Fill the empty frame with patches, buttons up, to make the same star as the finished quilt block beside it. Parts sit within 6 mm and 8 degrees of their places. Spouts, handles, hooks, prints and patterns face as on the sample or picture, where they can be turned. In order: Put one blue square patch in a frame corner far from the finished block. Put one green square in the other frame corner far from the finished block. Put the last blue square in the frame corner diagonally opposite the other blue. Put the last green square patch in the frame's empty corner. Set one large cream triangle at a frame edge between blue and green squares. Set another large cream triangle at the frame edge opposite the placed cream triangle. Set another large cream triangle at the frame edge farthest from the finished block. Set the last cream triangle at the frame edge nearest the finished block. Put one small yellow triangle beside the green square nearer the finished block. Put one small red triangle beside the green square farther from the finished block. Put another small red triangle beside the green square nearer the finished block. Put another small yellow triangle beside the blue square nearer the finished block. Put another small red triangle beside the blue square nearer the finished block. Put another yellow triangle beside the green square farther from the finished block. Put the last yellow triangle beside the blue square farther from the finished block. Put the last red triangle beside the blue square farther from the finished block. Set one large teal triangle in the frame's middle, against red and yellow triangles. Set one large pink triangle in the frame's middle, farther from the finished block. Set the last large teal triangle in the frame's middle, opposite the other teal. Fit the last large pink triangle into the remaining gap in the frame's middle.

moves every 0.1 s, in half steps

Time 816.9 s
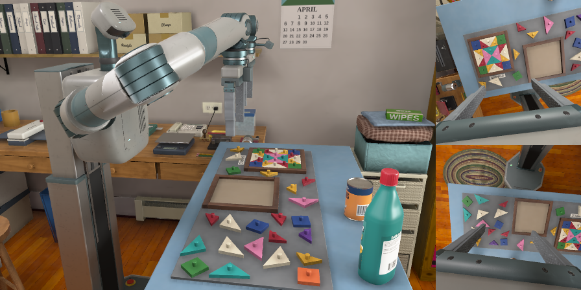C519 R510577508500600500523500597128e466530434 L524580602500600500477500403128e513527679

R501504496 L501502496
L502502497 B499505500
B498517500
B496533500
B494546500
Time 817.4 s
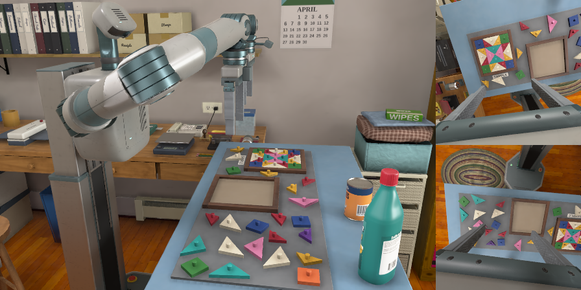C519 R511577515500600500523500597128e467530441 L525580609500600500477501403128e514527686

B492555500
B493556499
B494552499
B494543500
R486492505 B495529501
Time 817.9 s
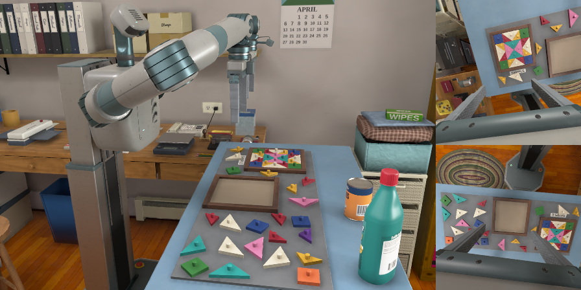C519 R514577544500600499523501597128e471528470 L529581638500600499477499403128e514528717

B498513501
hold
hold
hold
hold
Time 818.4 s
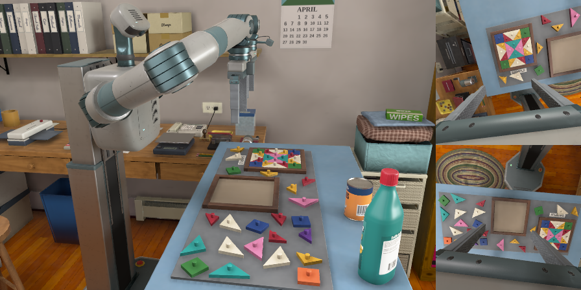C519 R515578543500600500523500597128e471528473 L529581637500600500477500403128e515528720

hold
hold
hold
hold
hold
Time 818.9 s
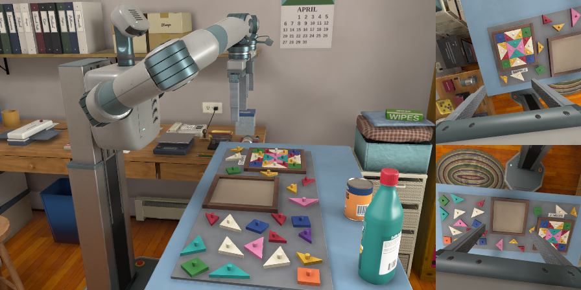C519 R515578544500600500523500597128e472528474 L529581638500600500477500403128e514528721

hold
hold
hold
hold
R499506492500502500460 L500498510
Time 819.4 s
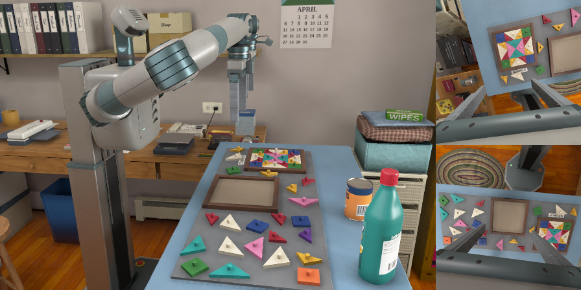C519 R515578544500600500523500597128e472528474 L529581638500600500477500403128e514528721

R500516483500506500460 L504498525
R503530470500510500460 L510498550
R506544459500514500460 L516498572
R508558446500518500460 L522498594
R510568437500522500471 L526498609
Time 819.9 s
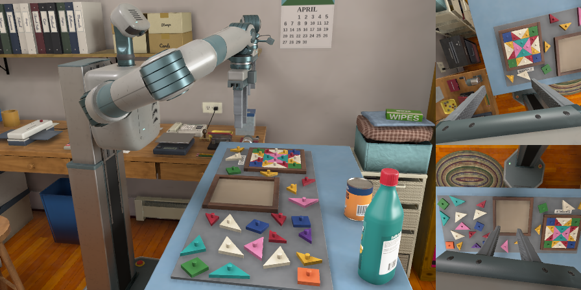C519 R516585537500600500531500595031e469532469 L532580650500600499477499403128e510532729

R510574430500524500500 L529500619
R511576428500524500500e468548459 L529500622e446540572
R511576426500524500500 L528500623e445534564
R512576427498524499500 L528498623
R511576426498524499500 L528498623
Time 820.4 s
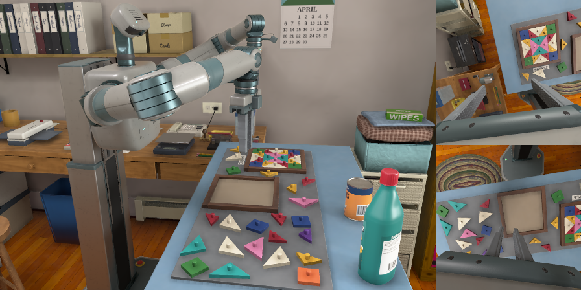C519 R519601523499600500547500588027e463542461 L539580675500600499477499403128e499540743

R512576427498524499500 L529498622
R512576427500524500500 L529498622
R512576427500524500500 L529498622
R511578426500524500500 L528498623
R511576426498524499500 L528498623
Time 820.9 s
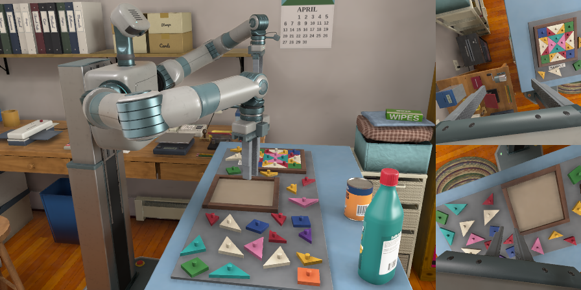C519 R521615510499600500559501580027e457552455 L545581697500600499477499403128e490548753

R511576426500524497500e474538481 L528498623
R511576428498524499500e476534482 L529498622e471510518
R511572431498522499500e478532486 L528498616e474500515
R510566437498520499500e484530488 L525498606e476498512
R507554448501518498500 L521498586e488496506
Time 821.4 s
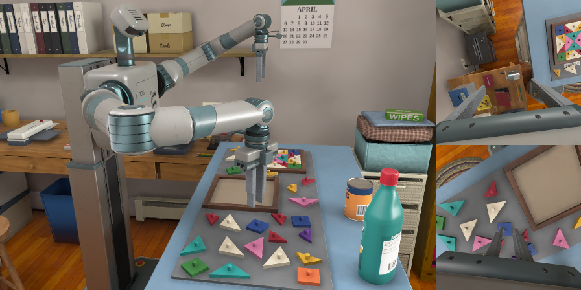C519 R524631495499600500572501569027e452559451 L551581723500600499477499403128e483551757

R504540458500514500500 L515498566e492498504
R503526472 L509498542e497494500
R501514486498504499500
L501496508
hold
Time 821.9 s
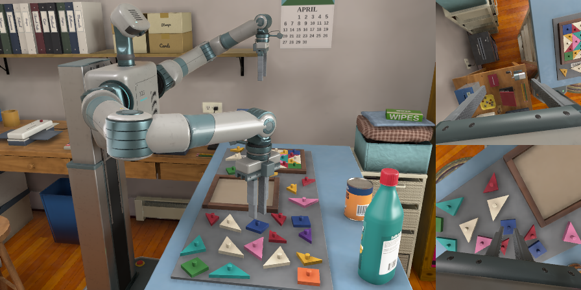C519 R525636490500600500576501565027e450562450 L553581730500600500477500403128e481550758

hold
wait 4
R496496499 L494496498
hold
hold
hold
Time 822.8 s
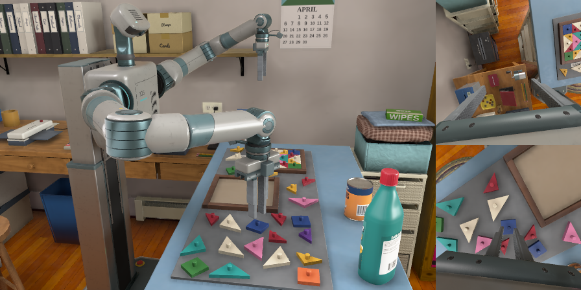C519 R524636490500600499576500565027e450561450 L553580730500600500477500403128e481550758

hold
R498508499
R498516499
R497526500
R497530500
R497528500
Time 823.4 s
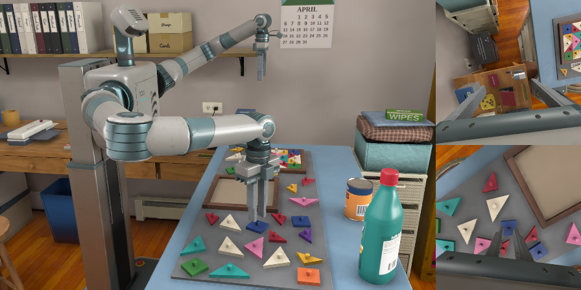C519 R524639490500600499576500565027e450563450 L553580730500600500477500403128e481550758

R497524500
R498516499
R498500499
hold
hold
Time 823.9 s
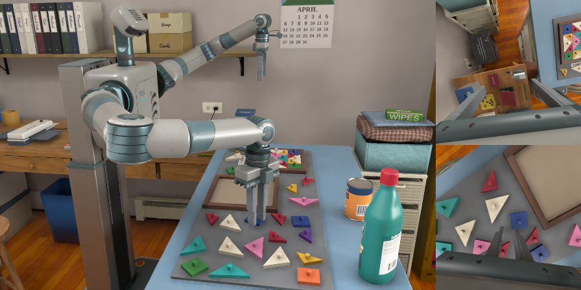C519 R524641490500600500576500565027e450564450 L553580730500600500477500403128e481550758

hold
hold
R497482500
R497468500
R498458503
R497460508500502500500
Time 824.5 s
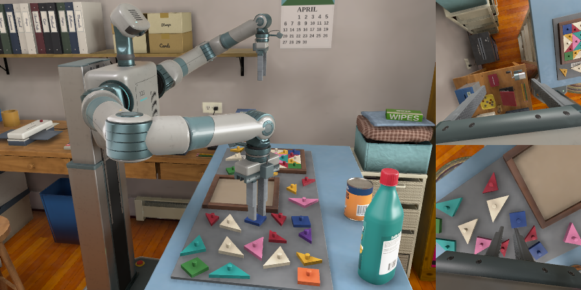C519 R524637491500600499576500565027e450563450 L553580730500600500477500403128e481550758

R498472523500506500500
R497486540500508500500
R498500549500510500500
R497508548500508500500
R496508535500506500500
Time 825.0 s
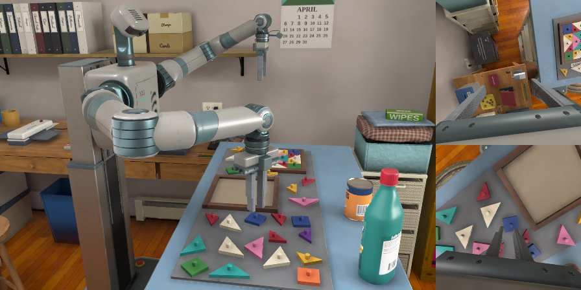C519 R524635499500600499579501561027e453561452 L553580730500600500477500403128e481550758

R497506520500504500500
R498502509
hold
R497500500
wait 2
R498506499
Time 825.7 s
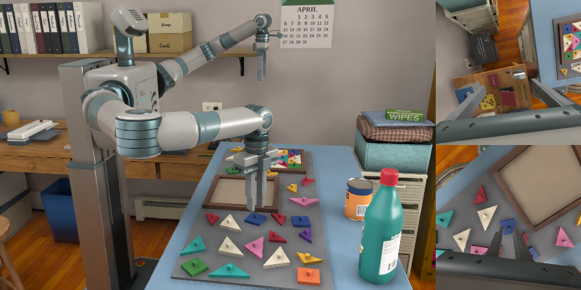C519 R524636501500600499580501560027e455562452 L553580730500600500477500403128e481550758

R498516499
R498526499
R497530500
R497530500
R496524499
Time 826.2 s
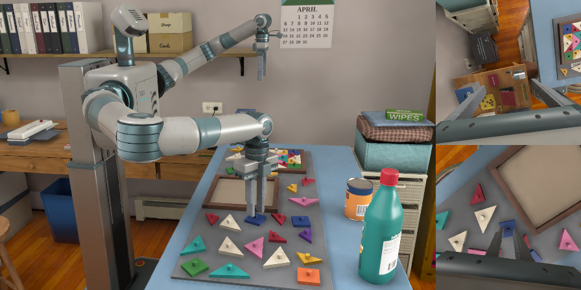C519 R524641501500600499580501560027e455564452 L553580730500600500477500403128e481550758

R497516498
hold
R498504499
hold
R498500499503500500474
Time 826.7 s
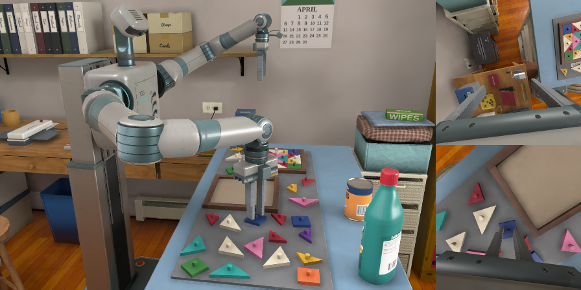C519 R524643500500600499580501560027e455565452 L553580730500600500477500403128e481550758

hold
hold
R497500500500500500500
R497490500
R497472500e503482502
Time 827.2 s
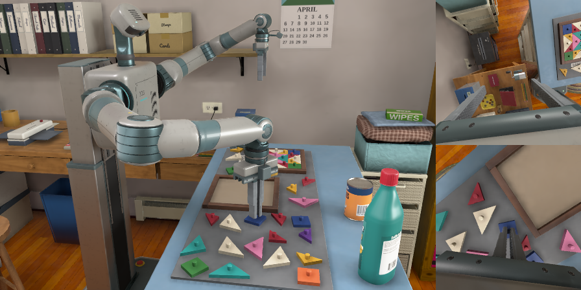C519 R524642501500600500580500560008e455565452 L553580730500600500477500403128e481550758

R497456500
R493446502
R484450511500496500500
R472460524500490500500
R458472543500482500500
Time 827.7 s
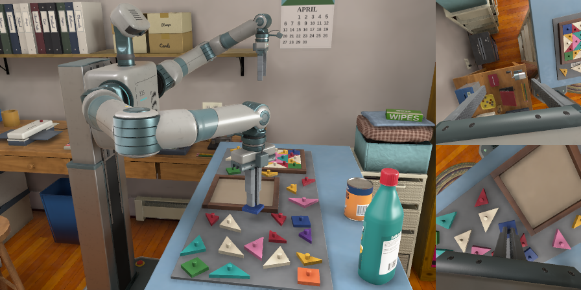C519 R522633503500600500578500562008e454561452 L553580730500600500477500403128e481550758

R439482562500476500500
R424490578500470500500
R413496587502466501500e506490505
R411504589502464501500
R414510585502466501500
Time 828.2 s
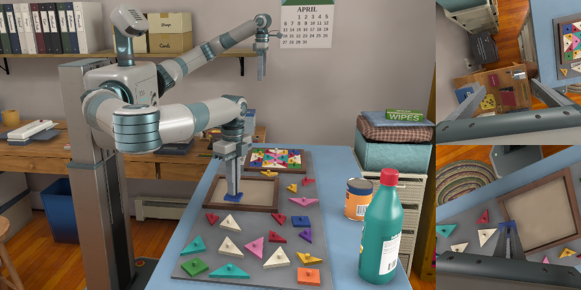C519 R509632517500600499565500576008e454559452 L553580730500600500477500403128e481550758

R424514575502470501500
R438514559502476501500
R456510542502484501500
R474506525
hold
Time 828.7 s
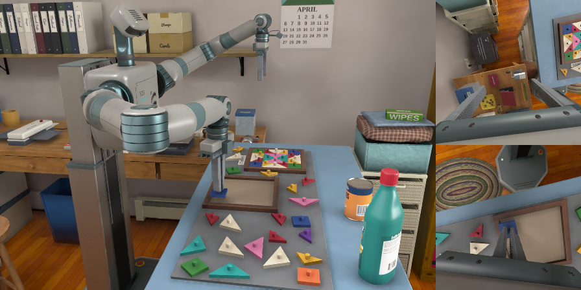C519 R497635529500600500552500585008e458560454 L553580730500600500477500403128e481550758

hold
R496500499
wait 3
R498508499
R497518498
R497526498
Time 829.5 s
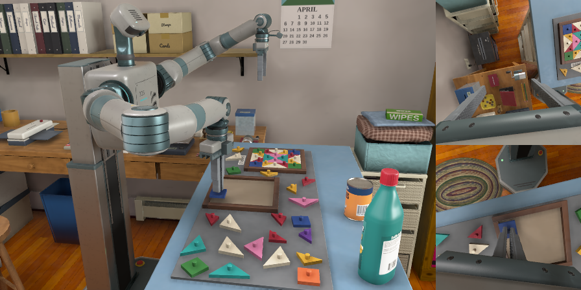C519 R497636529500600500552500585008e458561454 L553580730500600500477500403128e481550758

R497528498
R497524498
R494518498
R495512496
R495508496
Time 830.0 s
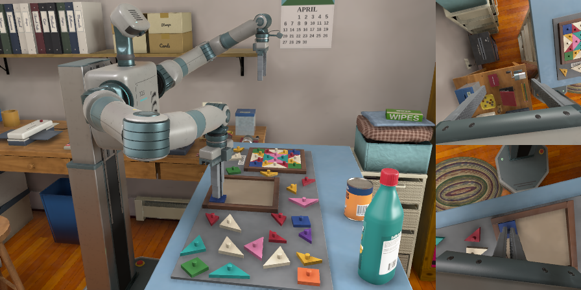C519 R497641529500600500552500585008e458564454 L553580730500600500477500403128e481550758

R495504496
R497502498500498500518
hold
R497500498
hold
hold
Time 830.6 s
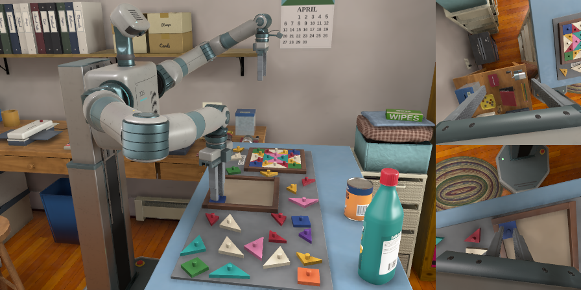C519 R496641529500600500551500586026e458564454 L553580730500600500477500403128e481550758

R498488499
R498478499
R498470496500502500500
R496468489500504500500e489480494
R493474472500510500500e474480488
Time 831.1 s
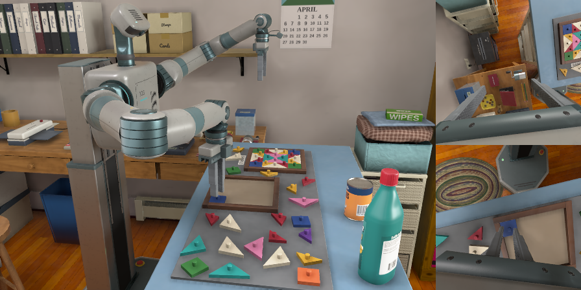C519 R496637528500600500552500585026e457562453 L553580730500600500477500403128e481550758

R490480450500516500500
R486486422500524500500
R481488398500530500500
R479488382500536500500
R476488372500540500500
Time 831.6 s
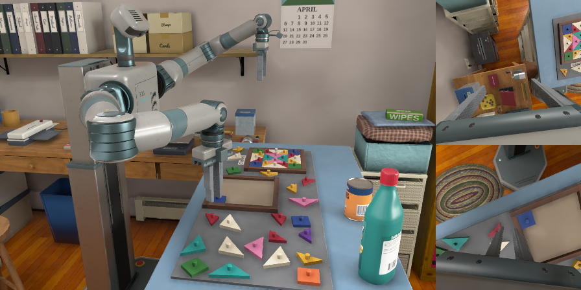C519 R493634511500600500567500574026e441561447 L553580730500600500477500403128e481550758

R477488368498542499500e379504465
R478490366498542499500
R478494366498542499500
R476496365500542500500
R475502366499542502500
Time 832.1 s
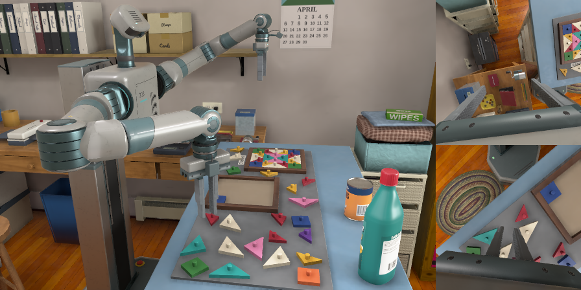C519 R489633484500600501586500551026e418564441 L553580730500600500477500403128e482551758

R476506365499542502500
R475510366497542500500e428508496
R475510366498542499500
R476510372498540499500
R477510383498536499500
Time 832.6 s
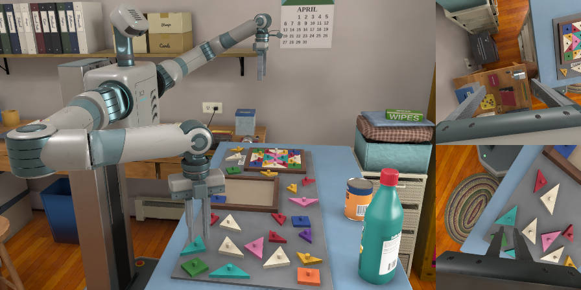C519 R484635458500600501597500525026e402566440 L553580730500600500477500403128e481550758

R483506405497530500500
R487504428497522500500
R492500454497514500500
R494500475
hold
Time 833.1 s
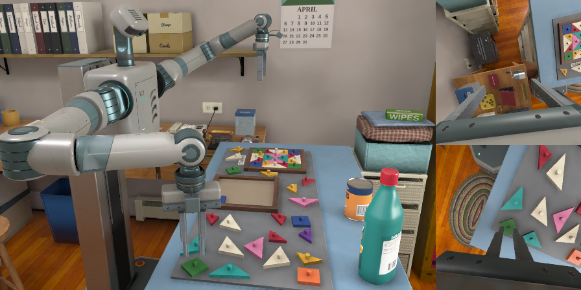C519 R483636446500600500599500512026e398567440 L553580730500600500477500403128e481550758

R498498496500502500500
R498498499
hold
hold
R497508500
R499516502
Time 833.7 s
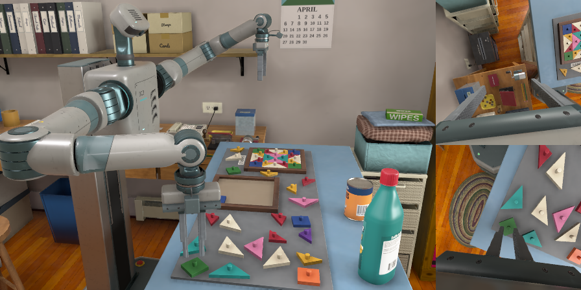C519 R482636446500600500599500512026e398567440 L553580730500600500477500403128e481550758

R499526502
R499530502
R497528500
R497524500
hold
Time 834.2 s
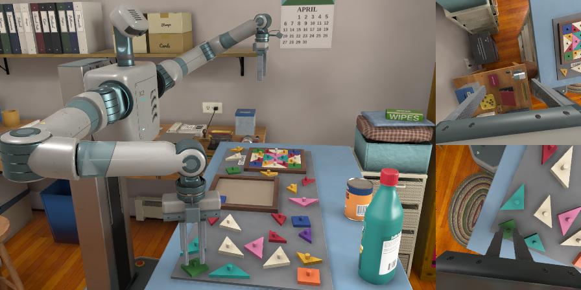C519 R482642446499600500599501512026e398568440 L553580730500600500477500403128e481550758

R500508500
hold
hold
hold
R497498500500500500474
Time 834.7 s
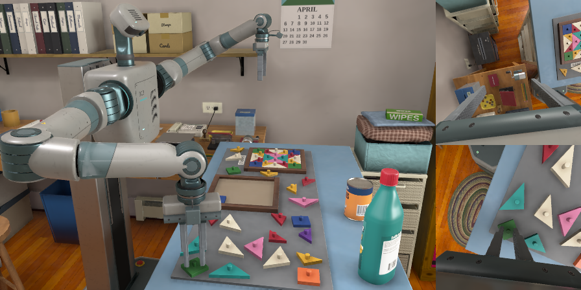C519 R483643446500600500599500512023e398568440 L553580730500600500477500403128e481550758

hold
hold
hold
R497490500
R497472500
R499456502
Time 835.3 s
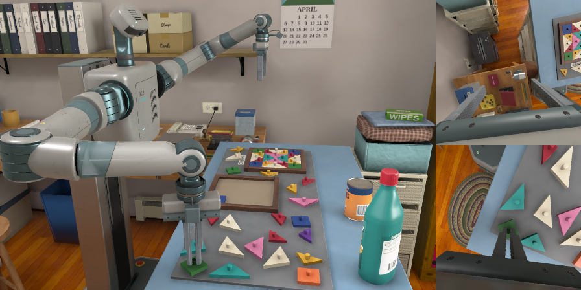C519 R482641446500600500599500512010e398568440 L553580730500600500477500403128e481550758

R501446506
R510450517500504500500
R521462536500510500500
R536474559500518500500
R552482584500524500500e572484501
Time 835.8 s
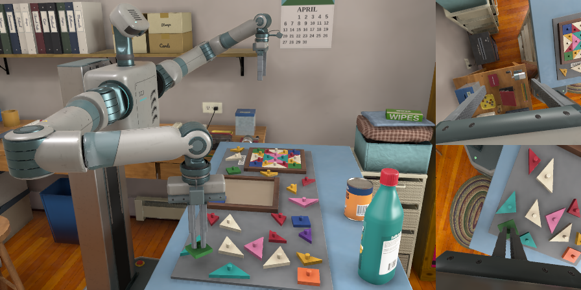C519 R486633452500600500600500506010e401567440 L553580730500600500477500403128e481550758

R563486602500530500500e586480502
R572486614501534498500e602478507
R576486622501536498500e613478512
R577486625501536498500e617478517
R578490626501538498500
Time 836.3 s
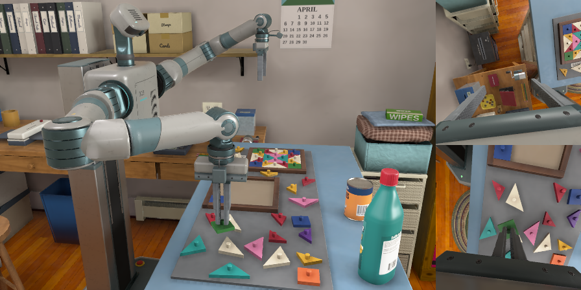C519 R502630475500600500598500482010e421562441 L553580730500600500477500403128e481550758

R577494625500538500500
R578500626500538500500
R578504626501538498500
R578508626501538498500
R577512625501538498500e629490561
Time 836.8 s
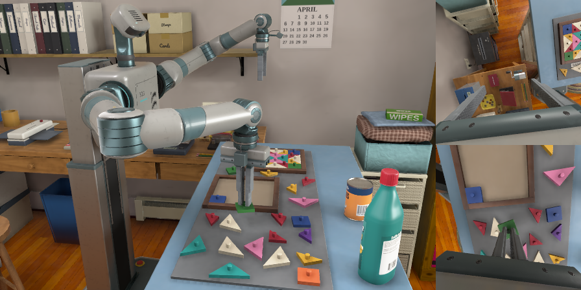C519 R518631500499600500590500457010e447560449 L553580730500600500477500403128e482550758

R575514621501536498500
R571516615501534498500
R561516598501530498500
R549514579501524498500
R532510554501516498500
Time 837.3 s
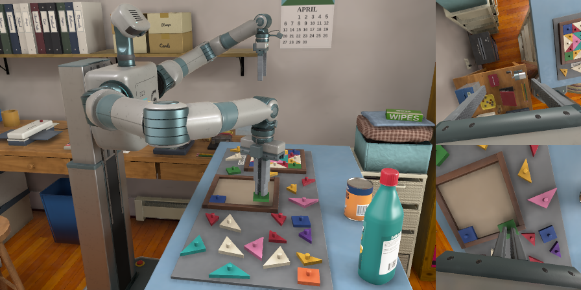C519 R531634520499600500579500439010e468559461 L553581730500600500477500403128e481550758

R517506530
R506502515501504498500
hold
hold
R498498499
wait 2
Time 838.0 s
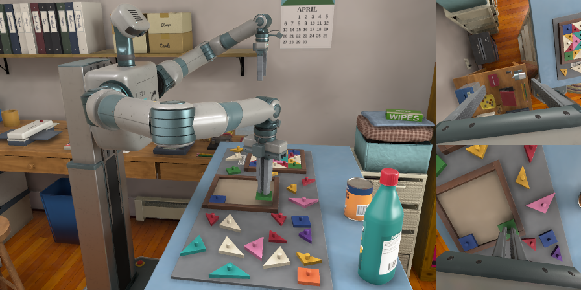C519 R533635523500600500577500437010e472560464 L553580730500600500477500403128e481550758

R497508498
R498516496500502500500
R498524496
R498526496
R498524496
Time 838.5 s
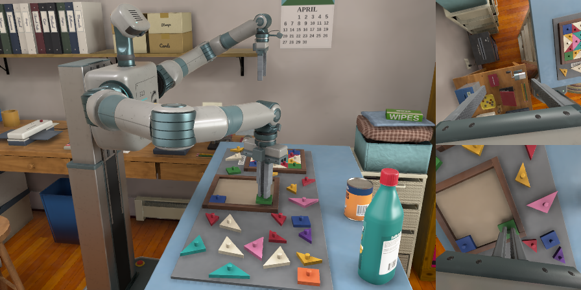C519 R533639523500600500577500436010e472562464 L553580730500600500477500403128e481550758

R498520496
R501514496
R501508496
hold
R498502496498500499516
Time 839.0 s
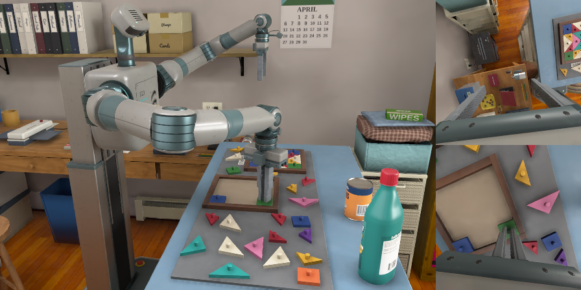C519 R533641523500600500577500436011e472563464 L553580730500600500477500403128e481550758

hold
hold
hold
R498496499
R498488499
R498478499
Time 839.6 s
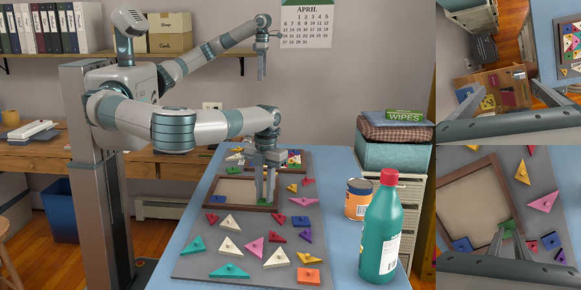C519 R533641522500600500577500436026e472563464 L553580730500600500477500403128e481550758

R500470497
R503468492
R514472481e502482504
R525478466500502500500
R543484450500504500500
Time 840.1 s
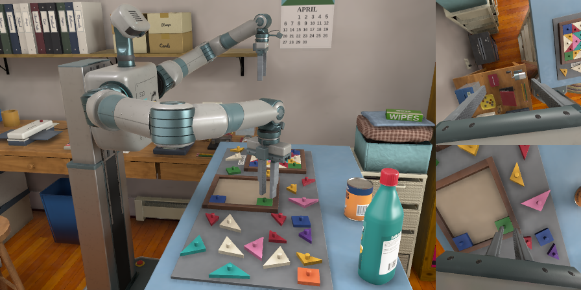C519 R536635519500600500576500436026e472560464 L553580730500600500477500403128e481551758

R554488435500506500500
R566494422500506500500
R571498415500506500500
R569504417500506500500
R565506424
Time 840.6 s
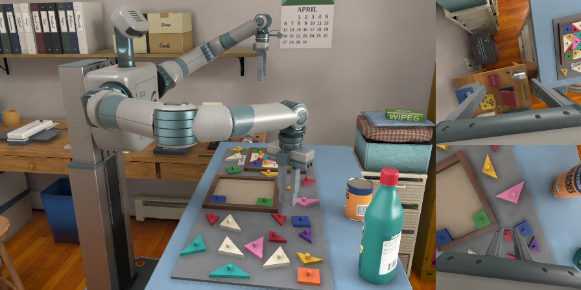C519 R550635504499600500574501432026e474561465 L553580730500600500477500403128e481551758

R554506438498504499500
R540504453500504497500
R524502468
R512500481
hold
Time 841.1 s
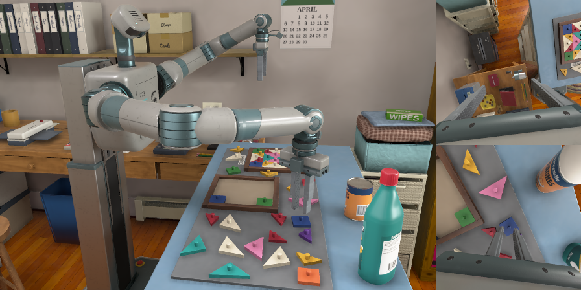C519 R557636496500600500572500431026e476562467 L553580730500600500477500403128e481551758

hold
hold
R500506500
R500516500
R500526500
R498530499
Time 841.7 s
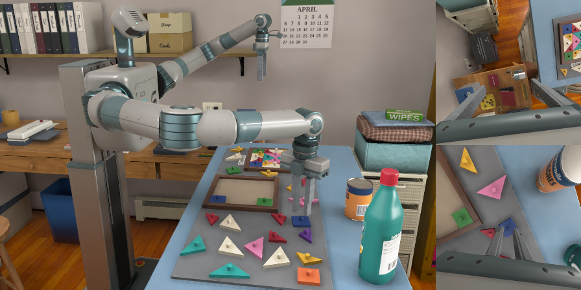C519 R557639496500600500572500431026e476564467 L553580730500600500477500403128e481551758

R498528499
R497524498
R497518498
hold
hold
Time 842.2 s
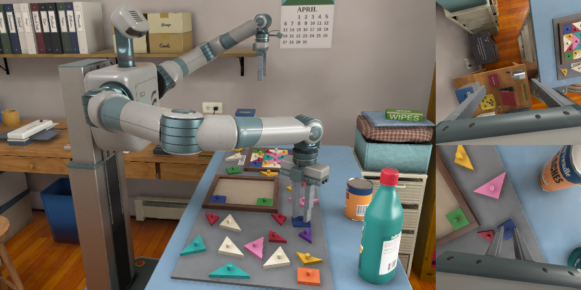C519 R557643496500600500572500431026e477566467 L553580730500600500477500403128e481551758

hold
R498498499500500500474
hold
hold
hold
R498496499
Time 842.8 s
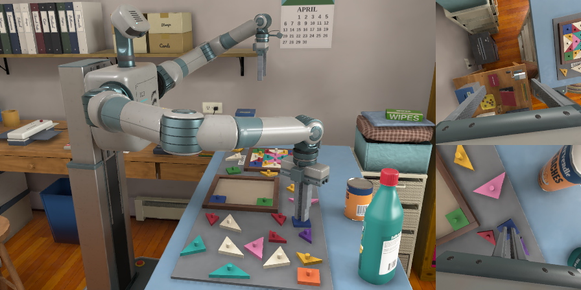C519 R557643496500600500572500431010e477566468 L553580730500600500477500403128e481551758

R498482499
R497464500e502476504
R495450504e502468504
R493446510e502470504
R488454526500502500500
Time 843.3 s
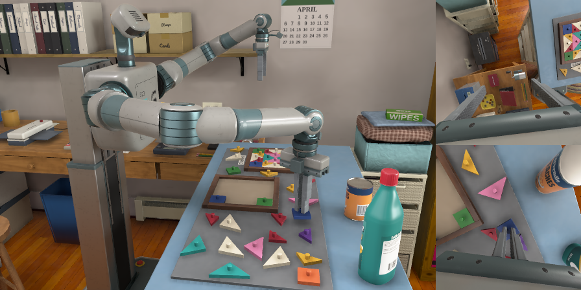C519 R557637496500600500572500431010e476562467 L553580730500600500477500403128e481551758

R482468547
R475480576500504500500
R470484600500506500500
R464486618500508500500
R460486630502508501500
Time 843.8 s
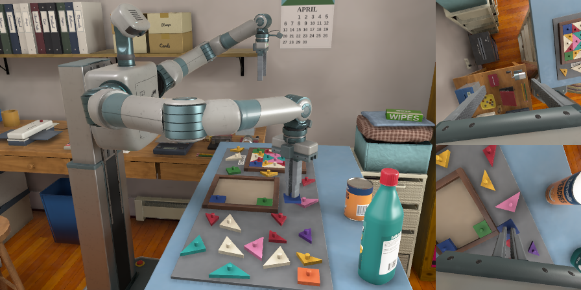C519 R552632514500600499570499428010e478559469 L553580730500600500477500403128e481550758

R457492635502508501500
R457496635502508501500
R458504636e544490551
R458510633502506501500e546494555
R459514629502506501500
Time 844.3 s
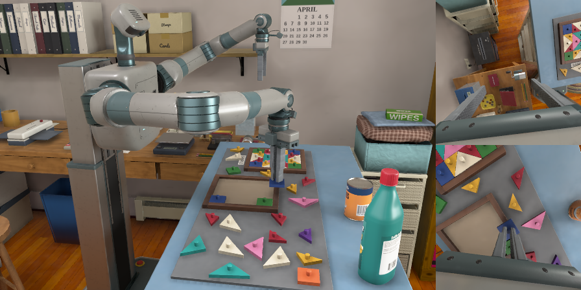C519 R544632541500600499566500425010e486557478 L553580730500600500477500403128e481550758

R463516620502508501500
R470514597
R476512572
R484508545501502498500
R489504524
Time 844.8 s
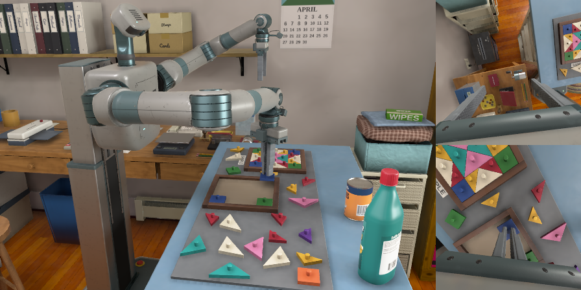C519 R540635558500600500564500423010e493558487 L553581730500600500477500403128e481550758

hold
hold
hold
hold
R498506499
R498516499
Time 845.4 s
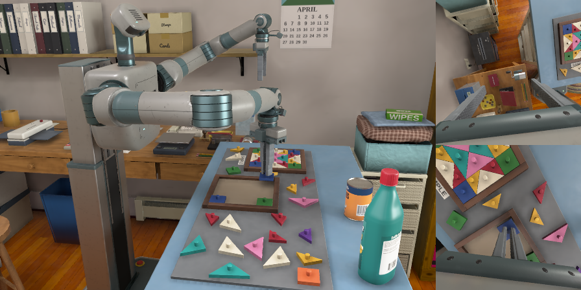C519 R539636559500600500563500423010e494558488 L553580730500600500477500403128e481550758

R498524499
R498526499
R498524499
R500520500
R500514500
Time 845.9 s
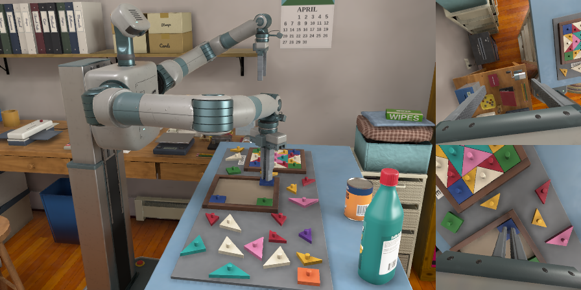C519 R540641559500600500563500423010e494561488 L553580730500600500477500403128e481550758

R502508501
hold
R500500500500500500516
R498500499
hold
hold
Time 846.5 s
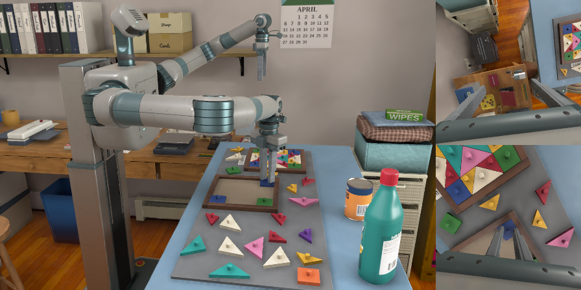C519 R540642560500600500563500423026e495562489 L553580730500600500477500403128e481550758

R497496498
R497488498
R496478499
R496470502
R490466507
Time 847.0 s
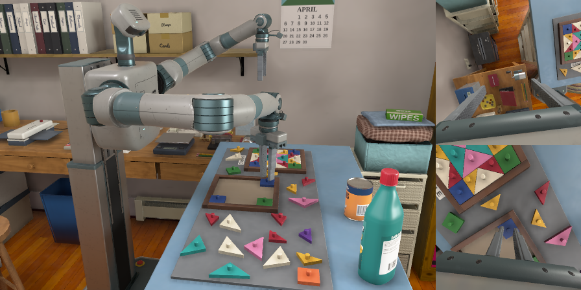C519 R540639560500600500563500423026e495561488 L553580730500600500477500403128e481550758

R477472520
R462478537500502500500
R444484558500504500500
R428486576500506500500e521484538
R415490591500506500500e527484550
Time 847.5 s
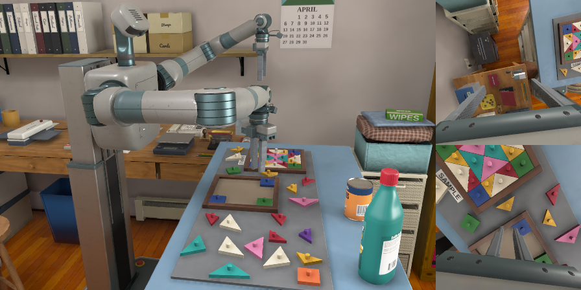C519 R531635570500600500562500421026e496558492 L553580730500600500477500403128e481550758

R407496598500506500500e532486561
R405504597502506501500
R413508590502506501500
R429508572
R445504554502504501500
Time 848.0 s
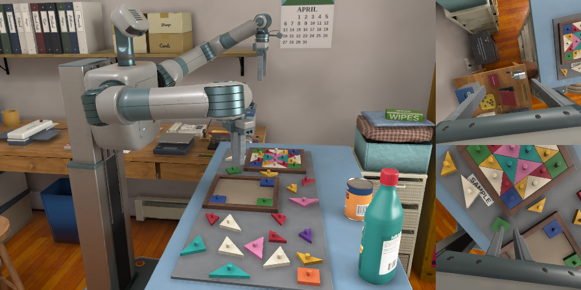C519 R515636588500600500559500419026e502556504 L553580730500600500477500403128e481550758

R465502534
R478500519
hold
hold
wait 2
R496506499
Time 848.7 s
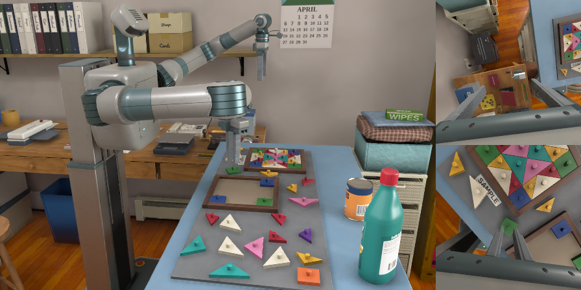C519 R512636591500600500558500419026e504556507 L553580730500600500477500403128e481550758

R496516499
R494526498
R496530499
R497528498
R497524498
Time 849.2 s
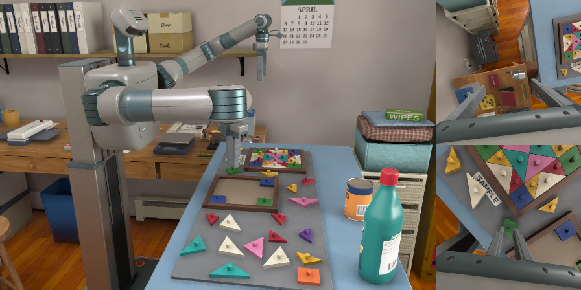C519 R511641591500600500558500419026e504559508 L553580730500600500477500403128e481550758

R498516499
R498510499
hold
hold
hold
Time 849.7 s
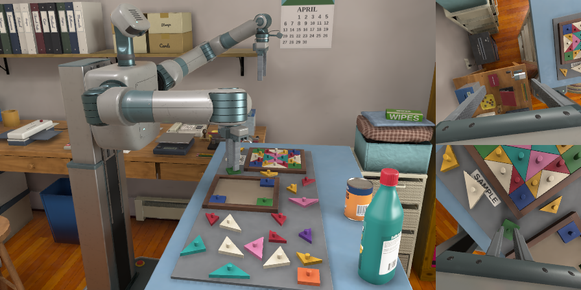C519 R511643591500600500558500419026e505561508 L553580730500600500477500403128e481550758

R497498498500500500474
hold
hold
hold
R497488500
R497472500
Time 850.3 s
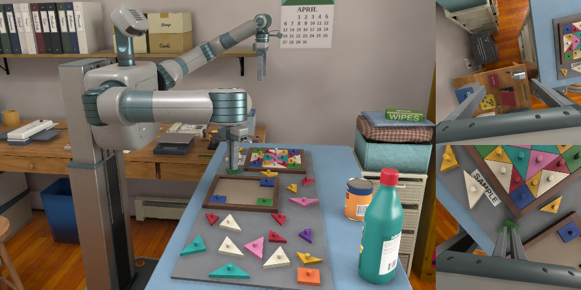C519 R511643591500600500558500419010e505561508 L553580730500600500477500403128e481550758

R497456498
R498446493500502500500
R493450482500508500500
R488460466500514500500e483466470
R482474444500524500500e474476451
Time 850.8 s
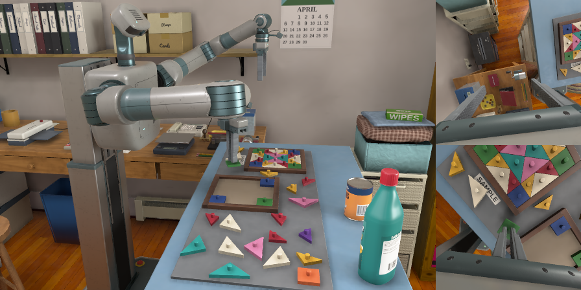C519 R511634589500600500555500417010e503555505 L553580730500600500477500403128e481550758

R474486421500534500500
R471496406500540500500
R468506399500542500500
R471510408499538502500
R475512426499532502500
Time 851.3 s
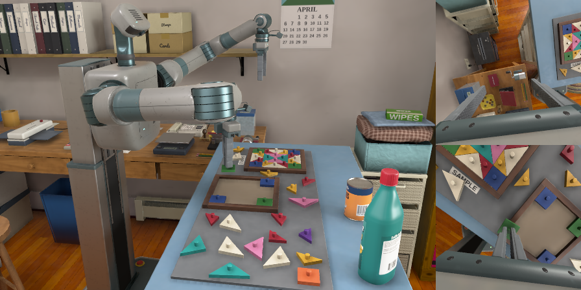C519 R506633572500600501533501405010e494554489 L553580730500600500477500403128e481550758

R481510448499522502500
R488506469498514499500
hold
R496500492
hold
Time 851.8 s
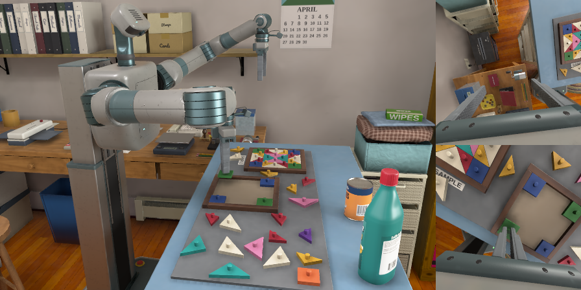C519 R503635566500600500523500403010e490555483 L553580730500600500477500403128e481550758

hold
hold
hold
R498508499
R497516500
R497524500
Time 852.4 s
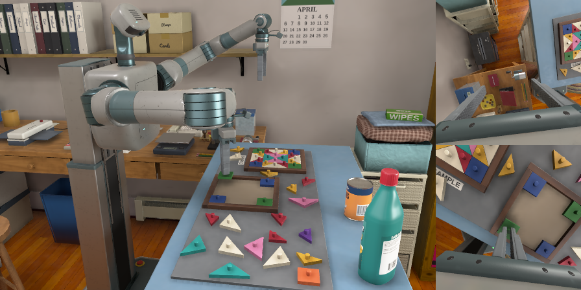C519 R503637566500600500523500403010e490556483 L553580730500600500477500403128e481550758

R496526499
R496524499e503512500
R496520499
R496512502
R495508504
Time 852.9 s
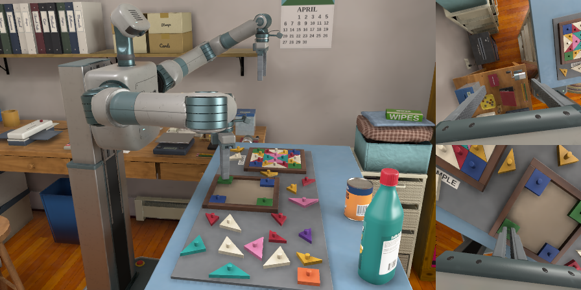C519 R503641566500600500523500403010e491558483 L553580730500600500477500403128e481550758

hold
R497502500500500500516
hold
hold
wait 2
R497488498
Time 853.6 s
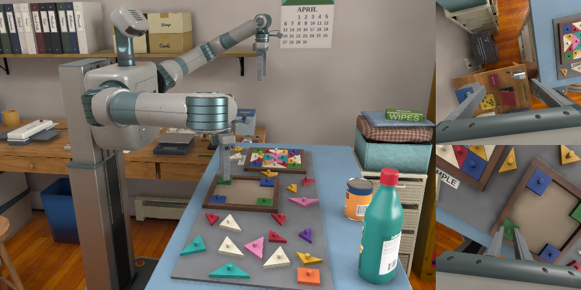C519 R503641566500600500523500403026e491559484 L553580730500600500477500403128e481550758

R497478500
R498470503
R498468509
R502472524
R508478546
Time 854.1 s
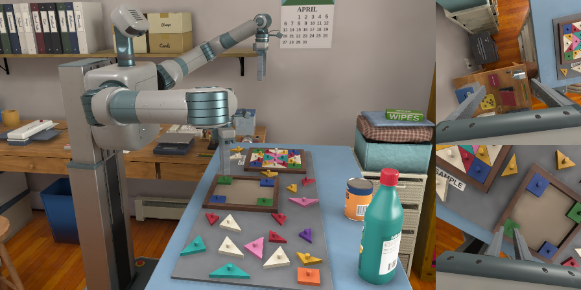C519 R503636568500600500523500403026e491556485 L553580730500600500477500403128e481550758

R513484572502502501500
R519488594e553492592
R521490613500504500500e559490612
R523490622500504500500
R524492628501504498500
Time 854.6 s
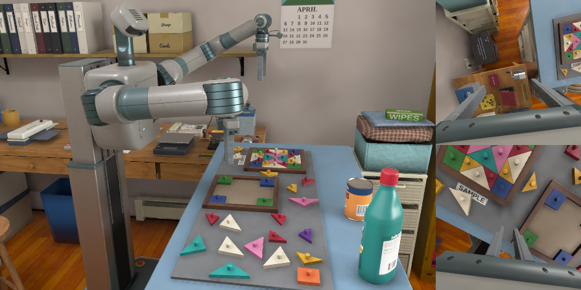C519 R507634586499600499521500402026e502554503 L553581730500600500477500403128e481550758

R524496628501504498500
R524502628501504498500
R524506628501506498500
R523508622
R521508613501504498500
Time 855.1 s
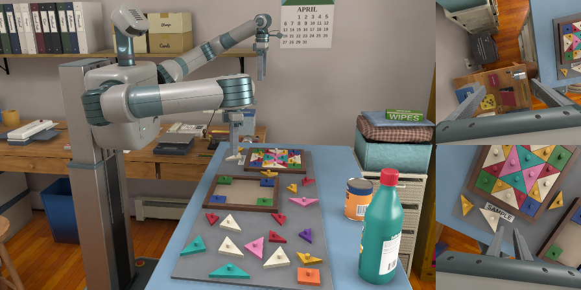C519 R513635614499600499517499402026e510555528 L553580730500600500477500403128e481550758

R516506592
R510504570
R506502542503502500500
R503500522
hold
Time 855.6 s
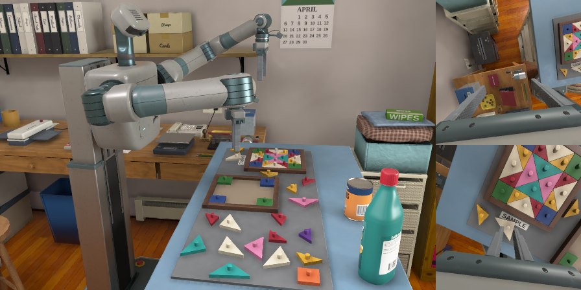C519 R516636626499600500516500401026e512557541 L553580730500600500477500403128e481550758

R500498503501500498500
R497498500
hold
hold
hold
R498506499
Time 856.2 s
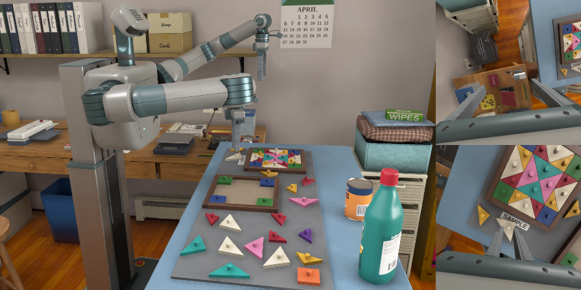C519 R516636626500600500516500401026e512557542 L553580730500600500477500403128e481550758

R498514499
R498524499
R498530499
R497528498
R497524498
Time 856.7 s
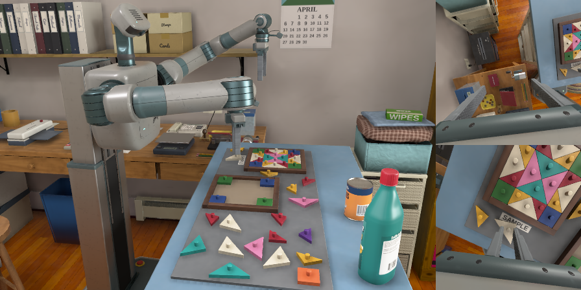C519 R516641626500600500516500401026e512560542 L553580730500600500477500403128e481550758

R497516498
hold
hold
R498500499
R498500499500500500474
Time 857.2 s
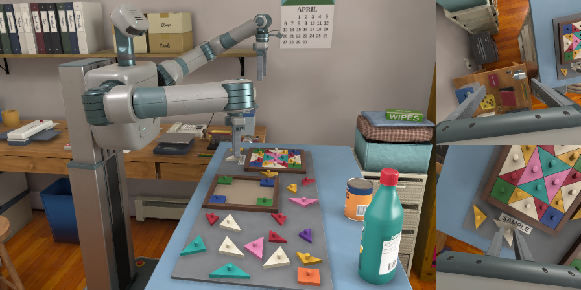C519 R516643626500600500516500401026e512561542 L553580730500600500477500403128e481550758

hold
hold
hold
R497488498
R497472498
R497454498
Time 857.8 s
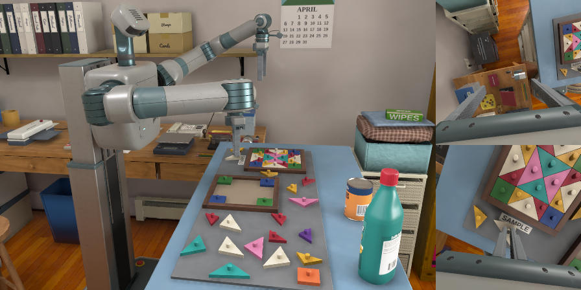C519 R516642626500600500516500401010e512560542 L553580730500600500477500403128e481550758

R495446494e496464495
R493450480500496500500e495464486
R488462459500492500500
R484472431500486500500
R479482402500480500500
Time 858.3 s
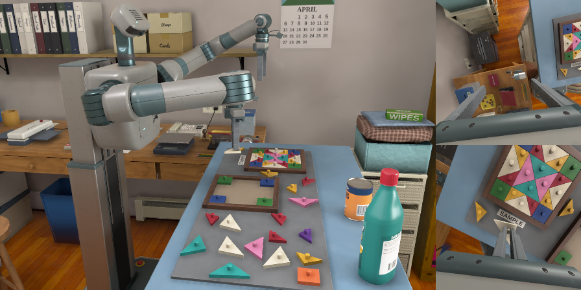C519 R515633621500600500520500402010e511554537 L553581730500600500477500403128e481550758

R475484379500476500500
R469486364499472502500
R467488358499472502500
R466490355499470502500
R467494353499470502500
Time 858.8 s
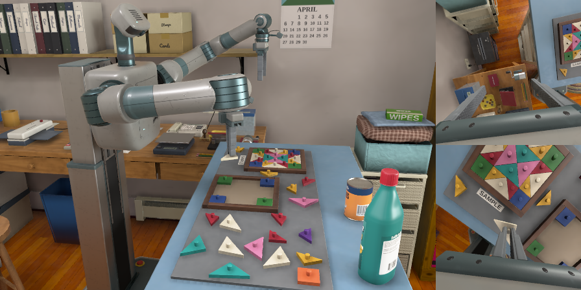C519 R509631595500600500537500407010e505553511 L553580730500600500477500403128e481550758

R467500353499470502500
R467506353499470502500e427508361
R467512353499470502500e419510367
R469514357498472499500
R469516364498474499500
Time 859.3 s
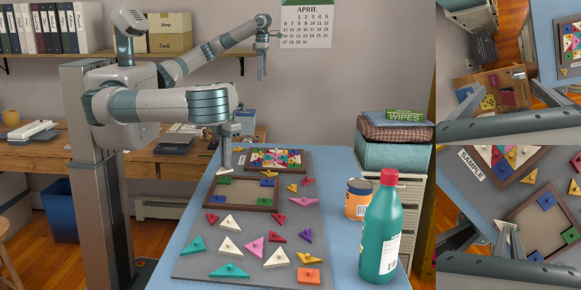C519 R503632566500600501556501417010e490554483 L553580730500600500477500403128e481550758

R473516382498478499500
R478514406499482502500
R484510435499486502500
R490506463
R494502481
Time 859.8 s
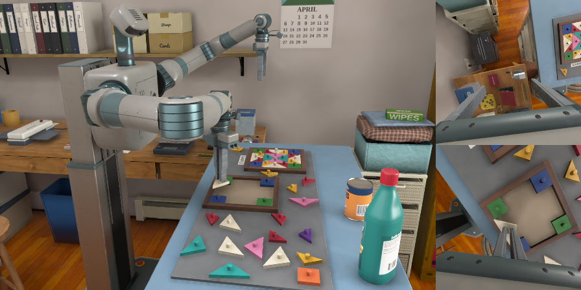C519 R499635548500600500566500425010e476558467 L553580730500600500477500403128e481550758

hold
hold
hold
hold
R497508500
R497516500
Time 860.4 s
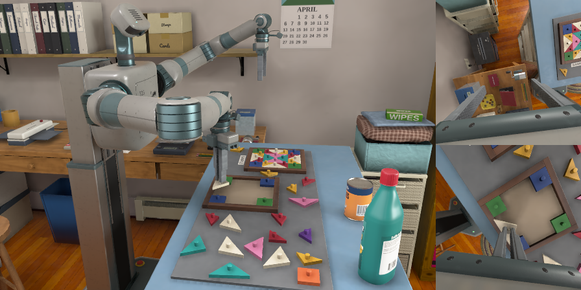C519 R499635547500600500566500425010e475558467 L553580730500600500477500403128e481550758

R497524500
R497526498
R497524498
R496520499501500498500e500508497
R496514499
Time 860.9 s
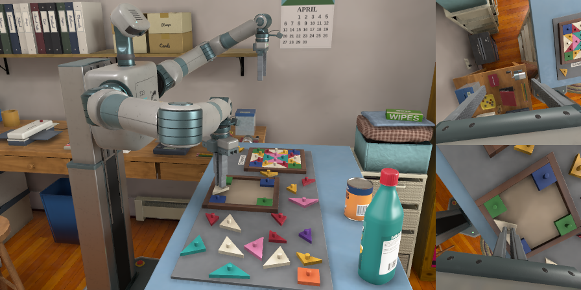C519 R499640548499600500566500425010e476561467 L553580730500600500477500403128e481550758

R496508499
R496504499
R496502499500500500517
hold
hold
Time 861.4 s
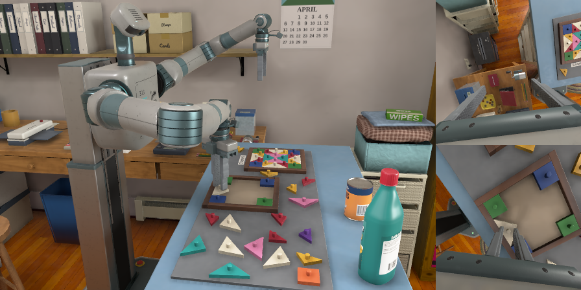C519 R499642548500600500566500425027e476562467 L553580730500600500477500403128e481550758

hold
R497496498
R497488498
R497478498
R498470496
R498468489500502500500
R500472473500506500500
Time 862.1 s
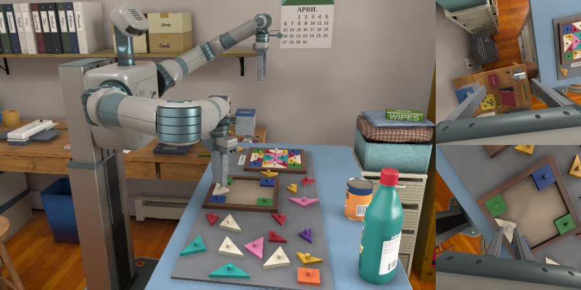C519 R499638547500600500566500425027e475559466 L553580730500600500477500403128e481550758

R500480450500510500500
R503486422500516500500
R504490398500522500500
R505488379500526500500e401502436
R505488369500528500500e392500437
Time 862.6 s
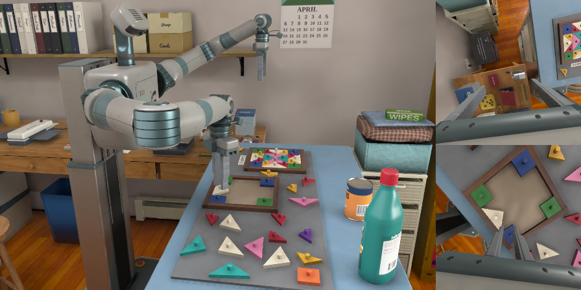C519 R500635532500600500557501418027e461559456 L553580730500600500477500403128e481550758

R505488366498528499500e392502441
R506490365498528499500e396506449
R506494365498528499500e402510457
R507498363500530500500e411512466
R505502364500530500500e413512470
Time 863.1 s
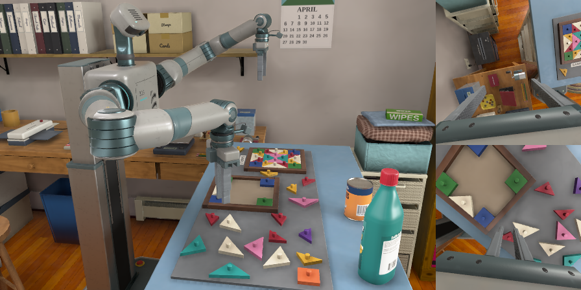C519 R501633506500600501540501408027e440560446 L553580730500600500477500403128e481550758

R505506364498530499500
R505508364498528499500
R506508365497528500500
R507510370497528500500
R506508382498526499500
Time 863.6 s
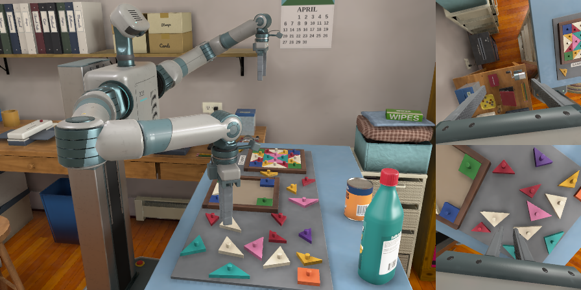C519 R503635479500600501520501402027e426563442 L553580730500600500477500403128e481550758

R505506404498522499500
R502504427498516499500
R500502453
R499500474
hold
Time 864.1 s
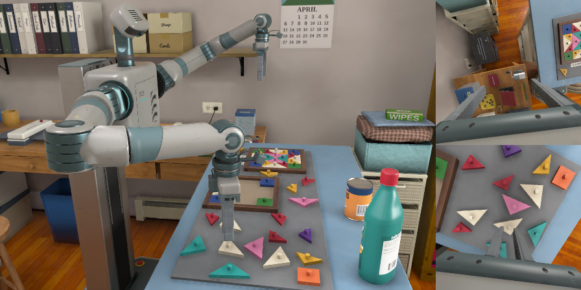C519 R503636464500600500510500400027e421564441 L553580730500600500477500403128e481550758

hold
R498498499
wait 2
R499506502e504496501
R499516502e504494501
R499526502e509498502
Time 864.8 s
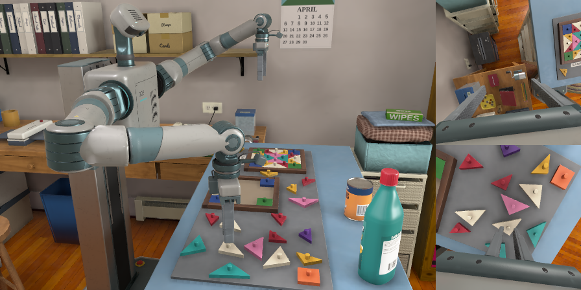C519 R503637464500600500510500400027e421564441 L553580730500600500477500403128e481550758

R497530500e509504502
R497530500e507512500
R497524500e504508501
R497516500e503508500
R497510500e504504501
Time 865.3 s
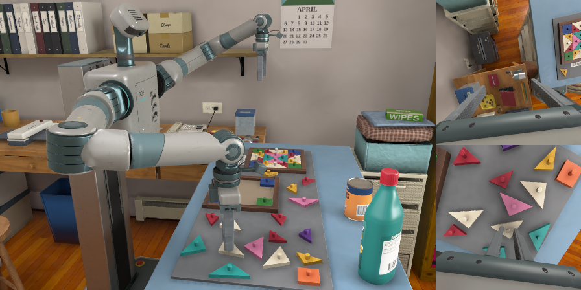C519 R503643464500600500510500400027e422565441 L553580730500600500477500403128e481550758

hold
hold
hold
R498498499500502500473
hold
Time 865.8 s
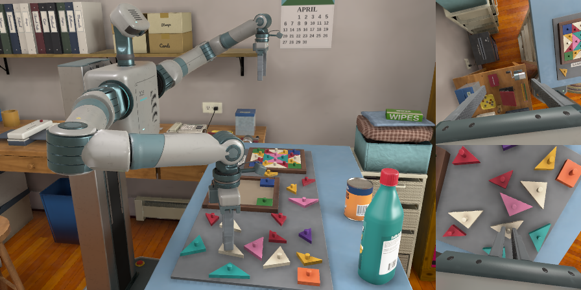C519 R503643464500600500509500400011e422565441 L553580730500600500477500403128e481550758

hold
hold
R497496500
R497480500
R499464502
R500450503
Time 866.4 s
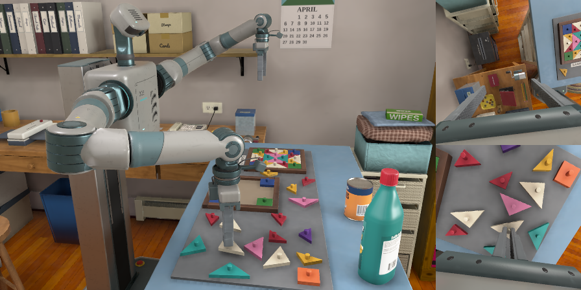C519 R503640464500600500509500400010e421565441 L553580730500600500477500403128e481550758

R503448510
R509454524500506500500
R516466545500510500500
R529478572500516500500
R539486592500520500500e574484518
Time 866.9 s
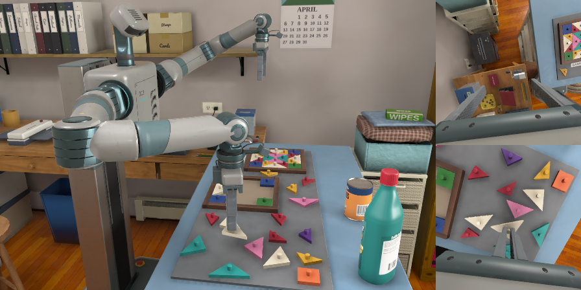C519 R507633472500600500503500400010e425563442 L553580730500600500477500403128e481550758

R546488609500524500500e589482524
R550488617500526500500e596480529
R551488623501528498500e601482535
R549488624503528500500e606486542
R549492624503528500500e608488549
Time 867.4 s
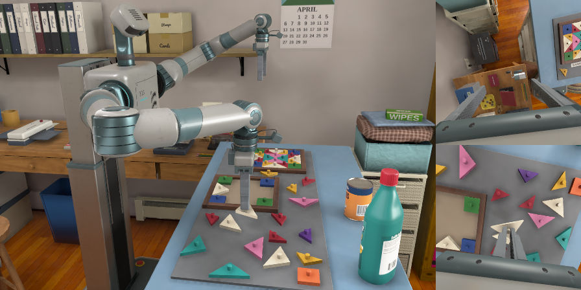C519 R516631493500600499487499401010e444559448 L553580730500600500477500403128e481550758

R551496623503528500500e608490553
R552502624501528498500e609488561
R552506624501528498500
R551510623500528500500
R551512623500528500500
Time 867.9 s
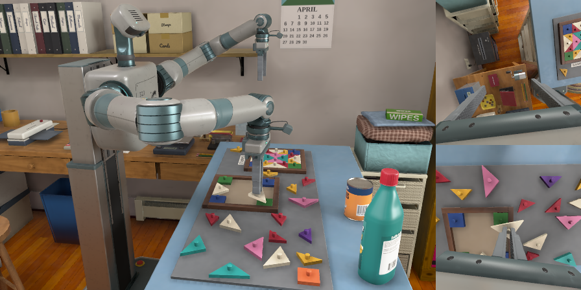C519 R528632520499600500466500406010e465557459 L553580730500600500477500403128e481550758

R547514618501526498500
R544516608501524498500
R534514588501520498500
R526510565501516498500
R514506541
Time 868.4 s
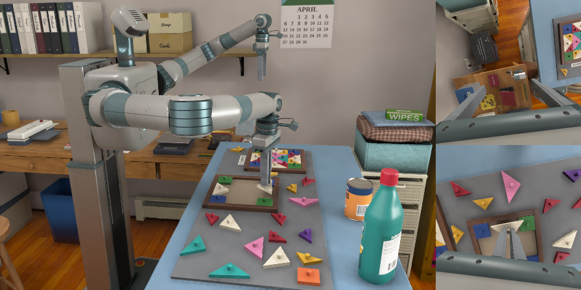C519 R536635539500600500452500412010e482558473 L553581730500600500477500403128e481550758

R509504522
hold
hold
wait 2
R497508500500502500500
R497516500
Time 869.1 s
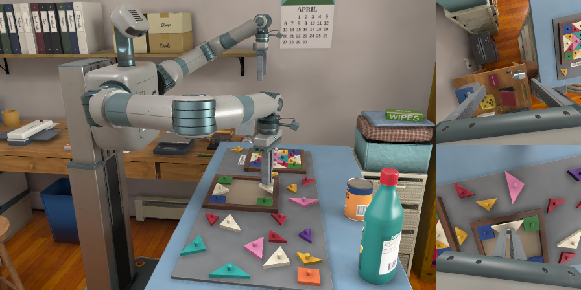C519 R538635541500600500451500413010e484558475 L553580730500600500477500403128e481550758

R498524499
R498526499
R500524497
R500518497e505506504
R500512497
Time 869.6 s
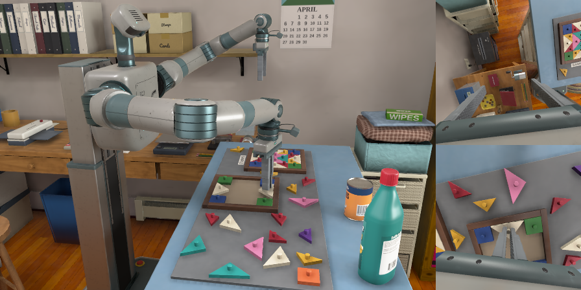C519 R538640541500600500450500413010e484561475 L553580730500600500477500403128e481550758

R501508498
hold
R498502499500500500517
hold
hold
hold
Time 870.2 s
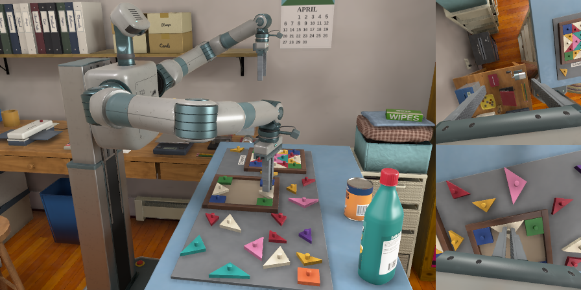C519 R538642541500600500450500413010e485561475 L553580730500600500477500403128e481550758

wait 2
R498498499
hold
R498496499
R498488499
R497478498
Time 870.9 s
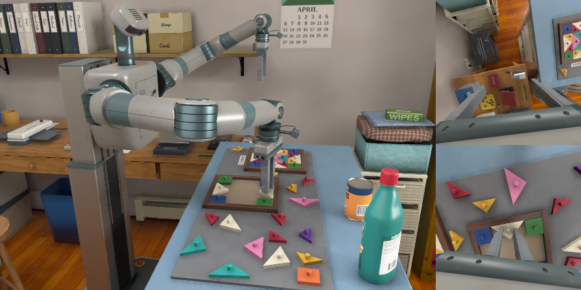C519 R538641541500600500450500413027e485561475 L553580730500600500477500403128e481550758

R496470495
R497468488500502500500
R497472470500508500500
R497480448500516500500
R495486416500524500500
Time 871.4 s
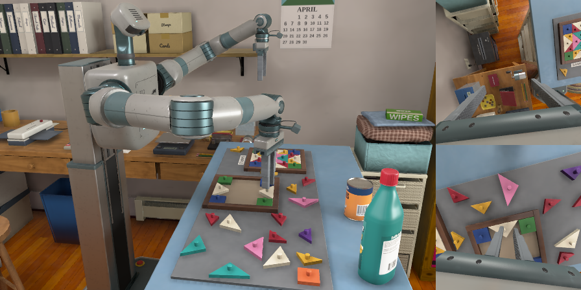C519 R538636536500600500446500416027e482558473 L553580730500600500477500403128e481550758

R494488391500532500500
R493488372500536500500
R493486362500540500500e432494444
R492488357500542500500
R493488355498542499500
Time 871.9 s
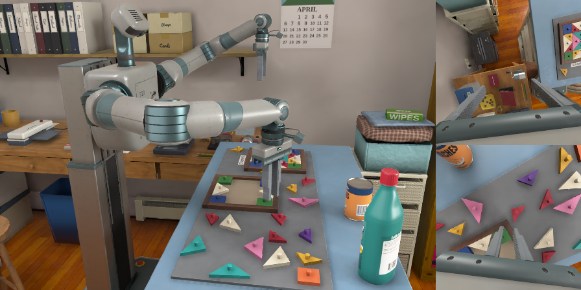C519 R537634510500600500426500433027e469558462 L553580730500600500477500403128e481550758

R492492357498542499500
R491496356498542499500
R492502354500542500500
R492506354500542500500
R493510355500542500500e458506476
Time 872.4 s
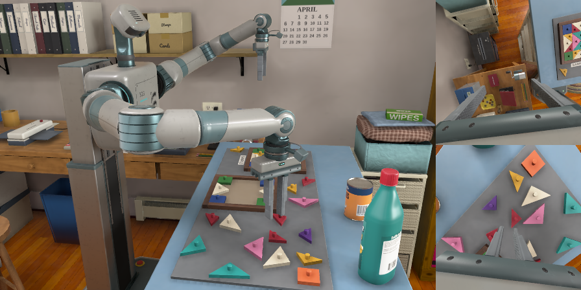C519 R536634481500600501410500457027e456560453 L553580730500600500477500403128e481550758

R492512357497542500500
R493510362497540500500
R493508375498536499500
R494506398498530499500
R496504422498522499500
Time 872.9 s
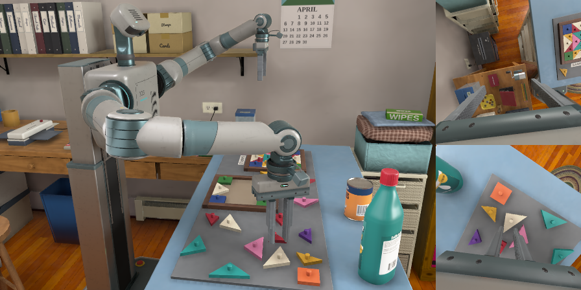C519 R535636456500600500402500481027e450561450 L553580730500600500477500403128e481550758

R497502450498514499500
R496500472
R497498488
hold
hold
hold
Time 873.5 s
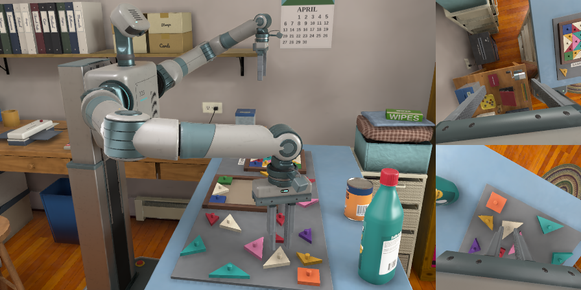C519 R534636451500600500401500485027e449562450 L553580730500600500477500403128e481550758

R498506499
R498516499
R497526500
R497530500
R497528500
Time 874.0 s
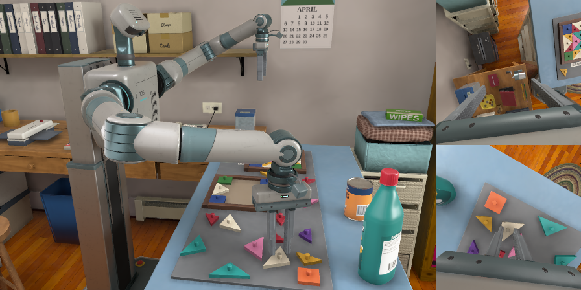C519 R534640451500600500401500485027e449563450 L553580730500600500477500403128e481550758

R500524500500500500500
R498516499
R498510499500500500473
hold
R497500500
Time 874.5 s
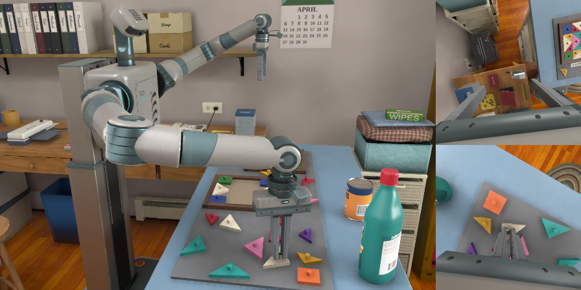C519 R535643451500600500401500485010e450565450 L553580730500600500477500403128e481550758

hold
R497496500
R497482500
R497464500
R498450503500498500500
R496446509500494500500
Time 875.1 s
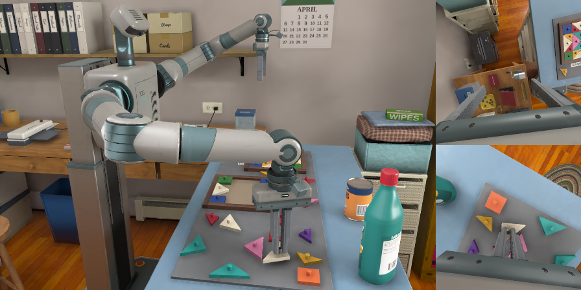C519 R534638452500600500401500485010e449563450 L553580730500600500477500403128e481550758

R492456524500482500500
R486468542500468500500
R480480567500448500500e496484499
R473486587502432501500
R469488604502420501500
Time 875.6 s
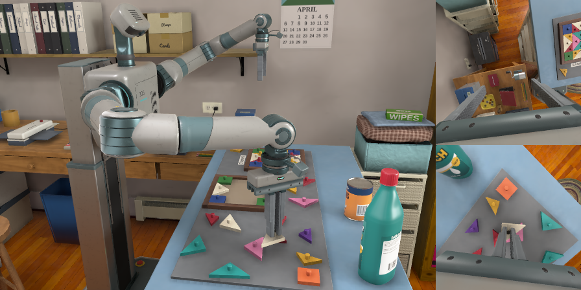C519 R532632463500600499410500456010e447560449 L553580730500600500477500403128e481550758

R466488612502414501500
R465488616502410501500
R465490616502408501500
R466492619502408501500
R466498619502408501500
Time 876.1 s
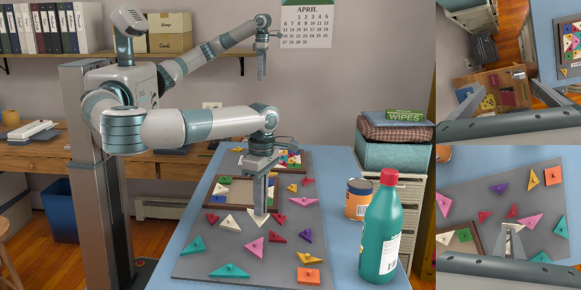C519 R525631486500600499453499412010e448559449 L553580730500600500477500403128e481550758

R466500619502408501500e529492514
R464504618502408501500
R464508618502408501500
R464512615502410501500
R467516610502414501500
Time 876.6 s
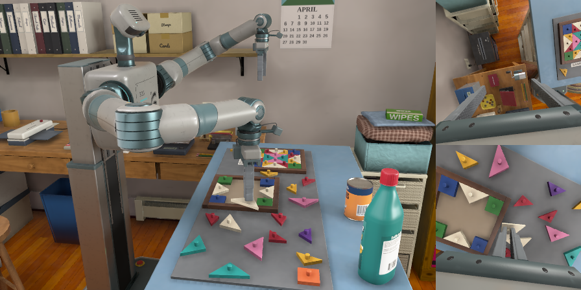C519 R519632510500600499515499401010e455558453 L553580730500600500477500403128e481550758

R469516602503420500500
R475514584503434500500
R478510563503450500500
R486506539500468500500e525496516
R492504521500482500500
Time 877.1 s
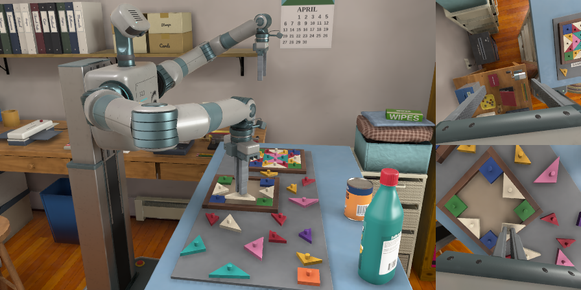C519 R515635524500600500552500414010e463559457 L553580730500600500477500403128e481550758

hold
hold
hold
R498506499
R499516502
R499524502
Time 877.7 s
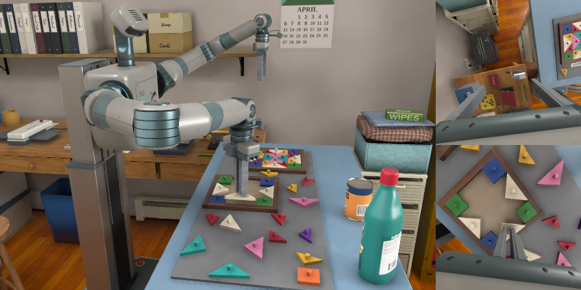C519 R515636525500600500553500415010e464559458 L553580730500600500477500403128e481550758

R500526500
R498524499
R498520496
R498514496
R498508496
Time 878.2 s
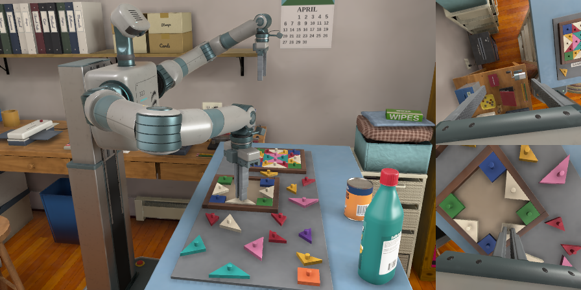C519 R515641525500600500553500415010e464562458 L553580730500600500477500403128e481550758

R498504496
R497502498500500500516
R497500498
hold
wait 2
R498488499
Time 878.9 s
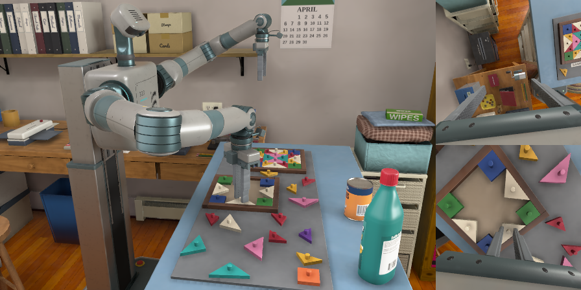C519 R515642525500600500553500415026e464562458 L553580730500600500477500403128e481550758

R497478498
R496470495501502498500
R494468488501504498500
R490472470500510500500
R481478448500516500500
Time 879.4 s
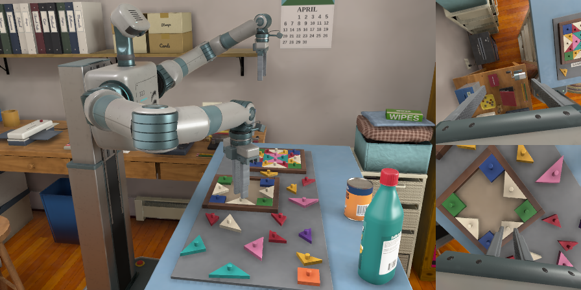C519 R515637523500600500552500414026e462560457 L553580730500600500477500403128e481550758

R470484420500526500500
R462490397500534500500e410498453
R457496383500538500500
R457502383500538500500
R464506401500532500500
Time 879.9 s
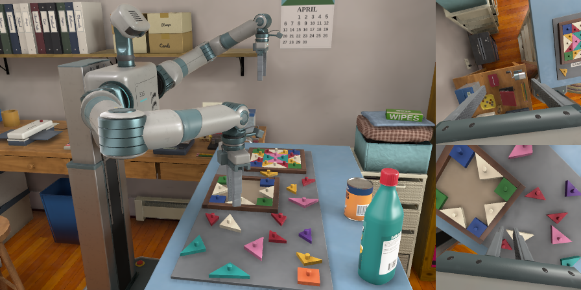C519 R508635505500600500532500405026e445560448 L553580730500600500477500403128e481551758

R470506423500524500500
R482504451
R489502472499508502500
hold
hold
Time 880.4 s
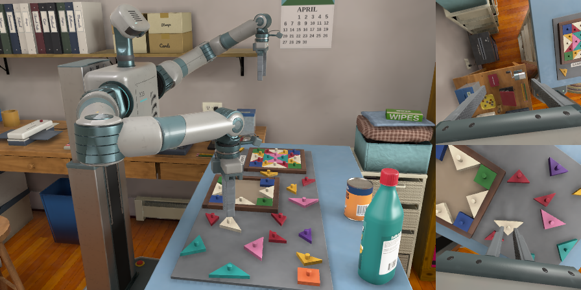C519 R505636494500600500521500402026e435562445 L553580730500600500477500403128e482551758

hold
R497498500
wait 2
R497506500
R497516500
R497526500
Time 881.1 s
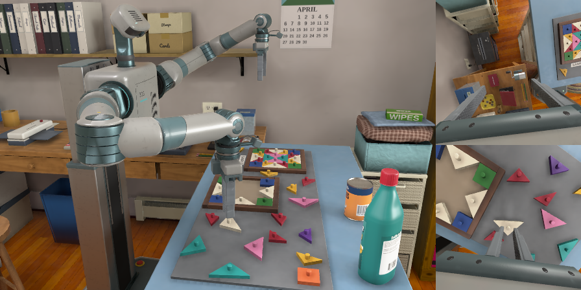C519 R504637494499600500521500402026e436563445 L553580730500600500477500403128e482551758

R497530500
R497528500500500497500
R498524499
R497516500
hold
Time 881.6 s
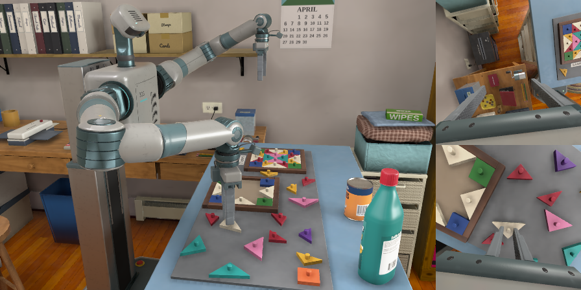C519 R504643494500600500521500402026e436565445 L553580730500600500477500403128e482551758

R500504500
hold
R498500499
R498498499500500500474
hold
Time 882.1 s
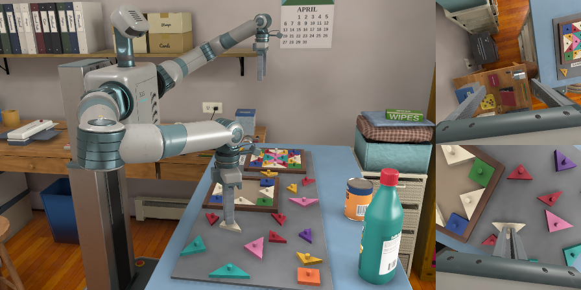C519 R504643494500600500521500402011e436565445 L553580730500600500477500403128e482551758

hold
hold
R498496499
R497482500e500484500
R497464500e502480501
R498450503
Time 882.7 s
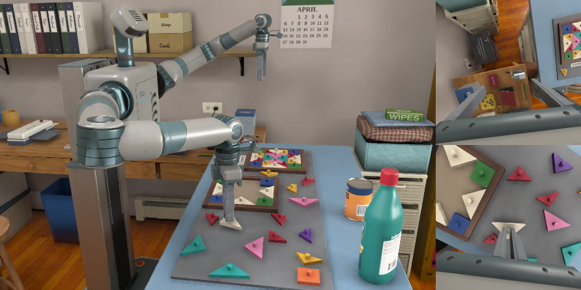C519 R505640494501600500521500402010e436564445 L553580730500600500477500403128e482550758

R498448509500496500500
R503456522500490500500
R508468539500482500500
R513480562502472501500
R519486582502462501500
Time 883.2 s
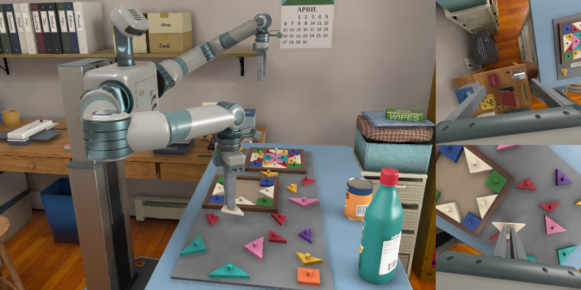C519 R506633501500600500531500405010e440560446 L553580730500600500477500403128e481550758

R521490598500456500500e585484536
R523490607500452500500
R523490610500450500500
R523490610502448501500
R525494611503448500500
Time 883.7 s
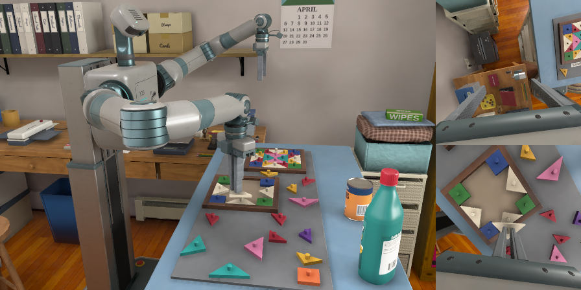C519 R511631522500600500561500421010e458557454 L553580730500600500477500403128e481550758

R525496611503450500500e595492566
R525500611501450498500e593490569
R525504611501450498500
R525508611501450498500
R523512610501450498500
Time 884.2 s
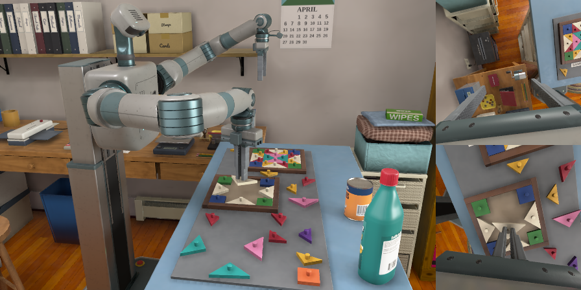C519 R517632545500600500585500447010e476556468 L553580730500600500477500403128e481550758

R522514604500452500500
R521514596500456500500
R517512578500464500500
R511510558501472498500
R505506536501482498500
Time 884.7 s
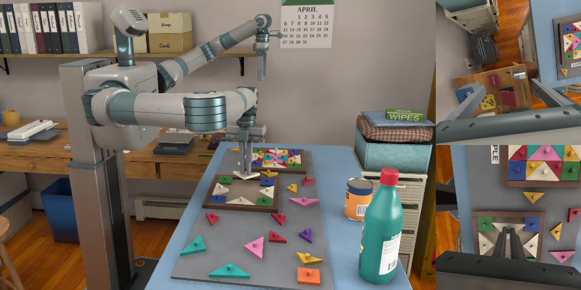C519 R521635562500600500596500471010e490558482 L553581730500600500477500403128e481550758

R501504518
R500500507
hold
hold
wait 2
R498508499500498500500
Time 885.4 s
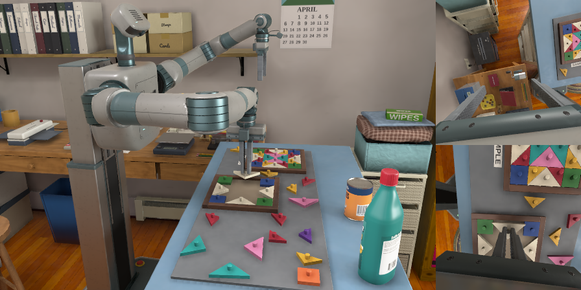C519 R522635563500600500596500474010e491559484 L553580730500600500477500403128e481550758

R498516499
R497524498
R497526498
R497524500
R497520500e503508502
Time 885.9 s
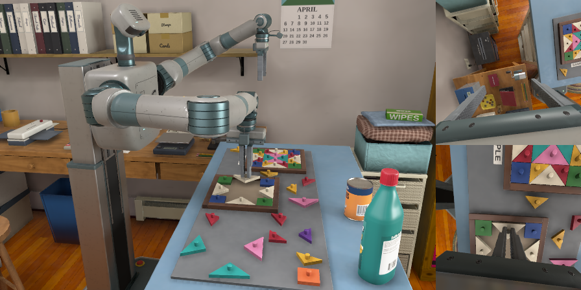C519 R522639563500600500597500474010e492562484 L553580730500600500477500403128e481550758

R498512503
R499508502
hold
R497502500500500500516
hold
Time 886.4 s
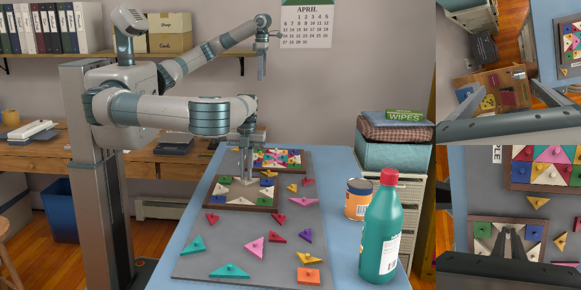C519 R522641564500600500597500474026e492562485 L553580730500600500477500403128e481550758

hold
hold
R497496498
R497488498
R498478499
R499470502
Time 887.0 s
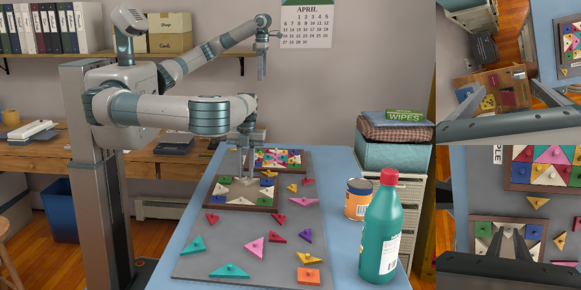C519 R522640564500600500597500474026e492561485 L553580730500600500477500403128e481550758

R498468509501504498500
R497472528500508500500
R494480548500516500500
R494486575500524500500
R494490598500530500500
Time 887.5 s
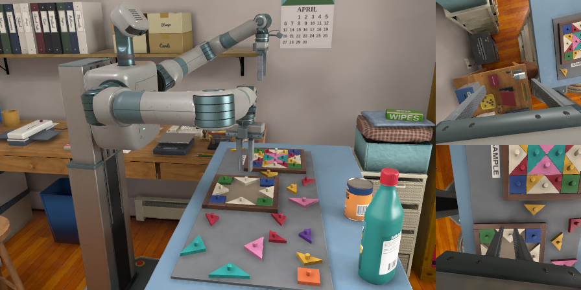C519 R521635572500600500594500466026e495559490 L553580730500600500477500403128e481550758

R494488618500536500500e553488600
R494488628501540498500e554488615
R493486632501542498500e549484622
R492488634501542498500
R491492633501542498500
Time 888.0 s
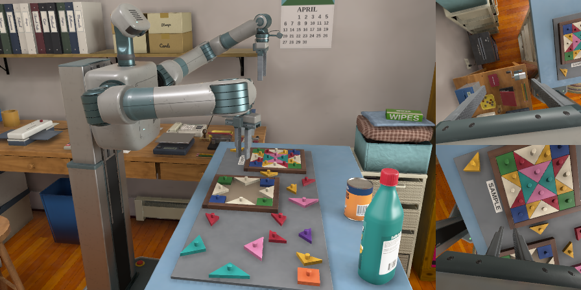C519 R521633598500600500581500441026e506556512 L553580730500600500477500403128e481550758

R491496633502542501500
R491502633502542501500
R492506634503542500500
R492508634501542498500
R492510634501540498500
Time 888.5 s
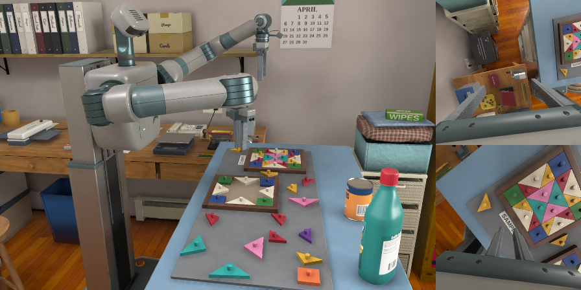C519 R520634625500600500560500420026e511556538 L553580730500600500477500403128e481550758

R493510627501538498500
R493508617501536498500
R492504594501530498500
R495502571501524498500
R495500544
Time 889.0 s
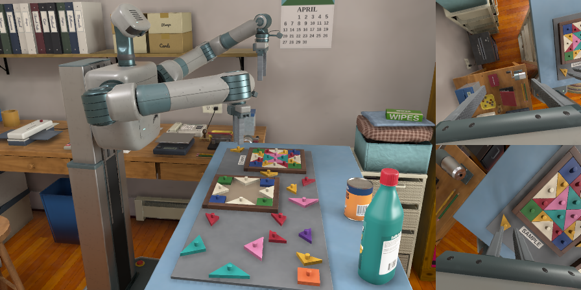C519 R519636646500600500541500409026e511558561 L553580730500600500477500403128e481550758

R498500523501508498500
hold
hold
hold
R497506500
R497514500
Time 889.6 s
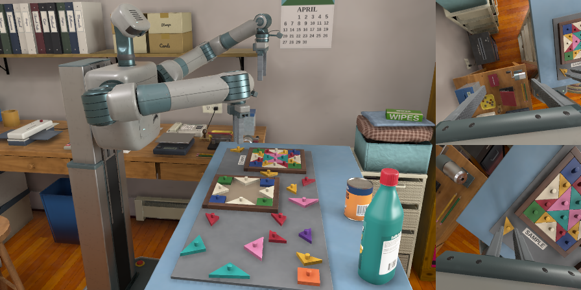C519 R519637648500600500539500408026e511558564 L553580730500600500477500403128e481550758

R497524500
R498528499
R497528498
R497524498
R497516498
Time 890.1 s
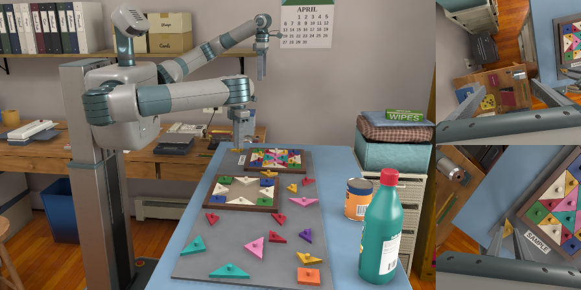C519 R519642648500600500539500408026e511561564 L553580730500600500477500403128e481550758

R498508499500500500474
hold
R498500499
hold
R498498499
R497482500
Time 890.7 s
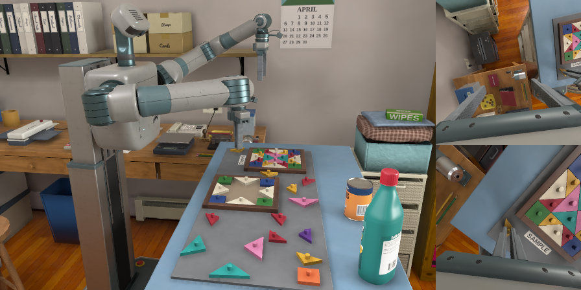C519 R519643648500600500539500408010e511562564 L553580730500600500477500403128e481550758

R497466498
R496450495500498500500
R495446486500494500500
R491454468500482500500
R489466444500468500500
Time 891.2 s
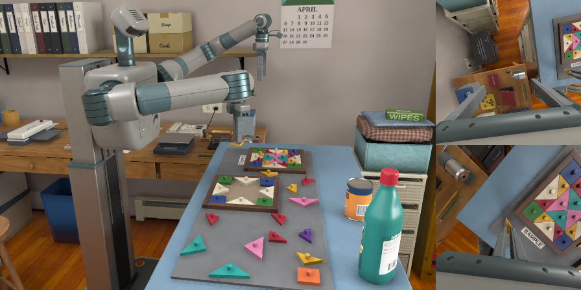C519 R519634646500600500544500410010e511557562 L553580730500600500477500403128e481550758

R486478412500452500500
R481484388500438500500
R478486369500426500500
R477486358499418502500
R474488351499414502500
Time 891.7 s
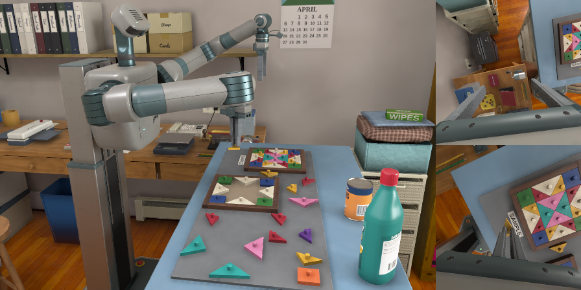C519 R515631623501600501580500439010e511555540 L553580730500600500477500403128e481550758

R473490350499414502500
R474494348499414502500
R474496348499414502500
R474502348499414502500e454508358
R475506349499414502500
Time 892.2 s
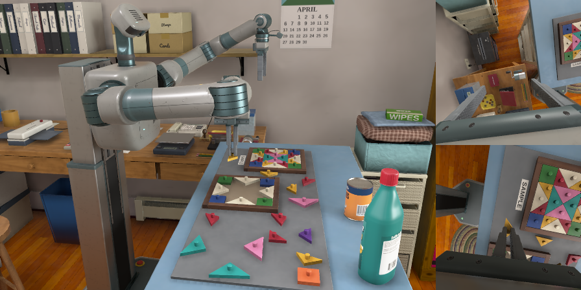C519 R510631593500600501600500495010e505556510 L553580730500600500477500403128e481550758

R475510349497414500500
R474514351497414500500
R475516356497418500500
R477516368499424502500
R480514393499438502500e432516407
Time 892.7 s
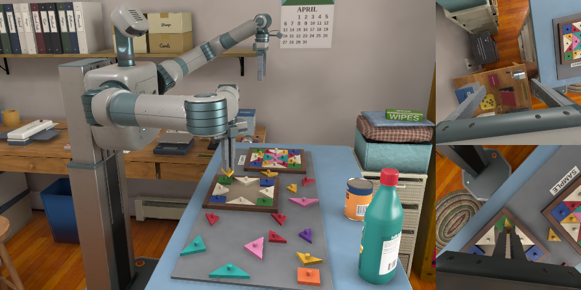C519 R506634564500600501587500549010e491560483 L553580730500600500477500403128e481550758

R484512418500452500500e445506434
R491508448498470499500e466502459
R494504471498482499500
hold
hold
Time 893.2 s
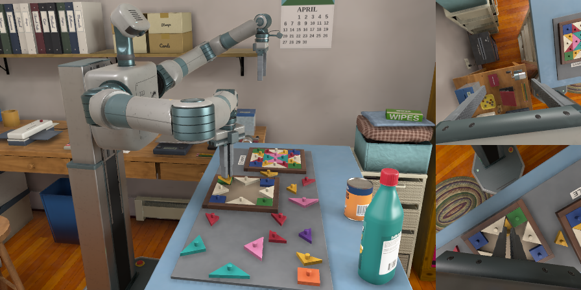C519 R505635556500600500577500564010e483561474 L553580730500600500477500403128e481550758

hold
hold
R497508498500502500500
R498516499
R498524499
R497526500500502500500
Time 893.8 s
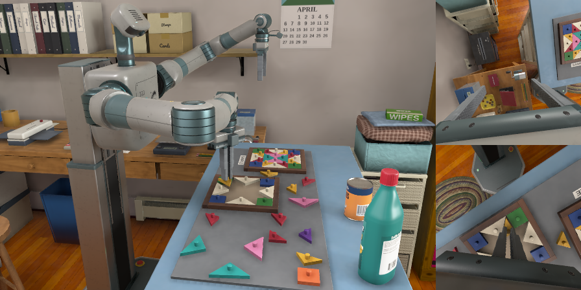C519 R505638556500600500577500564010e483563474 L553580730500600500477500403128e481550758

R496524499
R494520501
R492512501
R493508502501500498500
hold
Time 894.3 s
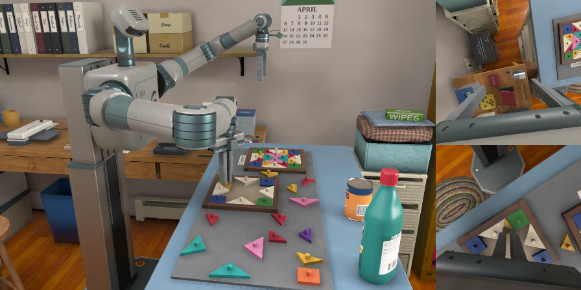C519 R504641556500600500577500563010e483565474 L553580730500600500477500403128e481550758

R496502499500500500517
hold
R497500498500500500500
hold
R498496499
R497488500
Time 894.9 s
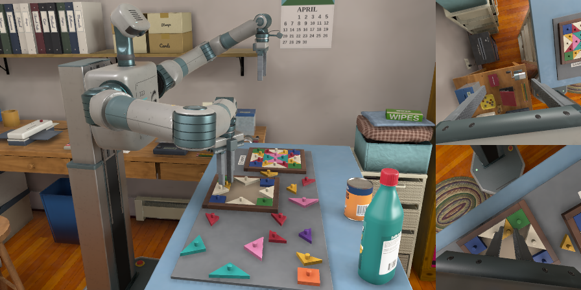C519 R504641556500600500577500563027e483566474 L553580730500600500477500403128e481550758

R498478499
R500470497500502500500
R503468490500504500500
R515474474500510500500
R529480454500516500500
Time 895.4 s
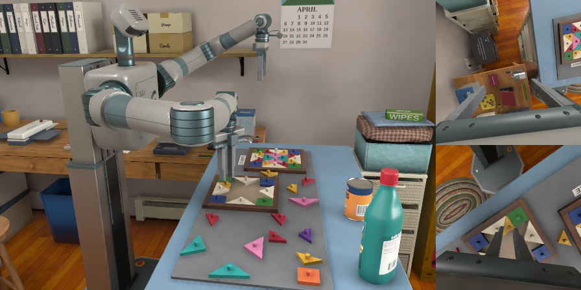C519 R505636554500600500579500561027e482563473 L553580730500600500477500403128e481550758

R547484430500526500500
R563486410500536500500e452490454
R572488394500542500500
R579488384500546500500
R580492380500548500500
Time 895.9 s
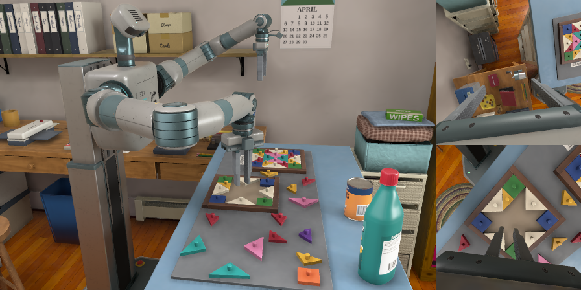C519 R518634535499600500592501539027e473561465 L553580730500600500477500403128e481550758

R582496377498548499500
R582502377500548497500
R583508379500546497500
R579510384500546497500
R572510394498542499500e497502498
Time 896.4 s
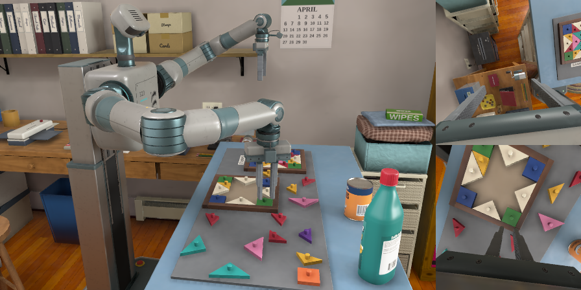C519 R535635512499600501600501507027e467563460 L553580730500600500477500403128e481550758

R560508413498534499500
R545504434498526499500
R528502459498516499500
R514500478
hold
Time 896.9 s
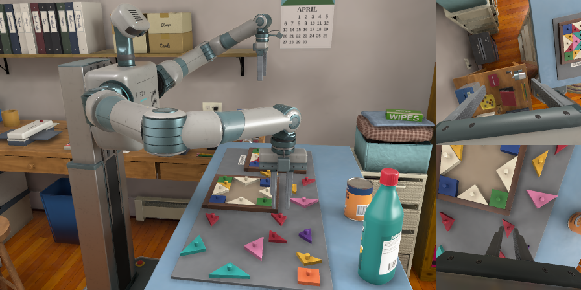C519 R543636501499600501600501492027e468563460 L553580730500600500477500403128e481550758

R501498496
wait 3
R497506500
R497516500
R496526499
R497530498
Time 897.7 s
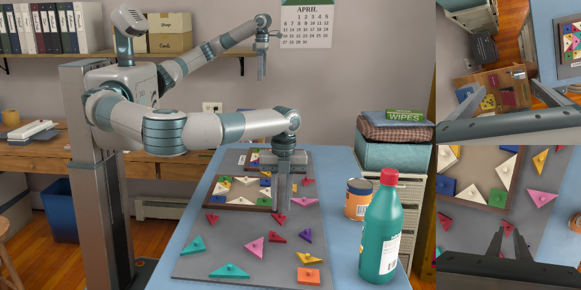C519 R543638501500600500600500492027e468564460 L553580730500600500477500403128e481550758

R497530498
R498524499
R498516499
hold
hold
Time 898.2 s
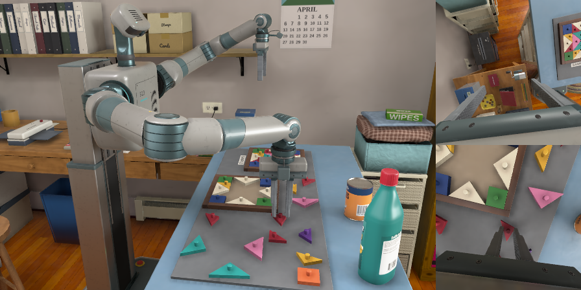C519 R543643501500600500600500492027e468567460 L553580730500600500477500403128e481550758

hold
R497500500498502499473
hold
hold
R498500499501500498500
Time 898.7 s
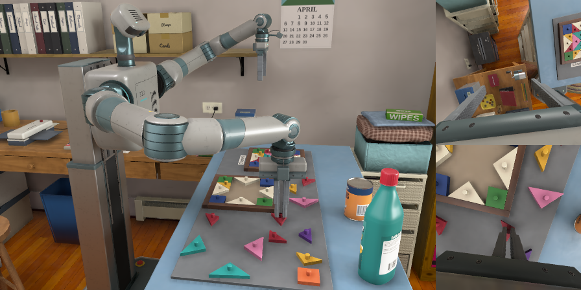C519 R543643501500600500600500491010e468567460 L553580730500600500477500403128e481550758

R498490499
R498474499
R496458499
R493448502500498500500
R485450516500494500500
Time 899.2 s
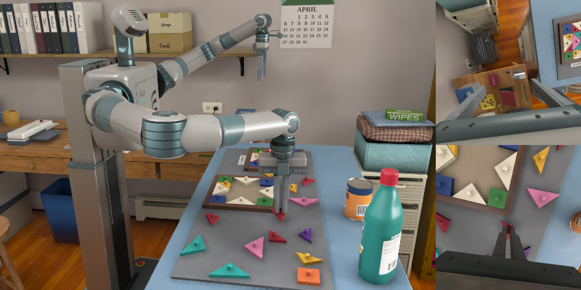C519 R543638501501600500600499492010e467565460 L553580730500600500477500403128e481550758

R475460534500490500500
R458474556499482502500
R443484580500476500500
R431494596502470501500
R426504602502468501500e513496510
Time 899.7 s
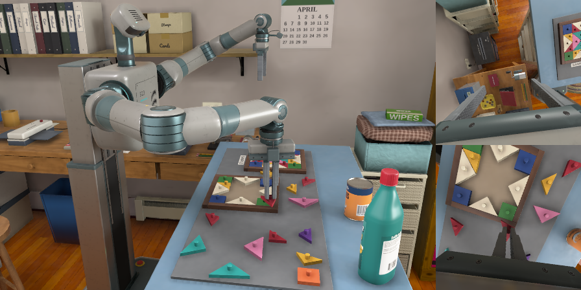C519 R535633512501600500600499504010e467562460 L553580730500600500477500403128e481550758

R431512593502470501500
R444514575502476501500
R459512552502484501500
R474508531
R486504515502496501500
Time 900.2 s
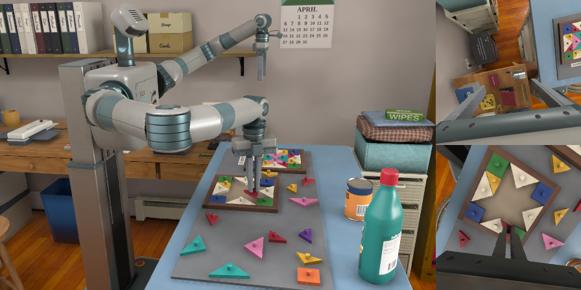C519 R525635527500600500598500520010e470562462 L553580730500600500477500403128e481550758

hold
hold
hold
R497506500
R497516500
R497524500
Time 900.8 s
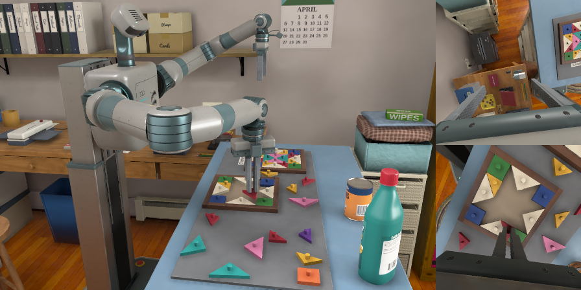C519 R524636528500600501598500520010e470563462 L553580730500600500477500403128e481550758

R497526500
R498522499
R498518496
R500512493498498499500
R499508492
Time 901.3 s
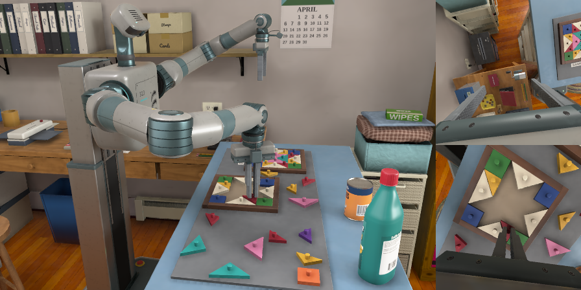C519 R524641528500600500598500520010e470565462 L553580730500600500477500403128e481550758

hold
R498502496500500500516
hold
hold
hold
hold
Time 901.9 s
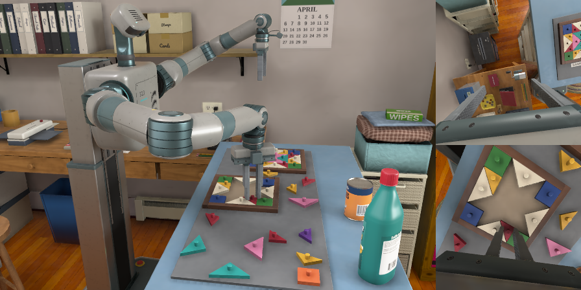C519 R524642527500600500598500521026e470566462 L553580730500600500477500403128e481550758

R497488498
R497478498
R499468494500502500500
R500468490500504500500
R504474471500510500500
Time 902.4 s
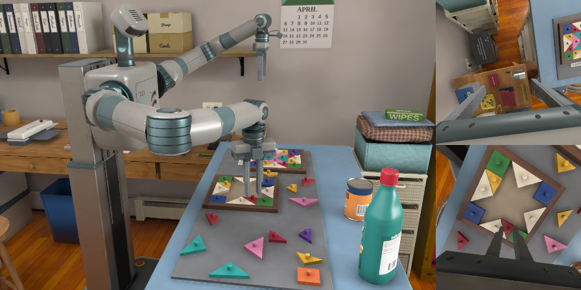C519 R525637526500600500598500520026e470564462 L553580730500600500477500403128e481550758

R507480450500516500500
R513484420500524500500
R517486398500530500500e454496468
R523490380501536498500e448492466
R524492371501540498500e453498470
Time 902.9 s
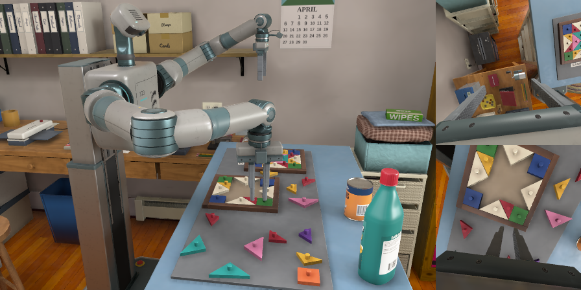C519 R528634509500600500600500501026e462563457 L553580730500600500477500403128e481550758

R526498365498542499500e455502474 Le504498498
R525502364498542499500e466508479
R523508370498540499500e472510484
R521508378498536499500e477504488
R516508402498530499500e488504493
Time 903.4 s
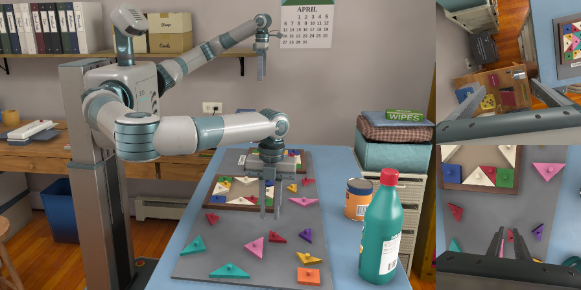C519 R533636483500600500597500474026e454564452 L553580730500600500477500403128e481550758

R512504424498522499500
R508500453498514499500
R503500472
hold
R499498494500502500500
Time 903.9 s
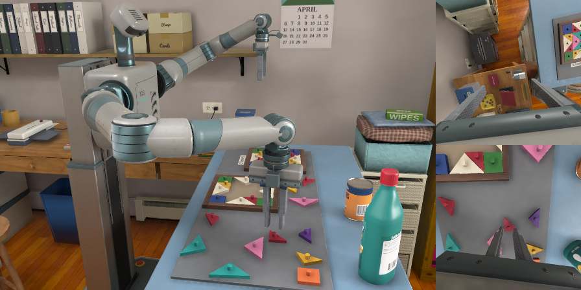C519 R535636475500600500594500466026e453564451 L553580730500600500477500403128e481550758

R498498499
hold
hold
R497506500
R497516500
R497526500
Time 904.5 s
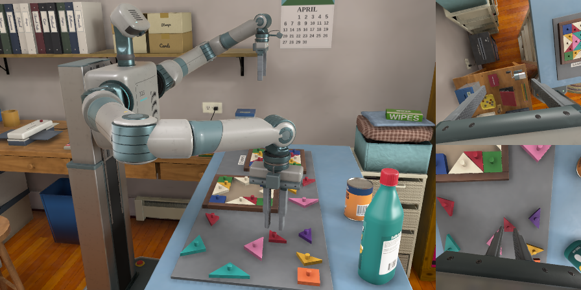C519 R535637475500600500594500466026e453564451 L553580730500600500477500403128e481550758

R497530500
R497528500
R497524500
R498516499
R498510499
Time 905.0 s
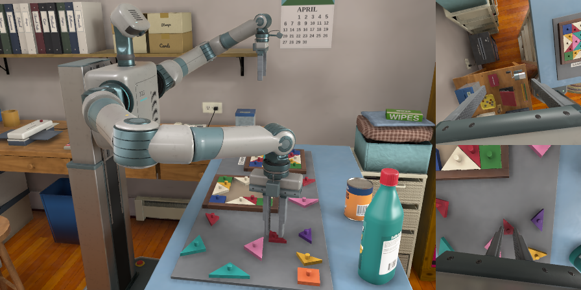C519 R535642475500600500594500466026e453567451 L553580730500600500477500403128e481550758

hold
hold
hold
R497498500500500500474
hold
hold
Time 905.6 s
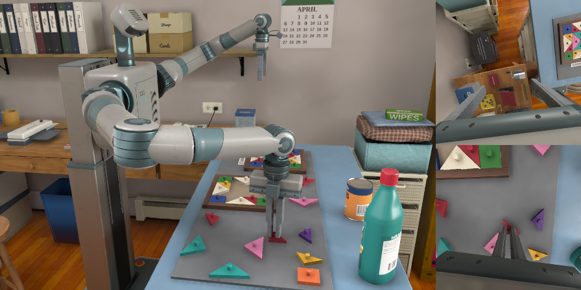C519 R535643475500600500594500466010e453567451 L553580730500600500477500403128e481550758

hold
R498490499
R498472499
R497456500
R496446505
R493450520
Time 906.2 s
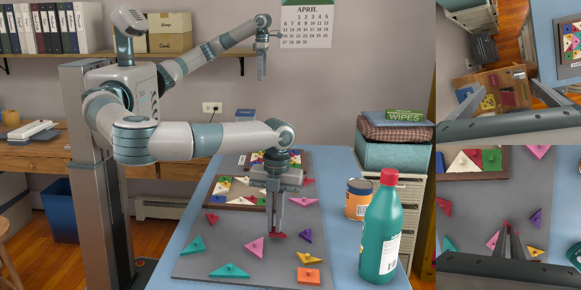C519 R535639475500600500594500466010e453565451 L553580730500600500477500403128e481550758

R487462538
R482474564
R475484591
R469488612e525490514
R464488625e528486516
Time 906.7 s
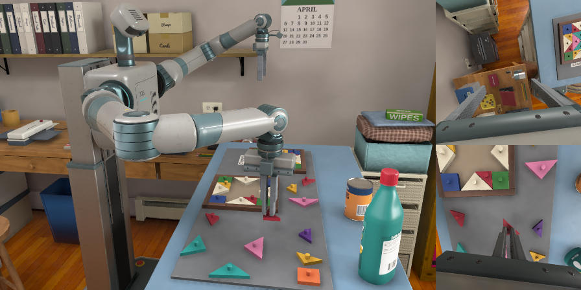C519 R532633486500600500594500466010e454563452 L553580730500600500477500403128e481550758

R461486633
R460488637
R460490637
R460494637
R460500637502498501500e563492542
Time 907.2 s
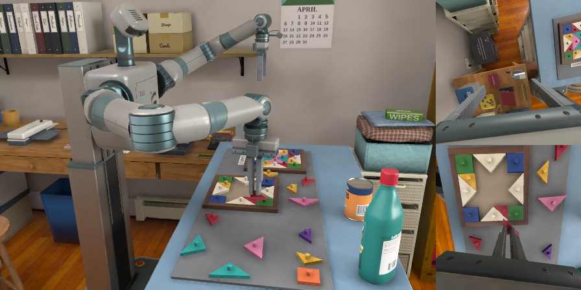C519 R524630516500600499594500466010e463560457 L553580730500600500477500403128e481550758

R460504637e570490553
R460508637
R460512637
R462514634
R464516625
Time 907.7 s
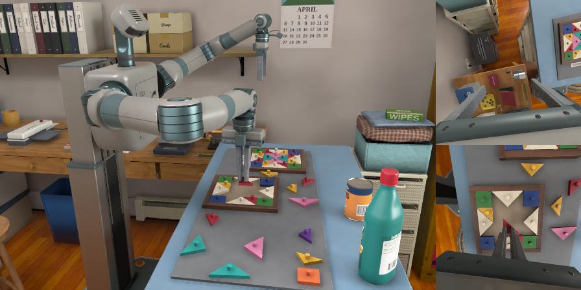C519 R518632541500600499594500466010e478559469 L553580730500600500477500403128e481550758

R467516608
R474512585
R481508558
R488506536
hold
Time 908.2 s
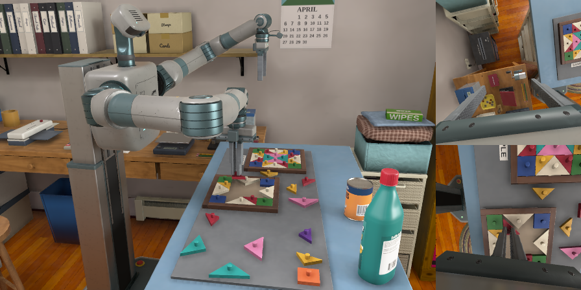C519 R513635560500600500594500466010e488560480 L553580730500600500477500403128e481550758

hold
hold
hold
R497506500
R497516500
R497524500
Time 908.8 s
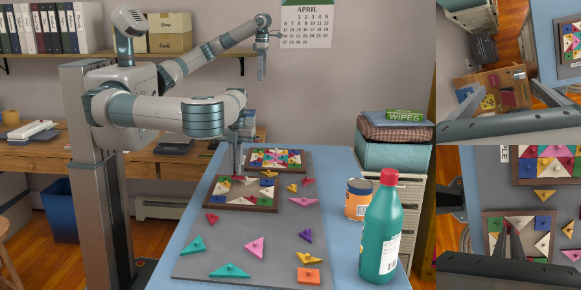C519 R513636562500600500594500466010e489561480 L553580730500600500477500403128e481550758

R497526498
R498522499
R497518500
R496512502
R496508502
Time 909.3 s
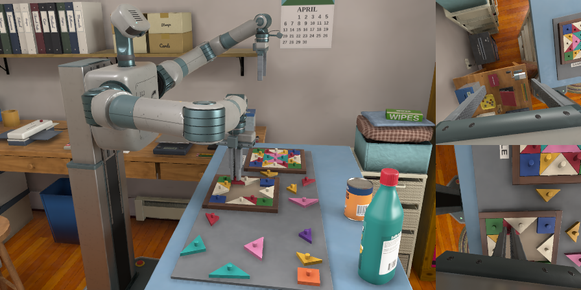C519 R512641562500600500594500466010e489564481 L553580730500600500477500403128e481550758

R497504500
R497502500501500498517
hold
hold
hold
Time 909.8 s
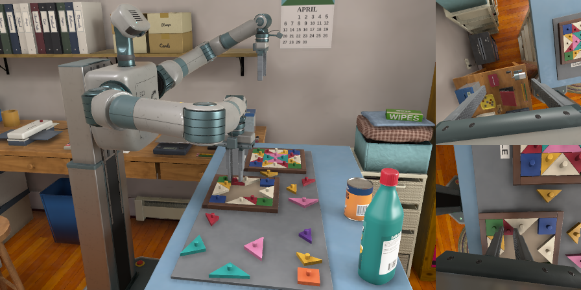C519 R512642562500600500594500466027e489565481 L553580730500600500477500403128e481550758

R498496499
R498488499e502488504
R498478499
R500470500500502500500
R505470504500504500500
R519474512500508500500
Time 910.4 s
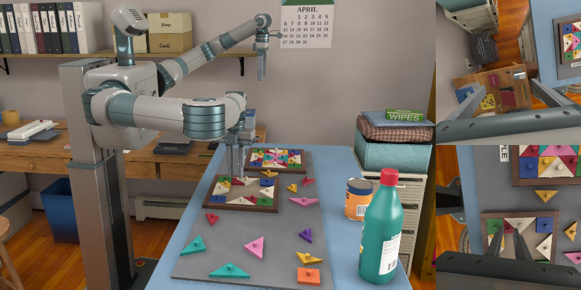C519 R513638562500600500594500466027e489562481 L553580730500600500477500403128e481550758

R536480522500514500500
R556484535500522500500
R575488546500530500500
R589492554500534500500
R596496559498538499500
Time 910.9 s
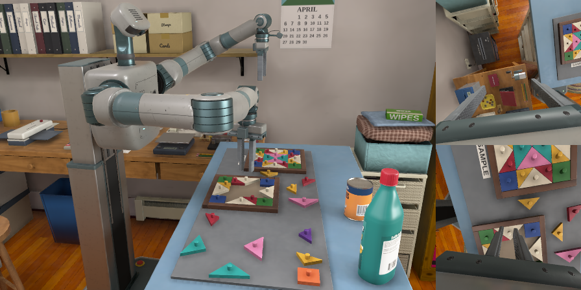C519 R524635569499600500588501452027e495561490 L553580730500600500477500403128e481550758

R594502558500536497500
R588504553500534497500
R572506544501528498500
R555504534501522498500
R534502521501514498500
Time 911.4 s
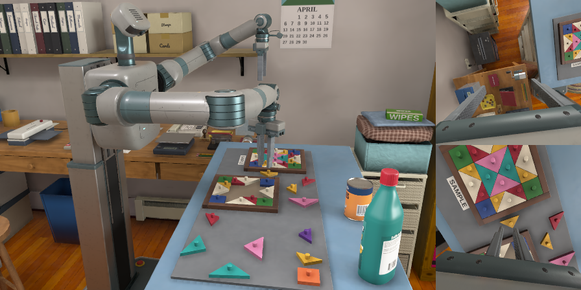C519 R541636580499600500575500434027e503562504 L553580730500600500477500403128e481550758

R517500510
R506498505500504497500
R500498500
hold
hold
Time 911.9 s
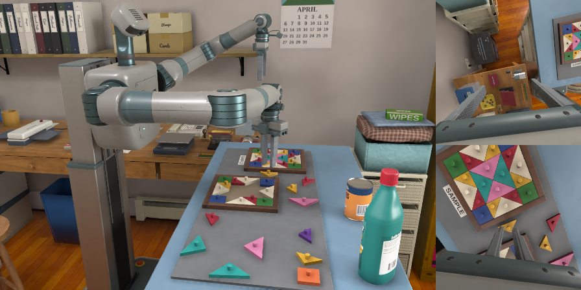C519 R544636581500600500572500431027e504562506 L553580730500600500477500403128e481550758

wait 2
R497506498
R495516496
R494526495
R494530495e500512500
R495528496
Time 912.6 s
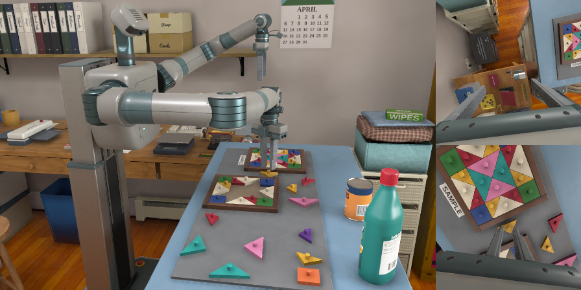C519 R543640581500600500572499431027e504564506 L553580730500600500477500403128e481550758

R497522498
R497514500
R497508500502500501473
hold
R497500498
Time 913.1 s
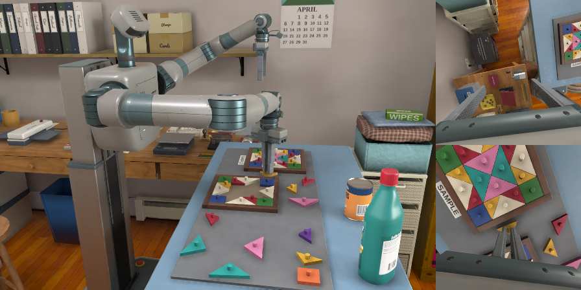C519 R543643581500600500572500431010e504565506 L553580730500600500477500403128e482551758

hold
R497496498
R497482498
R497466498
R497450498501498498500
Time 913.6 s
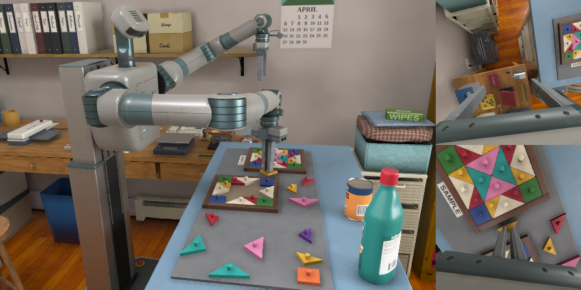C519 R543640581500600500572500431010e504564505 L553580730500600500477500403128e482551758

R495448494500494500500
R488456483500484500500
R482468471500472500500
R472478457500456500500
R465486444500442500500
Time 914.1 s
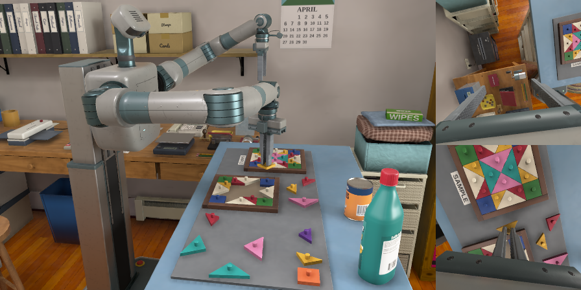C519 R540633576500600500583500444010e502560501 L553580730500600500477500403128e482551758

R458494433500430500500
R455500426500426500500
R455508429500426500500
R459512434499432502500
R465512446499442502500
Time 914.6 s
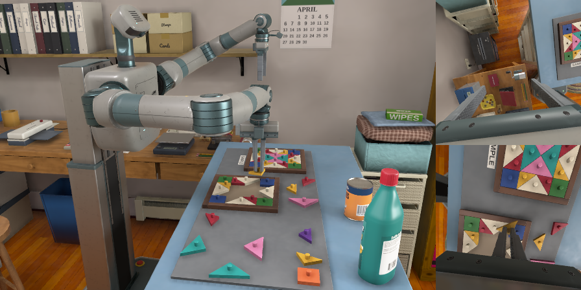C519 R532634563500600500600500490010e494561488 L553580730500600500477500403128e482551758

R474510458499456502500
R482506474500472500500
R489504484
R493502492500494500500
hold
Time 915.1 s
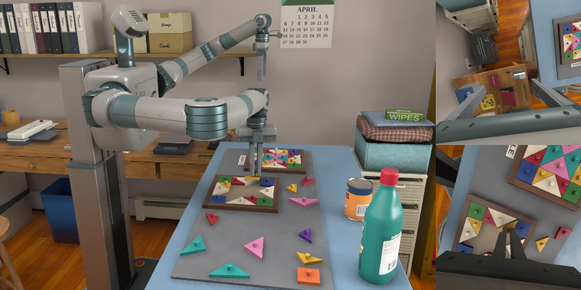C519 R530635558500600500600500507010e491563483 L553580730500600500477500403128e482551758

hold
hold
R498504496e502498501
R498508496
R496514495
R496516495
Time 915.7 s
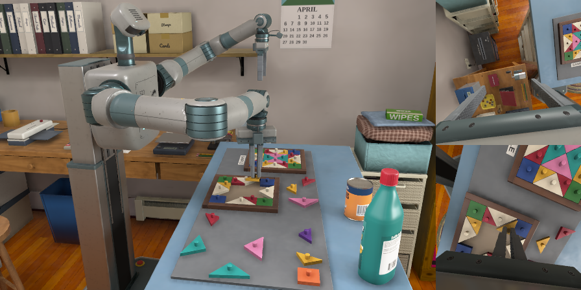C519 R530637558500600500600500507010e491563482 L553580730500600500477500403128e481550758

R496518495
R498516496
R498516499
R499514502
R499510504
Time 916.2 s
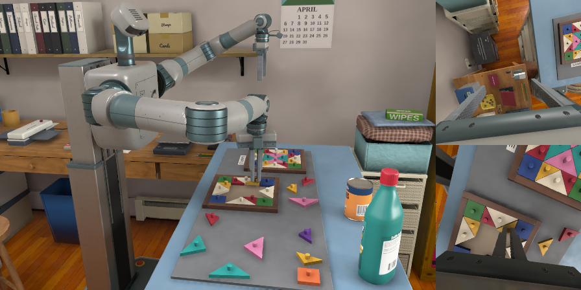C519 R530640558500600500600500507010e490565482 L553580730500600500477500403128e481550758

R499508504
hold
R497502500500500500516
hold
hold
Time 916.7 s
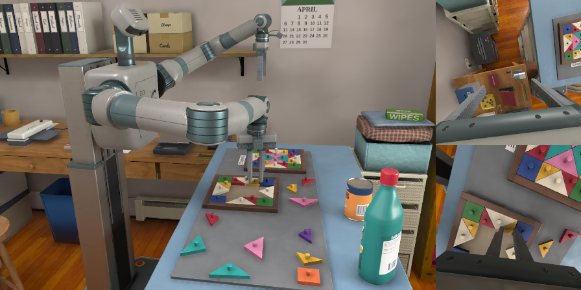C519 R530641558500600500600500507026e491566483 L553580730500600500477500403128e481550758

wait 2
R498488499
R498478499
R501470498
R506468499
R522474501501502498500
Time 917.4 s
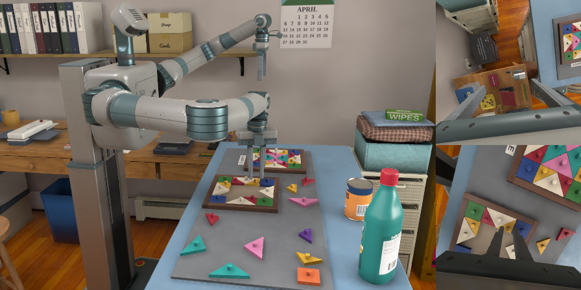C519 R530637558500600500600500507026e491564483 L553580730500600500477500403128e481550758

R542478504501506498500
R567484508500510500500
R587488510500512500500
R602490514498514499500
R610494513498514499500
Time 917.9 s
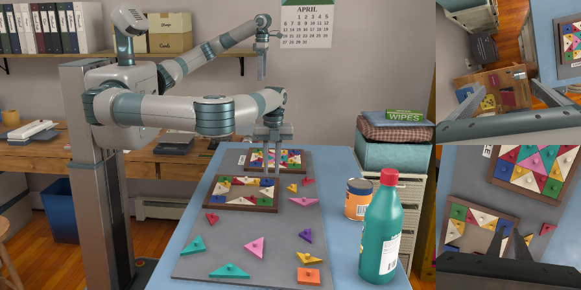C519 R546635560499600500600501500026e495563490 L553580730500600500477500403128e481550758

R615498513500516497500
R616502512500516497500
R610504513500516497500
R603506512500514497500
R584506511500510497500
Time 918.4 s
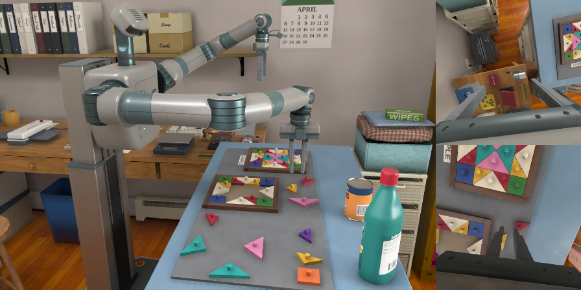C519 R568635563499600500599501489026e504564505 L553580730500600500477500403128e481550758

R562504507500508497500
R539502502
R520500500
hold
R501498498
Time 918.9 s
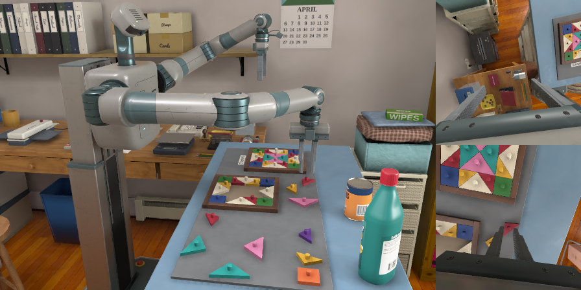C519 R575636564500600500599500486026e507565513 L553580730500600500477500403128e481550758

hold
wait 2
R498506499
R498514499
R498526499
R497530498
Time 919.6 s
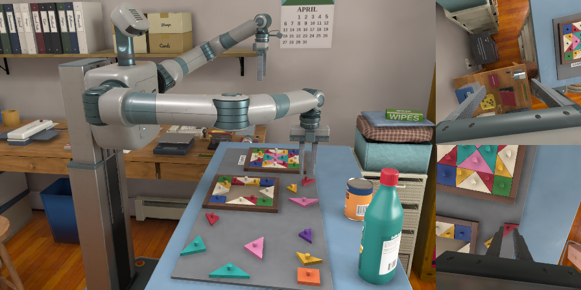C519 R576639564500600500599500486026e507566513 L553580730500600500477500403128e481550758

R497528498
R497524498
hold
R496508499
R497502500
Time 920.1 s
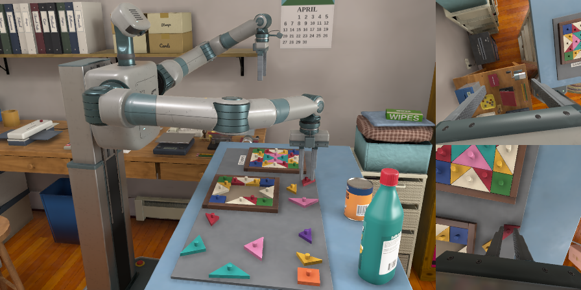C519 R575643564500600500599500486026e507569513 L553580730500600500477500403128e481550758

R497500500500502500474
hold
hold
hold
R497496498
R497482498
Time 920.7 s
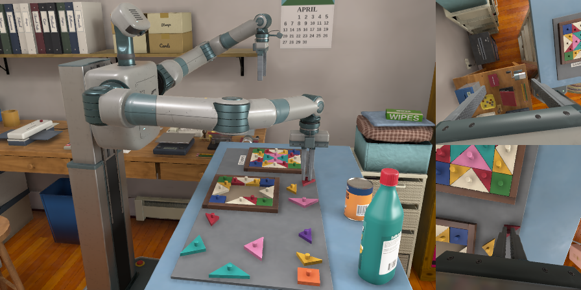C519 R575643564500600500599500486010e507569513 L553580730500600500477500403128e481550758

R497464498
R494450498
R486446495
R471454488
R450466480502502501500e484474458
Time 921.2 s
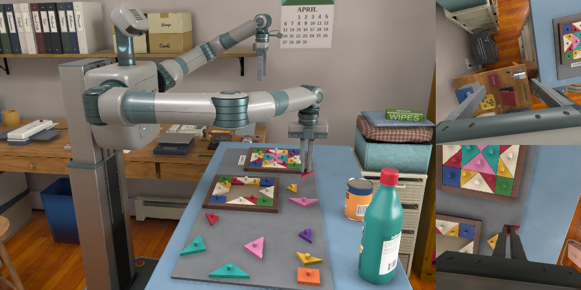C519 R573634563500600500599500485010e506564511 L553580730500600500477500403128e481550758

R422478471e471482431
R399484465502504501500e460484413
R381492459502506501500
R371498456
R372508457500506503500
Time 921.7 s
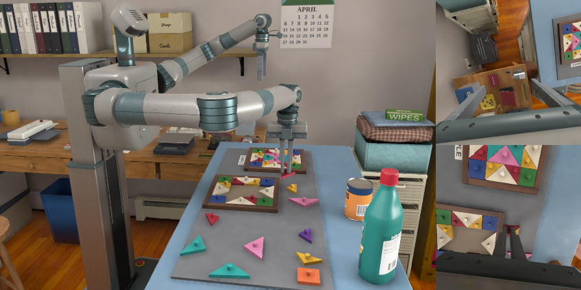C519 R553632556501600500598499483010e498561493 L553580730500600500477500403128e481550758

R381512459500506503500
R401514466
R425514474
R450510483499502502500
R472506491
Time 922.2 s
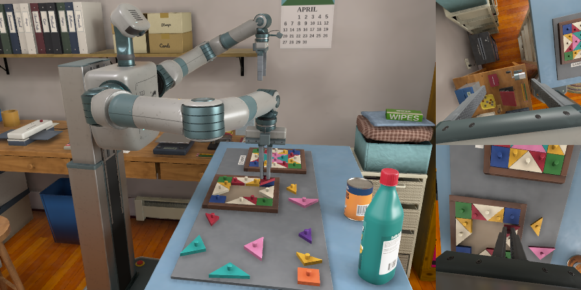C519 R536635550500600500598500480010e489562480 L553580730500600500477500403128e481550758

R486502495500502500500
hold
R497498498
hold
hold
hold
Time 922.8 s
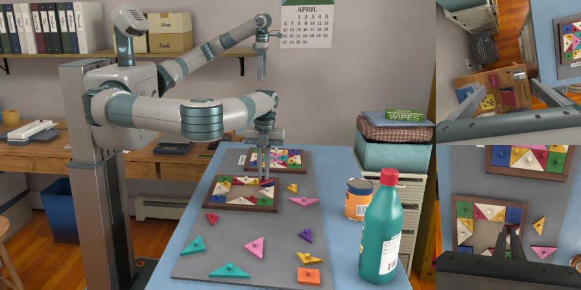C519 R536635550500600500598500479010e488562479 L553580730500600500477500403128e481550758

R497506500
R497516500
R496524499
R497526498
R498522499
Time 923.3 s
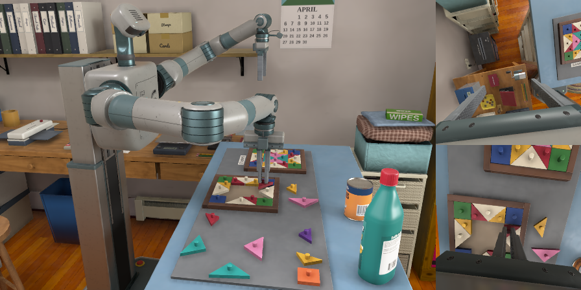C519 R535639550500600500598500479010e488564479 L553580730500600500477500403128e481550758

R501518498
R501512498
R501508498
hold
R498502499500500500516
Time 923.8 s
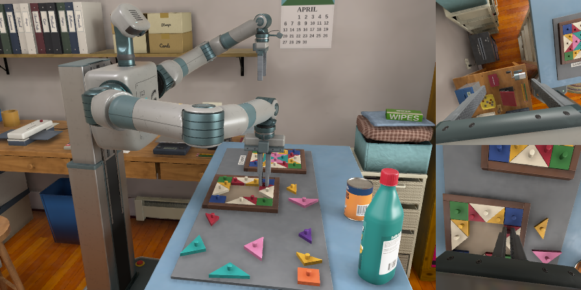C519 R536641550500600500598500479010e488566480 L553580730500600500477500403128e481550758

hold
hold
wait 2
R497488498
R498478499
R501470498
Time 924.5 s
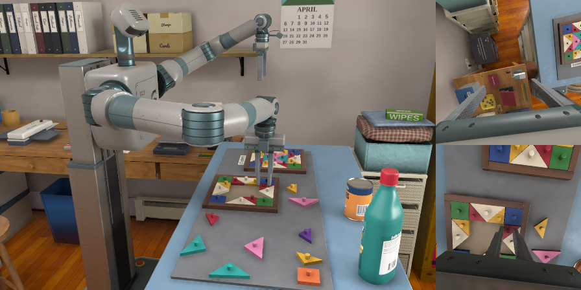C519 R536640550500600500598500479026e488565480 L553580730500600500477500403128e481550758

R506468499500498500500
R521472498
R537478498500496500500e516484522
R560486497500494500500
R578492496
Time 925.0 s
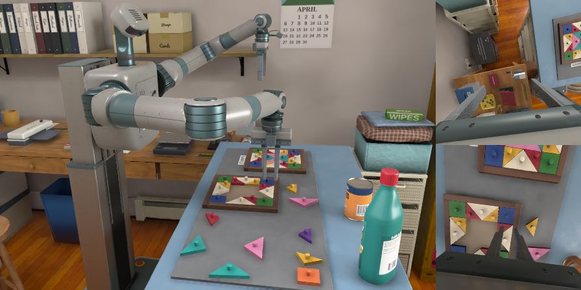C519 R543635550500600500598500482026e490562482 L553580730500600500477500403128e481550758

R590498497501492498500
R588502496
R574502498500492497500
R557502498
R534500498
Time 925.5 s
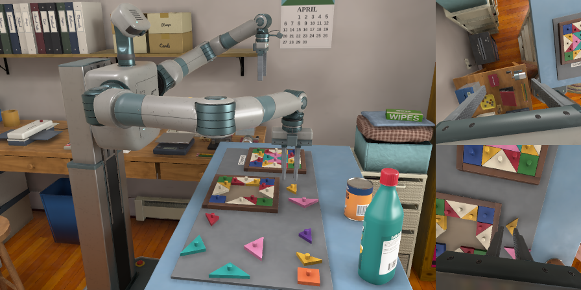C519 R558636550500600500599500486026e496563490 L553581730500600500477500403128e481550758

R518500499
hold
hold
R498498499500500500500
R498498499
hold
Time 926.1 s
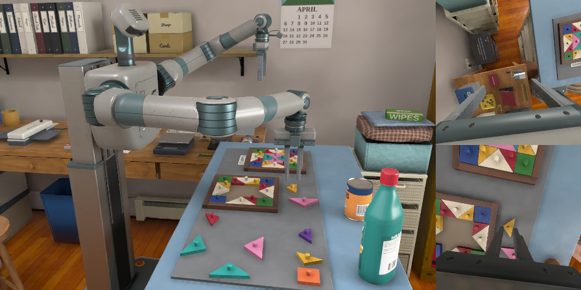C519 R560636550500600500599500486026e497564492 L553580730500600500477500403128e481550758

hold
R498506499
R498514496
R498524496
R498530496
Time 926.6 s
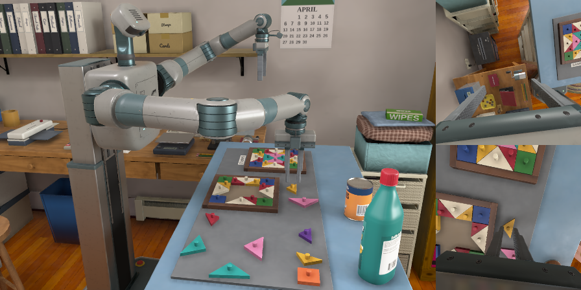C519 R561639549500600500599500486026e497565492 L553580730500600500477500403128e481550758

R498530496
R498526499
R498516499
R497508500500500500474
hold
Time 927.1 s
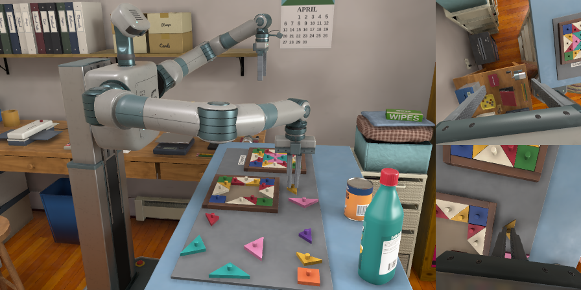C519 R561643549500600500599500486010e497568492 L553580730500600500477500403128e481550758

hold
hold
R497498498
R497482498
R497466498
R495450496501498498500
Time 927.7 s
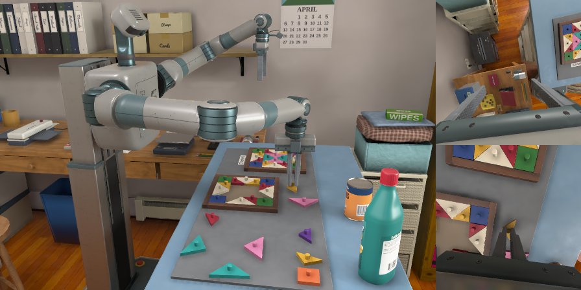C519 R561640549500600500599500486010e497567492 L553580730500600500477500403128e481550758

R491446496501494498500
R478456489500484500500
R463466480500472500500
R443478470500456500500
R427486461500444500500
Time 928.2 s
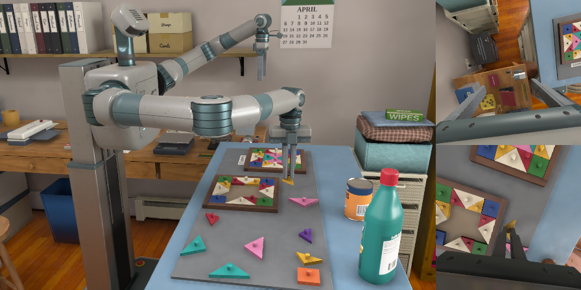C519 R555633546501600500600499503010e494562487 L553581730500600500477500403128e481550758

R413494453500432503500
R406500449500428503500
R407506451500428503500e443504432
R415512454499432502500e446504439
R429514462499444502500
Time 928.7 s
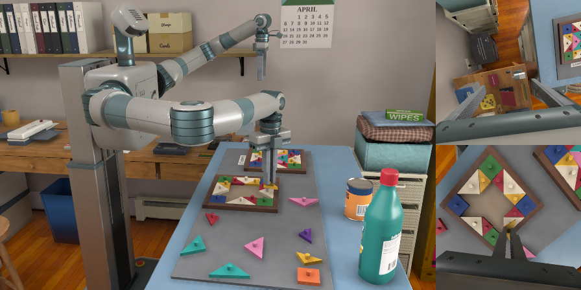C519 R537634537500600500587500550010e483562473 L553580730500600500477500403128e481550758

R444512471499458502500
R464508481502474501500
R478504489502486501500
hold
hold
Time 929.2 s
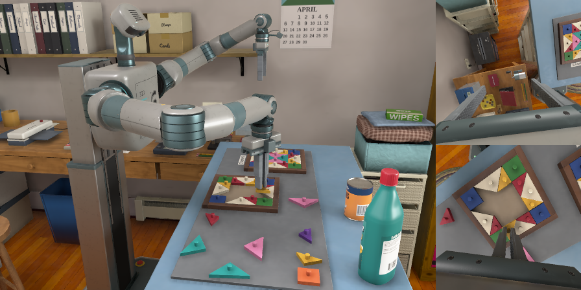C519 R532635534500600500578500562010e477563468 L553580730500600500477500403128e481550758

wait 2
R500504497
R501510496500498500500
R502516494
R502518494
R501518496
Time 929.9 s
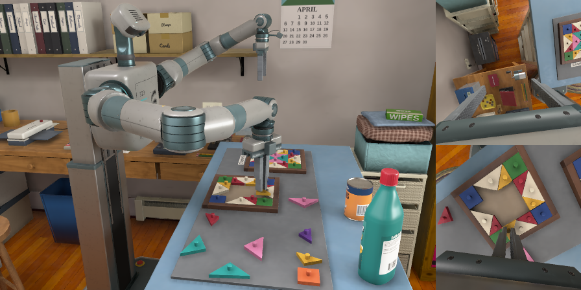C519 R532638533499600500578500563010e477565468 L553580730500600500477500403128e481550758

R499516494
R501516496
R501514496
R502512497
R502508497
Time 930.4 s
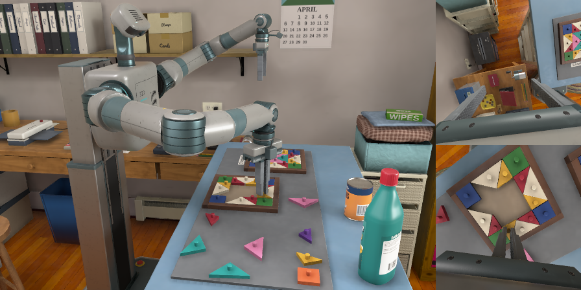C519 R533641533499600500578500563010e477567468 L553580730500600500477500403128e481550758

hold
R500502497498500499516
hold
hold
hold
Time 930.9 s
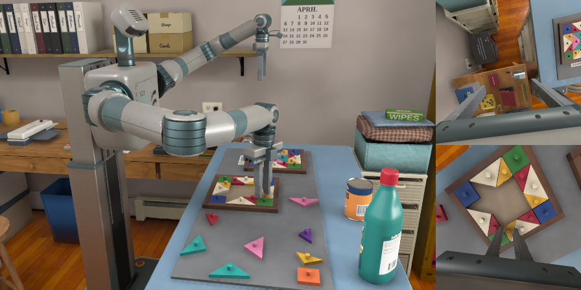C519 R533642532500600499578500563026e478567468 L553580730500600500477500403128e481550758

R497496500
R497488500
R498478499
R499470494
R500468487501498498500
R504472471501496498500
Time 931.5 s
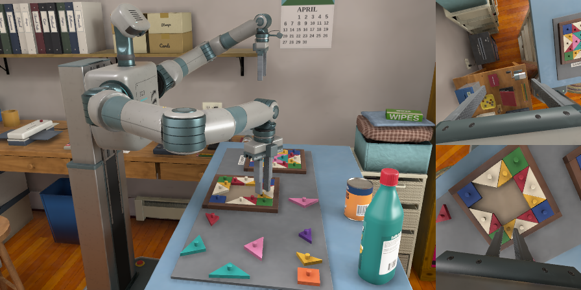C519 R533638532500600500577500563026e477565468 L553580730500600500477500403128e481550758

R509478452501494498500
R515486424500492500500
R519488402500488500500
R523490382500486500500e460496467
R525488374500484500500e458492469
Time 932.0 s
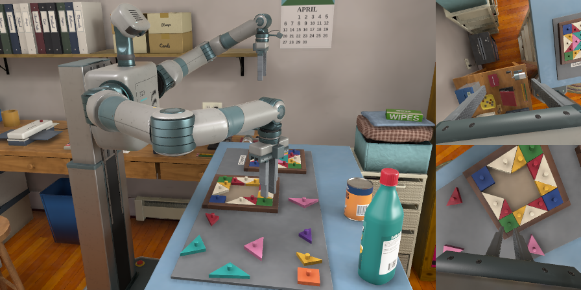C519 R537635518500600500573500568026e471564463 L553580730500600500477500403128e481550758

R527488368500484500500
R527490368500484500500
R529492367500484500500
R528496366498484499500
R528502366498484499500
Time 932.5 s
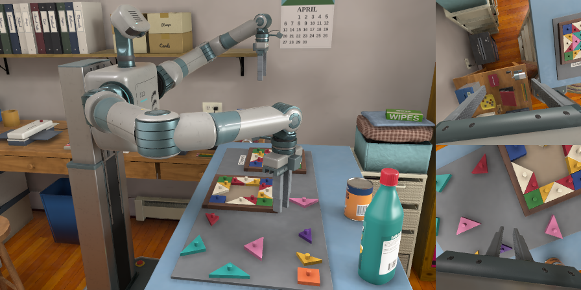C519 R542633491500600501565500576026e464564458 L553580730500600500477500403128e481551758

R528504366498484499500
R527508368498484499500
R528510369498484499500
R526510375498486499500e517502510
R523510385498486499500
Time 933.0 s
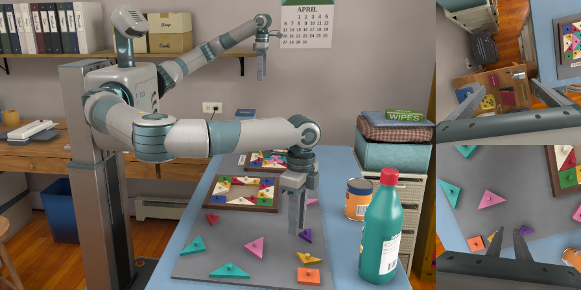C519 R548635465500600501556499583026e463566457 L553580730500600500477500403128e481551758

R519506404498488499500
R514504428
R509500454498494499500
R505500476
hold
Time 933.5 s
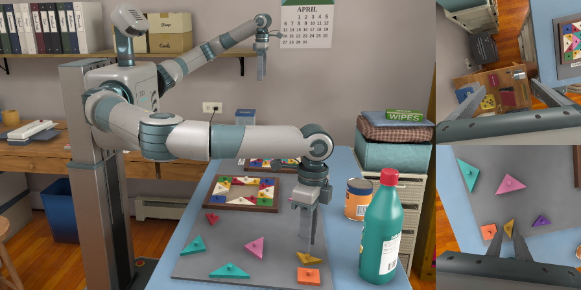C519 R551636451500600501551499586026e466566459 L553580730500600500477500403128e481550758

hold
hold
R498506499
R498516499
R498526499
R498530499498500499500
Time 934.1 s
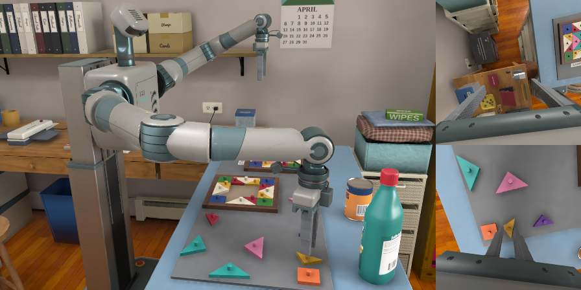C519 R552638450500600501551500586026e466567459 L553580730500600500477500403128e481550758

R498528499
R498524499
R497516500
R497510500500500500474
hold
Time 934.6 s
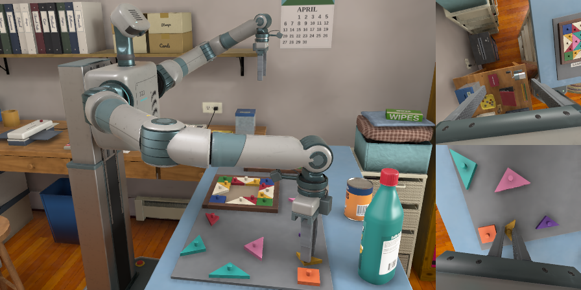C519 R552643450500600500551500586011e466569459 L553580730500600500477500403128e481550758

hold
hold
R497498500
R497484500
R497466500
R495450504500502500500
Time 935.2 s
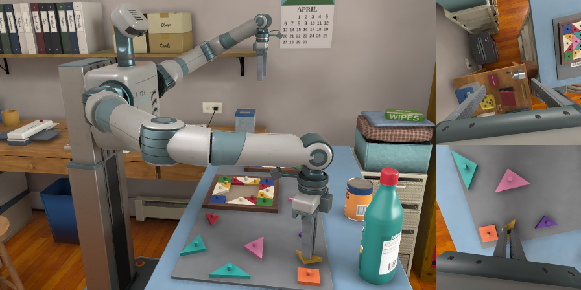C519 R552640450500600500551500586008e466569459 L553580730500600500477500403128e481550758

R492446511500508500500
R482454527500520500500
R471466546500532500500
R457478570502550501500
R443484592502566501500
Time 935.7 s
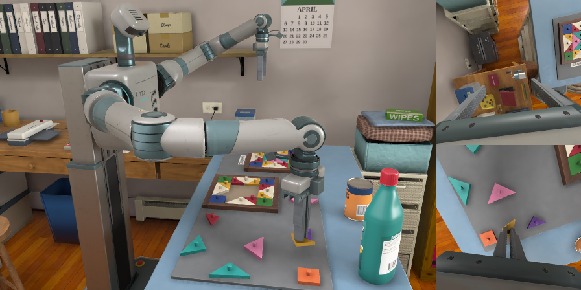C519 R547633458500600499567500574008e462565457 L553580730500600500477500403128e481550758

R435488611502580501500
R427488621502586501500
R425488627503590500500e468486483
R424488628503592500500e478488489
R423492630503592500500e489492494
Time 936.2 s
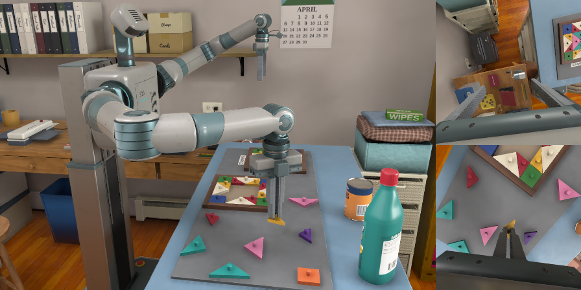C519 R534631483501600499597500523008e454563452 L553580730500600500477500403128e481550758

R423496630502592501500e498496499
R423502630502592501500e503494502
R424508628503592502500
R424512628504592501500
R424514628503592500500
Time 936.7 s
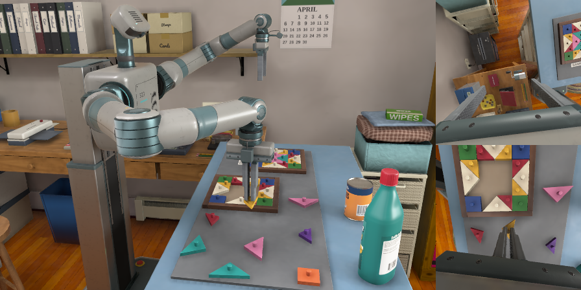C519 R519632508500600499592499461008e454561452 L553580730500600500477500403128e482551758

R426516622502588501500
R432518611502582501500
R446514592502566501500
R457512570502550501500
R474508545502532501500
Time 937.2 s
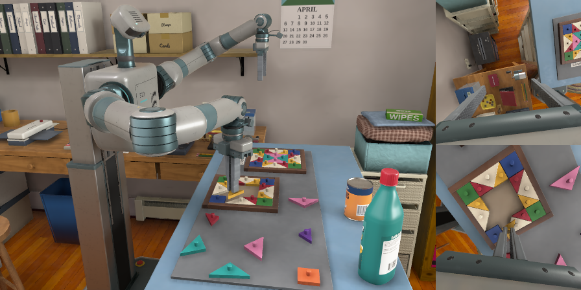C519 R508635528500600499564500423008e462562457 L553580730500600500477500403128e482551758

R484504525502520501500
hold
hold
hold
hold
R497508498 Le498492499
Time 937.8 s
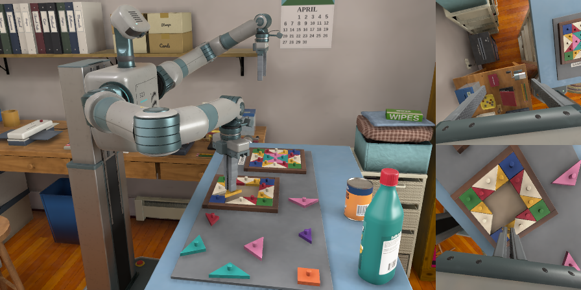C519 R507635530499600500559500419008e464562458 L553580730500600500477500403128e482551758

R495516496501498498500
R495524496
R497526498
R497524498
R498518496
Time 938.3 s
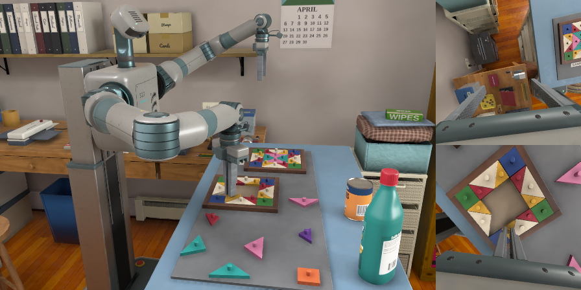C519 R507640530500600500559500419008e463565457 L553580730500600500477500403128e481550758

R497512498
R497508498
R497506498
R497502498500500500518
hold
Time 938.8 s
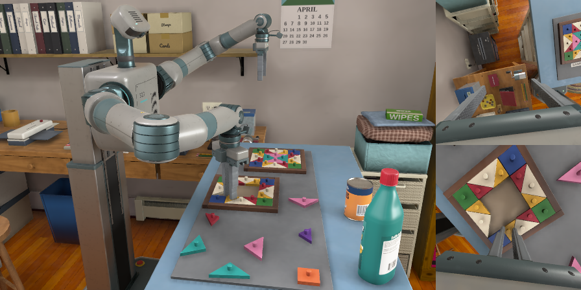C519 R507642530500600500559500419026e463566457 L553580730500600500477500403128e481550758

hold
R498500499
R498498499
R498490499
R497478498
R496470495
R493468490500498500500
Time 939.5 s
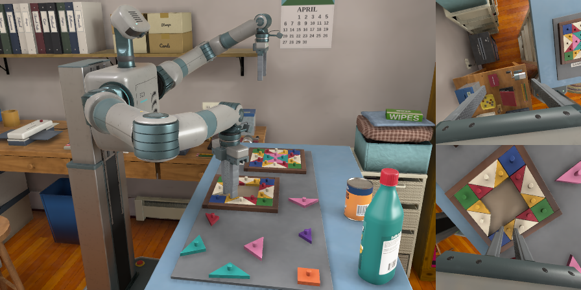C519 R507639530500600500559500419026e463565457 L553580730500600500477500403128e481550758

R485472474500492500500
R475478454500484500500
R462486427500474500500
R451492408500466500500e401500449
R447498398500462500500e390500450
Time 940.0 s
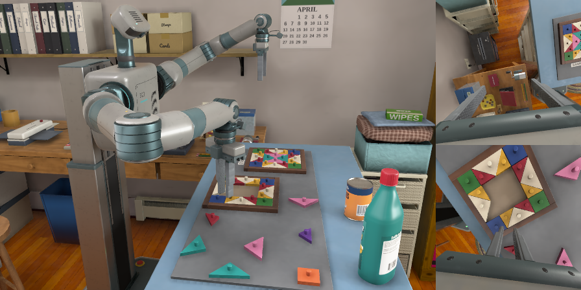C519 R502635520500600500568500427026e452564451 L553580730500600500477500403128e481550758

R447502398500462500500
R453506412500468500500
R463504432500476500500
R475502456498484499500
R486500475
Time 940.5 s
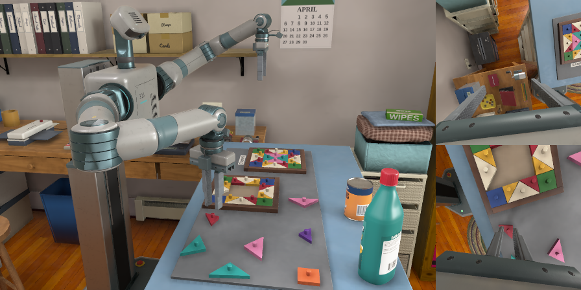C519 R493636504500600501582500443026e432565444 L553580730500600500477500403128e481550757

hold
hold
hold
R498508499
R497516500
R497526500
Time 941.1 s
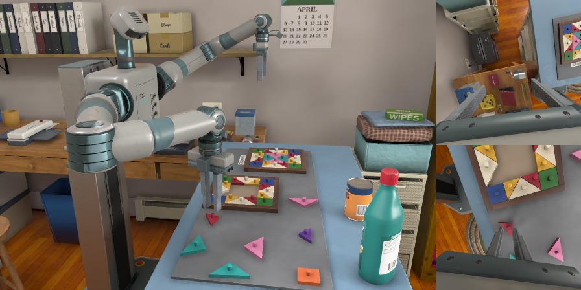C519 R493637502500600500583500444026e431566443 L553580730500600500477500403128e481550757

R498530499
R498530499500500500500
R498526499
hold
R498508499500500500474
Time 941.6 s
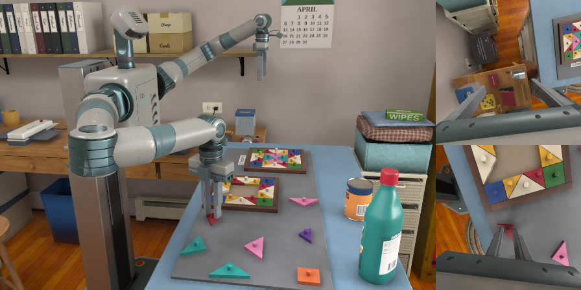C519 R493643502500600500583500444026e432568443 L553580730500600500477500403128e481550757

hold
hold
hold
R497498500
R497484500
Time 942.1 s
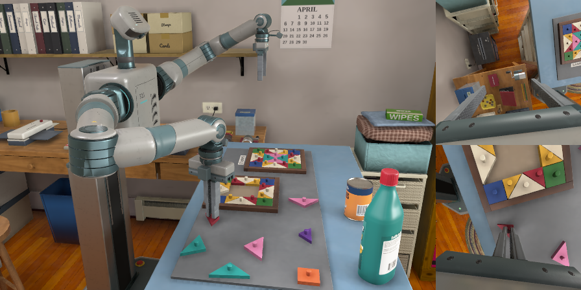C519 R493643502500600500583500444008e432568443 L553580730500600500477500403128e481550757

R497466500
R499450502500502500500
R500448507500506500500
R503456520500520500500
R508468533500534500500e536476512
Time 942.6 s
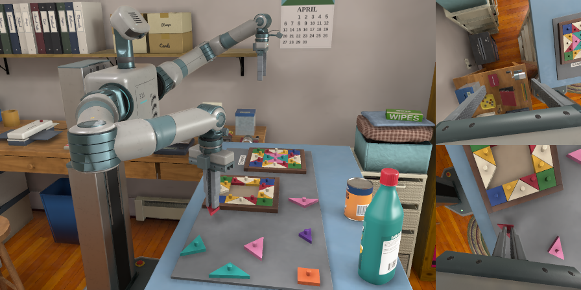C519 R493634504500600500580500440010e432566444 L553580730500600500477500403128e481550757

R510480553500552500500e556478519
R516486569500568500500
R518490583500580500500
R519494592502588501500
R519500594503592500500
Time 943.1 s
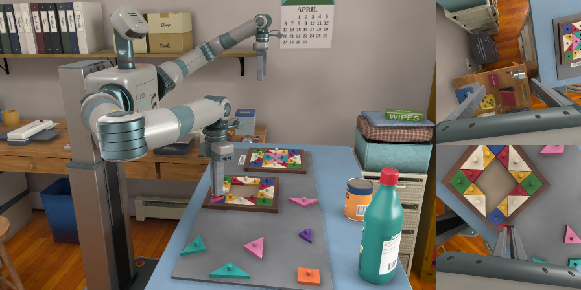C519 R497632519499600500541500409010e446562449 L553580730500600500477500403128e481551757

R519504594501594498500
R519510589501590498500
R516512582501582498500e583496549
R512514567501568498500
R509512552500552500500
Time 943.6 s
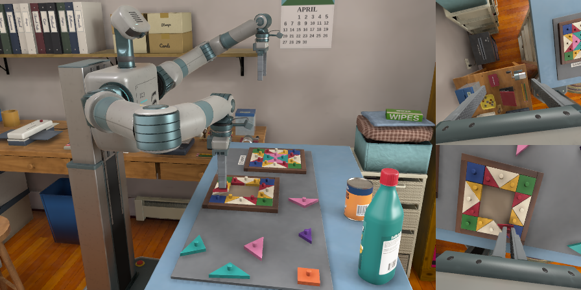C519 R501634534500600500490500401010e464561458 L553580730500600500477500403128e481550758

R504508531500534500500
R502504517
R501500506501508498500
hold
hold
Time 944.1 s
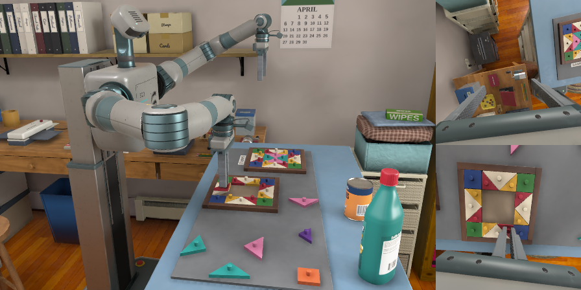C519 R502635538500600500475500403010e468561461 L553580730500600500477500403128e481550758

hold
R496508499
R496516499
R496524499
R496526499
R494524498
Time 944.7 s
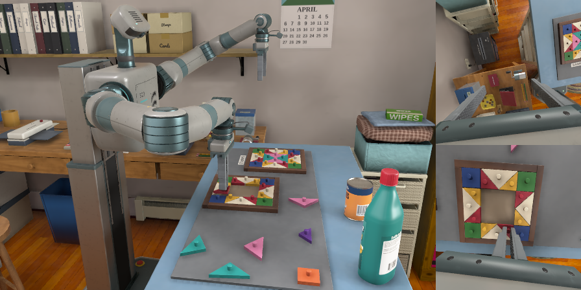C519 R501638539500600500475500403010e468563461 L553580730500600500477500403128e481550758

R494518498
R492512497
R492508497
hold
R496502499500500500516
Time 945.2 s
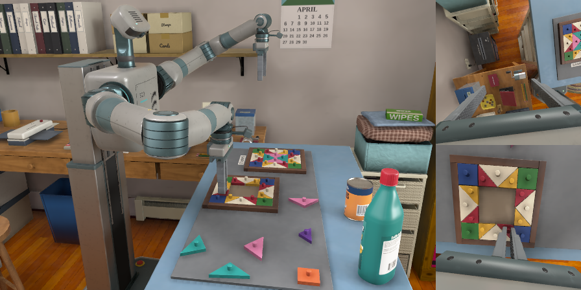C519 R501641538500600500475500403010e468565460 L553580730500600500477500403128e481550758

hold
hold
hold
R497498498
R497488498
R497478498
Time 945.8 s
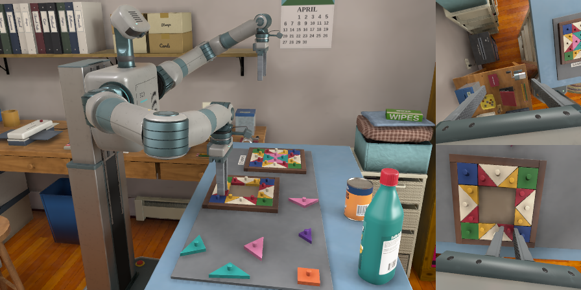C519 R500641538500600500475500403026e468565460 L553580730500600500477500403128e481550758

R496470495
R496470489
R492474471500498500500
R486480452500494500500e454486471
R480486423500492500500
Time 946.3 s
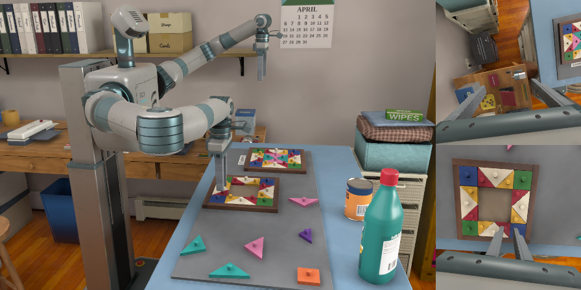C519 R500636535500600500476500403026e464562458 L553581730500600500477500403128e481550758

R474488401500488500500
R469488382500488500500
R466488372500486500500
R465490366500486500500e367506448
R465492366500486500500
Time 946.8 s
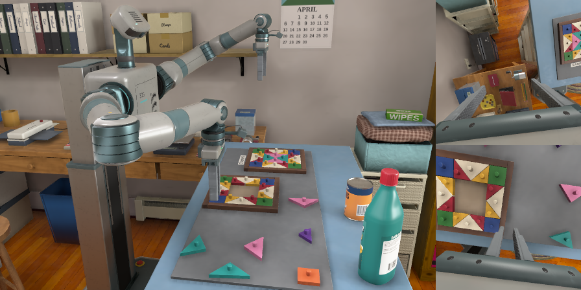C519 R494634513500600500484501401026e441563446 L553580730500600500477500403128e481550758

R465498366499486502500
R465502366499484502500
R466506365499484502500
R467510368498484499500
R467510373498486499500
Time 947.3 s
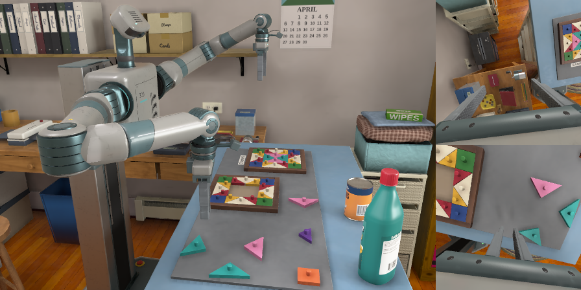C519 R488635486500600501495501400026e416566441 L553580730500600500477500403128e481550758

R467510383498488499500
R475506404497490500500
R479504427497492500500
R488500453
R492500474
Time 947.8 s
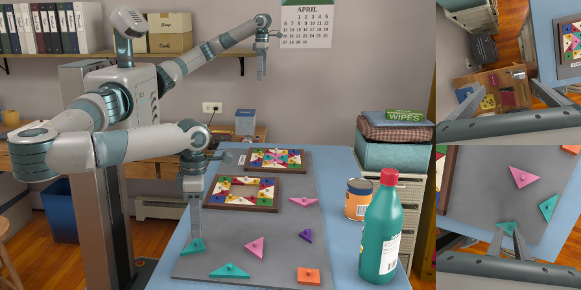C519 R483636468500600500502500400026e402568440 L553580730500600500477500403128e481550758

R496498489500498500500
hold
hold
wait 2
R499508502
R499516502
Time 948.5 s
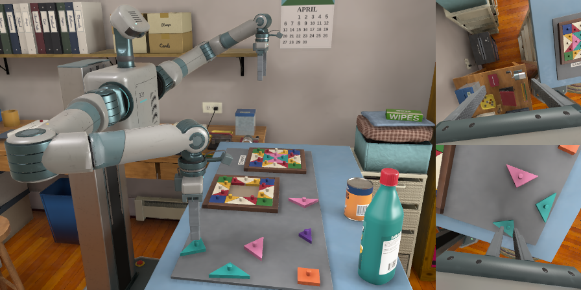C519 R482636466500600500502500400026e402569440 L553580730500600500477500403128e481550758

R499526502
R497530500
R497528500
R497524500
R498516499
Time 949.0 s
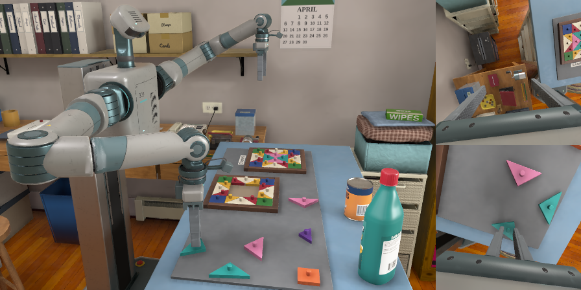C519 R482642467499600500503500400026e402570440 L553580730500600500477500403128e481550758

R500510500
hold
hold
hold
R497498500500500500474
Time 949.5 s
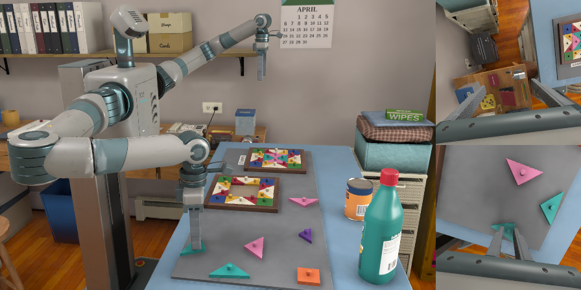C519 R483643467500600500502500400026e402570440 L553580730500600500477500403128e481550758

hold
hold
hold
R497490500
R497472500
R499456502
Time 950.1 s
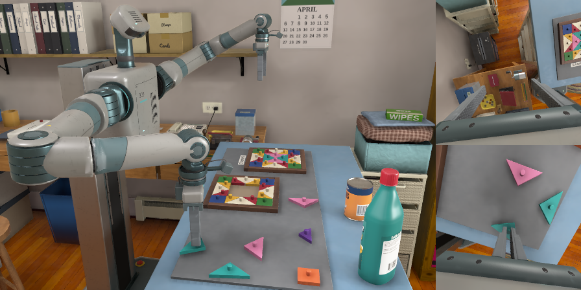C519 R482641467500600500502500400010e402570440 L553580730500600500477500403128e481550758

R501448506
R504452518500498500500e516484502
R511462536500496500500e527484500
R518474559500494500500e549482502
R528484583500490500500
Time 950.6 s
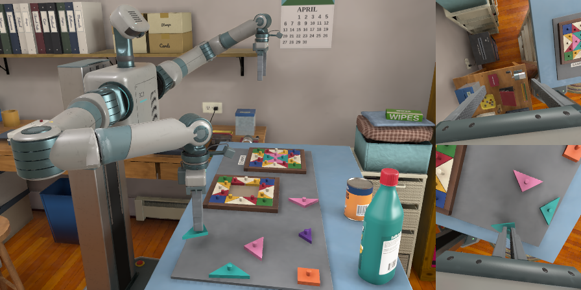C519 R485633473500600500505500400010e405567440 L553580730500600500477500403128e481550758

R535486604500488500500
R540488617500486500500
R542488624501486498500
R543490627503486500500e622482524
R543492627503486500500e624476531
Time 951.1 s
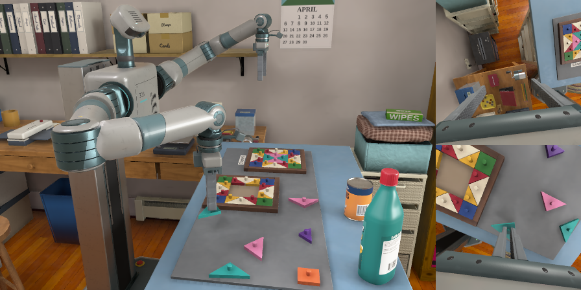C519 R493631496500600500514500401010e425564442 L553580730500600500477500403128e481550758

R543494627502486501500e631478538
R543498627500484500500e634482548
R543502630501484498500
R541508628501484498500
R541512628501486498500
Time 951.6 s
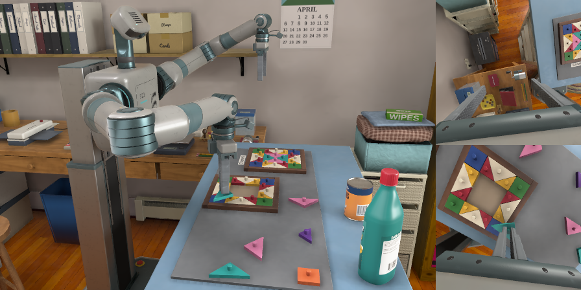C519 R503632522500600500524500403010e451561451 L553580730500600500477500403128e481550757

R541514623501486498500
R540516617503486500500
R535514601503488500500e594504568
R526512579503490500500e574500561
R516510555
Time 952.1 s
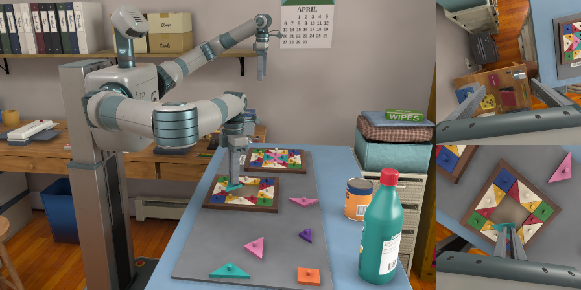C519 R510635543499600500533500405010e473561465 L553580730500600500477500403128e481550758

R509506532
hold
hold
hold
hold
R497508500498498499500
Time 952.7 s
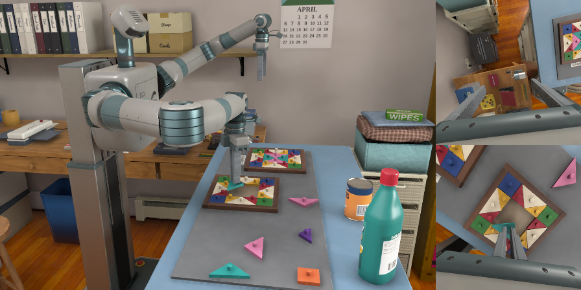C519 R511635546500600501533501406010e477561468 L553580730500600500477500403128e481550758

R497516500
R497524500
R498526499
R497524498
R497518498
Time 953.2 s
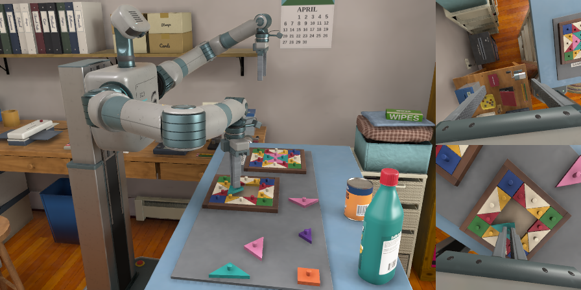C519 R511640546500600500534500406010e477564468 L553580730500600500477500403128e481550758

R494512498
R493508500
hold
R496502499500500500516
R498500499
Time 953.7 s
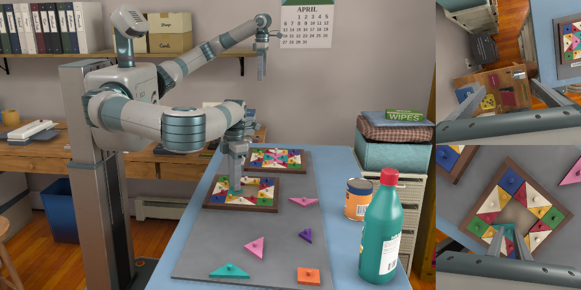C519 R511642546500600500534500406026e477565468 L553580730500600500477500403128e481550758

hold
hold
R498498499
R497488498
R497478498
R498470496500498500500
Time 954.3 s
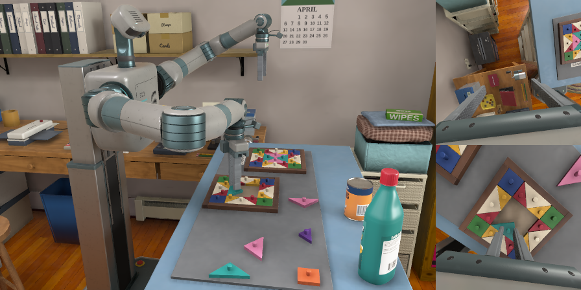C519 R511641546500600500534500406026e477564468 L553580730500600500477500403128e481550758

R498468489
R502474471500494500500
R504480451500490500500
R506486425500486500500
R510488403500482500500
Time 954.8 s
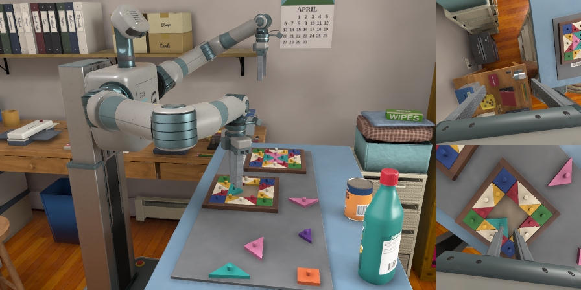C519 R512636538500600500540500408026e473562464 L553580730500600500477500403128e481550758

R512488384500478500500e422498441
R513488375500476500500e419500445
R513488370500474500500e418498449
R514490368500474500500e420504453
R514494368498474499500e427504461
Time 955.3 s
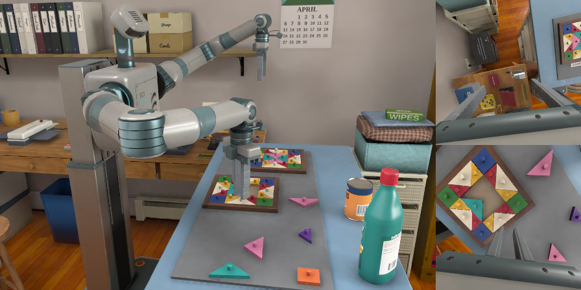C519 R515634513500600500555501416026e456562453 L553580730500600500477500403128e481550758

R514498368498474499500
R514502368498474499500
R514504368500474500500
R514508368500474500500
R514510368498474499500
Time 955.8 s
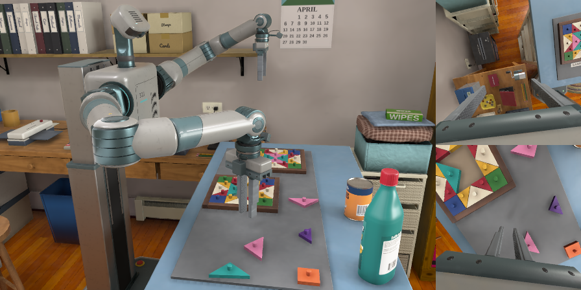C519 R518634487500600501569501427026e443564447 L553580730500600500477500403128e481550758

R512510374498476499500
R512508384498478499500e474504491
R509506404498482499500e488498496
R507502428498486499500
R504500455498490499500
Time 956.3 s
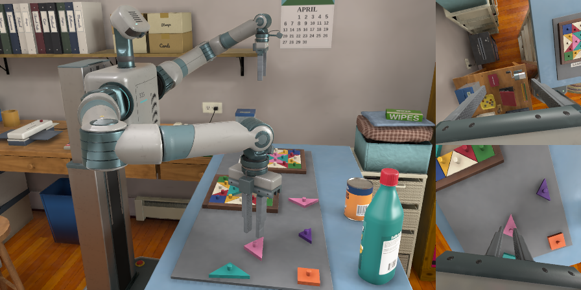C519 R520636467500600501577501437026e438565445 L553580730500600500477500403128e481550758

R501498476
hold
hold
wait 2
R498508499
R498516499
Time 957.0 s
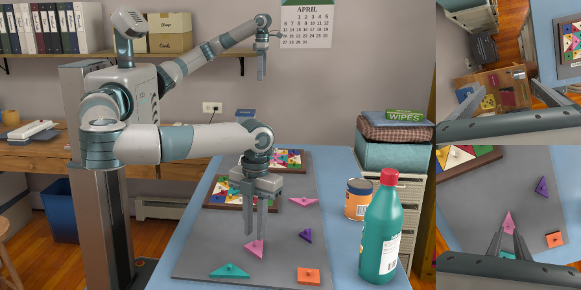C519 R521636464500600500579500439026e437565445 L553580730500600500477500403128e481550758

R498526499
R499530502
R497530500
R497524500
R497516500
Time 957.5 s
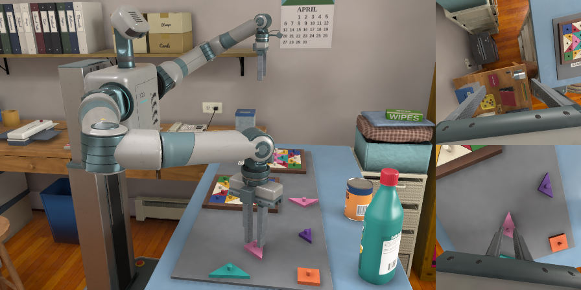C519 R521642464500600500579500439026e437567445 L553580730500600500477500403128e481550758

R498508499500500500474
hold
hold
hold
R497498500
R497482500
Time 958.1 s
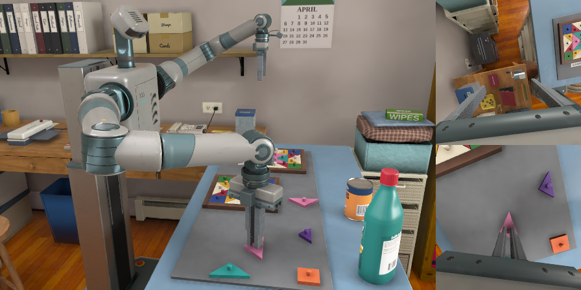C519 R521643464500600500579500439010e438568445 L553580730500600500477500403128e481550758

R499466502
R499450504500502500500
R497448510500506500500
R497456528500518500500
R496468549500530500500
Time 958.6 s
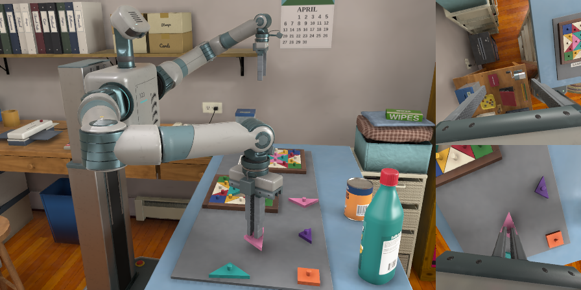C519 R520635466500600500577500436010e438565445 L553580730500600500477500403128e481550758

R495478576500548500500
R493484600500562500500
R491486618500574500500e541486516
R490488627500580500500e552486521
R491490633502582501500e556480525
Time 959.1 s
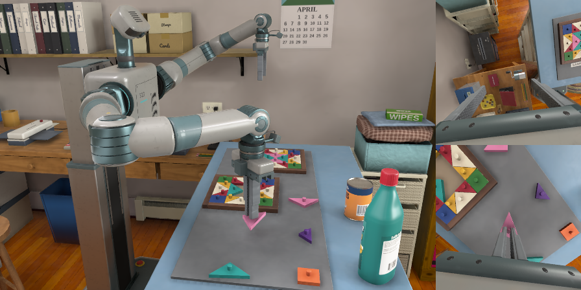C519 R520632485500600499544499410010e443563447 L553580730500600500477500403128e481550758

R489494634502584501500e561484528
R491496636503586500500e569486534
R491500636500586500500e576490539
R489506634500586500500
R489512632500584500500
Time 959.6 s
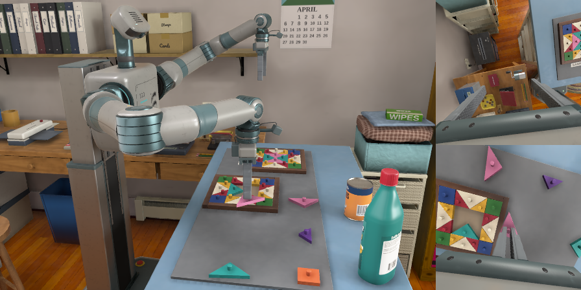C519 R519632512500600499488499401010e457560454 L553580730500600500477500403128e481550758

R490516627503580500500
R491516618503574500500
R493514597503562500500
R493512572500548500500
R495514544500530500500
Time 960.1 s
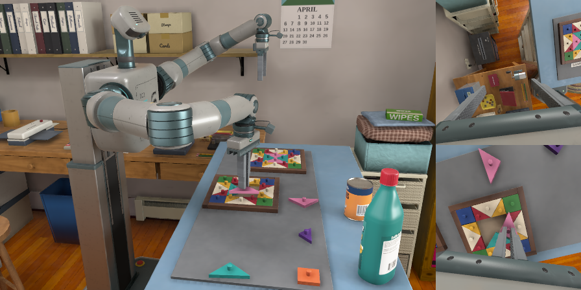C519 R518635534500600500443499418010e471560463 L553580730500600500477500403128e481550758

R495516524500518500500
R496514509
R498512503
R498506499501500498500
R498502499
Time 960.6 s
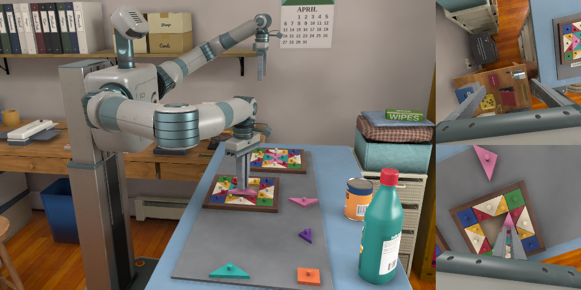C519 R517637538499600500437499423010e474562465 L553580730500600500477500403128e481550758

hold
hold
R498502499
R498506499
R497510500
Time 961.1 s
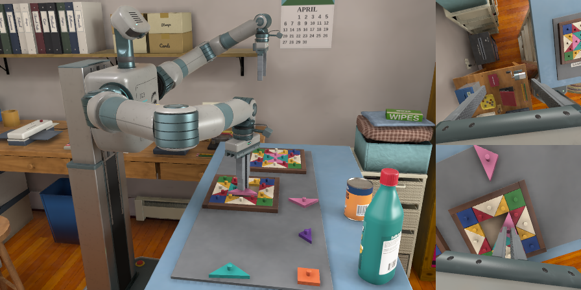C519 R517638538500600500437500422010e474562465 L553580730500600500477500403128e481550758

R496514499
R496514499
R497514498
R497510498
R497508498
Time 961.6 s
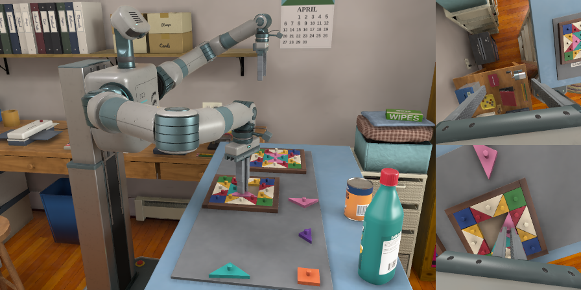C519 R517641538500600500437500422010e474564465 L553580730500600500477500403128e481550758

R497504498
R497502498500500500516
hold
hold
hold
R498496499
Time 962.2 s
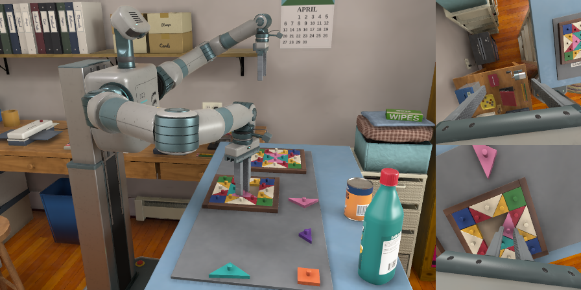C519 R517642537500600500437500422026e474565465 L553580730500600500477500403128e481550758

R498488499e502490501
R498478499e500484500
R496470495e499478502
R496470489
R494474471
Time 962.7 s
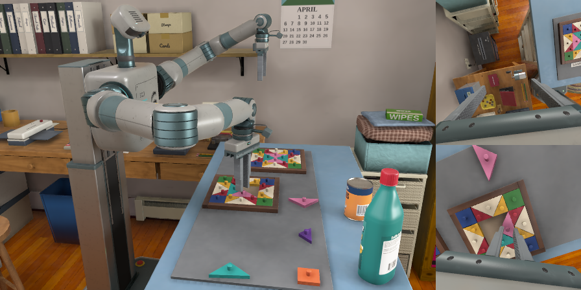C519 R517638537500600500437500422026e473562465 L553581730500600500477500403128e481550758

R491480448
R487486420
R483490395
R481490378
R481488368
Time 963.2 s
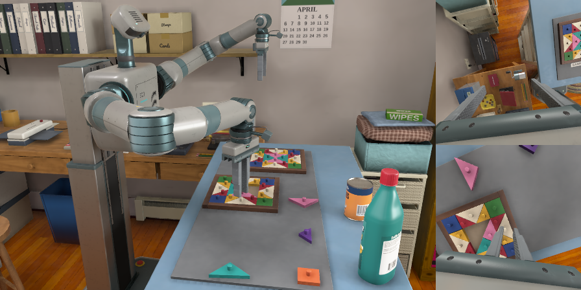C519 R515635519500600500437500422026e461561456 L553580730500600500477500403128e481550758

R479488364e402502447
R479488362e403502453
R479490362e404500458
R479494362
R479498362
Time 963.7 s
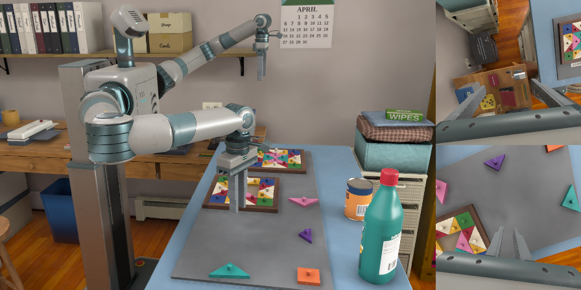C519 R511633492500600500437500422026e441562446 L553581730500600500477500403128e481550758

R480500363
R479504362
R479508362
R479510362
R479510364e450506490
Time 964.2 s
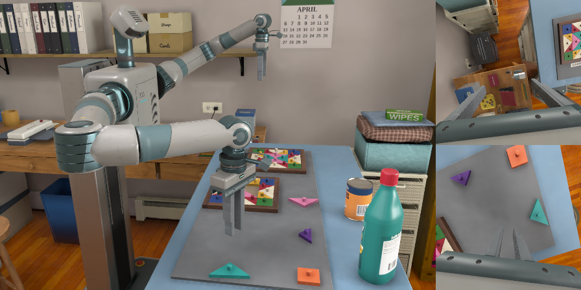C519 R507634464500600501437500422026e426565442 L553580730500600500477500403128e481550758

R480510370e460502493
R483508380
R486504402
R488502426
R490500453
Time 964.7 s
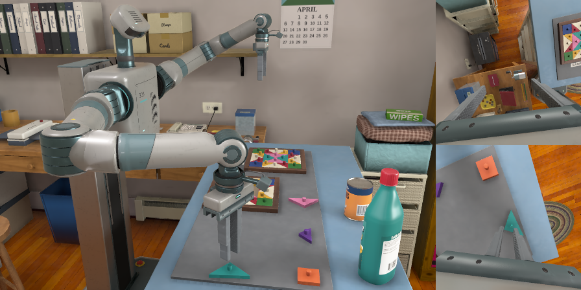C519 R504636444500600501437500422026e419566441 L553580730500600500477500403128e481550758

R495500474
hold
hold
hold
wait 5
R498506503
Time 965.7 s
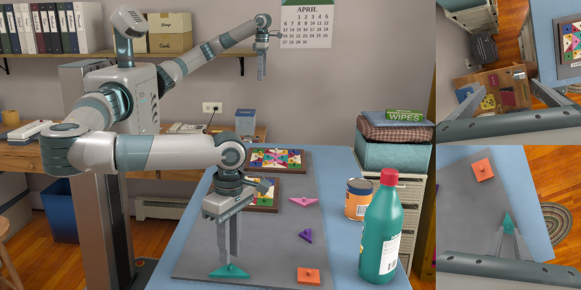C519 R504636441500600500437500422026e418566441 L553580730500600500477500403128e481550758

R498514503
R498526503
R497530500
R497530500
R498524499
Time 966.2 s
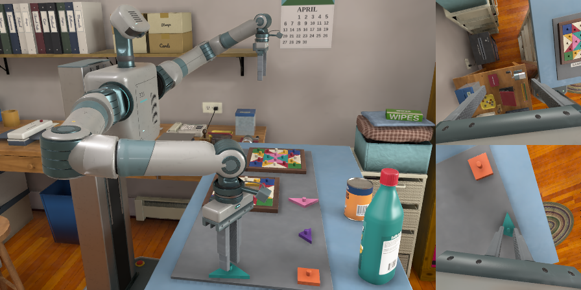C519 R504641442500600500437500422026e419567441 L553580730500600500477500403128e481550758

R497516500
R499508502500500500474
hold
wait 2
R498496499
R498482499
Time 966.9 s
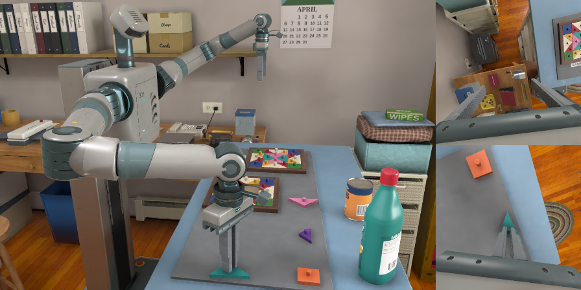C519 R504643442500600500437500422010e419568441 L553580730500600500477500403128e481550758

R500464500
R499450504
R499448512500496500500
R503456530500488500500
R508468553500478500500
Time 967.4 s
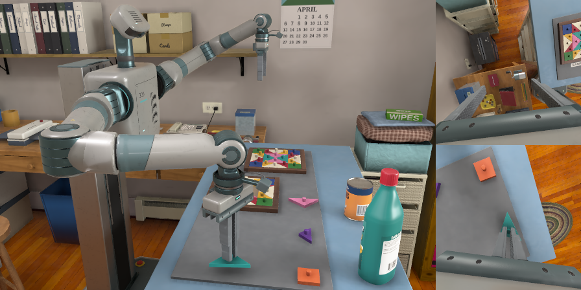C519 R504635443500600500439500421010e419566441 L553580730500600500477500403128e481550758

R515480584500466500500e526488505
R521486608500456500500e540486507
R524486628500448500500
R527486640500442500500
R527486645502440501500
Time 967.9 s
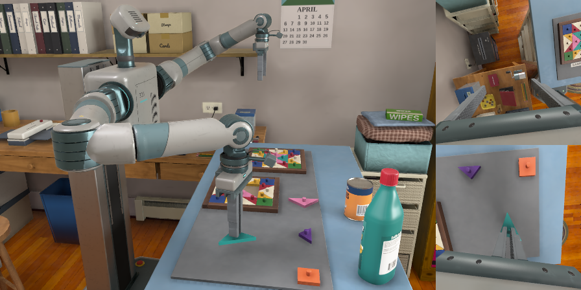C519 R509632464500600499464499407010e426564442 L553580730500600500477500403128e481550758

R527488645502440501500
R527490645503440500500e585486526
R527492645503440500500e593486532
R528496646503440500500e597486537
R527500648502440501500e605488546
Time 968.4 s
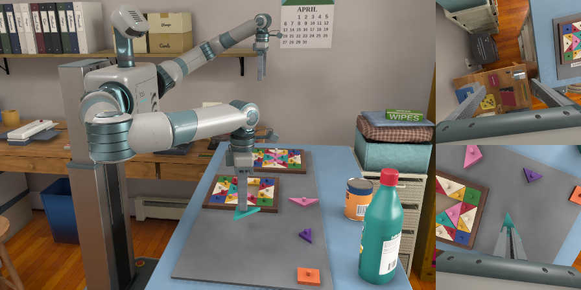C519 R515630493500600499506499400010e443561447 L553580730500600500477500403128e481550758

R527506648500440500500
R528508646501440498500
R527512645501440498500
R526514642503440500500
R524516638502442501500e605504573
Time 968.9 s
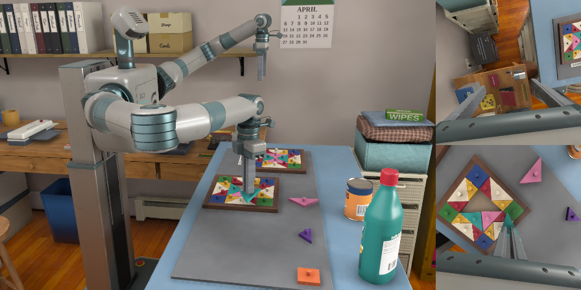C519 R521632522500600499546499411010e465561459 L553580730500600500477500403128e481550757

R524514628503448500500e595504573
R519514604501458498500e578502566
R514514578501468498500
R507514548501478498500
R504514525
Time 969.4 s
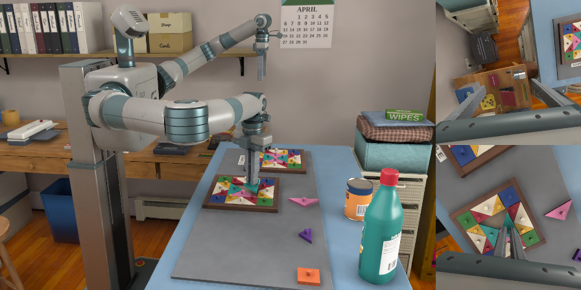C519 R525635542500600500569500428010e480561471 L553581730500600500477500403128e481550758

R500514510
R498510503
R497506500
hold
hold
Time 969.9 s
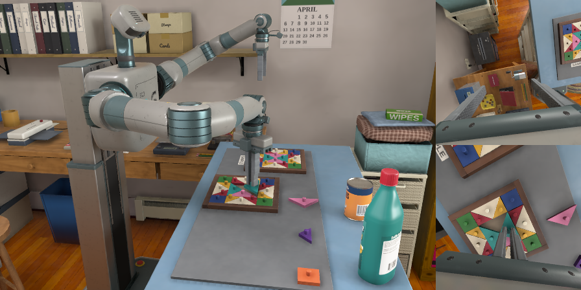C519 R525638544500600500571500430010e481563471 L553580730500600500477500403128e481550758

hold
hold
hold
hold
R498498496
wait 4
R497502498
R497506498500498500500
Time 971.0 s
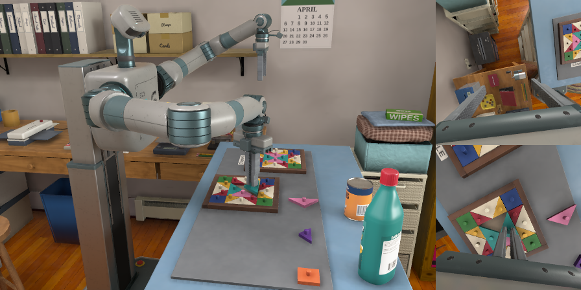C519 R526638544500600500571500430010e481563471 L553580730500600500477500403128e481550758

R495510496
R497514498
R497514498
R500514497
R500510497
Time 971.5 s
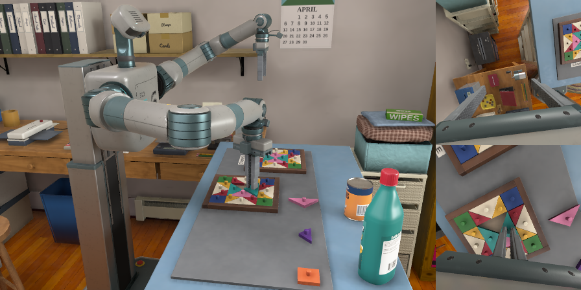C519 R525640543500600500572500430010e481564471 L553580730500600500477500403128e481550758

R501508496
hold
R498502496500500500517
hold
hold
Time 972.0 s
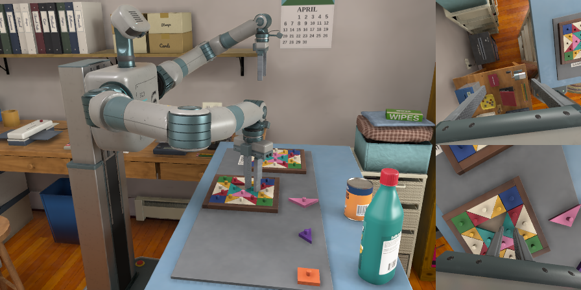C519 R526642543500600500572500430027e481565471 L553580730500600500477500403128e481550758

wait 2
R497488500
R498478499
R501470498
R508468493
R525472486
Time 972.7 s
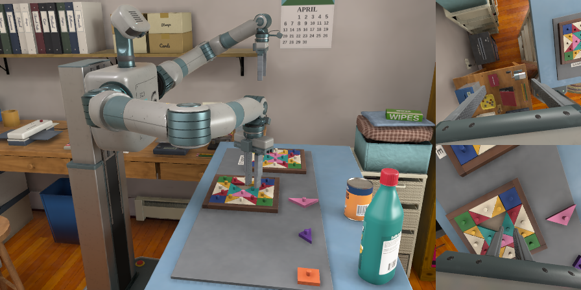C519 R526638542500600500572500430027e480563471 L553580730500600500477500403128e481550758

R548478476
R575484463
R598488453
R615492443e527496530
R624496438
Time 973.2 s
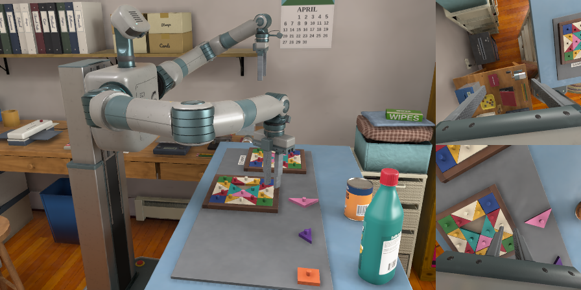C519 R544635535499600500572501430027e483562474 L553581730500600500477500403128e481550758

R623502439
R613506442
R593508452
R570506463
R545502476
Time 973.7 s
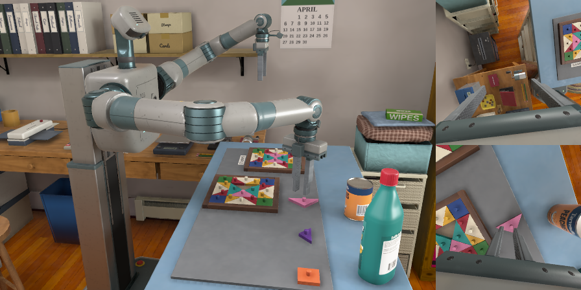C519 R564636525499600500572501430027e490564481 L553580730500600500477500403128e481550758

R525500486
hold
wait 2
R497498498
hold
hold
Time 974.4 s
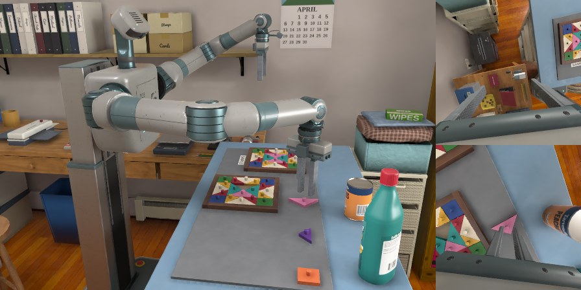C519 R566636524500600500572500430027e491564483 L553580730500600500477500403128e481550758

R494506501 Le499490502
R490514503
R488524503
R489532502
R493530500
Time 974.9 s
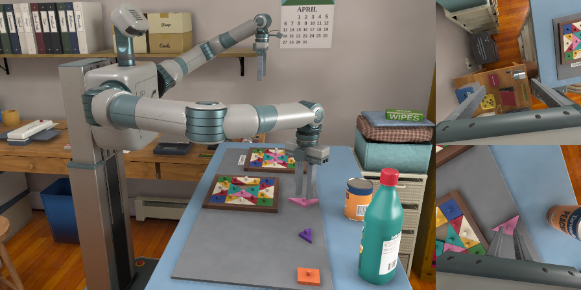C519 R565640524500600500572500430027e490565482 L553580730500600500477500403128e481549758

R496524499
R496516499
hold
hold
R498500499
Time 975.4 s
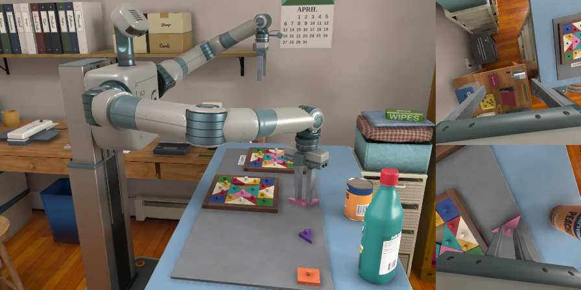C519 R564643524500600500572500430027e490567482 L553580730500600500477500403128e481549758

R498500499500500500473
hold
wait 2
R497490500
R497472500
R496456499
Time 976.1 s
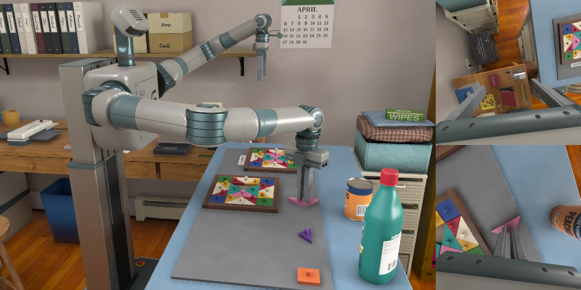C519 R565642524500600500572500430010e490566482 L553580730500600500477500403128e481549758

R492446501
R481450508
R466460519500502500500
R443472532
R419482545500504500500
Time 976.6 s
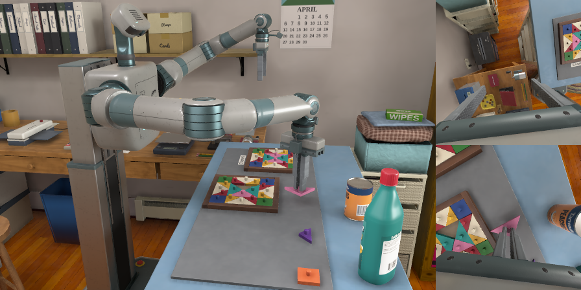C519 R560634527500600500571500430010e489562480 L553580730500600500477500403128e481549758

R401486556
R388488563502504501500
R382494567502504501500e483488482
R380502570
R381510569500504503500
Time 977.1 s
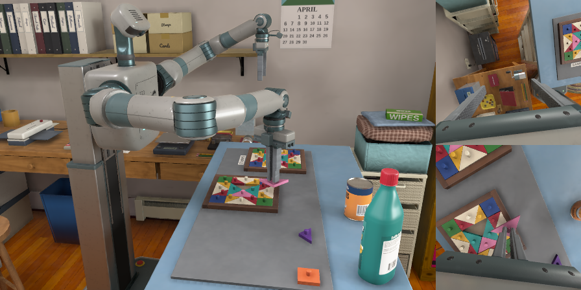C519 R540632540501600499569499428010e484559475 L553580730500600500477500403128e481549758

R386514565500504503500
R401516556
R422514544
R444514531502502501500
R467516518
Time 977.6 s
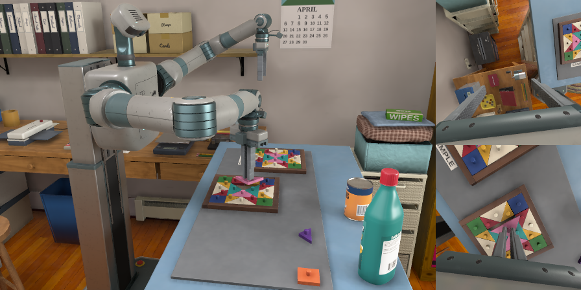C519 R523635550500600499568499427010e484560475 L553580730500600500477500403128e481549758

R481516508
R490514503
R496508499
hold
hold
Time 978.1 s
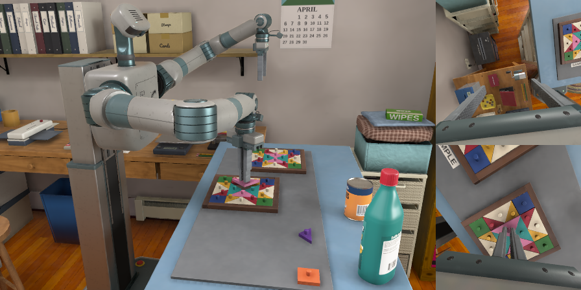C519 R520637552500600500568500426010e484562475 L553580730500600500477500403128e481549758

hold
R497500498
R495502496
R495504496
R494504495
R495508496
R497512498
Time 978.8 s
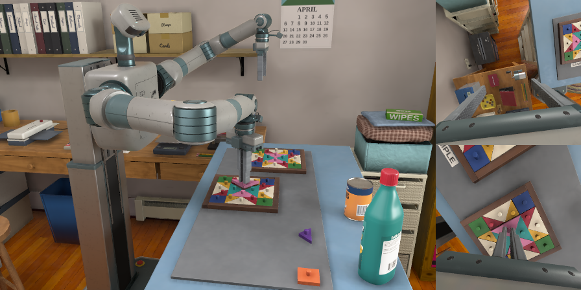C519 R519639551500600500568500426010e484562474 L553580730500600500477500403128e481549758

R497514498
R498514499
R498512499
hold
R497504498
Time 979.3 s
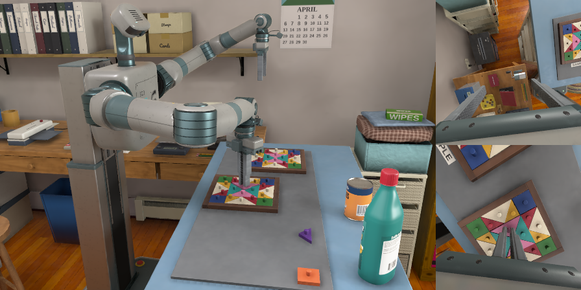C519 R519641551500600500568500426010e484564475 L553580730500600500477500403128e481549758

R497502498500500500517
hold
hold
hold
R497496500
R498484499
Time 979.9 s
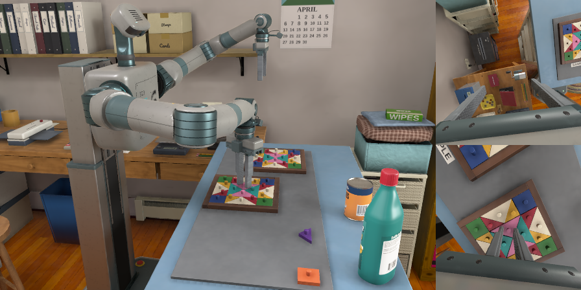C519 R519642551500600500568500426027e484564475 L553580730500600500477500403128e481549758

R497468498e498480499
R496440495e494462495
R493416490501500498540e486444492
R489388482501500498540e476436485
R485372474500500500540e470428483
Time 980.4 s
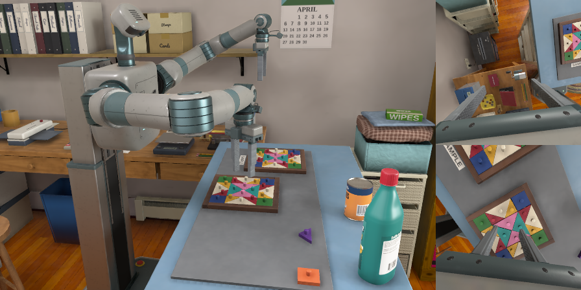C519 R519627549501600500568500426067e482557473 L553581730500600500477500403128e481549758

R480366463500500500540e461432476
R480374457500500500540e458436476
R478396459500500500529e461450478
R482422464e469462484
R488450476
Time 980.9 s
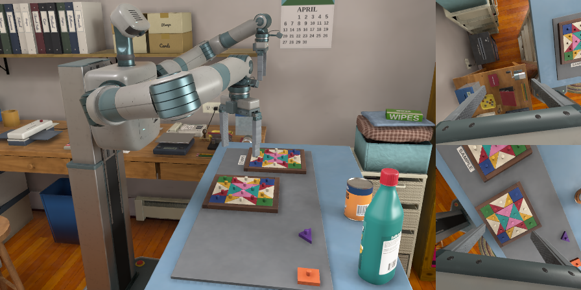C519 R515606542501600500568499426128e474544468 L553580730500600500477500403128e481549758

R491472486
R495488494
hold
hold
hold
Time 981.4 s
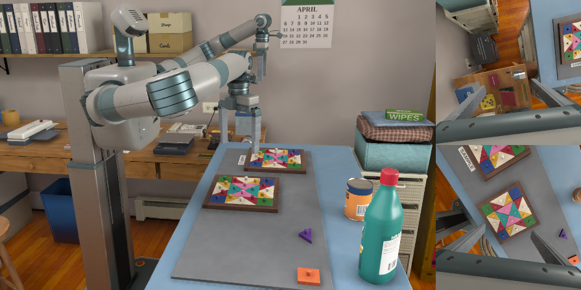C519 R515603541501600500568500426128e472543467 L553580730500600500477500403128e481549758

hold
hold
hold
hold
hold
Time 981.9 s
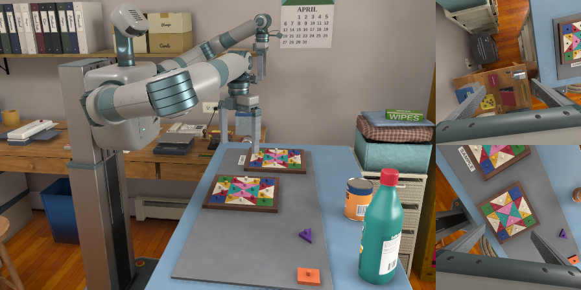C519 R515604541501600500568500426128e472543467 L553580730500600500477500403128e481549758

done
